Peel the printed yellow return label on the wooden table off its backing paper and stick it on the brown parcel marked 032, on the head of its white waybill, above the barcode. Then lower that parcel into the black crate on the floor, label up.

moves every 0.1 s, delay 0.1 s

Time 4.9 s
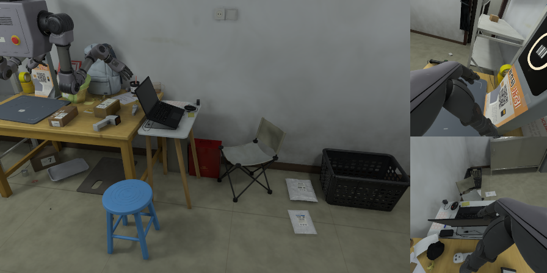C530 R364651736506577563590523463096t515488623i526605624m505606625r484606622l460602603e308645648 L182662798495569572597488519096t515512623i526395624m505394625r484394622l460398603e187637690

hold
Lt507496501i500497499m500499500
Lt537474501i501491496m500491499r500496499
Lt558443487i503475486m500478495r499486495l499495497
Lt551418467i504468477m500461483r497472485l498490493
Lt512411453i504470475m500464479r497469480l496483486
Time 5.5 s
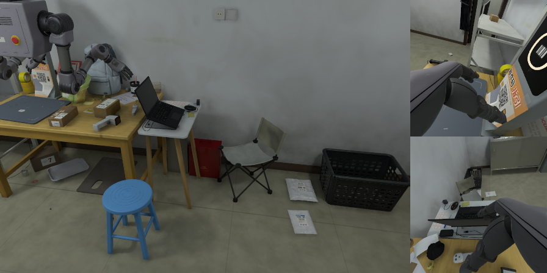C530 R364651736506577563590523463096t515488623i526605624m505606625r484606622l460602603e308645648 L182662798495569572597488519090t551490624i527386621m505384624r483389620l460397603e187637690

Lt486437463i502484485l496483484
Li501495495m500491491r499491492l498493493
Lt487490496i500498498m500499499l499498497
Lt495503507i499508507m500530519r501513510
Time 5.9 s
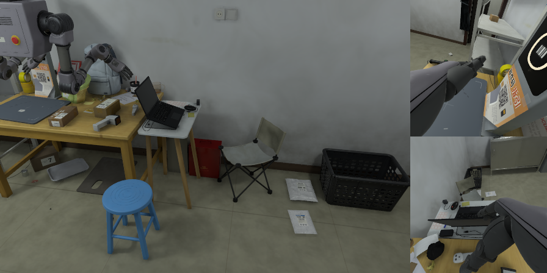C530 R364651736506577563590523463096t515488623i526605624m505606625r484606622l460602603e308645648 L182662798495569572597488519031t562400576i530359601m505348603r480358601l456380589e187637690

Lt490511513i498518515m500586516r506557520l506525514
Lt483517516i497524517m500607475r509597494l514566507
Lt476517512i497523514m500578445r507587452l516580473
Lt483511506i498514507r503547439l510554450
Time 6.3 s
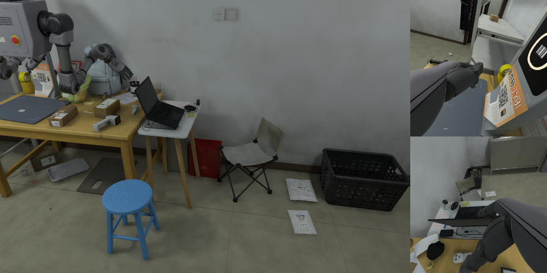C530 R364651736506577563590523463096t515488623i526605624m505606625r484606622l460602603e308645648 L182662798495569572597488519000t548412591i528379616m505449605r488438613l467428605e187637690

Lt490506501i499507503l503518457
Lt497504502m500500493
Lt498503502m500499494r500500496
Rm500498500 Lt499502501r500500499
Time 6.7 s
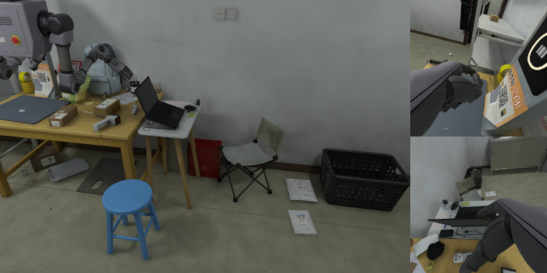C530 R364651736506577563590523463096t515488623i526605624m505606625r484606622l460602603e308645648 L182662798495569572597488519000t534421595i526390621m505460568r489463560l473464555e187637690

Rm500481499r501490501l500498501
Rm500456485r504458494l505476507 Lt500500499
Rm500444462r505437467l511447495
Ri500499500m500458456r504448447l512439467
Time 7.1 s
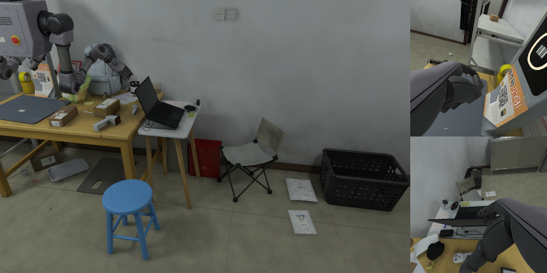C530 R364651736506577563590523463086t515488623i526605624m505573618r486578621l463588609e308645648 L182662798495569572597488519000t533422595i526390621m505460564r489463559l473464555e187637690

Rm500481468r501476456l507460453
Rr500495478l502489465
Ri500501500m500499493r500499493l499502484
Ri500499501m500500495r500500495l500501494
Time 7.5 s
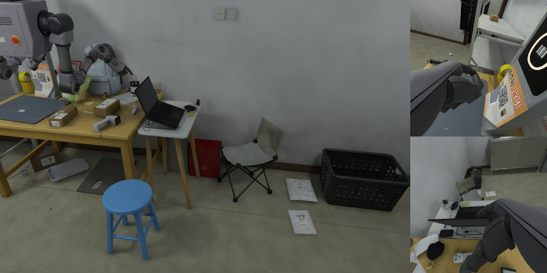C530 R364651736506577563590523463071t515488623i526604625m505543579r489539571l473537564e308645648 L182662798495569572597488519000t533422595i526390621m505460564r489463559l473464555e187637690

R502498503501499498500t500503501i499492501r500501496 L494502497500499502500
R505494508503498495500t500507501i499488501 L485506491500498505500
R507491511504497493500t500510501i499488500l500500499 L479510488500497508500
R508491511504497492500t500511501i499489496 L478510487501496508500
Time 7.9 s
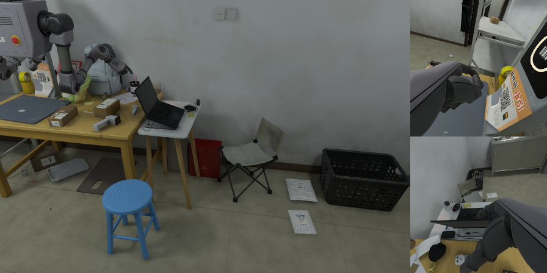C530 R366650738508575565592519466062t515493624i525595626m505544574r489540566l473537560e308645649 L178664796490569572598493521000t533422595i526390621m505460564r489463559l473464555e185637687

R508490512505497492500t500510498i499490491 L472510484501496511500
R506491512505496492500t500511493i499490487 L464511478502495515500
R506489512504496491500t500511489i499491488 L461509476503495517500
R507487514505495490500t500510486i499490493 L465503478504496517500
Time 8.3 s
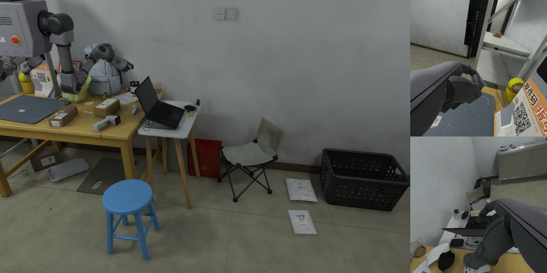C530 R369645744514570570596510472040t515507621i524580615m505544574r489540566l473538560e310645649 L164669788473564572596510527000t533422595i526390621m505460564r489463559l473464555e181639679

R506486516506494489500t500510490i499490497 L469497481505496517500
R505487514505495489500t500510494i499490499 L471494482505497517500
R503486513505495489500t500511498i499494499 L473492483506498517500
R501486514505494489500t500506500i500496500 L476489484506499518500
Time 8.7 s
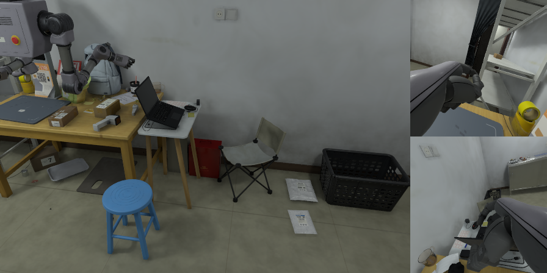C530 R372639750519562576598496480021t515520609i523568610m505544574r489540566l473538560e312645650 L149666780455549575589532533000t533422595i526390621m505460564r489463559l473464555e177639672

R500486514505493489500t500503500 L480487485506499518500
R500486514504493489500i500499500 L483485486507500518500
R498487514504492489500t500501500 L487483488507502517500
R496487513504492489500t500500499 L491482489506503516500
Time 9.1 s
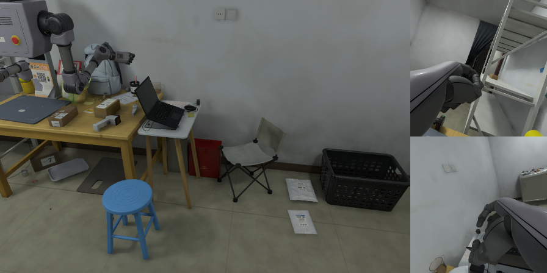C530 R372633757520554582597480489015t515525609i523566610m505544574r489540566l473538560e314645650 L141660774445528579578551536000t533422595i526390621m505460564r489463559l473464555e175639666

R495488512504493489500t500502499i500497499m500500499r500500499l500500499 L494481490507503516500
R495489512503493489500t500501500i500501500m500500501r500501500l500499500 L497481492507504516500
R495491510502493491500t500501500i500499500m500499500r500501500l500499500 L501483493506505514500
R495494507502494493500t500501500i500501500m500500501r500500501l500500501 L503486495505504511500
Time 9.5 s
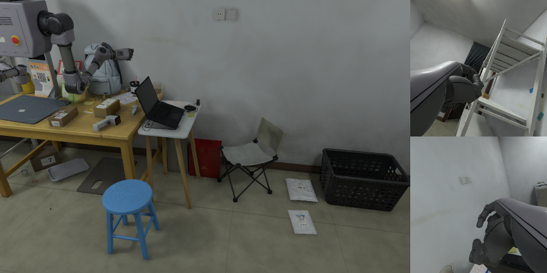C530 R370628762519547586594467497013t516526608i522564609m505544574r489540566l473537559e315645650 L138652770445510583568563538000t533422595i526390621m505460564r489463559l473464555e175639663

R495495505502496494500t500501500 L503489496504503509500
R495495506501496495500i500501500l500501500 L503490497503503509500
R493495507501494494500 L505488496504505511500
R490494509502493491500 L508484495505507513500
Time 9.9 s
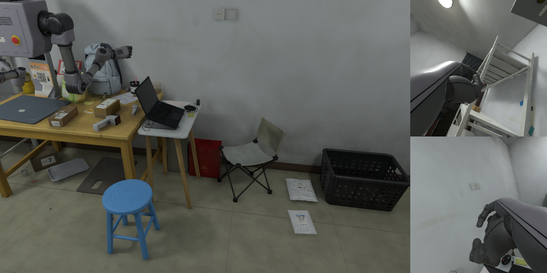C530 R368625765517544588591458503012t516527608i523565609m505543575r489540566l473537560e316645649 L140646768449497586560570538000t533422595i526390621m505460564r489463559l473464555e175639660

R488494509502492490500 L512482495505508514500
R487495509501491490500 L515483496505508514500
R487495509501491490500 L519484496505509514500
R487496508500491490500 L522484496505511514500
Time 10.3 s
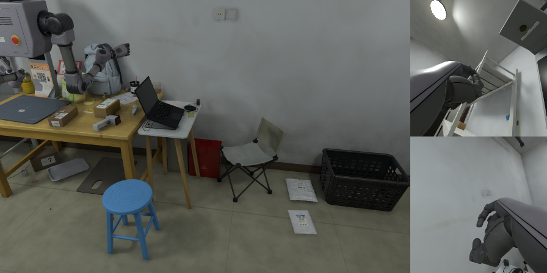C530 R362622769512540591582444514013t516527608i523566609m505543575r489540567l473538559e318645649 L146637766463480591548580537000t533422595i526390621m505460564r489463559l473464555e175639656

R485498508500491490500 L523485496505511515500
R483500508500490491500 L524488496504511514500
R482501507499490491500 L527489496503511514500
R482502506499490490500 L530490496503512514500
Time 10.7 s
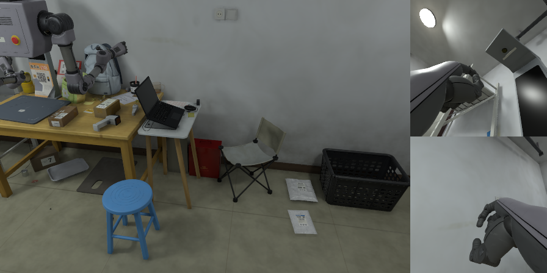C530 R356621773506539592572434523013t516527608i523566609m505543575r489540567l473538559e319645648 L156631765481470594538586535000t533422595i526390621m505460564r489463559l473464555e175639654

R482504505499490490500 L530492496503513514500
R482505505499490491500 L531494496502513513500
R480507504498490491500 L531496495501513513500
R480508503498490491500 L534497495501513513500
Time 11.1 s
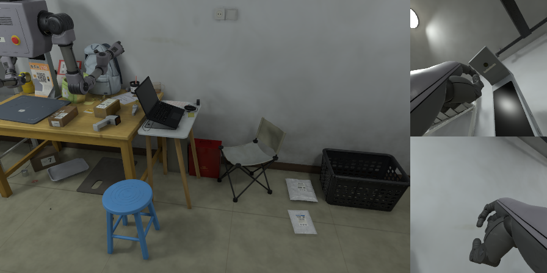C530 R347623775499541591557425534013t516527608i523566609m505543575r489540567l473538559e321645647 L170627763505465594526591532000t533422595i526390621m505460564r489463559l473464555e177639653

R480509502497490491500 L536499495501513513500
R481510502497490491500 L535501495500513513500
R481511501497490492500 L534503494499513513500
R481513499496490492500 L536505493499514513500
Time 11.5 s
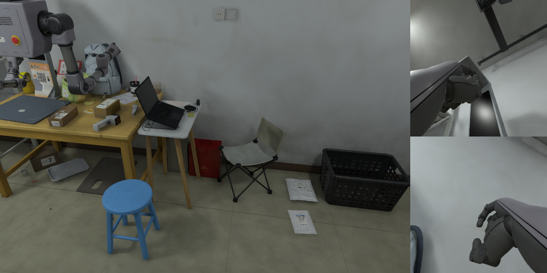C530 R337628776491545589539420545013t516527608i523566609m505543575r489540567l473538559e321645646 L188627761532469590512595529000t533422595i526390621m505460564r489463559l473464555e179640651

R481515498496490491500 L538508492498514513500
R481516498495490492500 L539509492498514513500
R480518497495489492500 L537510492497513514500
R482519496495489492500 L535512492497513513500
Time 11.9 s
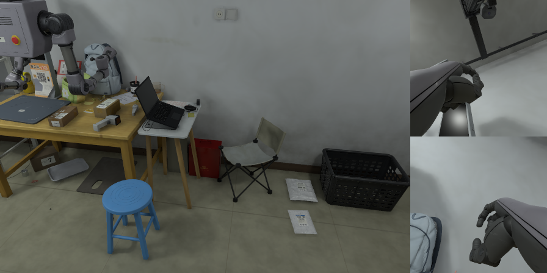C530 R329634775485553584521419555013t516527608i523566609m505543575r489540567l473538559e323645645 L205631757554480582498597525000t533422595i526390621m505460564r489463559l473464555e182641650

R481520494495490492500 L534514491497513513500
R482520493495491492500 L534516491496513513500
R484521493494491493500 L534518490495513513500
R484523492493490493500 L535520489494512514500
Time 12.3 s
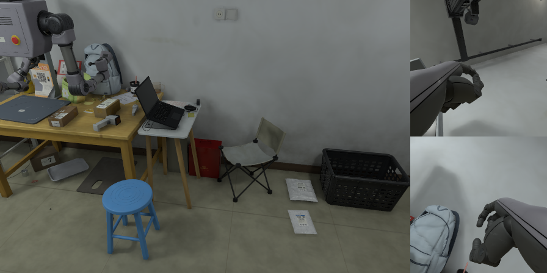C530 R320643773480561577503422563013t516527608i523566609m505543575r489540567l473538559e323645643 L221639752570497571484597520000t533422595i526390621m505460564r489463559l473464555e184642651

R484524490493490492500 L533521489494512514500
R484524488493490492500 L529521489494511513500
R485524488493490493500 L528522489494511513500
R486524488493491493500 L528524488494510513500
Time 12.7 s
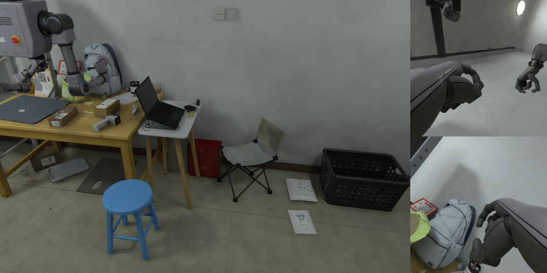C530 R313654768478571567485430570013t516527608i523566609m505543575r489540567l473538559e324645641 L236649747580518558468593516000t533422595i526390621m505460564r489463559l473464555e187642651

R487525487493491493500 L527526487493510514500
R488526485492491493500 L525526487493510514500
R489527484492491493500 L524527488493510515500
R490526483492492493500 L523529488492509515500
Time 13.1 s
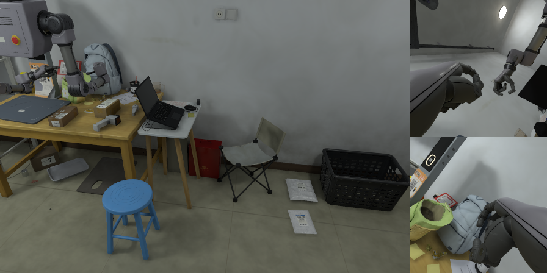C530 R308664762478579557470439573013t516527608i523566609m505543575r489540567l473538559e324645639 L246660741581537545453587513000t533422595i526390621m505460564r489463559l473464555e190643651

R491525482492492494500 L519529487492508515500
R492524482491492494500 L516528487492507514500
R492526481491492494500 L515528488492506515500
R493525480491492494500 L514529488493506515500
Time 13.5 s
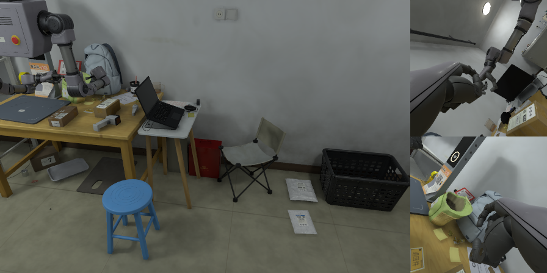C530 R304677753480588542454454576013t516527608i523566609m505543575r489540567l473538559e324645637 L255675734574561529434575510000t533422595i526390621m505460564r489463559l473464555e194644652

R494526478491492493500 L513531487492506516500
R496525478491493493500 L510530487492505516500
R496525476490493494500 L508530488492505516500
R497525475490492494500 L506530488492504516500
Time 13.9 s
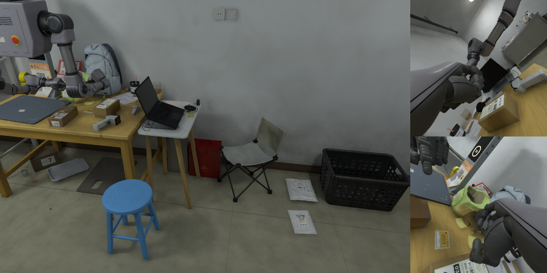C530 R301689743486595528442469575013t516527608i523566609m505543575r489540567l473538559e323645634 L260689728559580515419558508000t533422595i526390621m505460564r489463559l473464555e197645653

R498525474490492494500 L504530488493503517500
R499524474489493494500 L502530488493503517500
R500523473489493494500 L500529488493503517500
R501521475490493494500 L499526490494502516500
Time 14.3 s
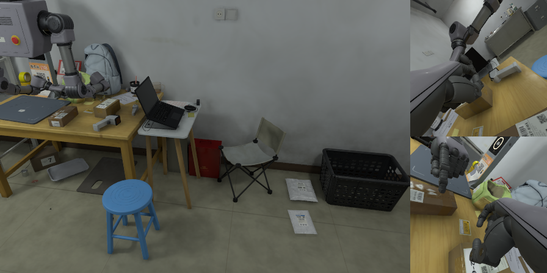C530 R301700731492599512432486572013t516527608i523566609m505543575r489540567l473538559e323645632 L261703723537593503407537507000t533422595i526390621m505460564r489463559l473464555e201645654

R500515480493495495500 L498519493496501512500
R500506491497498498500
hold
L500499500500500500500
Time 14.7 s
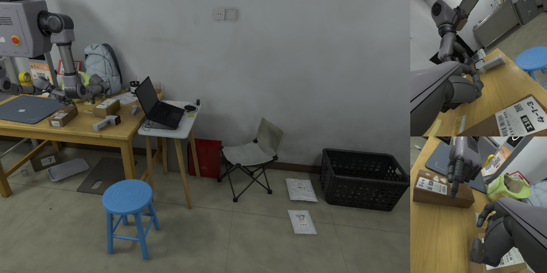C530 R301705724497600503427495568013t516527608i523566609m505543575r489540567l473538559e323645630 L259709720524597498403524507000t533422595i526390621m505460564r489463559l473464555e203645655

L500500500
hold
B501500500
B509502501
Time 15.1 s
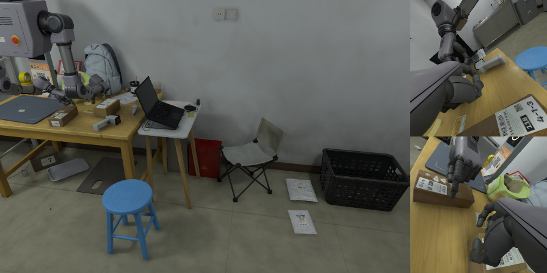C530 R301705724497600503427495568013t516527608i523566609m505543575r489540567l473538559e323645631 L259709720524597498403524507000t533422595i526390621m505460564r489463559l473464555e203645655

B522505504
B536508506
B548511508
B555513509
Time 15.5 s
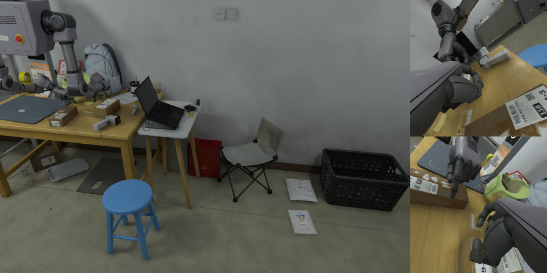C530 R299705739497600503426495567013t516527608i523566609m505543575r489540567l473538559e323645646 L258709734524597499403524505000t533422595i526390621m505460564r489463559l473464555e202645668

B558513510
B556513510
B550511508
B541509506
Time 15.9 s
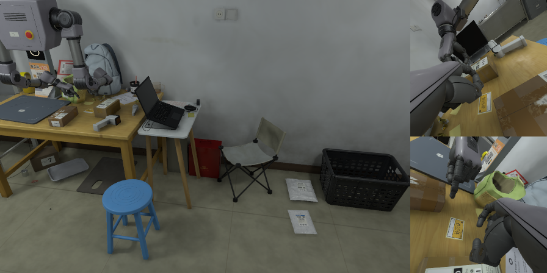C530 R295705765497600503424495565013t516527608i523566609m505543575r489540567l473538559e321645672 L253709759524597500403524503000t533422595i526390621m505460564r489463559l473464555e199645691

B528506505
B512503503
hold
hold
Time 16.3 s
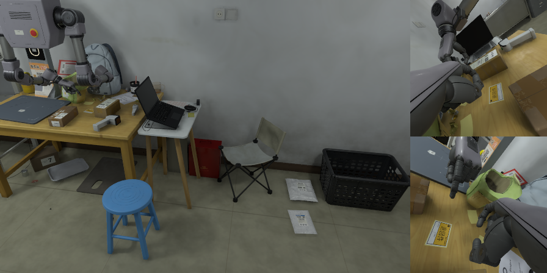C530 R293705773497600503423495564013t516527608i523566609m505543575r489540567l473538559e320645680 L252709766524597500403524502000t533422595i526390621m505460564r489463559l473464555e198645698

hold
hold
hold
hold
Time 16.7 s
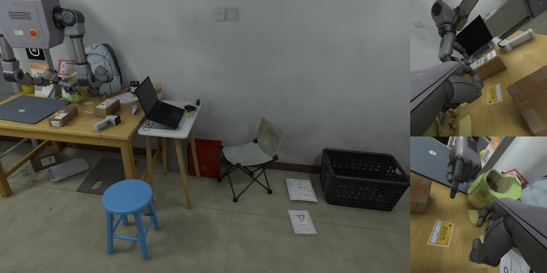C530 R293705772497600503423495564013t516527608i523566609m505543575r489540567l473538559e320645680 L252709766524597500403524502000t533422595i526390621m505460564r489463559l473464555e199645698

R495515504 L501515500500501501500
R490531509500499500500 L503530501500502502500
R487538511500498500500 L503537502500503503500
R488534510 L503536502500503503500
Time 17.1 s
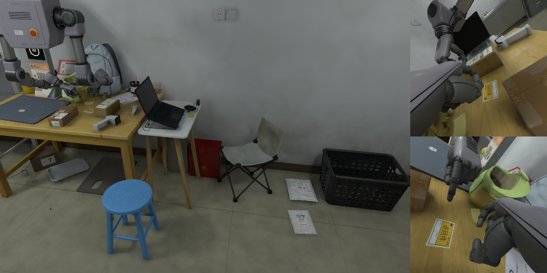C530 R290713775496600503423495563013t516527608i523566609m505543575r489540567l473538559e318645683 L253718766523597499403523504000t533422595i526390621m505460564r489463559l473464555e200645700

R493521505 L504536501500503502500
R498507501 L503534500501502502500
L502527500501501502500
L500520500
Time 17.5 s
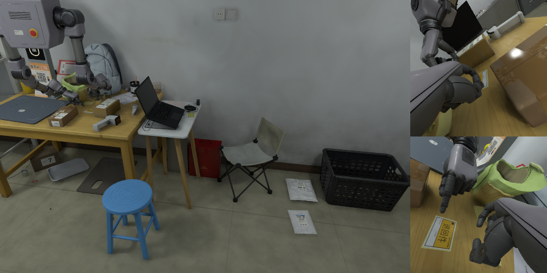C530 R288721777497600503422496563013t516527608i523566609m505543575r489540567l473538559e315646689 L254734766519598498402519508000t533422595i526390621m505460564r489463559l473464555e204645712

L500517501
L500515500
L500509500
hold
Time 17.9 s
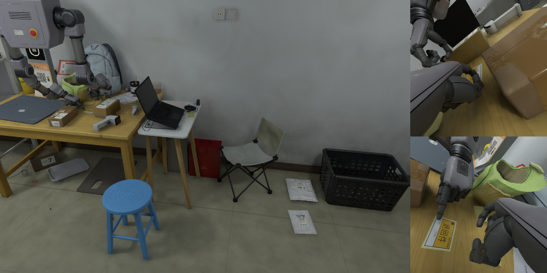C530 R288721777497600503422495563013t516527608i523566609m505543575r489540567l473538559e315646689 L254740766519598499402519508000t533422595i526390621m505460564r489463559l473464555e205644718

hold
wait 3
L500501500
L500502500
L501502500
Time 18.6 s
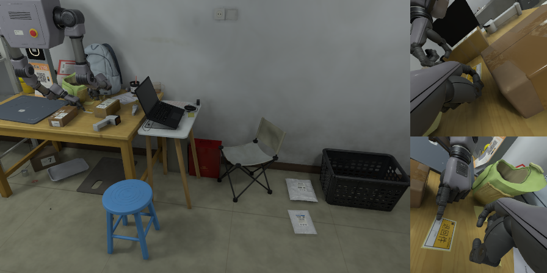C530 R288721777497600503422495563013t516527608i523566609m505543575r489540567l473538559e315646689 L254740766519598499402519508000t533422595i526390621m505460564r489463559l473464555e205644718

L500502500
L500502500
hold
L500502500
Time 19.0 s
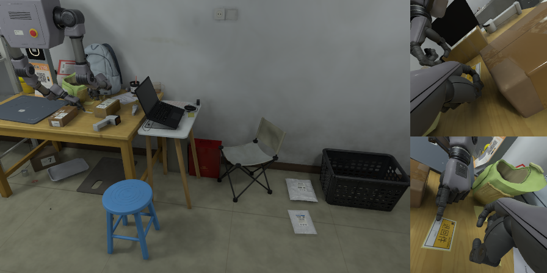C530 R288721777497600503422495563013t516527608i523566609m505543575r489540567l473538559e315646689 L254741767519598499402519508000t533422595i526390621m505460564r489463559l473464555e206644719

L500502501
L500502503
L500502505500498500500
L499502506500495500500i500502501
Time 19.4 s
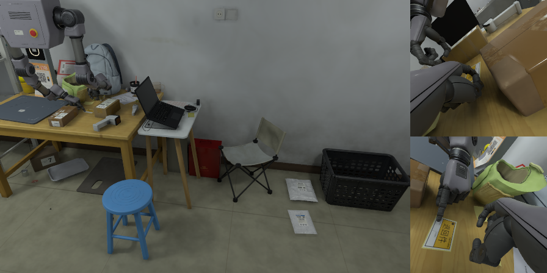C530 R288721777497600503422495563013t516527608i523566609m505543575r489540567l473538559e315646689 L254742767519598499402519508000t533422595i527388621m505460564r489463559l473464555e206644721

L499501508500493500500
L499501509500493500500
L500502510500493500500i500504502
L500502510500492500500
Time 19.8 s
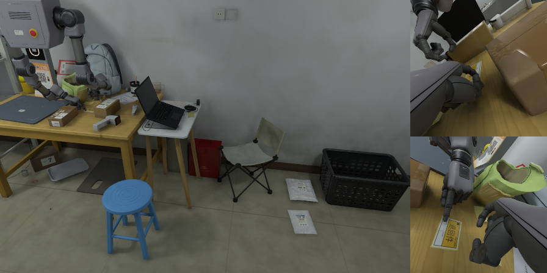C530 R288721777497600503422495563013t516527608i523566609m505543575r489540567l473538559e315646689 L254742771521598500402521498000t533422595i527388621m505460564r489463559l473464555e206643722

L500501509500492500500
L500501509500493500500
L500502510501493500500i500505501
L500502511501493500500
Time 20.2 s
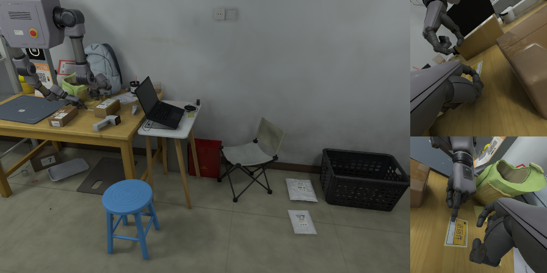C530 R288721777497600503422495563013t516527608i523566609m505543575r489540567l473538559e315646689 L254742775522598502403522488000t533422595i527388621m505460564r489463559l473464555e206643723

L500502510500493500500
L500501509500493500500
L500501506i500505502
L500501502500498501500
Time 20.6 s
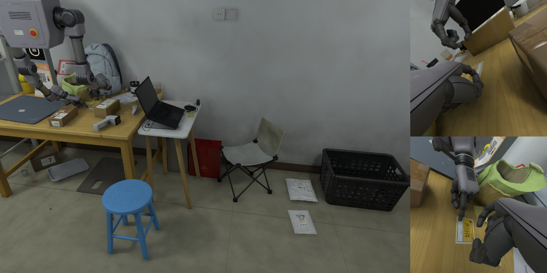C530 R288721777497600503422495563013t516527608i523566609m505543575r489540567l473538559e315646689 L254742779523597504405523479000t533422595i526390621m505460564r489463559l473464555e207643724

hold
L499502499
R499502501500499500500 L499501499i500503501
R498510505500496500500 L499498500
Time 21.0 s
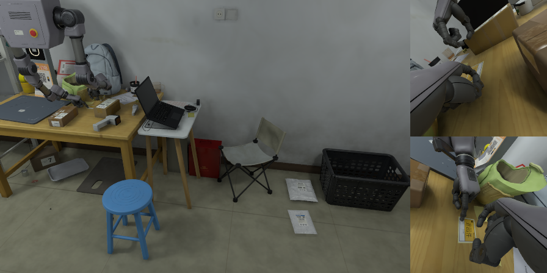C530 R288721777497600503422495563013t516527608i523566609m505543575r489540567l473538559e315646689 L254742779523597505405523478000t533422595i526391621m505460564r489463559l473464555e207643724

R496519509499492500500 L499495500500499501500i500502501
R495524511499490500500 L500496501500496501500
R496523510500491500500 L501500501500494501500i500498500
R497522507500494500500 L502502500501495501500i500497499
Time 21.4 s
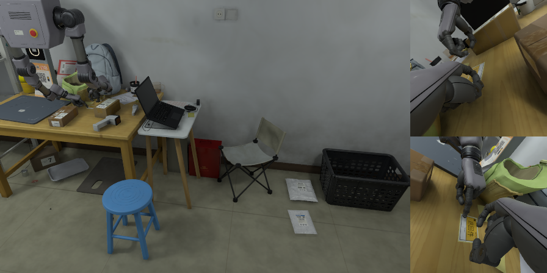C530 R286729780496600502415496553013t516527608i523566609m505543575r489540567l473538559e315645702 L254741779521598505406522475000t533422595i526393622m505460564r489463559l473464555e207644720

R498520504500496500500
R498519501 L500500500500500500500
R499517500
R500511500
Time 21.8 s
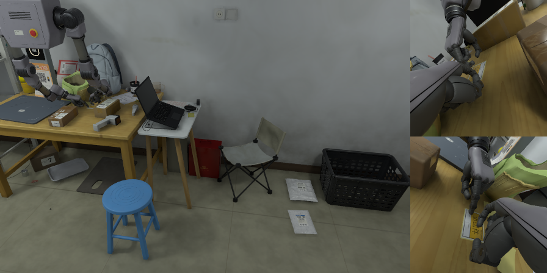C530 R285738782496600501413496549013t516527608i523566609m505543575r489540567l473538559e315643710 L254741779521598507406522472000t533422595i526390621m505460564r489463559l473464555e207644719

hold
hold
hold
L500502500
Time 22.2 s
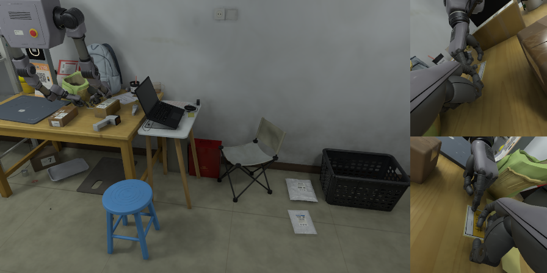C530 R286739782496600502413496549013t516527608i523566609m505543575r489540567l473538559e315643711 L254741779521598506406522472000t533422595i526390621m505460564r489463559l473464555e207644719

L500504500
L500506501
L500507500
R500500500 L500507500
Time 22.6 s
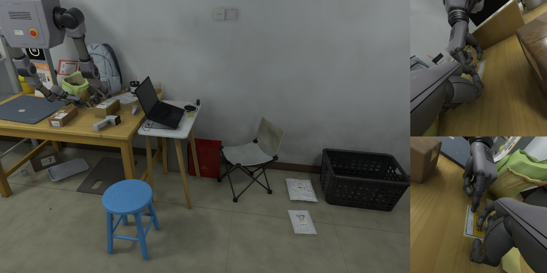C530 R285739782496600502413496549013t516527608i523566609m505543575r489540567l473538559e315643711 L254742779521598507407522472000t533422595i527388621m505460564r489463559l473464555e208643721

Li500504502
hold
L501505499i499506503
Li499507503
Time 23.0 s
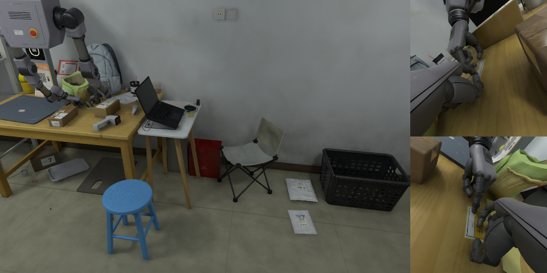C530 R285739782496600502413496549013t516527608i523566609m505543575r489540567l473538559e315643711 L254743780523597507407524472000t533422595i527385619m505460564r489463559l473464555e208643723

L501505499i499508503
L501506499
Li499510503
Li499511504
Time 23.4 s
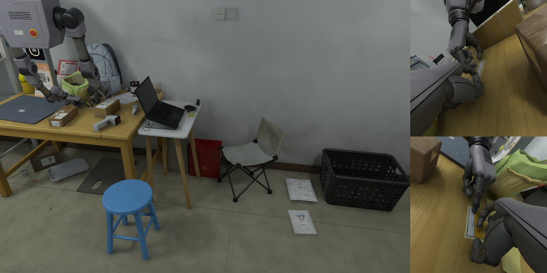C530 R285739782496600502413496549013t516527608i523566609m505543575r489540567l473538559e315643711 L254743780524597507407525473000t533422595i527385619m505460564r489463559l473464555e208643724

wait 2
L500506498
Li499511504
R500501500 Li499512504
R500502499 L500507498
Li499512505
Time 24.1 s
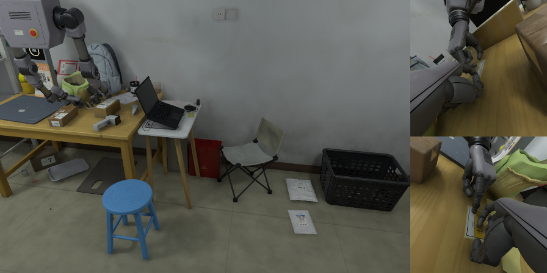C530 R285740782496600502413496549013t516527608i523566609m505543575r489540567l473538559e315643712 L254743780524597507407525473000t533422595i527386619m505460564r489463559l473464555e208643724

R500501500
R501502500 Li499513505
R501502500 Li498516505
hold
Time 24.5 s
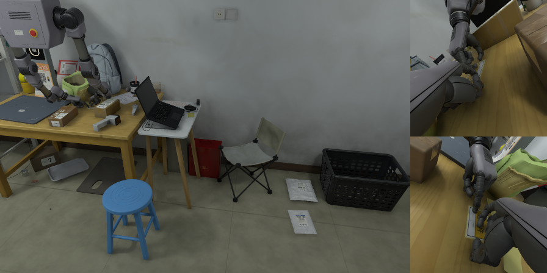C530 R285741782496600502413496549013t516527608i523566609m505543575r489540567l473538559e315643712 L254743780524597507407525473000t533422595i527386620m505460564r489463559l473464555e208643725

L500507498i498517505
hold
L499507498i498517505
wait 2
R500501500 Li498517505
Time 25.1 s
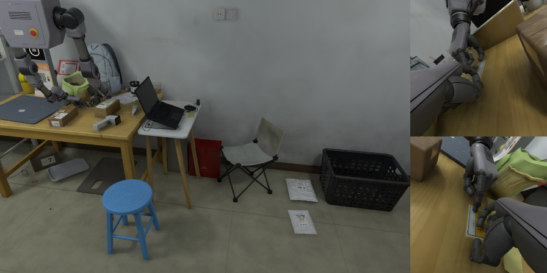C530 R285741782496600502413496549013t516527608i523566609m505543575r489540567l473538559e315643713 L255743780525597507407526473000t533422595i527388620m505460564r489463559l473464555e208643724

R500502499
Li498518506
R500502499 L498507498
hold
hold
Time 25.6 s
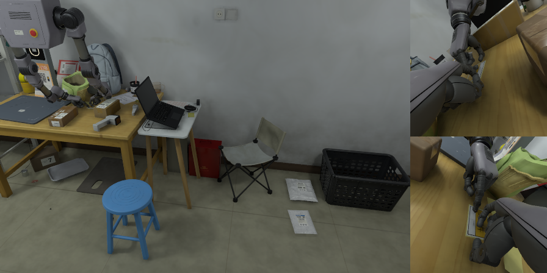C530 R286741782496600501413496549012t516527607i523566609m505543575r489540567l473538559e315642713 L255743780525597507407526473000t533422595i527389621m505460564r489463559l473464555e208643724

Rt499500501 L498507498i498516505
Rt499500502 Li498517505
Li498517504
Ri500500501
R499501499
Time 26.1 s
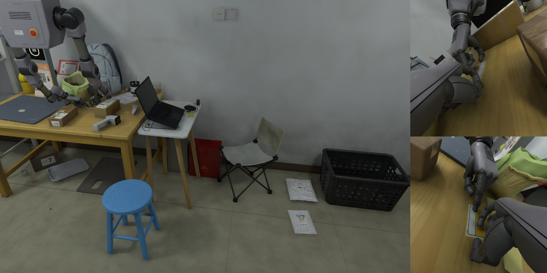C530 R286741782496600501413496549012t516528608i523566609m505543575r489540567l473538559e315642713 L255743780525597507407526473000t533422595i526390622m505460564r489463559l473464555e208643724

R498501499 L497507497
R496502500
R495502500
R495502499i500501500 Li499515504
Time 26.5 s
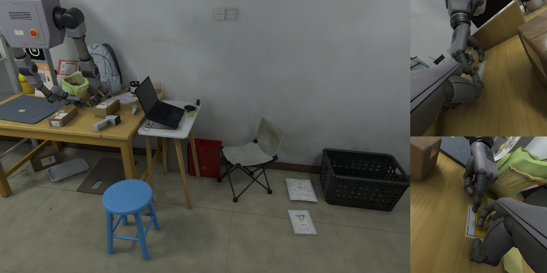C530 R285741783496600502413496549012t516527608i523565610m505543575r489540567l473538559e315642713 L255743780525597507407526473000t533422595i526391622m505460564r489463559l473464555e208643723

R496502498t499500502
L497507498
hold
Li499514504
R498502498t500501501
R498500498
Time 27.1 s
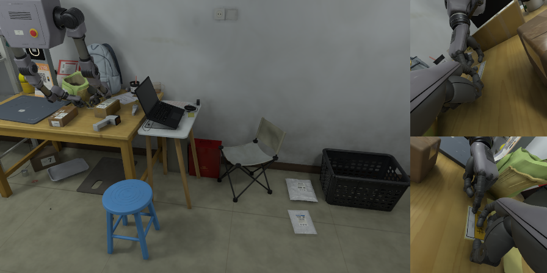C530 R284741783496600502413496549013t515527609i523566610m505543575r489540567l473538559e315642713 L255743780524597507407525473000t533422595i526391622m505460564r489463559l473464555e208643724

R499499498
R499498498
hold
R500499499t501501499
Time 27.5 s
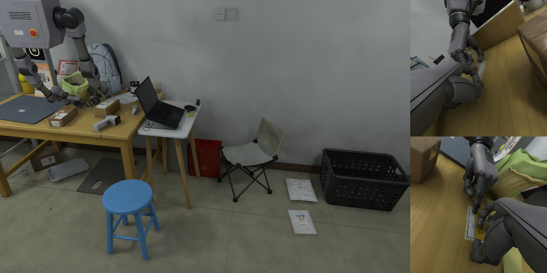C530 R284740782496600501413496549013t515527610i523566610m505543575r489540567l473538559e315643712 L255743780524597507407525473000t533422595i526390621m505460564r489463559l473464555e208643724

Rt501500499
R500500500
Li499514503
hold
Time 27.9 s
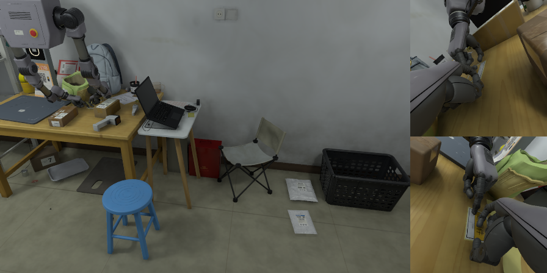C530 R284740782496600502413496549012t516528609i523566610m505543575r489540567l473538559e315643712 L255743780524597507407525473000t533422595i526390621m505460564r489463559l473464555e208643724

R500501499
R500502499
R500503499 Li498516504
R500504500 L497507498
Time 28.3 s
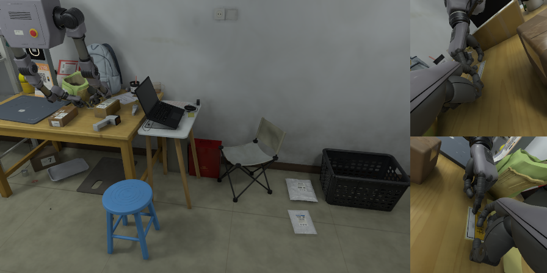C530 R285740782496600502413496549012t516527609i523566610m505543575r489540567l473538559e315643712 L255743780524597507407525473000t533422595i526390621m505460564r489463559l473464555e208643724

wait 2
Ri500499500 Li498517505
hold
Rt499499501
R498501499 Li498516505
R496501499
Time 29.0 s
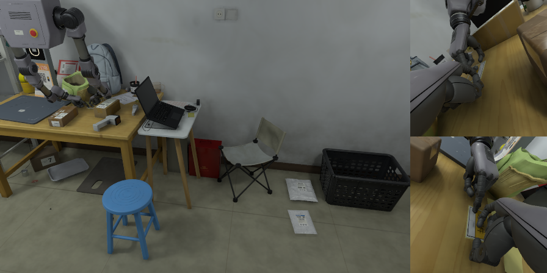C530 R285741782496600502413496549012t516527608i523565610m505543575r489540567l473538559e315642713 L255743780524597507407525473000t533422595i526390621m505460564r489463559l473464555e208643724

R495501500
hold
R497502499
Li499515504
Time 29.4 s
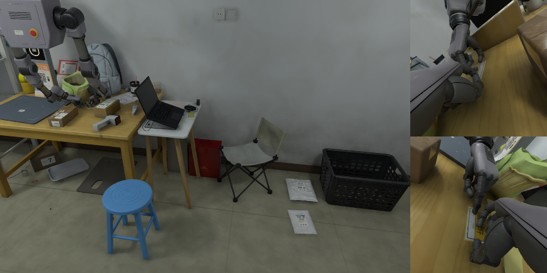C530 R284741783496600502413496549013t515526608i523565610m505543575r489540567l473538559e314642713 L255743780525597507407526473000t533422595i526390622m505460564r489463559l473464555e208643724

Rt500501501
Rt500502501
hold
R497501499
hold
R497501499t500503501
R497500499
Li499514504
hold
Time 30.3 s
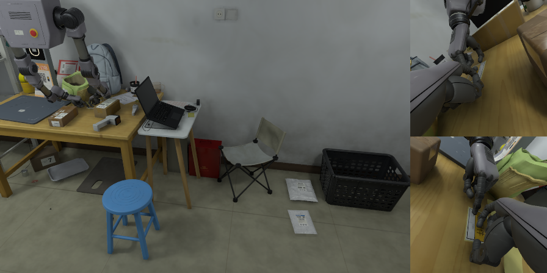C530 R284740783496600502413496549013t515526609i523565610m505543575r489540567l473538559e314642713 L255743780525597507407526473000t533422595i526390622m505460564r489463559l473464555e208643724

Rt501504500
hold
Rt501505500
hold
Rt501505499
R497500499 Li499513504
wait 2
Rt502505498
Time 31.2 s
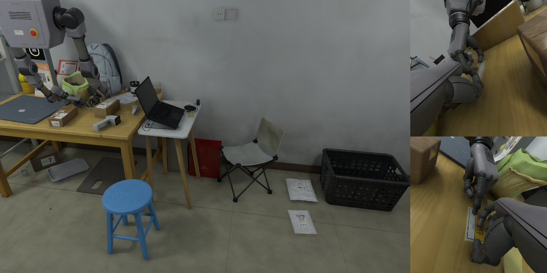C530 R284740782496600502413496549012t515527609i523565610m505543575r489540567l473538559e314643713 L255743780524597507407525473000t533422595i526390621m505460564r489463559l473464555e208643724

hold
Rt502506498
hold
Rt502506498 Li499514503
R497499500
Rt502506497
R496499500
Rt502505497 Li499515504
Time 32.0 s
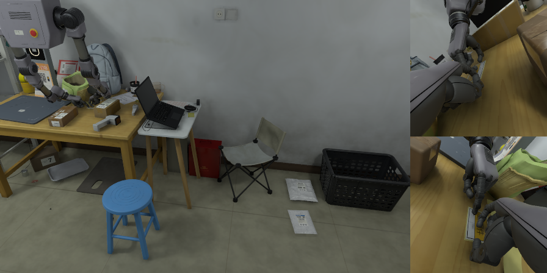C530 R284740782496600502413496549012t515527609i523565610m505543575r489540567l473538559e314643713 L255743780524597507407525473000t533422595i526390621m505460564r489463559l473464555e208643724

hold
hold
R496498499
R496497499 Li499515505
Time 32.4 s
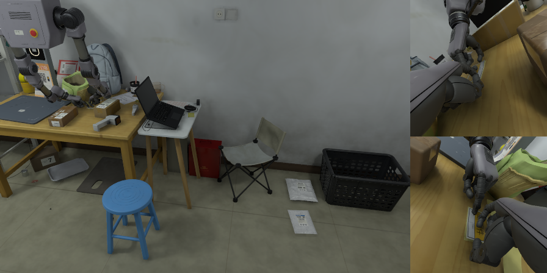C530 R284740783496600502413496549012t515527608i523565610m505543575r489540567l473538559e314643712 L255743780524597507407525473000t533422595i526390621m505460564r489463559l473464555e208643724

R496497500
R496497500
R495497499 Li499514504
R495497499t502505499
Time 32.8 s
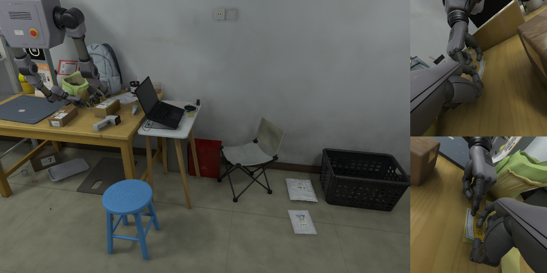C530 R284738783496600502413496549012t516527607i523565610m505543575r489540567l473538559e314643711 L255743780525597507407526473000t533422595i526390621m505460564r489463559l473464555e208643724

R495498500t501504500
R495498500
R494497500t501503500
R494498500t501503500
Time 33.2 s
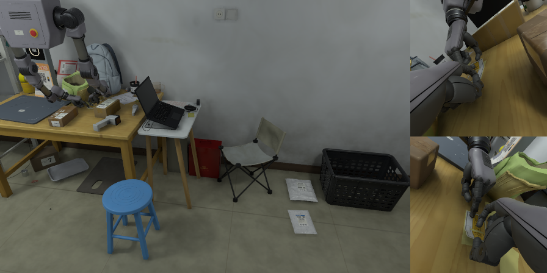C530 R283737783496600502413496549011t516529608i523565610m505543575r489540567l473538559e314643710 L255743780525597507407526473000t533422595i526390621m505460564r489463559l473464555e208643724

R493498500
R493499500
R493501499t500502501
R493503499
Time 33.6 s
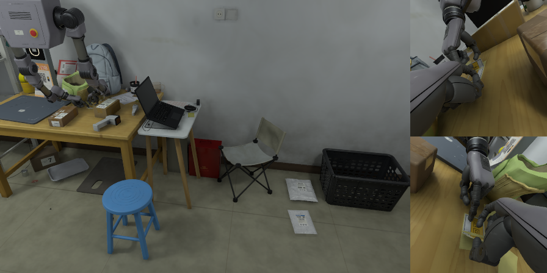C530 R281736783496600502413496549011t517529607i523565610m505543575r489540567l473538559e313643709 L255743780525597507407526473000t533422595i526390621m505460564r489463559l473464555e208643724

R493504499t499501502
R495504500t499499501
Rt499497500
hold
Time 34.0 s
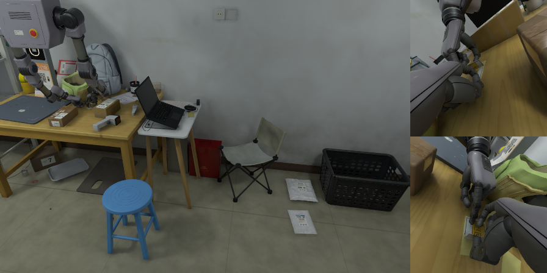C530 R279737783496600501413496549010t516530609i523565610m505543575r489540567l473538559e312643711 L255743780524597507407525473000t533422595i526390621m505460564r489463559l473464555e208643724

hold
hold
hold
R499500499
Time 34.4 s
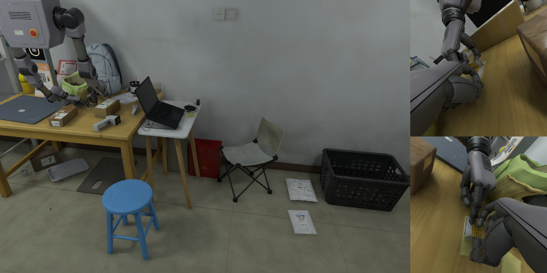C530 R279737783496600502413496549012t516527609i523565610m505543575r489540567l473538559e312643711 L255743780524597507407525473000t533422595i526389621m505460564r489463559l473464555e208643724

hold
hold
R500500499
Li499515505
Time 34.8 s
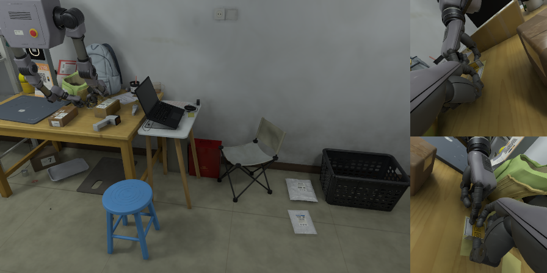C530 R279737783496600502413496549012t515527609i523565610m505543575r489540567l473538559e312643710 L255743780524597507407525473000t533422595i527389621m505460564r489463559l473464555e208643724

Rt500503500i500498500
R501501499t500503499i500498499m500500499r500500499
R502502498t501506498i500496498m500500497r500500497l500500498
Rt500502500i500497500m500500499r500500499l500499500 Li499514504
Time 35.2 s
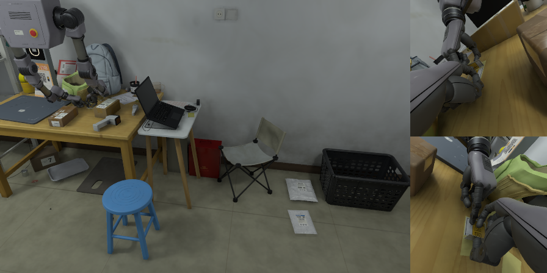C530 R279737783496600502413496549009t516530608i522563609m505544574r489540566l473538559e312643710 L255743780524597507407525473000t533422595i527389621m505460564r489463559l473464555e208643724

R502501498t500503501i500496501m500500501r500500501
R502501498i500497501l500500501
R502501498t500503500i500495500m500500501r500500501
R502502499t500503500i500495500 Li499515504
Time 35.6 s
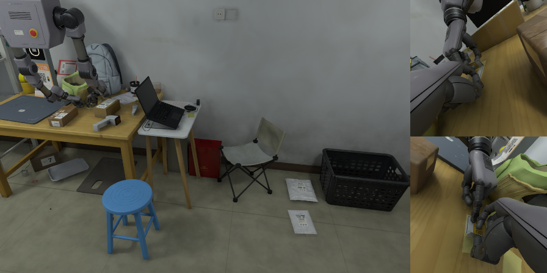C530 R280738782496600502413496549004t516533609i522559610m505543574r489540566l473537559e312643710 L255743780524597507407525473000t533422595i527389621m505460564r489463559l473464555e208643724

R502502498t500504500i500495500
Ri500495500
R500500499t500504500i500495500
Rt500504500
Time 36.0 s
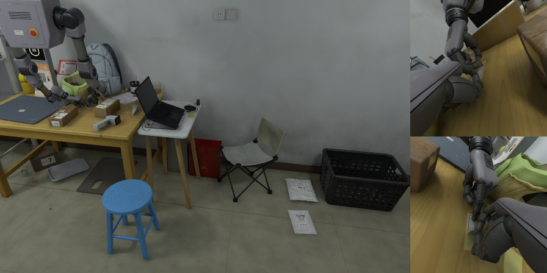C530 R281738782496600502413496549000t516537609i521553610m505543574r489540566l473538559e313643710 L255743780524597507407525473000t533422595i526390621m505460564r489463559l473464555e208643724

Rt500504500
Rt500500499 Li499515504
Rt500502498i500497498m500500499r500500499l500500499
Rt500503498i499496497m500500497r500500497l500500497
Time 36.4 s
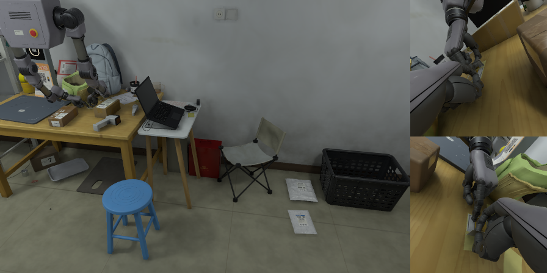C530 R281738782496600502413496549000t516538609i521551610m505543574r489540566l473538559e313643710 L255743780524597507407525473000t533422595i526390621m505460564r489463559l473464555e208643724

Rt501503498i500497498
Rm500500497r500500497 L498506497
Ri500497498m500500497r500500497l500500498 L499499497i499516504
Ri500496498m500500497 L499491496499499504500
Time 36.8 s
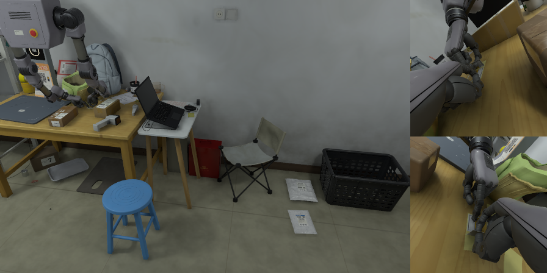C530 R281738782496600502413496549000t516539608i521550609m505544571r489540563l473538557e313643710 L255742780524597507407525473000t533422595i526390621m505460564r489463559l473464555e208643722

Rm500500497r500501497l500501498 L500489490499495505500
Rt500503499m500500497 L503491485498491506500i499507501
Rr500501498l500501498 L507491480498489507500i501491498
Rm500501498 L509491480498488507500i501487497
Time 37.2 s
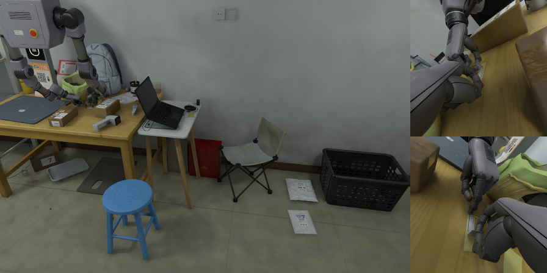C530 R280738782496600502413496549000t516539608i521549609m505544568r488541560l473538554e313643710 L255739776518598507408519466000t533422595i525405625m505460564r489463559l473464555e207645710

Ri500498498 L512494483498490505500i501487497
L517497487499493503500i501493498
Rm500500501 L521499493
Rt501502499l500500501 L523501496
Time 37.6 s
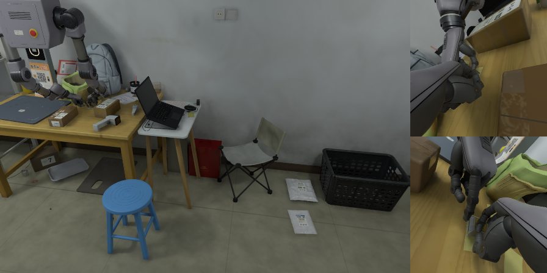C530 R280738782496600502413496549000t515539608i521550609m505545566r488541559l473539553e313643710 L261736768509599506413511452000t533422595i526391622m505460564r489463559l473464555e213645696

L518504502500500500500i500499500
L513506506
L507507509
L504507509
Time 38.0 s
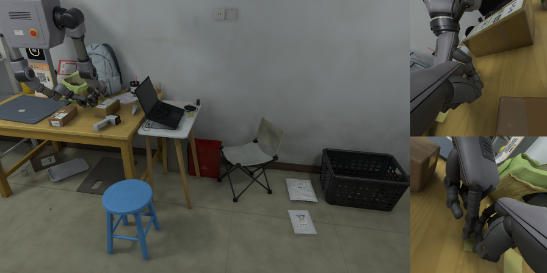C530 R280738782496600502413496549000t516539608i521550609m505544567r488541559l473539554e313643710 L268738769508599506413510452000t533422595i526390622m505460564r489463559l473464555e217645700

L502504506
hold
hold
hold
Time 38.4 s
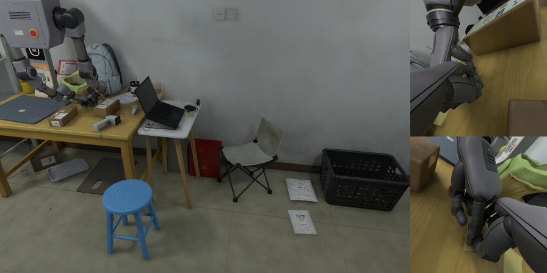C530 R280738782496600502413496549000t516539608i521550609m505544567r488541559l473539554e313643710 L269739771509599506413511452000t533422595i526390622m505460564r489463559l473464555e217644703

hold
L500502500
L500503500
L500504500
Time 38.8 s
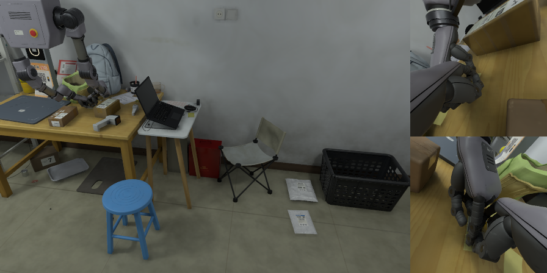C530 R280738782496600502413496549000t516539608i521550609m505544567r488541559l473539554e313643710 L269740771509599506413511452000t533422595i526390622m505460564r489463559l473464555e218644703

L500504500
L500504500
hold
Li500501500
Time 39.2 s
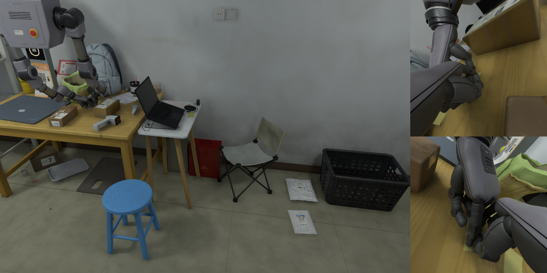C530 R280738782496600502413496549000t516539608i521550609m505544567r488541559l473539554e313643710 L269740772510599507413512452000t533422595i527389621m505460564r489463559l473464555e218644704

L500503499
hold
L500503499
Li500502501
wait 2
R500497500 Li500503501
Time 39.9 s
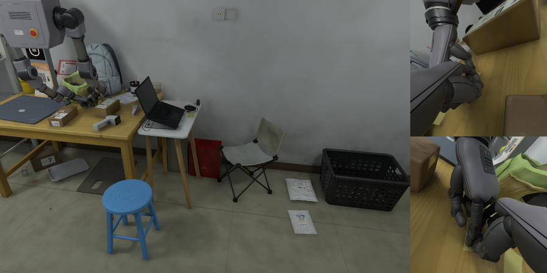C530 R280738782496600502413496549000t516539608i521550609m505544567r488541559l473539554e313643710 L269741772510599507413512452000t533422595i527389621m505460564r489463559l473464555e218644704

R499493501 L500504499
R498492501
R498491501
R497489502
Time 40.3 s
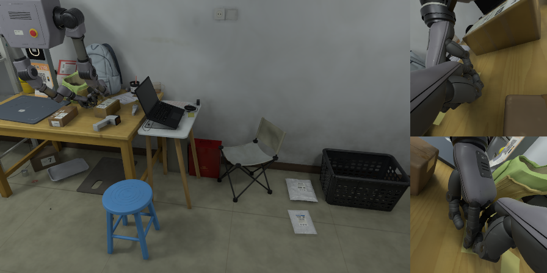C530 R280735782496600502413496549000t516539608i521550609m505544567r488541559l473539554e312644707 L269741772510599507413512452000t533422595i527389621m505460564r489463559l473464555e218644704

R496487502 Li500504502
R495486502
R495486502
R495486503
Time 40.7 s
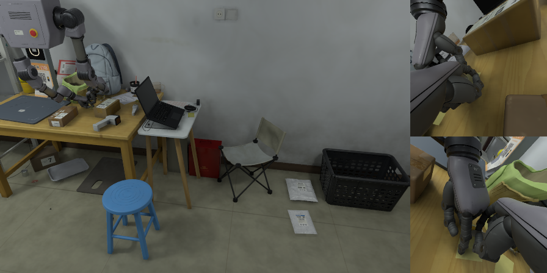C530 R278730783496600502413496549000t516539608i521550609m505544567r488541559l473539554e311644704 L269741772510599507413512452000t533422595i527389621m505460564r489463559l473464555e218644704

R495486502 Li500505502
R496485502
R496483503
R497480503
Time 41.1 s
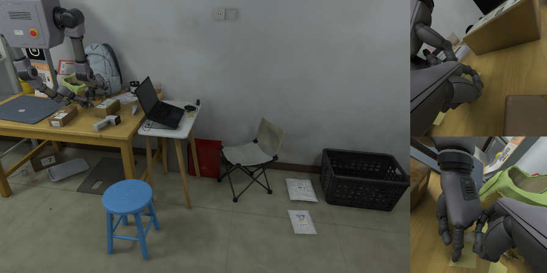C530 R276724784496600502413496549000t516539608i521550609m505544567r488541559l473539554e309644703 L269741772510599507413512452000t533422595i527389621m505460564r489463559l473464555e218644704

R498476503
R499475503
R499476504 Li500505501
R499485503
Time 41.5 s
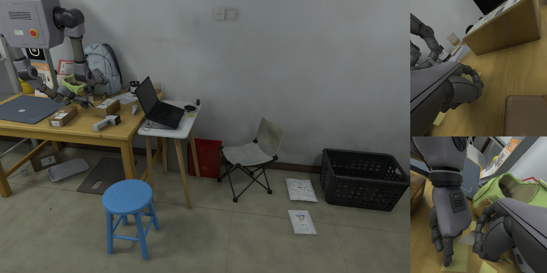C530 R275713785496600502413496549000t516539608i521550609m505544567r488541559l473539554e308645700 L269741772510599507413512452000t533422595i527389621m505460564r489463559l473464555e218644704

R500495501
Li499505502
Li499506502
R500498500 L499502499
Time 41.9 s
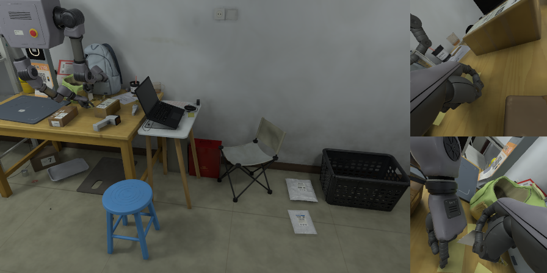C530 R275711786496600502413496549000t516539608i521550609m505544567r488541559l473539554e308645700 L269741772510599507413512452000t533422595i527389621m505460564r489463559l473464555e218644704

R500489502 L499495499
R500480503 L497485498i499506502
R502475503 L490471497i500501501
R504473501 L483460495i500496499
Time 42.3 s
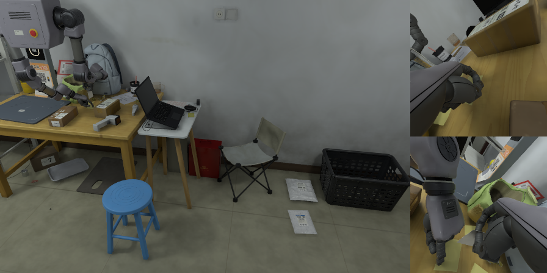C530 R276703787496600502413496549000t516539608i521550609m505544567r488541559l473539554e307645699 L267734771509599507413511452000t533422595i526395623m505460564r489463559l473464555e216645698

R507473498 L477456494i501495499
R510474495i500497498r500500501 L475456495
R517478492501501503500 L473456496
R523485489502502506500 L471458497
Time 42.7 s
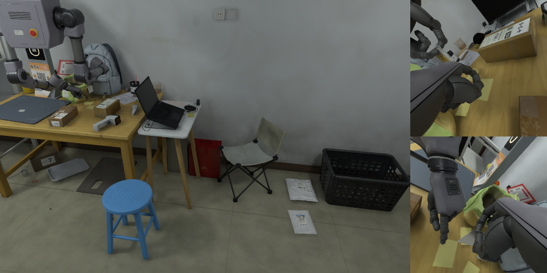C530 R280692785495600503413494549000t516539608i521550609m505544567r488541559l473539554e311645696 L257715769508599507413511452000t533422595i526390622m505460564r489463559l473464555e208644685

R530496485502503510500t501503499i500496498m500500499r500500499l500500499 L472459497
R534503483503503514500t501504499i500495498m500500498r500501498l500501499 L473457497
R537507483504504516500t501505498i500495497m500500497l500501498 L477455497500499498500
R538509483504504516500i500494497r500501498 L480453496501498496500
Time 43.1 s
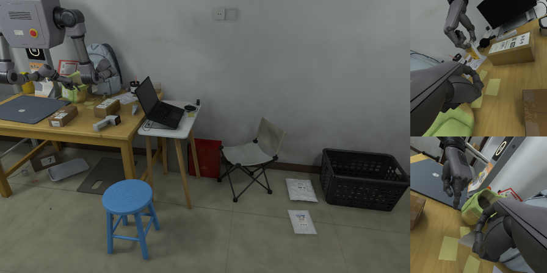C530 R293692778476597508418476553000t516539608i521549609m505544565r488542558l472539553e327645687 L245696768509599507414512451000t533422595i526390622m505460564r489463559l473464555e195642681

R537510483504504515500t501506497i500494496l500501498 L483453496502498496500
R537511484504505514500m500501499 L484453496502498496500
R533511488502504509500t501507497r500500499 L485451496502498496500
R527511493 L485451496502498496500
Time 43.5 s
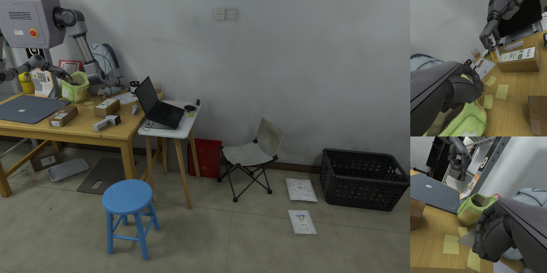C530 R308695772459590514428458555000t516539608i521549609m505545563r488543557l472540551e339642680 L239676766515598510416518449000t533422595i526390622m505460564r489463559l473464555e179638679

R524512496501500501500 L484451497502497496500
R521511496t501504498i500495497 L486456497502497496500
R513507497t501503499i500497498m500499501r500500501l500499501 L492473497501499497500
Rm500499502r500500502
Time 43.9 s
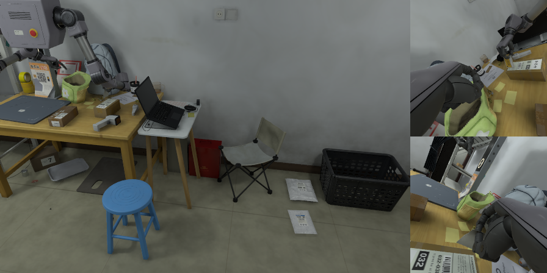C530 R316699770458589515428457555000t516539608i521549609m505545563r488543556l472540551e343640681 L233658765519597514419524447000t533422595i526390622m505460564r489463559l473464555e159630683

Rr500499502l500499502
Rm500500502r500499502
R499501501
R499506503499498499500
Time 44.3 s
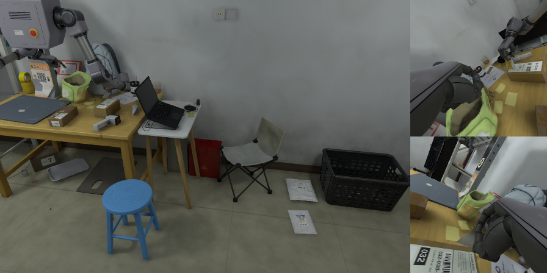C530 R316700770458590515428457555000t516539608i521549609m505545566r488542559l472539553e343640681 L233658765520597513419524447000t533422595i526390622m505460564r489463559l473464555e159630683

R499510505499497499500
R499512505499497500500
R500513502
R504512499
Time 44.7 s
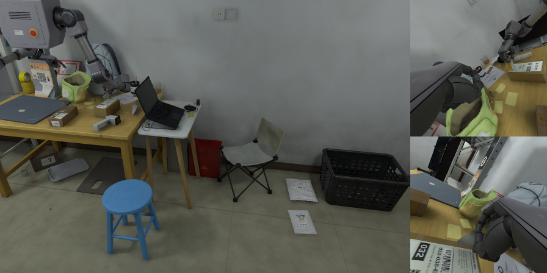C530 R316704772458590512426458553000t516539608i521549609m505545566r488542559l472539553e342641686 L233658765520597514419524447000t533422595i526390622m505460564r489463559l473464555e159630683

R508510498
R510509498
R510509498
R510510498
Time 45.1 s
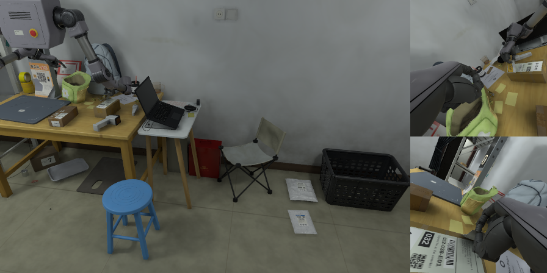C530 R320709771458590512426458553000t516539608i521550609m505545566r488542559l472539553e342641688 L233658765520597513419524447000t533422595i526390622m505460564r489463559l473464555e159630683

R509510498
R507511498
R505512498
R504514499
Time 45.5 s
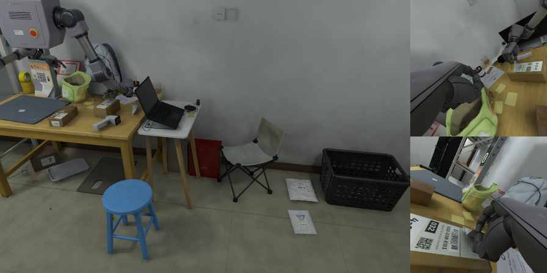C530 R323713770458590512426458553000t516539608i521550609m505545566r488542559l472539553e343641690 L233658765520597513419524447000t533422595i526390622m505460564r489463559l473464555e159630683

R503513500
R502508500
hold
hold
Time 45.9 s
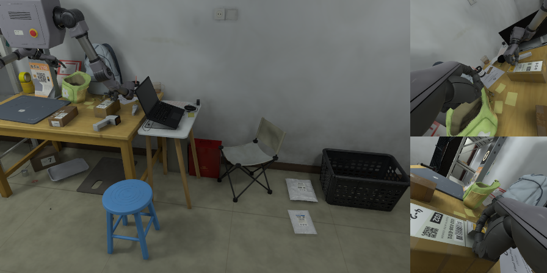C530 R324717770458590512426458553000t516539609i521550609m505545566r488542559l472539553e343641694 L233658765520597513419524447000t533422595i526390622m505460564r489463559l473464555e159630683

hold
hold
hold
R500500501
hold
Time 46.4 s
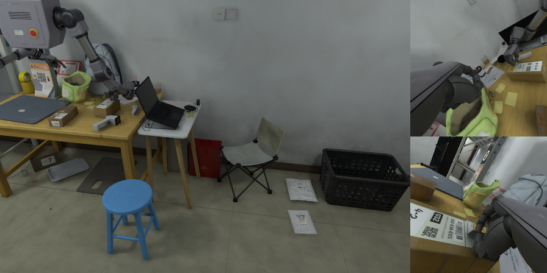C530 R324717770458590512426458553000t516539609i521549609m505545566r488542559l472539553e343641694 L233658765520597513419524447000t533422595i526390622m505460564r489463559l473464555e159630683

hold
hold
R499500502499498493500t500502499i500498499
R498501504497497487500t500499500i500500501
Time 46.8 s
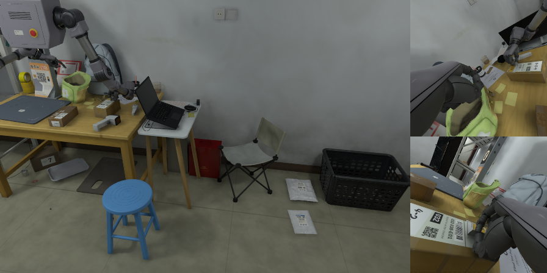C530 R324717770461592511424461552000t516539609i521549609m505545566r488542559l472539553e343641693 L233658765520597513419524447000t533422595i526390622m505460564r489463559l473464555e159630683

R498502504496497484500i500501500
R498502504496497484500
R498503504496496484500
R498503504496496485500
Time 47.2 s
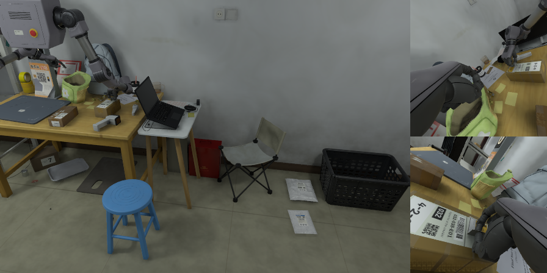C530 R324718772484599504415484550000t517539607i521551610m505545566r488542559l472539553e342641691 L233658765520597513419524447000t533422595i526390622m505460564r489463559l473464555e159630683

R497503504496497485500t499494502i500503500
R497504504496497485500t498489503i501510500m500499503r500499502l500499502
R499503503498498490500t498484502i501515499m500499505r500499505l500499504
Rt497483503i501510500m500500506r500499505l500499504
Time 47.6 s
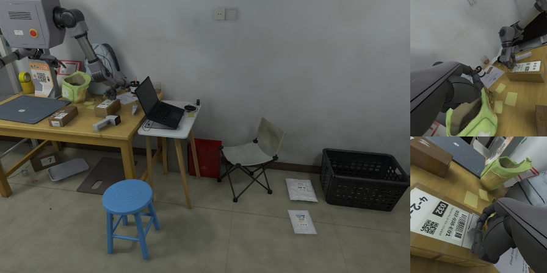C530 R323719773503600499412503547005t517532608i522560609m505544569r489541561l473538555e340642692 L233658765520597513419524447000t533422595i526390622m505460564r489463559l473464555e159630683

Rt497486501i500504500m500500505r500499504l500499504
R499501500r500500503
Rt500498499r500500502
Rt501499499m500500501l500500501
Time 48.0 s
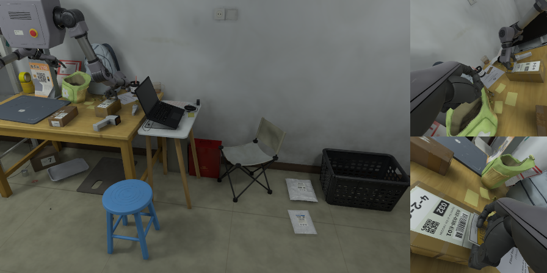C530 R323719773504600499412504547020t514519609i522564609m505544573r489540565l473538559e340642692 L233658765520597513419524447000t533422595i526390622m505460564r489463559l473464555e159630683

Rt501505500
R500501499t501505500
R500502499t501505500
R500503500t501501499i500498499
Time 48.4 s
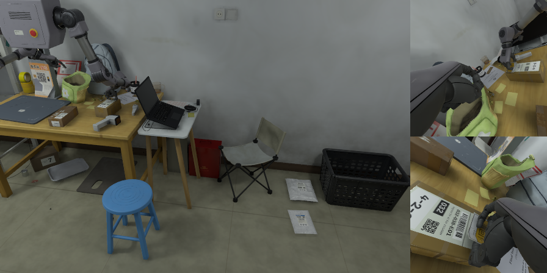C530 R324720773503600499412504547015t515524608i522564609m505544574r489540566l473538559e340642692 L233658765520597513419524447000t533422595i526390622m505460564r489463559l473464555e159630683

R499503500t501502499i500496498m500500498r500500498l500500498
R499503500t501504499i500494498m500500497r500500497
R499503500t500504500l500500498
R501503499i500499500m500500499r500500499
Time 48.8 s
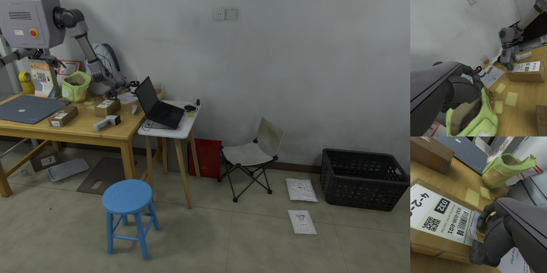C530 R324721773503600499412503547010t516526607i522558607m505544571r489540563l473538557e339642693 L233658765520597513419524447000t533422595i526390622m505460564r489463559l473464555e159630683

R501503499t500501501i501505502m500500502r500500502l500500501
R501503499t500497501i501511503m500500503r500500503l500500502
R502503498t499500501i500507503
Rt499495501i501511503
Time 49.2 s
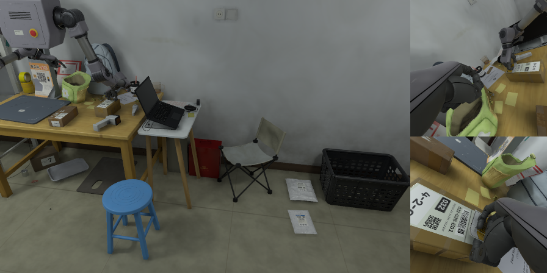C530 R324721773503600499412503547010t516528607i522562607m505544574r489540566l473538559e340642693 L233658765520597513419524447000t533422595i526390622m505460564r489463559l473464555e159630683

R502503498t499496502i501509504
R502503498t498491503i501514504
R503503497t499493502i501511504
R503503497t499489502i501514504
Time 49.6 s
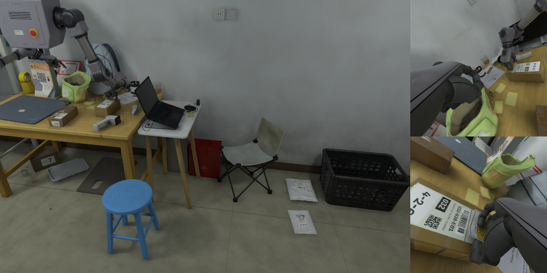C530 R325721773503600499412503547018t515524609i523569608m505544574r489540566l473538559e340642693 L233658765520597513419524447000t533422595i526390622m505460564r489463559l473464555e159630683

Rt499487501i501516503
R500503498t500486500i502518502
Rt500489499i501516502
Ri501512502
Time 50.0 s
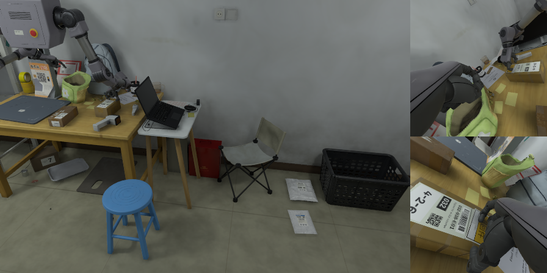C530 R325720773503600499412503547038t515510610i524581608m505544574r489540566l473538559e341642692 L233658765520597513419524447000t533422595i526390622m505460564r489463559l473464555e159630683

Rt501501498
R500504498t500503498i500505503
Rt500504498i500504503
R500504498t500503499i500502503
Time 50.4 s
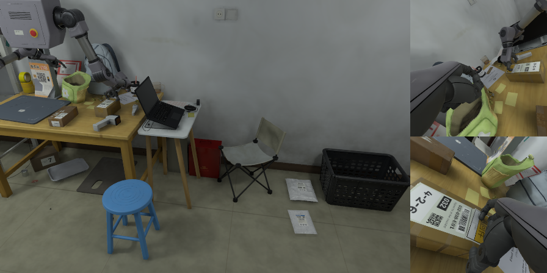C530 R325720773502600499412502547035t515513609i524584609m505544574r489540566l473538559e341642692 L233658765520597513419524447000t533422595i526390622m505460564r489463559l473464555e159630683

R503504497i500501503
R506503496t500501500i500500503
R509503495i500499503
R510504495i500496502
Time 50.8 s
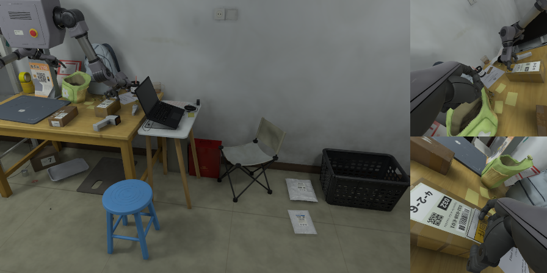C530 R326720772502600500412502547035t515515608i524586611m505544574r489540566l473538559e341641692 L233658765520597514419524447000t533422595i526390622m505460564r489463559l473464555e159630683

R510504495i499493501
R510503494i499492501
R510503494i499491501
R510503495i499493500
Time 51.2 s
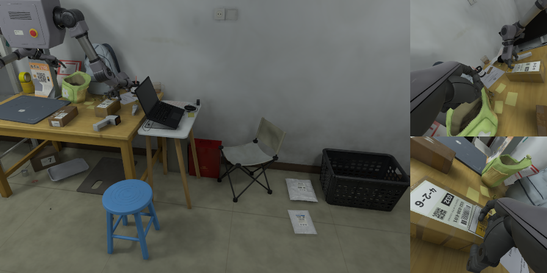C530 R330720771502600499412502547032t515515608i524580611m505544574r489540566l473538559e344640691 L233658765520597513419524447000t533422595i526390622m505460564r489463559l473464555e159630683

R510503496
R509502496i500497499
R509502496
R509502497
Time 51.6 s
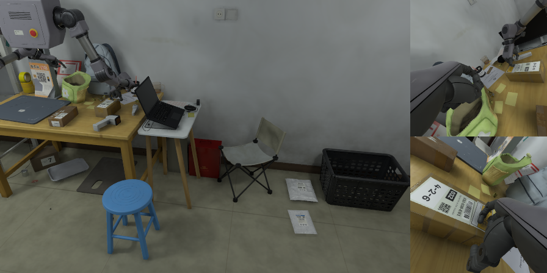C530 R333720769503600499412503547029t515515608i523575610m505544574r489540566l473538559e346640690 L233658765520597513419524447000t533422595i526390622m505460564r489463559l473464555e159630683

R509501497
R508501497i500501500
R505502498i500502500
hold
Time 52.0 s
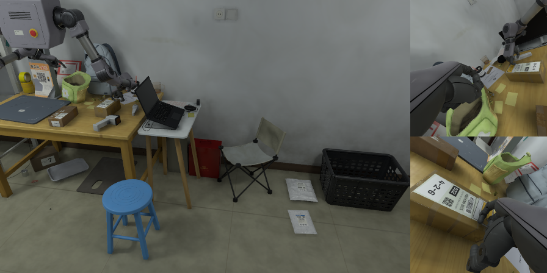C530 R337720768503600499412503547030t515515608i524576609m505544574r489540566l473538559e348639690 L233658765520597513419524447000t533422595i526390622m505460564r489463559l473464555e159630683

Ri500502501
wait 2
R500494500i500502501
R499486499t500499502i500504503
R496481497500499500500t500498503i500503503
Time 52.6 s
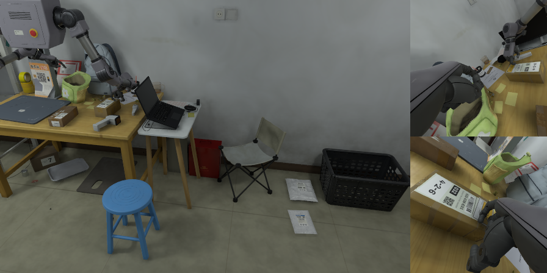C530 R337718768503600499412503547031t515515609i524578610m505544574r489540566l473538559e349639688 L233658765520597513419524447000t533422595i526390622m505460564r489463559l473464555e159630683

R492481495500497501500
R483484490500495503500t500497504i500503505
R476488485501493504500i500501502
R473490483501492504500t500495506i500504505
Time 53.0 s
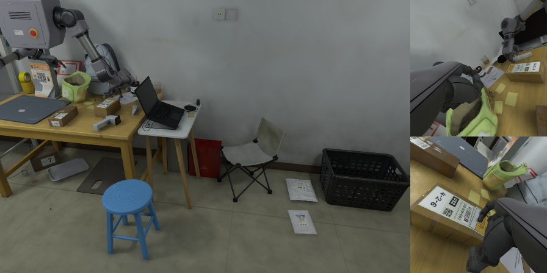C530 R331711765501600500409501542036t515512613i524582615m505544574r489540566l473538559e348638683 L233658765520597513419524447000t533422595i526390622m505460564r489463559l473464555e159630683

R473490483501492504500t500497504i500501501
R473490483501491504500t500496506i500504506
R475490484501492504500t500494508i500503508
R484494491t500492506i500508507
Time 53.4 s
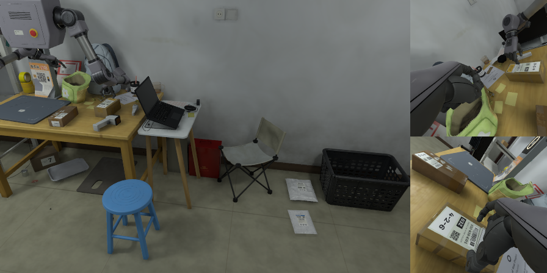C530 R319706757496600501405495530042t515507619i524585620m505544574r489540566l473538559e344639677 L233658765520597513419524447000t533422595i526390622m505460564r489463559l473464555e159630683

R495498497500498502500t500490504i500507504
Rt500493501i501510501
R501500500500500500500t500495500
Rt500497500
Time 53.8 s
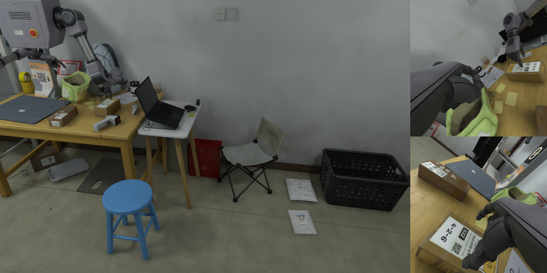C530 R317705756493600502404493527059t515497625i525597626m505544574r489540566l473538559e344639676 L233658765520597513419524447000t533422595i526390622m505460564r489463559l473464555e159630683

hold
hold
Rt500496499i501505498m500501505r500500501
Rt500486495i502516493m500513524r500500513l500499507
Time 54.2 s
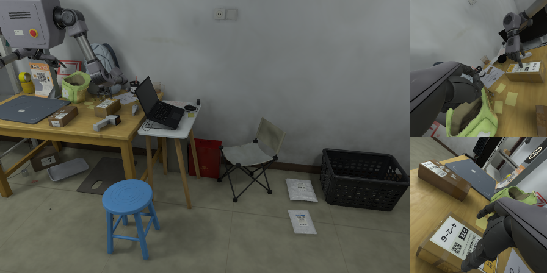C530 R317705756494600502404493527062t515494625i525599626m505544574r489540566l473538559e344639676 L233658765520597513419524447000t533422595i526390622m505460564r489463559l473464555e159630683

Rt500476489i503523487m500548539r499525541l499507529
Rt501474485i503528481m500573529r494571543l492542545
Rt501481486i502519485m500571509r492589521l483583519
Ri501511491r494563499l484577497
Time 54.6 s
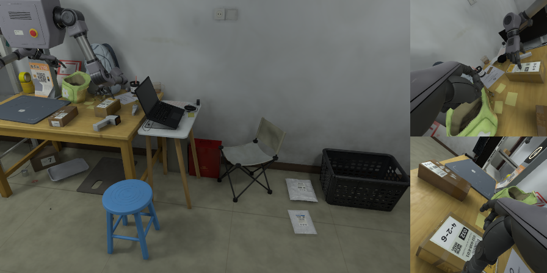C530 R317705756494600502404493527096t515472615i528621614m505585614r488562607l472545590e344639676 L233658765520597513419524447000t533422595i526390622m505460564r489463559l473464555e159630683

Rm500520493r497531488
Rm500510495r499511493l497512489
R500502501t500502501i500498502m500501501r500502500l500499502
R500513503t500506504i499494505m500497504r500496504
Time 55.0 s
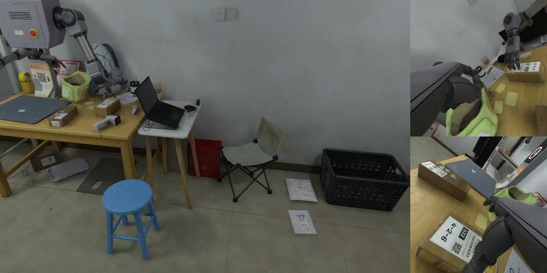C530 R317705756494600502404493527096t515463607i529632605m505632607r481631603l456621587e344639676 L233658765520597513419524447000t533422595i526390622m505460564r489463559l473464555e159630683

R500523505i499493507m500494506r501494506l501496504
R499526504t499505505i499491507m500495504r500496504l501496504
R499525504500501500500t499504505i499495504m500495504r501495504
R500522502t500504504i499494504m500495504r501495504
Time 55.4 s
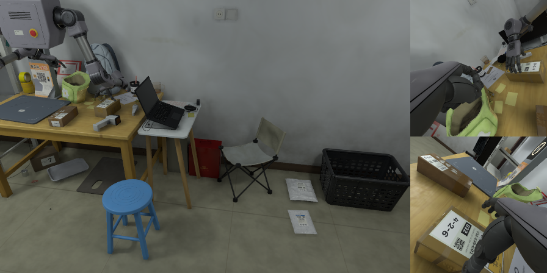C530 R317715758493600502404493527096t515470612i528623612m505625612r482625609l457616592e340641681 L233658765520597514419524447000t533422595i526390622m505460564r489463559l473464555e159630683

R500519501t500503503i500500501m500501500
R501519500t500504502i500498501m500500499r500497502
R500518500t500500501i500499501m500498501
R500510500t500500499i500498501m500498501
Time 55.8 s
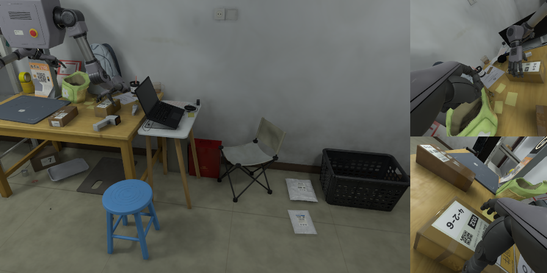C530 R317724758493600501404493528096t515474616i528621614m505624614r482621613l457615594e338642685 L233658765520597513419524447000t533422595i526390622m505460564r489463559l473464555e159630683

Rt500503501i500497502m500497502r500496503l501496503
hold
Rr500496503l501497503
R499501500
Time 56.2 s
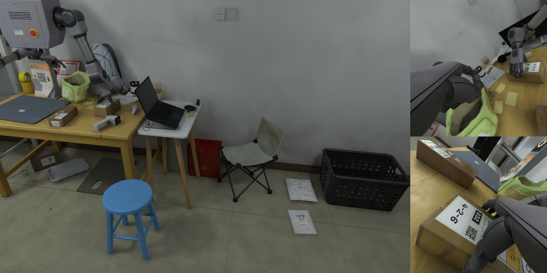C530 R317725758494600502404493528096t515474616i527618616m505621616r483617615l458612596e338642685 L233658765520597513419524447000t533422595i526390622m505460564r489463559l473464555e159630683

Rt500502501i500498501l500499501
Rt500503501i500497501m500498501r500498501l501498502
Ri500497502m500497502r500498502l501497502
hold
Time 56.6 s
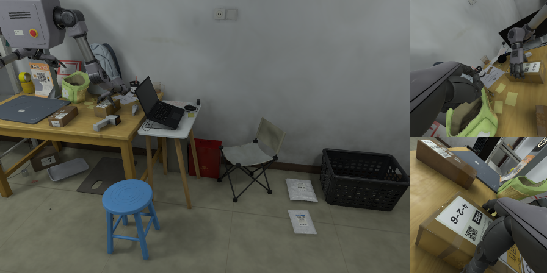C530 R317725758494600502404493528096t515478618i527616617m505619616r483615617l458610597e337642685 L233658765520597513419524447000t533422595i526390622m505460564r489463559l473464555e159630683

Rt500502501r500498501
Rt500502501i500498501m500498501r500498501l500499500
R500500500500500500500
R500498500
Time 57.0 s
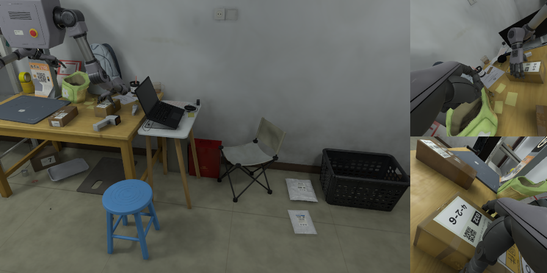C530 R317725758493600502404493528096t515480619i527614619m505617618r483612618l459607600e337642685 L233658765520597513419524447000t533422595i526390622m505460564r489463559l473464555e159630683

R500496500
R500496500t499502501
R500496500
R500495500t500506501i500496503m500496503r500498501l500499500
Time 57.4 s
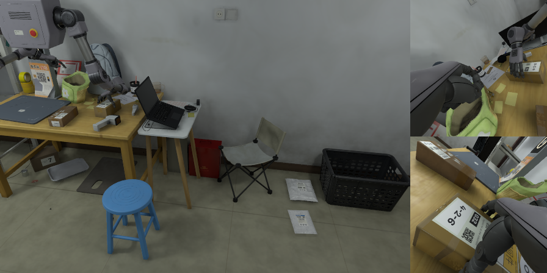C530 R317723758493600502404493528096t515481620i527613619m505616618r483612619l460604602e338642684 L233658765520597513419524447000t533422595i526390622m505460564r489463559l473464555e159630683

R500495500t500499499i500501500m500501501r500499501l500498501
R500496500t500504502i500500501m500499502r500496502l501496503
Rt500505503i500498501m500497502r501493502l501496502
Rt500510504i499493504m500492504r501490502
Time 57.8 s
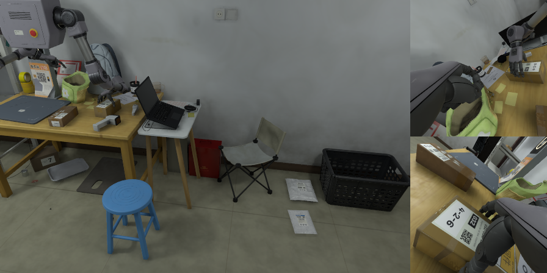C530 R317722758493600502404493528096t515484621i527613620m505615620r484609620l461600604e338642683 L233658765520597513419524447000t533422595i526390622m505460564r489463559l473464555e159630683

Rt500503501i499490505m500490504r500496501l500501500
Rt500493495i500504498m500503498r499509496l498511494
Rt500488494i501507495m500508496r499511494
Rt500490494i501508494r499511494
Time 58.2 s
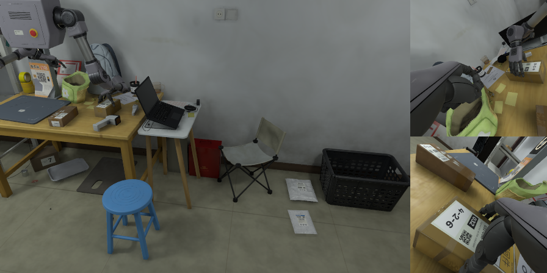C530 R317722758493600502404493528096t515483620i526610622m505610623r483610619l460603603e338642683 L233658765520597513419524447000t533422595i526390622m505460564r489463559l473464555e159630683

Rt500496498i500504497m500504498r500504498
R500500500500501500500t500498499i500502498m500503498r500502499l499503497
R500501500500502500500t500496499i500502499m500503498r500502499
R500503499500503500500m500503498l499504497
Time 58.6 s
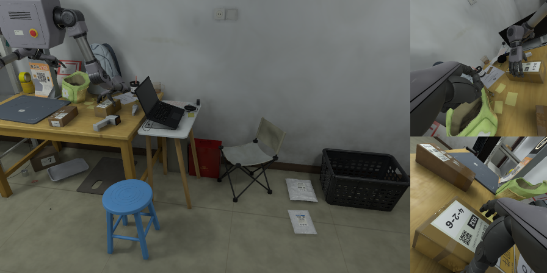C530 R317722758493600502405493529096t515477617i527617617m505617619r483618615l459607600e338642683 L233658765520597513419524447000t533422595i526390622m505460564r489463559l473464555e159630683

R499505499t500496499i500502499m500503498r500502498l498508493
R499506499
R499506500m500501499r500501499l499505496
R499505500
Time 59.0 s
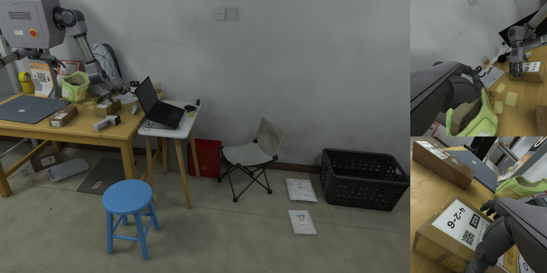C530 R316724758493600502405493531096t515473616i527619616m505620617r482620613l458612596e337642683 L233658765520597513419524447000t533422595i526390622m505460564r489463559l473464555e159630683

hold
hold
Rt500499499i500498501m500499501r500499501l500498501
Ri499495503m500495503r500495503l501495504
Ri499492506m500492506r501492505l502492506
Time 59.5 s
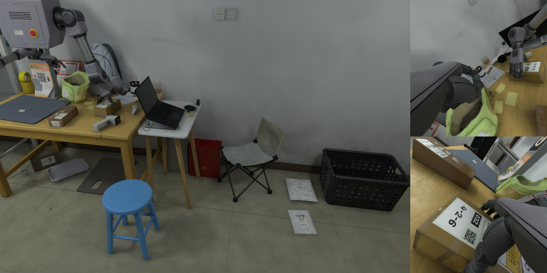C530 R316725758493600502405493531096t515472616i527618616m505620617r483620614l458613595e337642684 L233658765520597513419524447000t533422595i526390622m505460564r489463559l473464555e159630683

Ri499490507m500490507r501490506l502491507
Ri499489506m500489506r501489506l502491506
Ri500497501m500488503r501489504l502491505
Rt500502501i499494502m500499500r501493502l501495503
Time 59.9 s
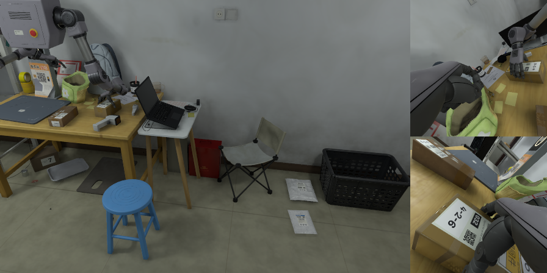C530 R316724758493600502405493531096t515473616i527612622m505608625r484607621l460603603e337642684 L233658765520597513419524447000t533422595i526390622m505460564r489463559l473464555e159630683

Rt499507503i499493502m500501499l499502499
Rt499508504
Rt499507503i500495502r500499500l499500500
Ri500494503r500498501l500497501
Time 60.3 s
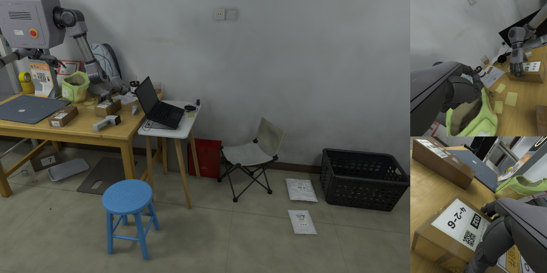C530 R316724758493600502405493531096t515477618i526609622m505607624r484604621l460604602e337642684 L233658765520597513419524447000t533422595i526390622m505460564r489463559l473464555e159630683

Rt500502501m500499501r500497501l500497502
Rl500498501
Ri499489504r500499500l499501500
Rl499500500
hold
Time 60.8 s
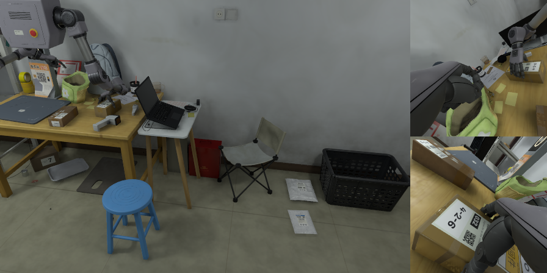C530 R316724758493600502405493531096t515477618i526610622m505606625r484603622l460603603e337642684 L233658765520597513419524447000t533422595i526390622m505460564r489463559l473464555e159630683

Ri500491503r500498500l500498501
hold
hold
Rt499503501i500493503r500497501l499500500
hold
hold
hold
R501502499
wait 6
R501500499
R501499499t499501501i500490504r500499500l500499501
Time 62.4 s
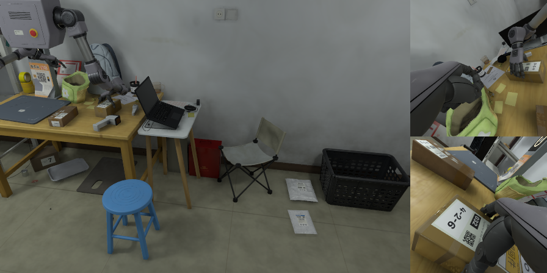C530 R316724758493600502405492531096t515477618i527611622m505606625r484602622l460603602e337642684 L233658765520597513419524447000t533422595i526390622m505460564r489463559l473464555e159630683

R501498499
R500497500
R499496501t500504501i500492503
R500496501
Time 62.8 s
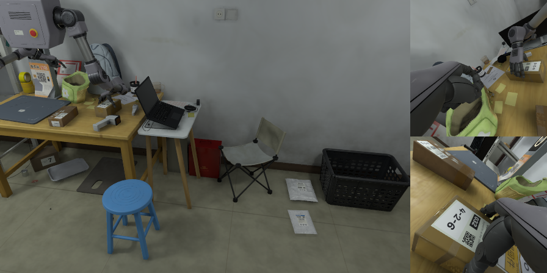C530 R316723758493600502405493531096t514475618i526609623m505606625r484602622l460602603e338642683 L233658765520597513419524447000t533422595i526390622m505460564r489463559l473464555e159630683

R500496500i500495502r500498501
R500495499t500504501i500494502m500499500r500499500
R500494500t500505502
R500495500t500506502i500496501m500498500
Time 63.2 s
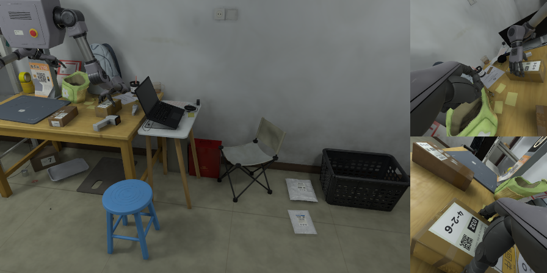C530 R316721758493600502405493531096t515479618i526604625m505605625r484601622l460602603e338642682 L233658765520597513419524447000t533422595i526390622m505460564r489463559l473464555e159630683

R500494500t500509503i500495502m500495501r500498500
R500493500t500509503i500494502m500495501
R500492500t499509503i500493502m500495501r500496501
R500492501t499509502i500492502r500495501
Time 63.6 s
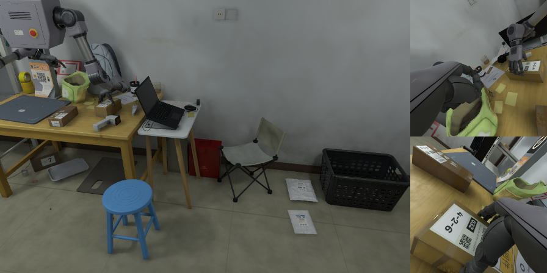C530 R316719758493600502405493531096t515483620i526603625m505602626r484602622l460602603e339642681 L233658765520597513419524447000t533422595i526390622m505460564r489463559l473464555e159630683

R500494501i500492502
Ri500492502
Ri501492501
Ri501492501r500494501
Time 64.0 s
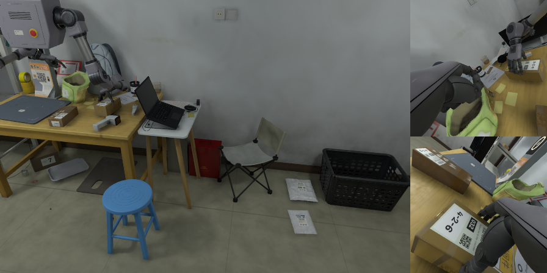C530 R316717758493600502405493531096t515485621i526603625m505602626r484602622l460602603e339641680 L233658765520597513419524447000t533422595i526390622m505460564r489463559l473464555e159630683

R501498500t498507501i501493501r500494501
R500493500i501493502m500495500r500494501
R500487500i501493502
R500482500i501493502
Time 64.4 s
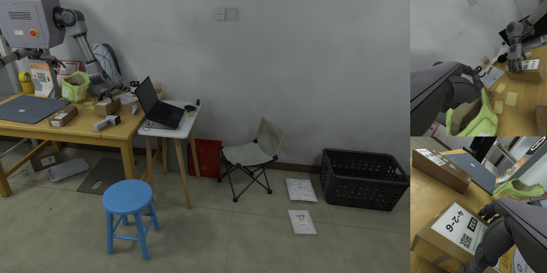C530 R316715758493600502405493531096t515485621i526603625m505602626r484602622l460602603e340641679 L233658765520597513419524447000t533422595i526390622m505460564r489463559l473464555e159630683

R500478500i501493502
R500473500i501493502
R501470500i501493502
R501469500i501493502
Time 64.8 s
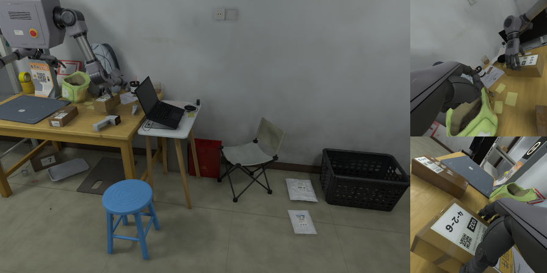C530 R316705758494600502405493531096t515485621i526603625m505602625r484602622l460602603e344639676 L233658765520597513419524447000t533422595i526390622m505460564r489463559l473464555e159630683

R500467500i501493502
R500464500i501493502
R500462500i501493502
R500460500i501493502
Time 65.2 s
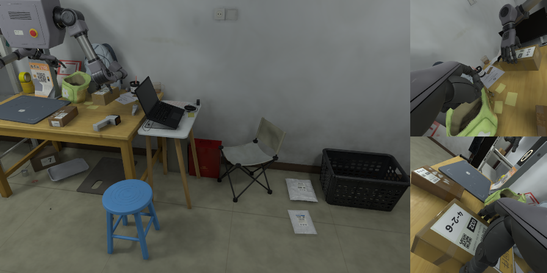C530 R316690758494600502405493531096t515485621i526603625m505602625r484602622l460602603e350636675 L233658765520597513419524447000t533422595i526390622m505460564r489463559l473464555e159630683

R500461500i501493502
R500460501i501493502m499495501
R500462501i501493502
R500477500i501493502m499495501
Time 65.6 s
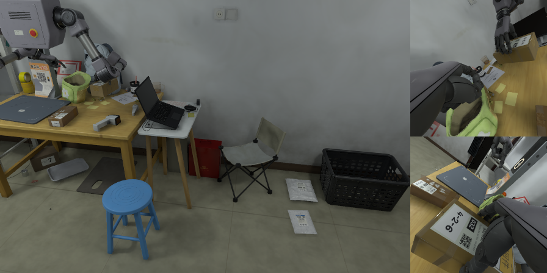C530 R316673758494600502405493531096t515485621i526603625m505602626r484602622l460602603e358633676 L233658765520597513419524447000t533422595i526390622m505460564r489463559l473464555e159630683

R500492500i501493502m499495501
Ri501493502m499495501r500493501
Rt499506501i501493501
Ri501493501m499495500
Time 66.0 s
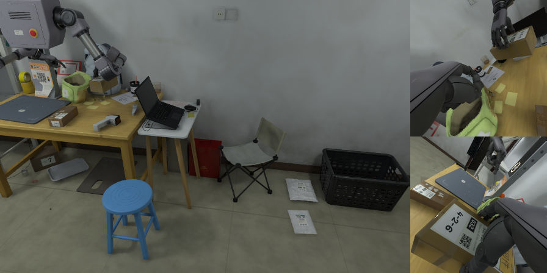C530 R316670758493600502405493531096t515485621i526603625m505602626r484602622l460602603e359632676 L233658765520597513419524447000t533422595i526390622m505460564r489463559l473464555e159630683

Ri501493501m499495500
Rt499507502i501494502r500494501 B499499501
Ri501494502m499495501r500494501 B495497503
Ri501494502m499496501r500494501 B488494506
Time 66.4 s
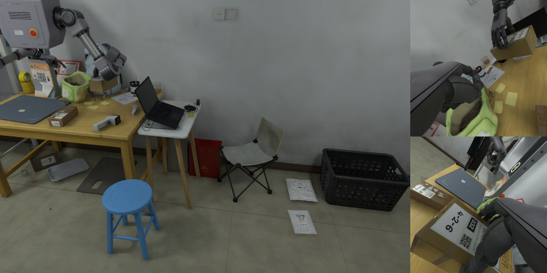C530 R316670758493600502405493531096t515484620i526602625m505601626r484601622l460602603e359632676 L233658765520597514419524447000t533422595i526390622m505460564r489463559l473464555e159630683

Ri501494502m499496501 B482491510
Ri501494501m499496500r500494501 B476488514
Ri501493501m499495500r500494501 B471484517
Ri501493501m499495500r500494501 B466481520
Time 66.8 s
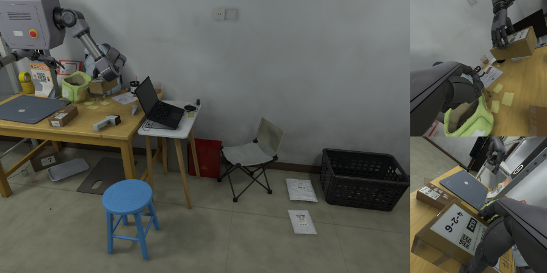C530 R317670752493600502404493528096t515484621i526603625m505602626r484601622l460602603e362632672 L234658757519597514420524444000t533422595i526390622m505460564r489463559l473464555e162630672

Ri501494501m499496500 B461479523
Ri501495501m499496500r500495501 B456476525
Ri501495501m499496500r500495501 B451473528
Ri501495501m499496500r500495501 B449472530
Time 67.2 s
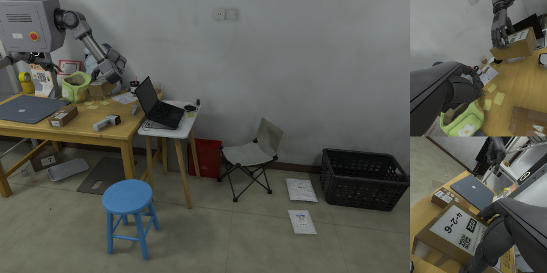C530 R320670736493600501402493521096t515484621i526602625m505601626r484601622l460602603e373632658 L237658734518597515425524438000t533422595i526390622m505460564r489463559l473464555e174630641

Ri501495501m499496500r500495501 B446470532
Ri501495501m499496500r500495501 B442468534
Ri501495501m499496500r500495501 B440467535
Ri501495501m499496500r500495501 B438465536
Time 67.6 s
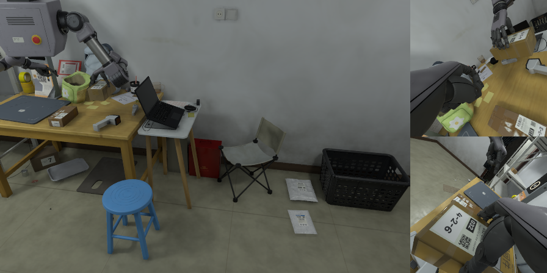C530 R326670716493600500401493511096t515484621i526602625m505601626r484601622l460602603e386632644 L243658707517597517431524431000t533422595i526390622m505460564r489463559l473464555e190630607

Ri501495501m499496500r500495501 B436464537
Ri501495501m499496500r500495501 B435464538
Ri501495501m499496500r500495501 B436464538
Ri501495501m499496500r500495501 B437465537
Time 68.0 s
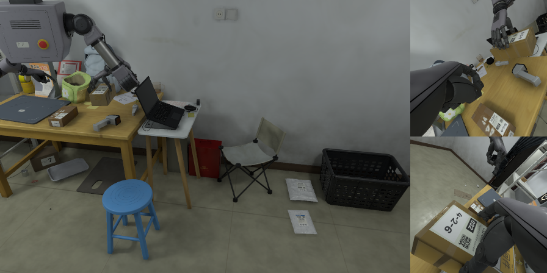C530 R335670695493600500400493500096t515484621i526602625m505601626r484601622l460602603e403632629 L254658676515597519440524424000t533422595i526390622m505460564r489463559l473464555e212630570

Ri501495501m499496500r500495501 B438465536
Ri501495501m499496500r500495501 B440467535
Ri501495501m499496500 B442468534
Ri501495501m499496500r500496501 B445469532
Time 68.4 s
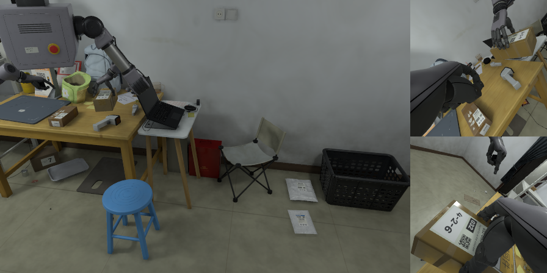C530 R346670675493600499401493489096t515484621i526602625m505601626r484601622l460602603e421632618 L267658648513597520448524418000t533422595i526390622m505460564r489463559l473464555e237630539

Ri501495501m499496500 B447470531
Ri501495501m499496500 B451473529
Ri501495501m499496500r500496501 B456476526
Ri501495501m499496500r500496501 B459478524
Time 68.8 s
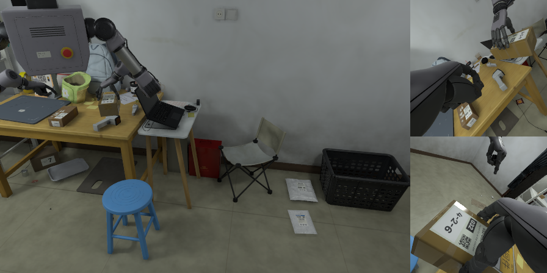C530 R357670660493600498402493480096t515484621i526602625m505601626r484601623l460602603e436632610 L281658625511597522456524413000t533422595i526390622m505460564r489463559l473464555e260630515

Ri501495501r500496501 B465481520
R499499501i501495501r500496501 B469484518
Ri501495501r500496501 B475487514
Ri501495501r500497501 B481490511
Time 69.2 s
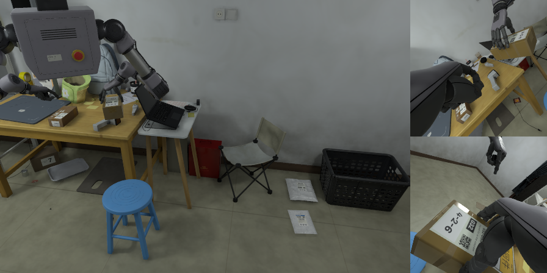C530 R365670650493600498404493474096t515484621i526602625m505601626r484601623l460602603e446632605 L291658611509597522461524411000t533422595i526390622m505460564r489463559l473464555e275630501

Ri501495501r500497501 B488493507
Ri501495501r500497501 B494497504
Ri501495501r500497500 B498498501
Ri501495501r500497500 B499495500
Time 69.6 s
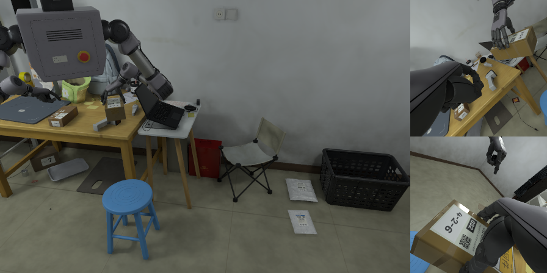C530 R367670647493600498404493472096t515484621i526602625m505601626r484602623l460602603e448632604 L294658607509597522463524410000t533422595i526390622m505460564r489463559l473464555e280630498

Ri501495501r500497500 B498490500
Ri501495501r500496501 B496484500
Ri501495501r500496501 B495479500
Ri501495501r500496501 B493474500
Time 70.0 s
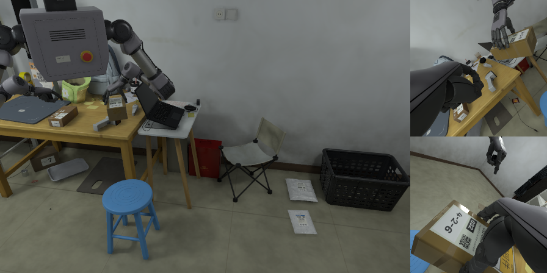C530 R372670649493600498404493472096t515484621i526602625m505601626r484602623l460602603e455632606 L299658608509597522463524410000t533422595i526390622m505460564r489463559l473464555e286630499

Ri501495501r500497501 B492469500
Ri501495501r500497501 B491464500
Ri501495501r500497501 B491459500
Ri501495501r499497500 B490454500
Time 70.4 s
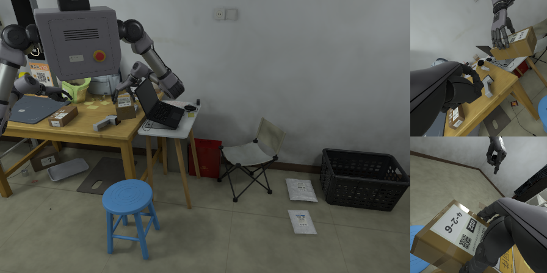C530 R386670652493600498404493472096t515484621i526602625m505601626r484602623l460602603e470632609 L313658612509597522463524410000t533422595i526390622m505460564r489463559l473464555e301630503

Ri501495501r499497500 B489450500
Ri501495501r499497500 B487447500
Ri501495501r500496501 B486443501
Ri501495501r500496501 B486439501
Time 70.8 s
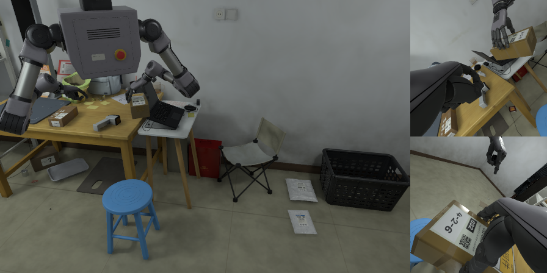C530 R408670658493600498404493472096t515484621i526602625m505601626r484602623l460602603e492632615 L335658617509597522463524410000t533422595i526390622m505460564r489463559l473464555e323630509

Ri501495501r500496501 B485436500
Ri501495501r500497501 B485434500
Ri501495501r500497501 B484433500
Ri501495501r499497501 B484431500
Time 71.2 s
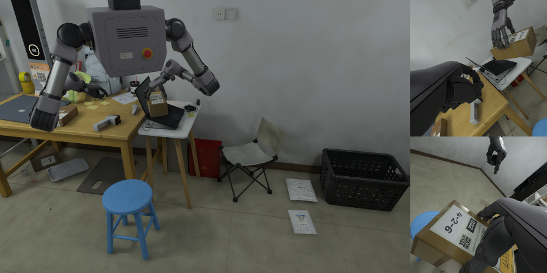C530 R435670665493600498404493472096t515484621i526602625m505601626r484602623l460602603e520632623 L363658625509597522463524410000t533422595i526390622m505460564r489463559l473464555e351630516

Ri501495501r499497500 B483429500
Ri501495501r499497500 B483428500
Ri501495501r499497500 B483427500
Ri501495501r500496501 B483427500
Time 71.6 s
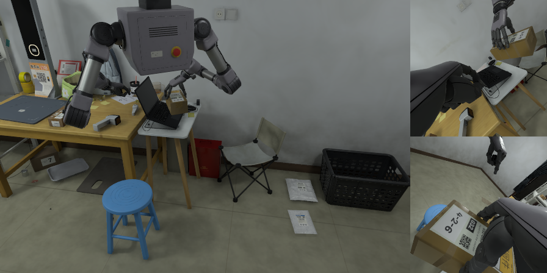C530 R466670673493600498404493472096t515484621i526602625m505601626r484602623l460602603e551632631 L393658632509597522463524410000t533422595i526390622m505460564r489463559l473464555e382630524

Ri501495501r500496501 B483428500
Ri501495501r500496501 B484428501
Ri501495501r499497501 B484429501
Ri501495501r499497501 B484430500
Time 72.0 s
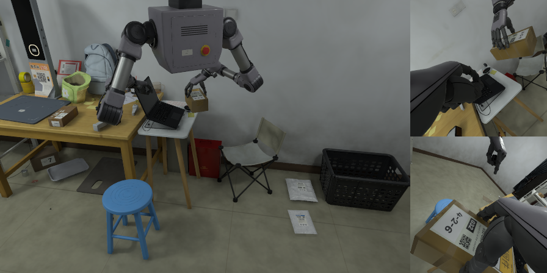C530 R497670681493600498404493472096t515484621i526602625m505601626r484602623l460602603e582632639 L424658641509597522463524410000t533422595i526390622m505460564r489463559l473464555e414630532

Ri501495501r499497501 B484432500
Ri501495501r499497500 B484433500
Ri501495501r499497500 B485436500
Ri501495501r499497500 B486439500
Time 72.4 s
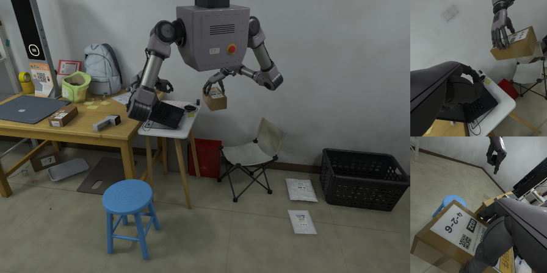C530 R526670689493600498404493472096t515484621i526602625m505601626r484602623l460602603e611632646 L454658648509597522463524410000t533422595i526390622m505460564r489463559l473464555e442630539

Ri501495501r499496501 B487442500
Ri501495501r500496501 B487445500
Ri501495501r499496501 B488450500
Ri501495501r499497501 B489454500
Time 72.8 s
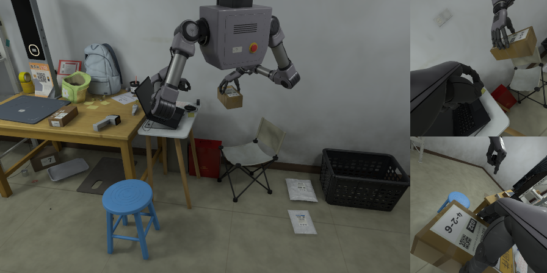C530 R548670695493600498404493472096t515484621i526602625m505601626r484602623l460602603e629632651 L475658654509597522463524410000t533422595i526390622m505460564r489463559l473464555e460630544

Ri501495501r499497501 B490458500
Ri501495501r499497501 B491463500
Ri501495501r499497500 B492467500
Ri501495501r499498500 B494472500
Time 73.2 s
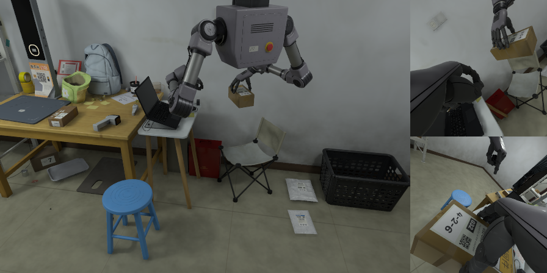C530 R568670699493600498404493472096t515484621i526602625m505601626r484602623l460602603e651632657 L495658659509597522463524410000t533422595i526390622m505460564r489463559l473464555e482630550

Ri501495501r499497500 B495478501
Ri501495501r499496501 B496484501
Ri501495501r499496501 B497489500
Ri501495501r499496501 B499494499
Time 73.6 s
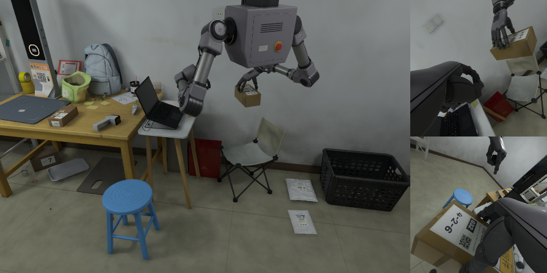C530 R577670702493600498404493472096t515484621i526602625m505601626r484602623l460602603e658632659 L504658661509597522463524410000t533422595i526390622m505460564r489463559l473464555e490630552

Ri501495501r499497501 B500497500
Ri501495501r499497500 B499495500
Ri501495501r499497500 B497490500
Ri501495501r499497500 B496484500
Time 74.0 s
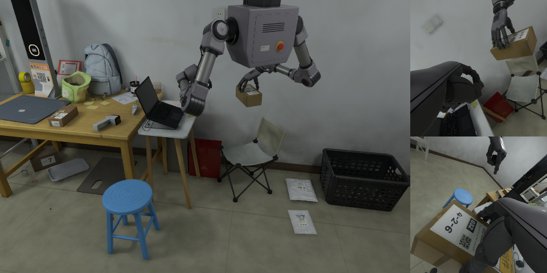C530 R578670702493600498404493472096t515484621i526602625m505601626r484602623l460602603e661632659 L506658662509597522463524410000t533422595i526390622m505460564r489463559l473464555e492630552

Ri501495501r499496501 B495478500
Ri501495501r500496501 B494474500
Ri501495501r500496501 B492468500
Ri501495501r499496501 B491464500
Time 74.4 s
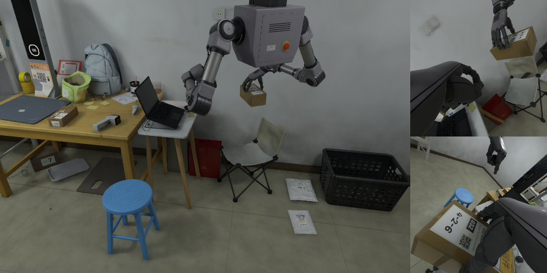C530 R588670705493600498404493472096t515484621i526602625m505601626r484602623l460602603e672632662 L516658664509597522463524410000t533422595i526390622m505460564r489463559l473464555e503630555

Ri501495501r499497501 B490458500
Ri501495501r499497501 B489454500
Ri501495501r499497501 B488450500
Ri501495501r499497500 B487447500
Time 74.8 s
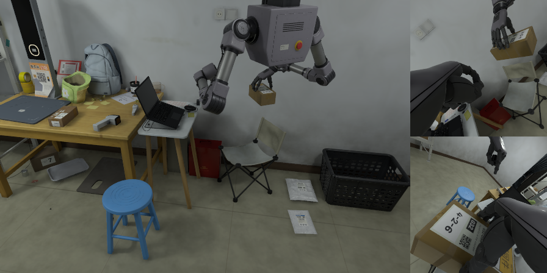C530 R604670709493600498404493472096t515484621i526602625m505601626r484602623l460602603e686632666 L531658668509597522463524410000t533422595i526390622m505460564r489463559l473464555e517630559

Ri501495501r499497500 B486443500
Ri501495501r499497500 B486439501
Ri501495501r499496501 B485436501
Ri501495501r499496501 B484435500
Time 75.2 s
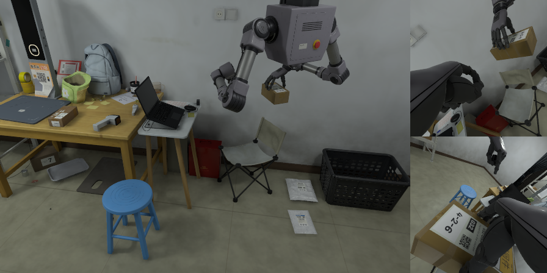C530 R632670716493600498404493472096t515484621i526602625m505601626r484602623l460602603e717632674 L560658675509597522463524410000t533422595i526390622m505460564r489463559l473464555e548630566

Ri501495501r499496501 B484432500
Ri501495501r499497501 B483430500
Ri501495501r499497501 B483428500
Ri501495501r499497501 B483428500
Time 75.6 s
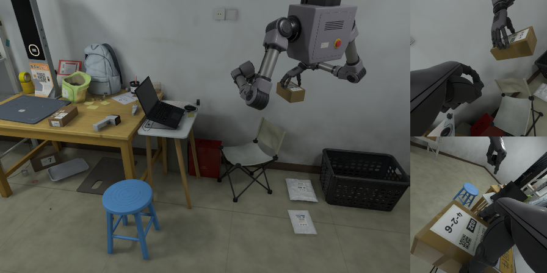C530 R661670724493600498404493472096t515484621i526602625m505601626r484602623l460602603e747632682 L589658683509597522463524410000t533422595i526390622m505460564r489463559l473464555e578630574

Ri501495501r499497500 B483428500
Ri501495501r499497500 B482427500
Ri501495501r499497500 B482427500
Ri501495501r499496501 B482427500
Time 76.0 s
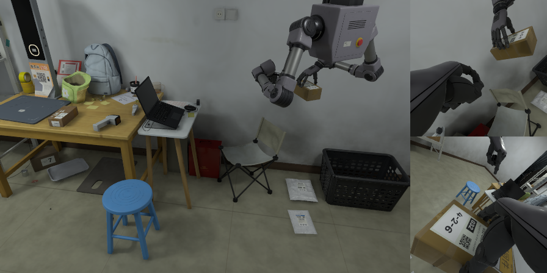C530 R692670731493600498404493472096t515484621i526602625m505601626r484602623l460602603e778632689 L620658691509597522463524410000t533422595i526390622m505460564r489463559l473464555e609630582

Ri501495501r499496501 B483429500
Ri501495501r499496501 B483430500
Ri501495501r499497501 B484433500
Ri501495501r499497501 B485434501
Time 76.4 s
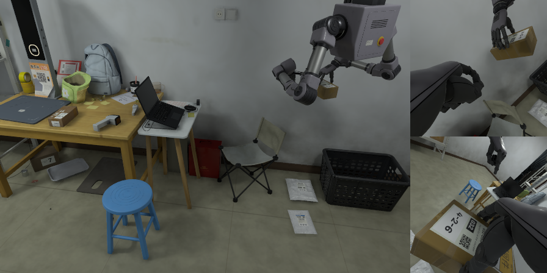C530 R723670739493600498404493472096t515484621i526602625m505601626r484602623l460602603e808632697 L650658698509597522463524410000t533422595i526390622m505460564r489463559l473464555e639630590

Ri501495501r499497501 B485437501
Ri501495501r499497500 B486441500
Ri501495501r499497500 B487445500
Ri501495501r499497500 B488448500
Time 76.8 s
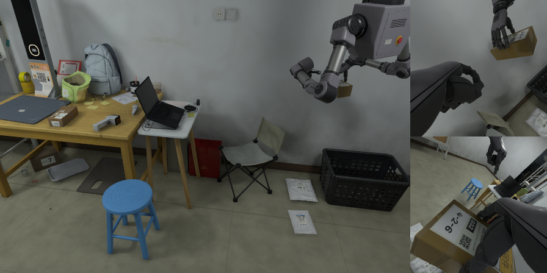C530 R750670746493600498404493472096t515484621i526602625m505601626r484602623l460602603e834632704 L677658705509597522463524410000t533422595i526390622m505460564r489463559l473464555e665630596

Ri501495501r499496501 B488452500
Ri501495501r499496501 B489457500
Ri501495501r499496501 B490461500
Ri501495501r499497501 B492465500
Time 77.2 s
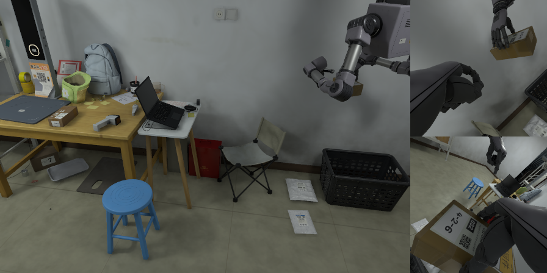C530 R770670751493600498404493472096t515484621i526602625m505601626r484602623l460602603e853632709 L697658710509597522463524410000t533422595i526390622m505460564r489463559l473464555e685630601

Ri501495501r499497501 B493470500
Ri501495501r499497501 B494475500
Ri501495501r499497500 B495480500
Ri501495501r499497500 B499488500
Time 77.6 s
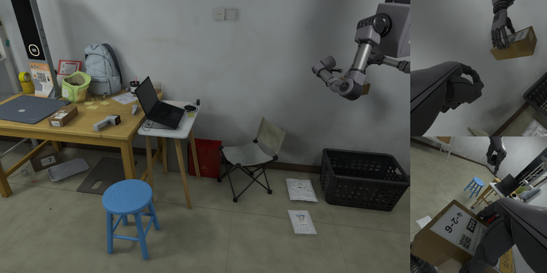C530 R782670754493600498404493472096t515484621i526602625m505601626r484602623l460602603e864632712 L709658714509597522463524410000t533422595i526390622m505460564r489463559l473464555e696630604

Ri501495501r499497500
Ri501495501r499496501 B502500500
Ri501495501r499496501
Ri501495501r499496501
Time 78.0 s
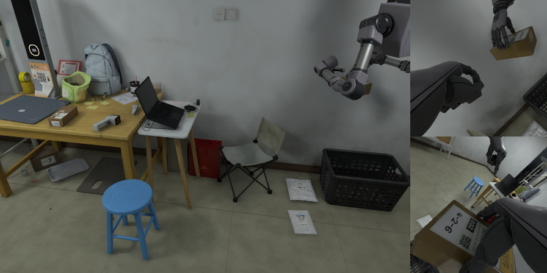C530 R783670756493600498404493472096t515484621i526602625m505601626r484602623l460602603e865632713 L711658715509597522463524410000t533422595i526390622m505460564r489463559l473464555e697630605

Ri501495501r499497501
Ri501495501r499497501
Ri501495501r499497501
Ri501495501r499497500
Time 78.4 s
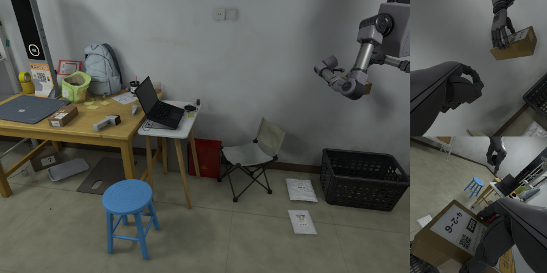C530 R783670756493600498404493472096t515484621i526602625m505601626r484602623l460602603e865632713 L711658715509597522463524410000t533422595i526390622m505460564r489463559l473464555e697630605

Ri501495501r499497500
Ri501495501r499497500
Ri501495501r499496501
R502501499i501495501r499496501
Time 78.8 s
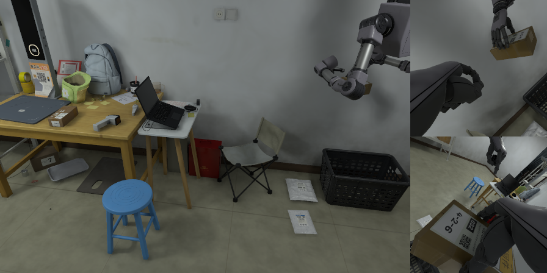C530 R783670756493600498404493472096t515484621i526602625m505601626r484602623l460602603e865632713 L711658715509597522463524410000t533422595i526390622m505460564r489463559l473464555e697630605

R514512494500502500500i501495501r499496501
R527524489500505500500i501495501r499497501
R534529485500506500500i501495501r499497501
R533529485500506500500i501495501r499497501
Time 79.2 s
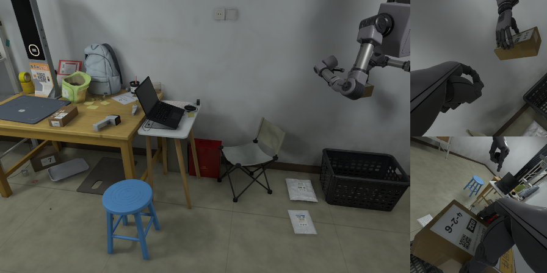C530 R791677752493600498403493476096t515484621i526602625m505601626r484602623l460602603e875626707 L711658715509597522463524410000t533422595i526390622m505460564r489463559l473464555e697630605

R532530486500505500500i501495501r499497500
R533530486500505500500i501495501r499497500
R534530485501506500500i501495501r499497500
R533530485501506499500i501495501r499496501
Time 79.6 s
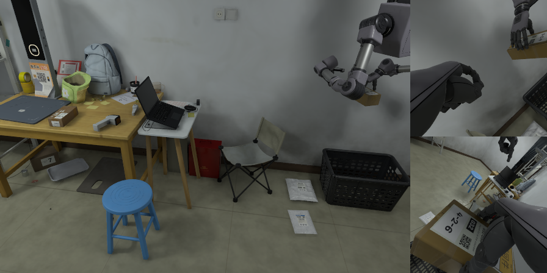C530 R805690746493600498402492484096t515484621i526602625m505601626r484602623l460602603e884618699 L711658715509597522463524410000t533422595i526390622m505460564r489463559l473464555e697630605

R532530486500505499500i501495501r499496501
R530531487500505500500i501495501r499496501
R529535488501506500500i501495501r499497501
R525538489501506500500i501495501r499497501
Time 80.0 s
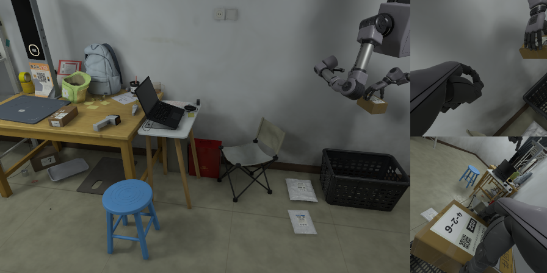C530 R817702741493600499401493491096t515484621i526602625m505601626r484602623l460602603e886616693 L711658715509597522463524410000t533422595i526390622m505460564r489463559l473464555e697630605

R519540491500504499500i501495501r499497501
R515543494500502499500i501495501r499497500
R510545496i501495501r499497500
R506545498i501495501r499497500
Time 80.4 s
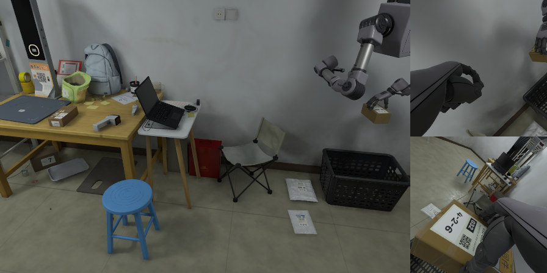C530 R827722736493600500400493498096t515484621i526602625m505601626r484602623l460602603e875625687 L711658715509597522463524410000t533422595i526390622m505460564r489463559l473464555e697630605

R502545500i501495501r499496501
R501546500i501495501r499496501
R500545500i501495501r499496501
R500543500i501495501r499497501
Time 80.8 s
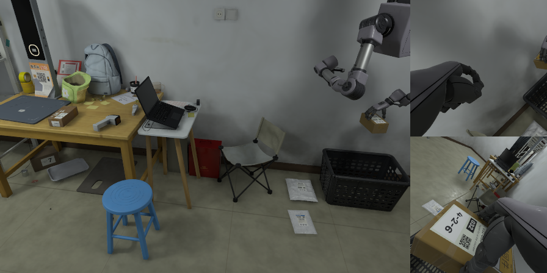C530 R828742736492600500400492498096t515484621i526602625m505601626r484602623l460602603e860636694 L711658715509597522463524410000t533422595i526390622m505460564r489463559l473464555e697630605

R500526500i501495501r499497501
Ri501495501r499497501
Ri501495501r499497500
Ri501495501r499497500
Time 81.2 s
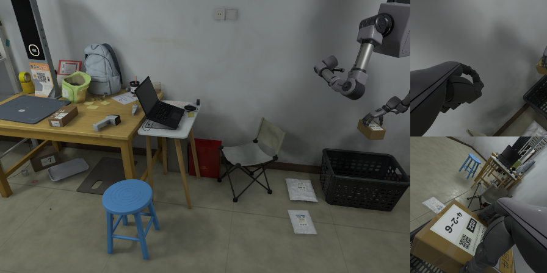C530 R827752736493600500400493498096t515484621i526602625m505601626r484602623l460602603e853639700 L711658715509597522463524410000t533422595i526390622m505460564r489463559l473464555e697630605

R500500500i501495501r499497500
R500502500i501495501r499496501e500503500 L500503500
R500507500i501495501r499496501e501507499 L500507500e500507500
R500512500i501495501r499496501e501513499 L500512500e499513500
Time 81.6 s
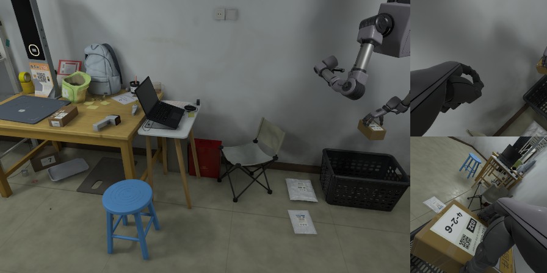C530 R828753736493600500400493498096t515484621i526602625m505601626r484602623l460602603e853641700 L711659715509597522463524410000t533422595i526390622m505460564r489463559l473464555e697632605

R500516500i501495501r499497501e502517499 L500517500e499518500
R501520500i501495501r499497501e500520500 L500521500e501521500
R501525500i501495501r499497501e496522504 L500525500e504522500
R500524501i501495501r499497500e496522504 L500524500e504522500
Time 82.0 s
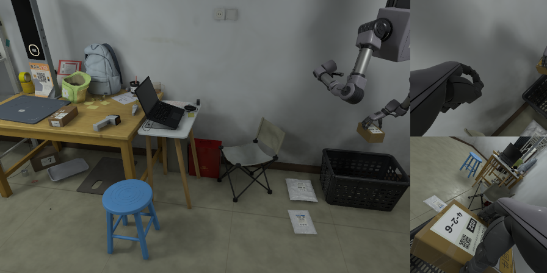C530 R828761736493600500400493498096t515484621i526602625m505601626r484602623l460602603e852649701 L711667715509597522463524410000t533422595i526390622m505460564r489463559l473464555e698640605

R499522501i501495501r499497500e498521502 L500523500e503521500
R501519500i501495501r499497500e502520499 L500520500e500521500
R501519500i501495501r499496501e502520498 L500519500e500520500
R501520500i501495501r499496501e501520500 L500521500e500521500
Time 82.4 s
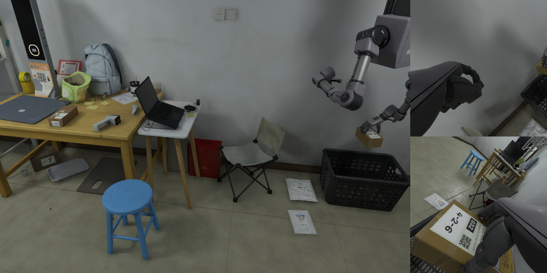C530 R828771736493600500400493498096t515484621i526602625m505601626r484602623l460602603e851658701 L711677715509597522463524410000t533422595i526390622m505460564r489463559l473464555e698649605

R500519500i501495501r499496501e501520499 L500520500e500521500
R500520500i501495501r499497501e501520499 L500521500e500521500
R500519500i501495501r499497501e502520499 L500519500e499521501
R500520501i501495501r499497501e501521499 L500521501e500521500
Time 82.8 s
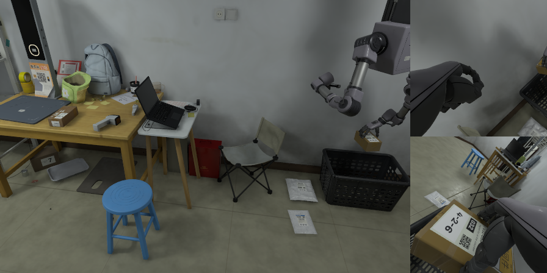C530 R828780736493600500400493498096t515484621i526602625m505601626r484602623l460602603e851667701 L711686715509597522463524410000t533422595i526390622m505460564r489463559l473464555e698658605

R501519501i501495501r499497500e502520498 L500520500e499521500
R501520500i501495501r499497500e502520499 L500520500e499521500
R500520500i501495501r499497500e501521499 L500520500e500521500
R499520500i501495501r499496501e501520499 L500521500e500521500
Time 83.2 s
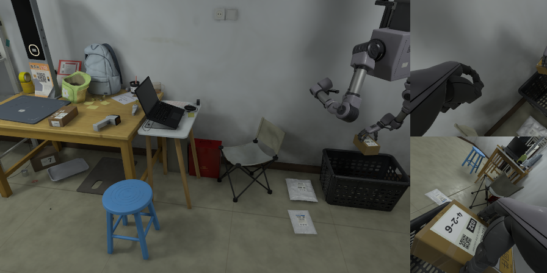C530 R828789736493600500400493498096t515484621i526602625m505601626r484602623l460602603e852676701 L711695715509597522463524410000t533422595i526390622m505460564r489463559l473464555e698667605

R500521501i501495501r499496501e500521500 L500522500e501521500
R501521500i501495501r499496501e500521500 L500521500e501521500
R500520500i501495501r499497501e501520499 L500520500e500521500
R500519500i501495501r499497501e502520498 L500520500e500521500
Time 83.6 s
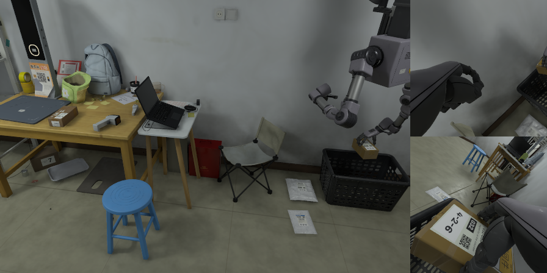C530 R828798736493600500400493498096t515484621i526602625m505601626r484602623l460602603e851685702 L711704715509597522463524410000t533422595i526390622m505460564r489463559l473464555e698676605

R500519500i501495501r499497501e502520498 L500520500e500521500
R501518500i501495501r499497500e503519497 L500519500e499521501
R501514500i501495501r499497500e507518494 L500515500e496519501
R500509500i501495501r499497500e507513493 L500510500e495515501
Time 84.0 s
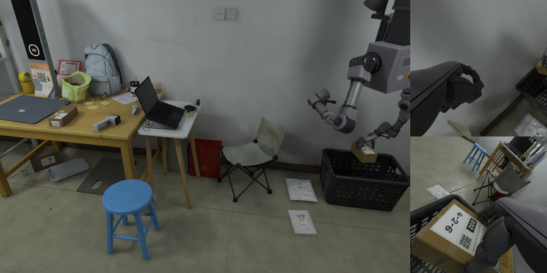C530 R828806736493600500400493498096t515484621i526602625m505601626r484602623l460602603e853693700 L711712715509597522463524410000t533422595i526390622m505460564r489463559l473464555e697684605

R500504500i501495501r499496501e503507498 Le498507501
R500501500i501495501r499496501e500502500
Ri501495501r499496501 L500501501
Ri501495501r499497501
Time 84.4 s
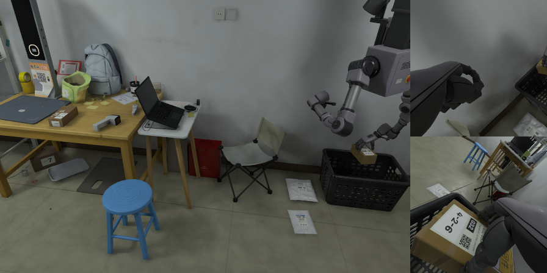C530 R828808736493600500400493498096t515484621i526602625m505601626r484602623l460602603e854695699 L711714715509597522463524410000t533422595i526390622m505460564r489463559l473464555e697686605

R500500500i501495501r499497501
Ri501495501r499497501
R500501500i501495501r499497500 L500501500
R500504500i501495501r499497500e501504500 L500504500e500504499
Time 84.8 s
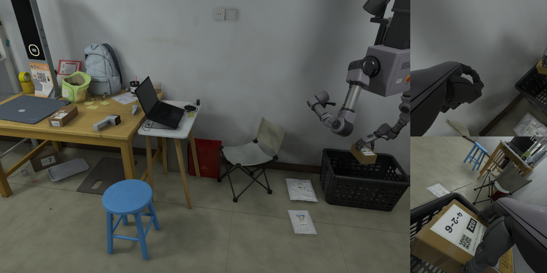C530 R828808736493600500400493498096t515484621i526602625m505601626r484602623l460602603e853695699 L711714715509597522463524410000t533422595i526390622m505460564r489463559l473464555e697686605

R500507500i501495501r499497500e501508499 L500508500e499508500
R500510500i501495501r499496501e502511498 L500511500e499512500
R501513500i501495501r499496501e502514499 L500514500e500514500
R501517501i501495501r499496501e501518499 L501517500e500518500
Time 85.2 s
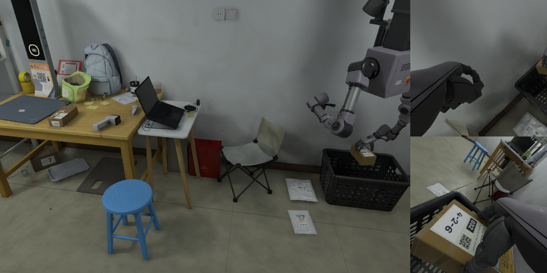C530 R828812736493600500400493498096t515484621i526602625m505601626r484602623l460602603e853700699 L711718715509597522463524410000t533422595i526390622m505460564r489463559l473464555e697691605

R500520501i501495501r499497501e500520500 L501520500e500521500
R500523500i501495501r499497501e498522502 L500523500e502522500
R500525500i501495501r499497501e495522505 L500526500e504522499
R500524500i501495501r499497500e496522504 L500525500e504522500
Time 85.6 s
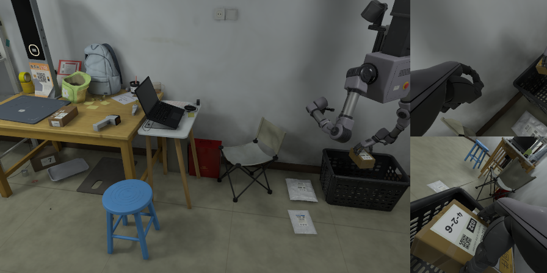C530 R828821736493600500400493498096t515484621i526602625m505601626r484602623l460602603e852709701 L711727715509597522463524410000t533422595i526390622m505460564r489463559l473464555e698700605

R500520501i501495501r499498500e500520500 L500521500e501521500
R501520500i501495501r499497500e500520500 L500521500e500521500
R501520500i501495501r499496501e501520499 L500520500e499521500
R500519500i501495501r499496501e502520498 L500520500e499521500
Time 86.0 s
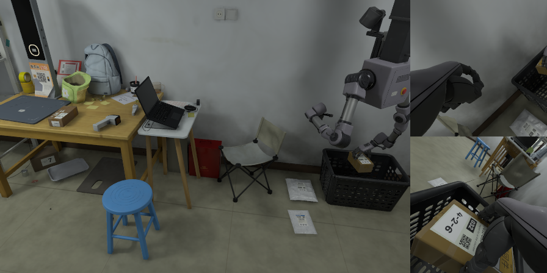C530 R828830736493600500400493498096t515484621i526602625m505601626r484602623l460602603e851716701 L711736715509597522463524410000t533422595i526390622m505460564r489463559l473464555e698707605

R500520501i501495501r499496501e501521499 L500521500e499521500
R500521500i501495501r499497501e500521500 L500521500e500521500
R500520500i501495501r499497500e501521499 L500521500e500521500
R500520500i501495501r499497500e501520500 L500521500e500520500
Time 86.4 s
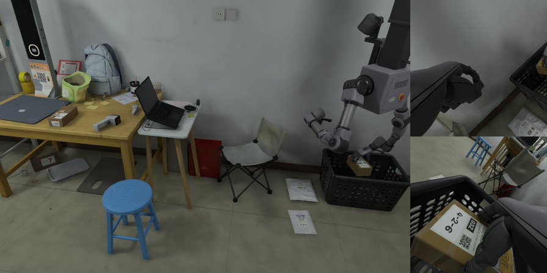C530 R828839736493600500400493498096t515484621i526602625m505601626r484602623l460602603e851725701 L711745715509597522463524410000t533422595i526390622m505460564r489463559l473464555e698716605

R501520500i501495501r499497500e501520500 L500521500e500521500
R500519501i501495501r499496501e501520499 L500520501e500521501
R500518501i501495501r500496501e502519498 L500519501e499520501
R500519500i501495501r500496501e502520498 L500519500e499520500
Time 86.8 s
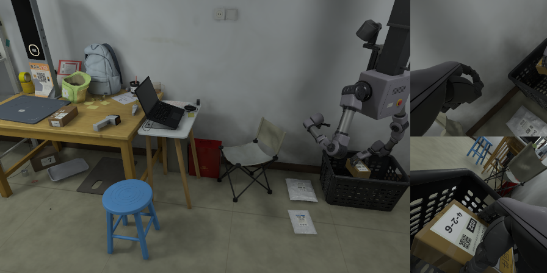C530 R828848736493600500400493498096t515484621i526602625m505602626r484602623l460602603e851734701 L711754715509597522463524410000t533422595i526390622m505460564r489463559l473464555e698725605

R501521500i501495501r499496501e500521500 L500521500e500521500
R501521500i501495501r499496501e500521500 L500522500e501521500
R500520500i501495501r499496501e501520499 L500521500e500521500
R500519500i501495501r499497501e502520498 L500520500e499521500
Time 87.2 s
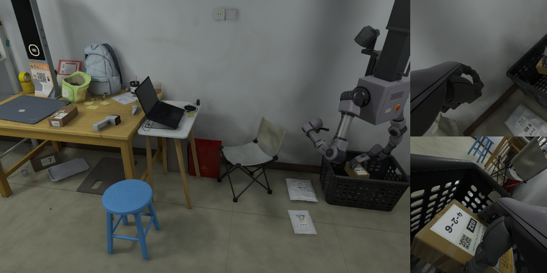C530 R828856736493600500400493498096t515484621i526602625m505602626r484602623l460602603e851743701 L711763715509597522463524410000t533422595i526390622m505460564r489463559l473464555e698734605

R500521500i501495501r499497501e500521500 L500521500e500521500
R500520500i501495501r499497501e500520500 L500520500e500521500
R500519501i501495501r499497500e501520499 L500520500e500520500
R500520501i501494501r499497500e501520500 L500520500e500520500
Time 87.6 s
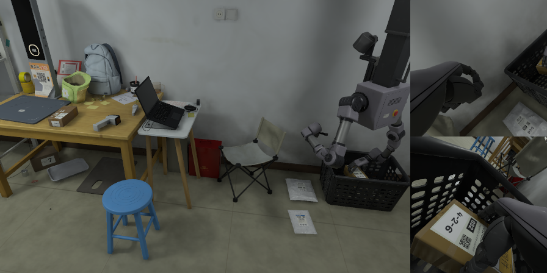C530 R828865736493600500400493498096t515484621i526602625m505602626r484602623l460602603e851752701 L711772715509597522463524410000t533422595i526390622m505460564r489463559l473464555e698743605

R501520500i501495501r499497500e501521499 L500521500e500521500
R500519500i501495501r499496501e501520499 L500520500e501521500
R500518500i501495501r499496501e502519498 L500519500e500520500
R500519500i501495501r499496501e501519499 L501519500e500520500
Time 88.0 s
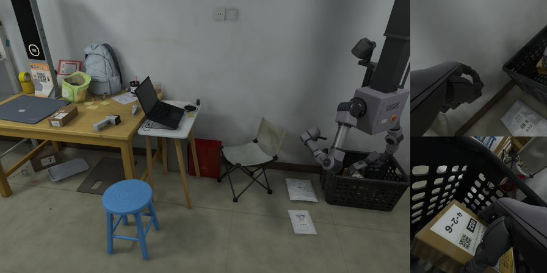C530 R828875736493600500400493498096t515484621i526602625m505602626r484602623l460602603e852763701 L711781715509597522463524410000t533422595i526390622m505460564r489463559l473464555e698753605

R501520500i501495501r499497501e501520499 L500520500e500521500
R500521501i501495501r499497501e500521500 L500521500e501521500
R500520501i501495501r499497501e502521499 L500521501e500521500
R500520500i501495501r499497500e501521499 L500521501e501522500
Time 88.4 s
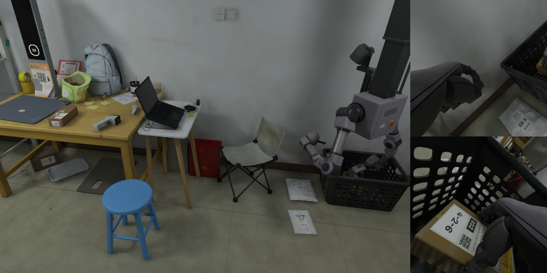C530 R828884736493600500400493498096t515484621i526602625m505602626r484602623l460602603e851772701 L711790715509597522463524410000t533422595i526390622m505460564r489463559l473464555e698762605

R501519500i501495501r499497500e502520498 L500520500e500521500
R500519500i501495501r499497500e502520498 L500520500e499520500
R500520500i501495501r499496501e501520499 L500521500e500521500
R500520500i501495501r499496501e501521499 L500521500e500521500
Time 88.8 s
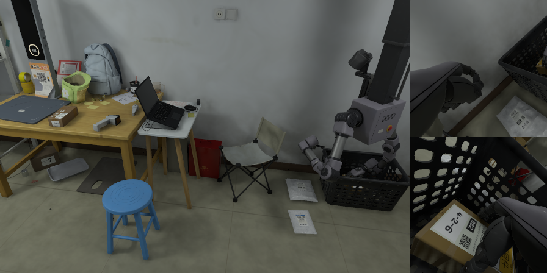C530 R828893736493600500400493498096t515484621i526602625m505602626r484602623l460602603e852780701 L711799715509597522463524410000t533422595i526390622m505460564r489463559l473464555e698771605

R500517501i501495501r499496501e504519497 L500518500e498520500
R501514500i501495501r499497501e507518493 L500514500e495519500
R500511500i501495501r499497501e505514495 L500511500e496515501
R500507500i501495501r499497501e501508499 L501507500e499509500
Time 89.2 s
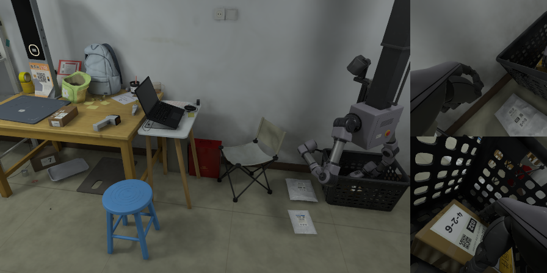C530 R828900736493600500400493498096t515484621i526602625m505602626r484602623l460602603e854788699 L711806715509597522463524410000t533422595i526390622m505460564r489463559l473464555e696779605

Ri501495501r499497500e500504500 L500504500e501504500
R500501501i501495501r499497500
Ri501495501r499497500
Ri501495501r499496501
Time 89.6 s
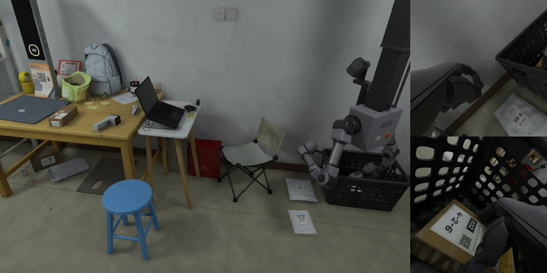C530 R828902736493600500400493498096t515484621i526602625m505602626r484602623l460602603e853789699 L711808715509597522463524410000t533422595i526390622m505460564r489463559l473464555e696780605

Ri501495501r499496501
Ri501495501r499496501
Ri501495501r499497501
R500500500i501495501r499497501 L500501501
R500501500i501495501r499497501 L500502501
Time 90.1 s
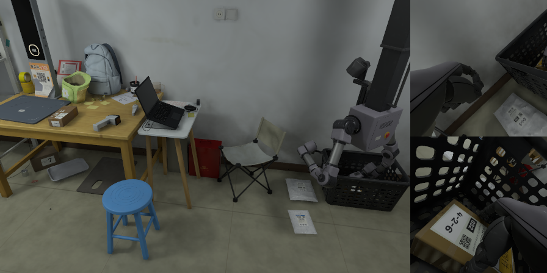C530 R828902736493600500400493498096t515484621i526602625m505602626r484602623l460602603e853789700 L711808715509597522463524410000t533422595i526390622m505460564r489463559l473464555e697780605

R500502500i501495501r499497500e500503500 L500503500
R500502500i501495501r499498500e501504499 L501503500
R500502500i501495501r499497500e502505499 L501503500
R501503500i501495501r499496501e501504500 L500503500
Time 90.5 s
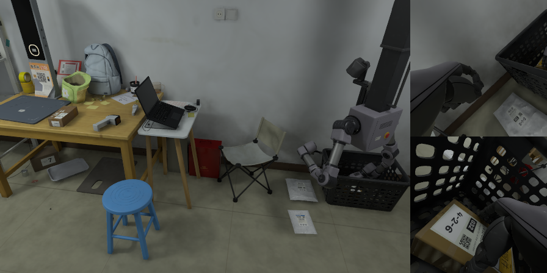C530 R828902736493600500400493498096t515484621i526602625m505602626r484602623l460602603e853790700 L711809715509597522463524410000t533422595i526390622m505460564r489463559l473464555e697781605

R501504501i501495501r499496501e500505500 L500504500
R500504501i501495501r499496501e500505500 L500505500
R500504500i501495501r499497501e501506500 L500505500
R500504500i501495501r499497500e500505499 L500505500
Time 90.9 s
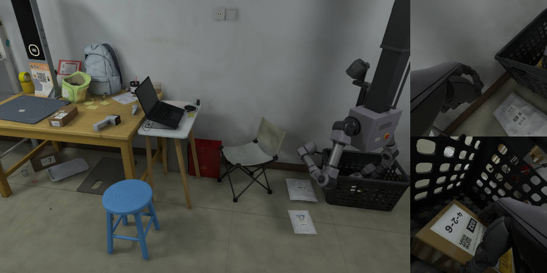C530 R828904736493600500400493498096t515484621i526602625m505602626r484602623l460602603e853792700 L711811715509597522463524410000t533422595i526390622m505460564r489463559l473464555e697783605

R500504500i501495501r499497500e501506499 L500505500
R500504500i501495501r499497500e501507500 L500505500
R500499500i501495501r499496501e500499500 L500499500e500499500
Ri501494501m499496501r500495501
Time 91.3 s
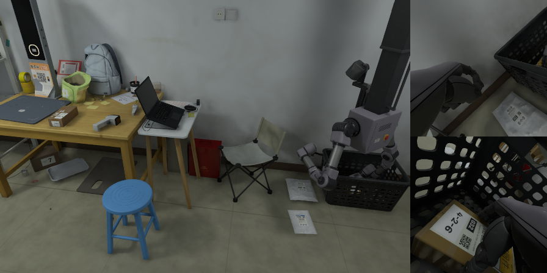C530 R828906736493600500400493498096t515484621i526603625m505602626r484602622l460602603e854794699 L711813715509597522463524410000t533422595i526390622m505460564r489463559l473464555e697785605

Ri501494501m499495501r500495501
Ri501494501r499496501
Ri501495501m499496500r499496501
Ri501495501m499496500r499496501
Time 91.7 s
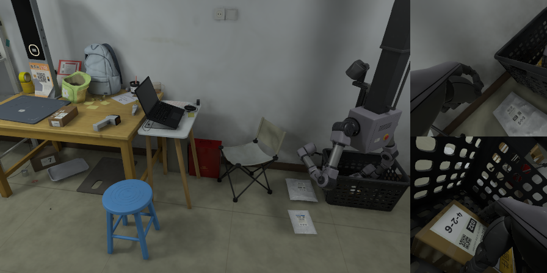C530 R828905736493600500400493498096t515484621i526602625m505601626r484601623l460602603e853793700 L711812715509597522463524410000t533422595i526390622m505460564r489463559l473464555e697784605

Ri501495501m499496500r499496501
R500502500t500506501i501496501m499496500r500497501
Rt500502500i500499500m500499500r500499500
Rt500499500i500501500m500501500r500501500
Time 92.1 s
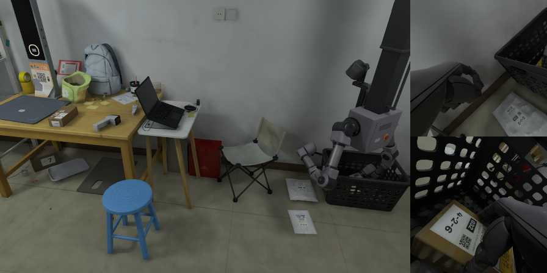C530 R828906736493600500400493498096t515484621i526602625m505602626r484602623l460602603e853793700 L711812715509597522463524410000t533422595i526390622m505460564r489463559l473464555e697784605

Rl500501499
Rt500501500i500501500m500501501r500501500
R499501500t500501499i500501499m500501500r500501500l500502499
Rt500499498i500503499m500503499r500503499l499503498
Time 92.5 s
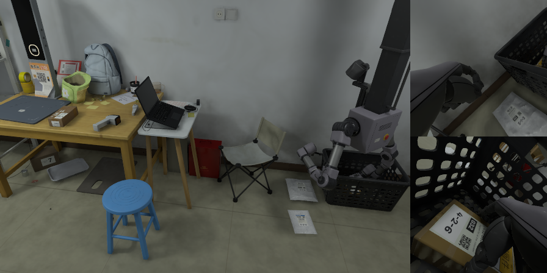C530 R828906736493600500400493498096t515481620i526604625m505603626r484603623l460603602e853793700 L711812715509597522463524410000t533422595i526390622m505460564r489463559l473464555e697784605

Rt500494497i501507496m500508496r499509496l499506496
Rt500490496i502516490m500514492r499513492
Rt500488492i501512492m500514492r498515491l498510492
Rt500492493i501511492m500511493r499510493l498509493
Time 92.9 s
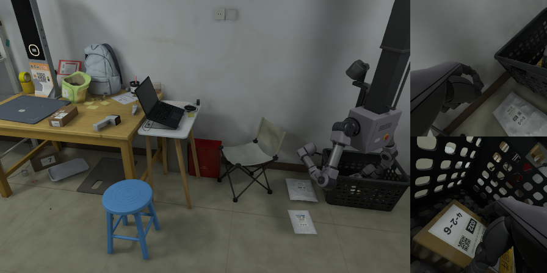C530 R828906736493600500400493498096t515474617i527613621m505613621r483613617l459607600e853793700 L711812715509597522463524410000t533422595i526390622m505460564r489463559l473464555e697784605

Rt500498498
Rt500502502r500502498l499505495
Rt500501503
hold
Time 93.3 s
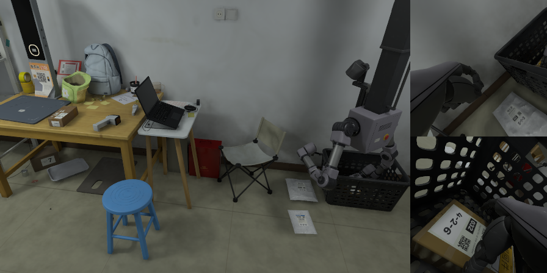C530 R828906736493600500400493498096t515470613i528621615m505622616r482621612l458614594e853793700 L711812715509597522463524410000t533422595i526390622m505460564r489463559l473464555e697784605

Rt500500501
Rt500501501l499503497
hold
R500498500 L500499500
R500496500e500496500 L500496500e500496500
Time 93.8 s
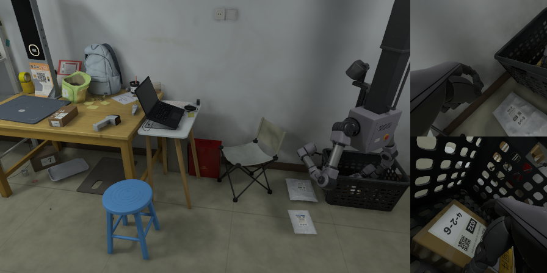C530 R828906736493600500400493498096t515472616i528621615m505622615r482622612l458614594e853793700 L711812715509597522463524410000t533422595i526390622m505460564r489463559l473464555e697784605

R500493500e499492501 L500492500e500492500
R500489500e499489501 L500489500e501489500
R500486500e499486501 L500486500e501486500
R500483500e499482501 L500483500e501483500
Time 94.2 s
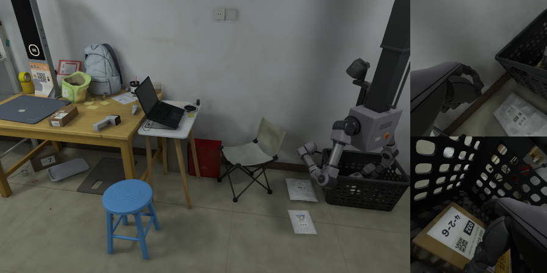C530 R828902736493600500400493498096t515472616i528621615m505622615r482622612l457615594e853788700 L711808715509597522463524410000t533422595i526390622m505460564r489463559l473464555e697779605

R500480500e500480500 L500480500e500480500
R500477500e502478498 L500477500e498479500
R500474500e505477495 L500474500e496478501
R500476500e504478497 L500477500e497479501
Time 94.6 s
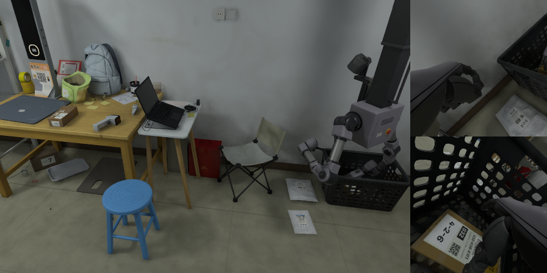C530 R828893736493600500400493498096t515472616i528621615m505622615r482622612l457615594e854779699 L711798715509597522463524410000t533422595i526390622m505460564r489463559l473464555e696770605

R500478500e502479499 L500478500e499479500
R500480500l500501499e500480501 L500480500e500479500
R500480500e499480501 L500480500e500480500
R500479500e500480500 L500480500e500480500
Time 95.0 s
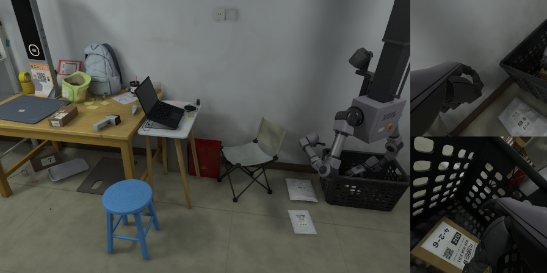C530 R828883736493600500400493498096t515472616i528621615m505622615r482622612l457615594e854770698 L711789715509597522463524410000t533422595i526390622m505460564r489463559l473464555e695761605

R500479500e500479500 L500479500e500479500
R500478500e500479500 L500478500e500479500
R500480500e499480501 L500480500e501479500
R500480500e500480501 L500480500e500479500
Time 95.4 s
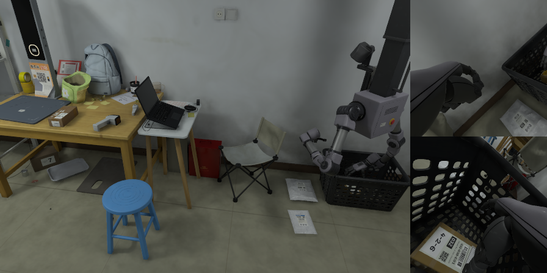C530 R828875736493600500400493498096t515472616i528621615m505622615r482622612l457614594e855763698 L711781715509597522463524410000t533422595i526390622m505460564r489463559l473464555e695754605

R500480500e499480501 L500480500e500480500
R500478500e501479499 L500478500e499479500
R500479500e500479500 L500479500e500479500
R500480500e499480501 L500480500e501480500
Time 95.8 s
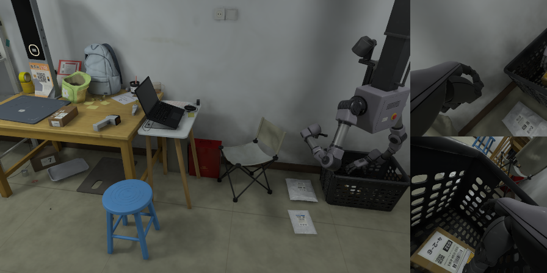C530 R828866736493600500400493498096t515472616i528621615m505622615r482622612l457615594e855754698 L711772715509597522463524410000t533422595i526390622m505460564r489463559l473464555e695745605

R500480500e498480501 L500481500e501480500
R500480500e499480501 L500480500e501479500
R500478500e500479500 L500478500e499479500
R499479500e500479500 L500479500e500479500
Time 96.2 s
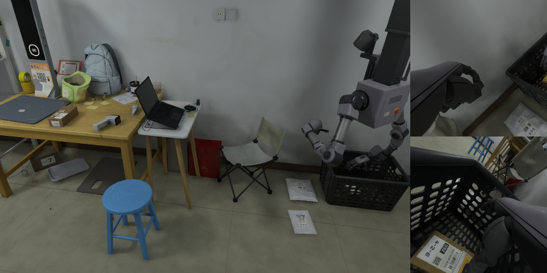C530 R828856736493600500400493498096t515472616i528621615m505622615r482622612l457615594e855743698 L711762715509597522463524410000t533422595i526390622m505460564r489463559l473464555e695734605

R500480500e499479501 L500480500e501479500
R500479500e500479500 L500479500e500479500
R500479500e500479500 L500479500e500479500
R500478500e501479500 L500478500e499479500
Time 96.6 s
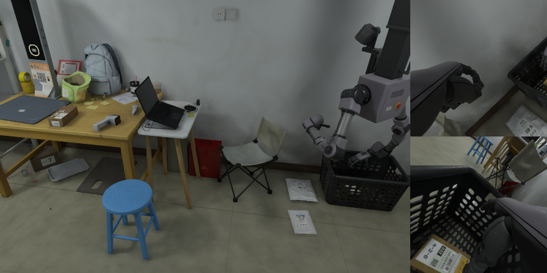C530 R828847736493600500400493498096t515472616i528621615m505622615r482622612l457615594e855734698 L711753715509597522463524410000t533422595i526390622m505460564r489463559l473464555e695725605

R500479500e500479500 L500479500e500479500
R500479500e500479500 L500479500e500479500
R500480500e499480501 L500480500e501479500
R500480500e499479501 L500480500e501479500
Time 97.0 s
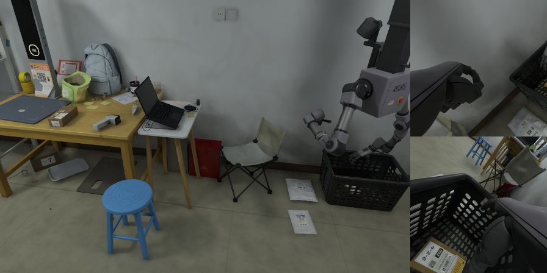C530 R828838736493600500400493498096t515472616i528621615m505622615r482622612l457615594e855725698 L711743715509597522463524410000t533422595i526390622m505460564r489463559l473464555e695716605

R500479500e499479501 L500479500e501479500
R500478500e501478499 L500478500e499478500
R500478500e501479500 L500478500e499479500
R500479500e499479501 L500480500e501479500
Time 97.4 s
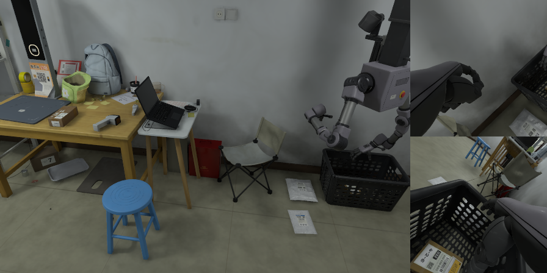C530 R828828736493600500400493498096t515472616i528621615m505622615r482622612l457615594e855715698 L711734715509597522463524410000t533422595i526390622m505460564r489463559l473464555e695707605

R500479500e500479500 L500479500e500479500
R500479500e500480500 L500479500e499479500
R500479500e500479500 L500478500e499479500
R500480500e499480501 L500480500e501479500
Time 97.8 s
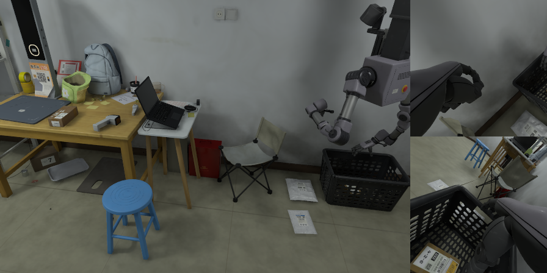C530 R828819736493600500400493498096t515472616i528621615m505622615r482622612l457615594e855706698 L711725715509597522463524410000t533422595i526390622m505460564r489463559l473464555e695697605

R500479500e500480500 L500480500e500479500
R500479500e499479501 L500480500e501479500
R500482500e496480504 L500482500e503480500
R500486500e493482506 L500485500e505481499
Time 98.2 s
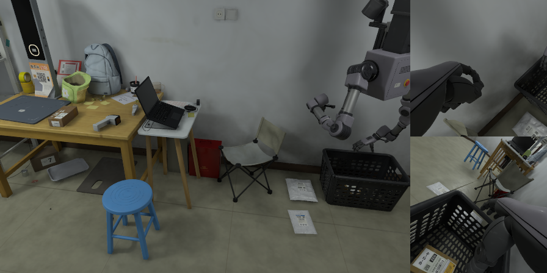C530 R828810736493600500400493498096t515472616i528621615m505622615r482622612l457615594e854697699 L711716715509597522463524410000t533422595i526390622m505460564r489463559l473464555e696688605

R500489500e496487504 L500489500e503486499
R500492500e499492501 L500492500e501491500
R500495500e501496499 L500495500e499496500
hold
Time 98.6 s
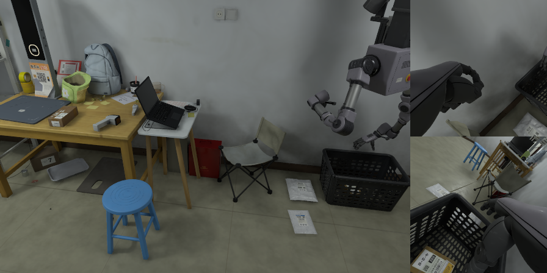C530 R828806736493600500400493498096t515472616i528621615m505622615r482622612l457615594e853693700 L711712715509597522463524410000t533422595i526390622m505460564r489463559l473464555e697684605

hold
hold
hold
hold
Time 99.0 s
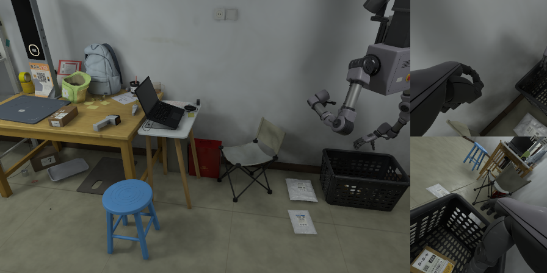C530 R828806736493600500400493498096t515472616i528621615m505622615r482622612l457615594e853693700 L711712715509597522463524410000t533422595i526390622m505460564r489463559l473464555e697684605

hold
hold
hold
hold
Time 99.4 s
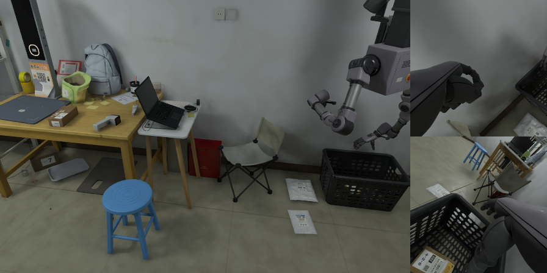C530 R828806736493600500400493498096t515472616i528621615m505622615r482622612l457615594e853693700 L711712715509597522463524410000t533422595i526390622m505460564r489463559l473464555e697684605

done
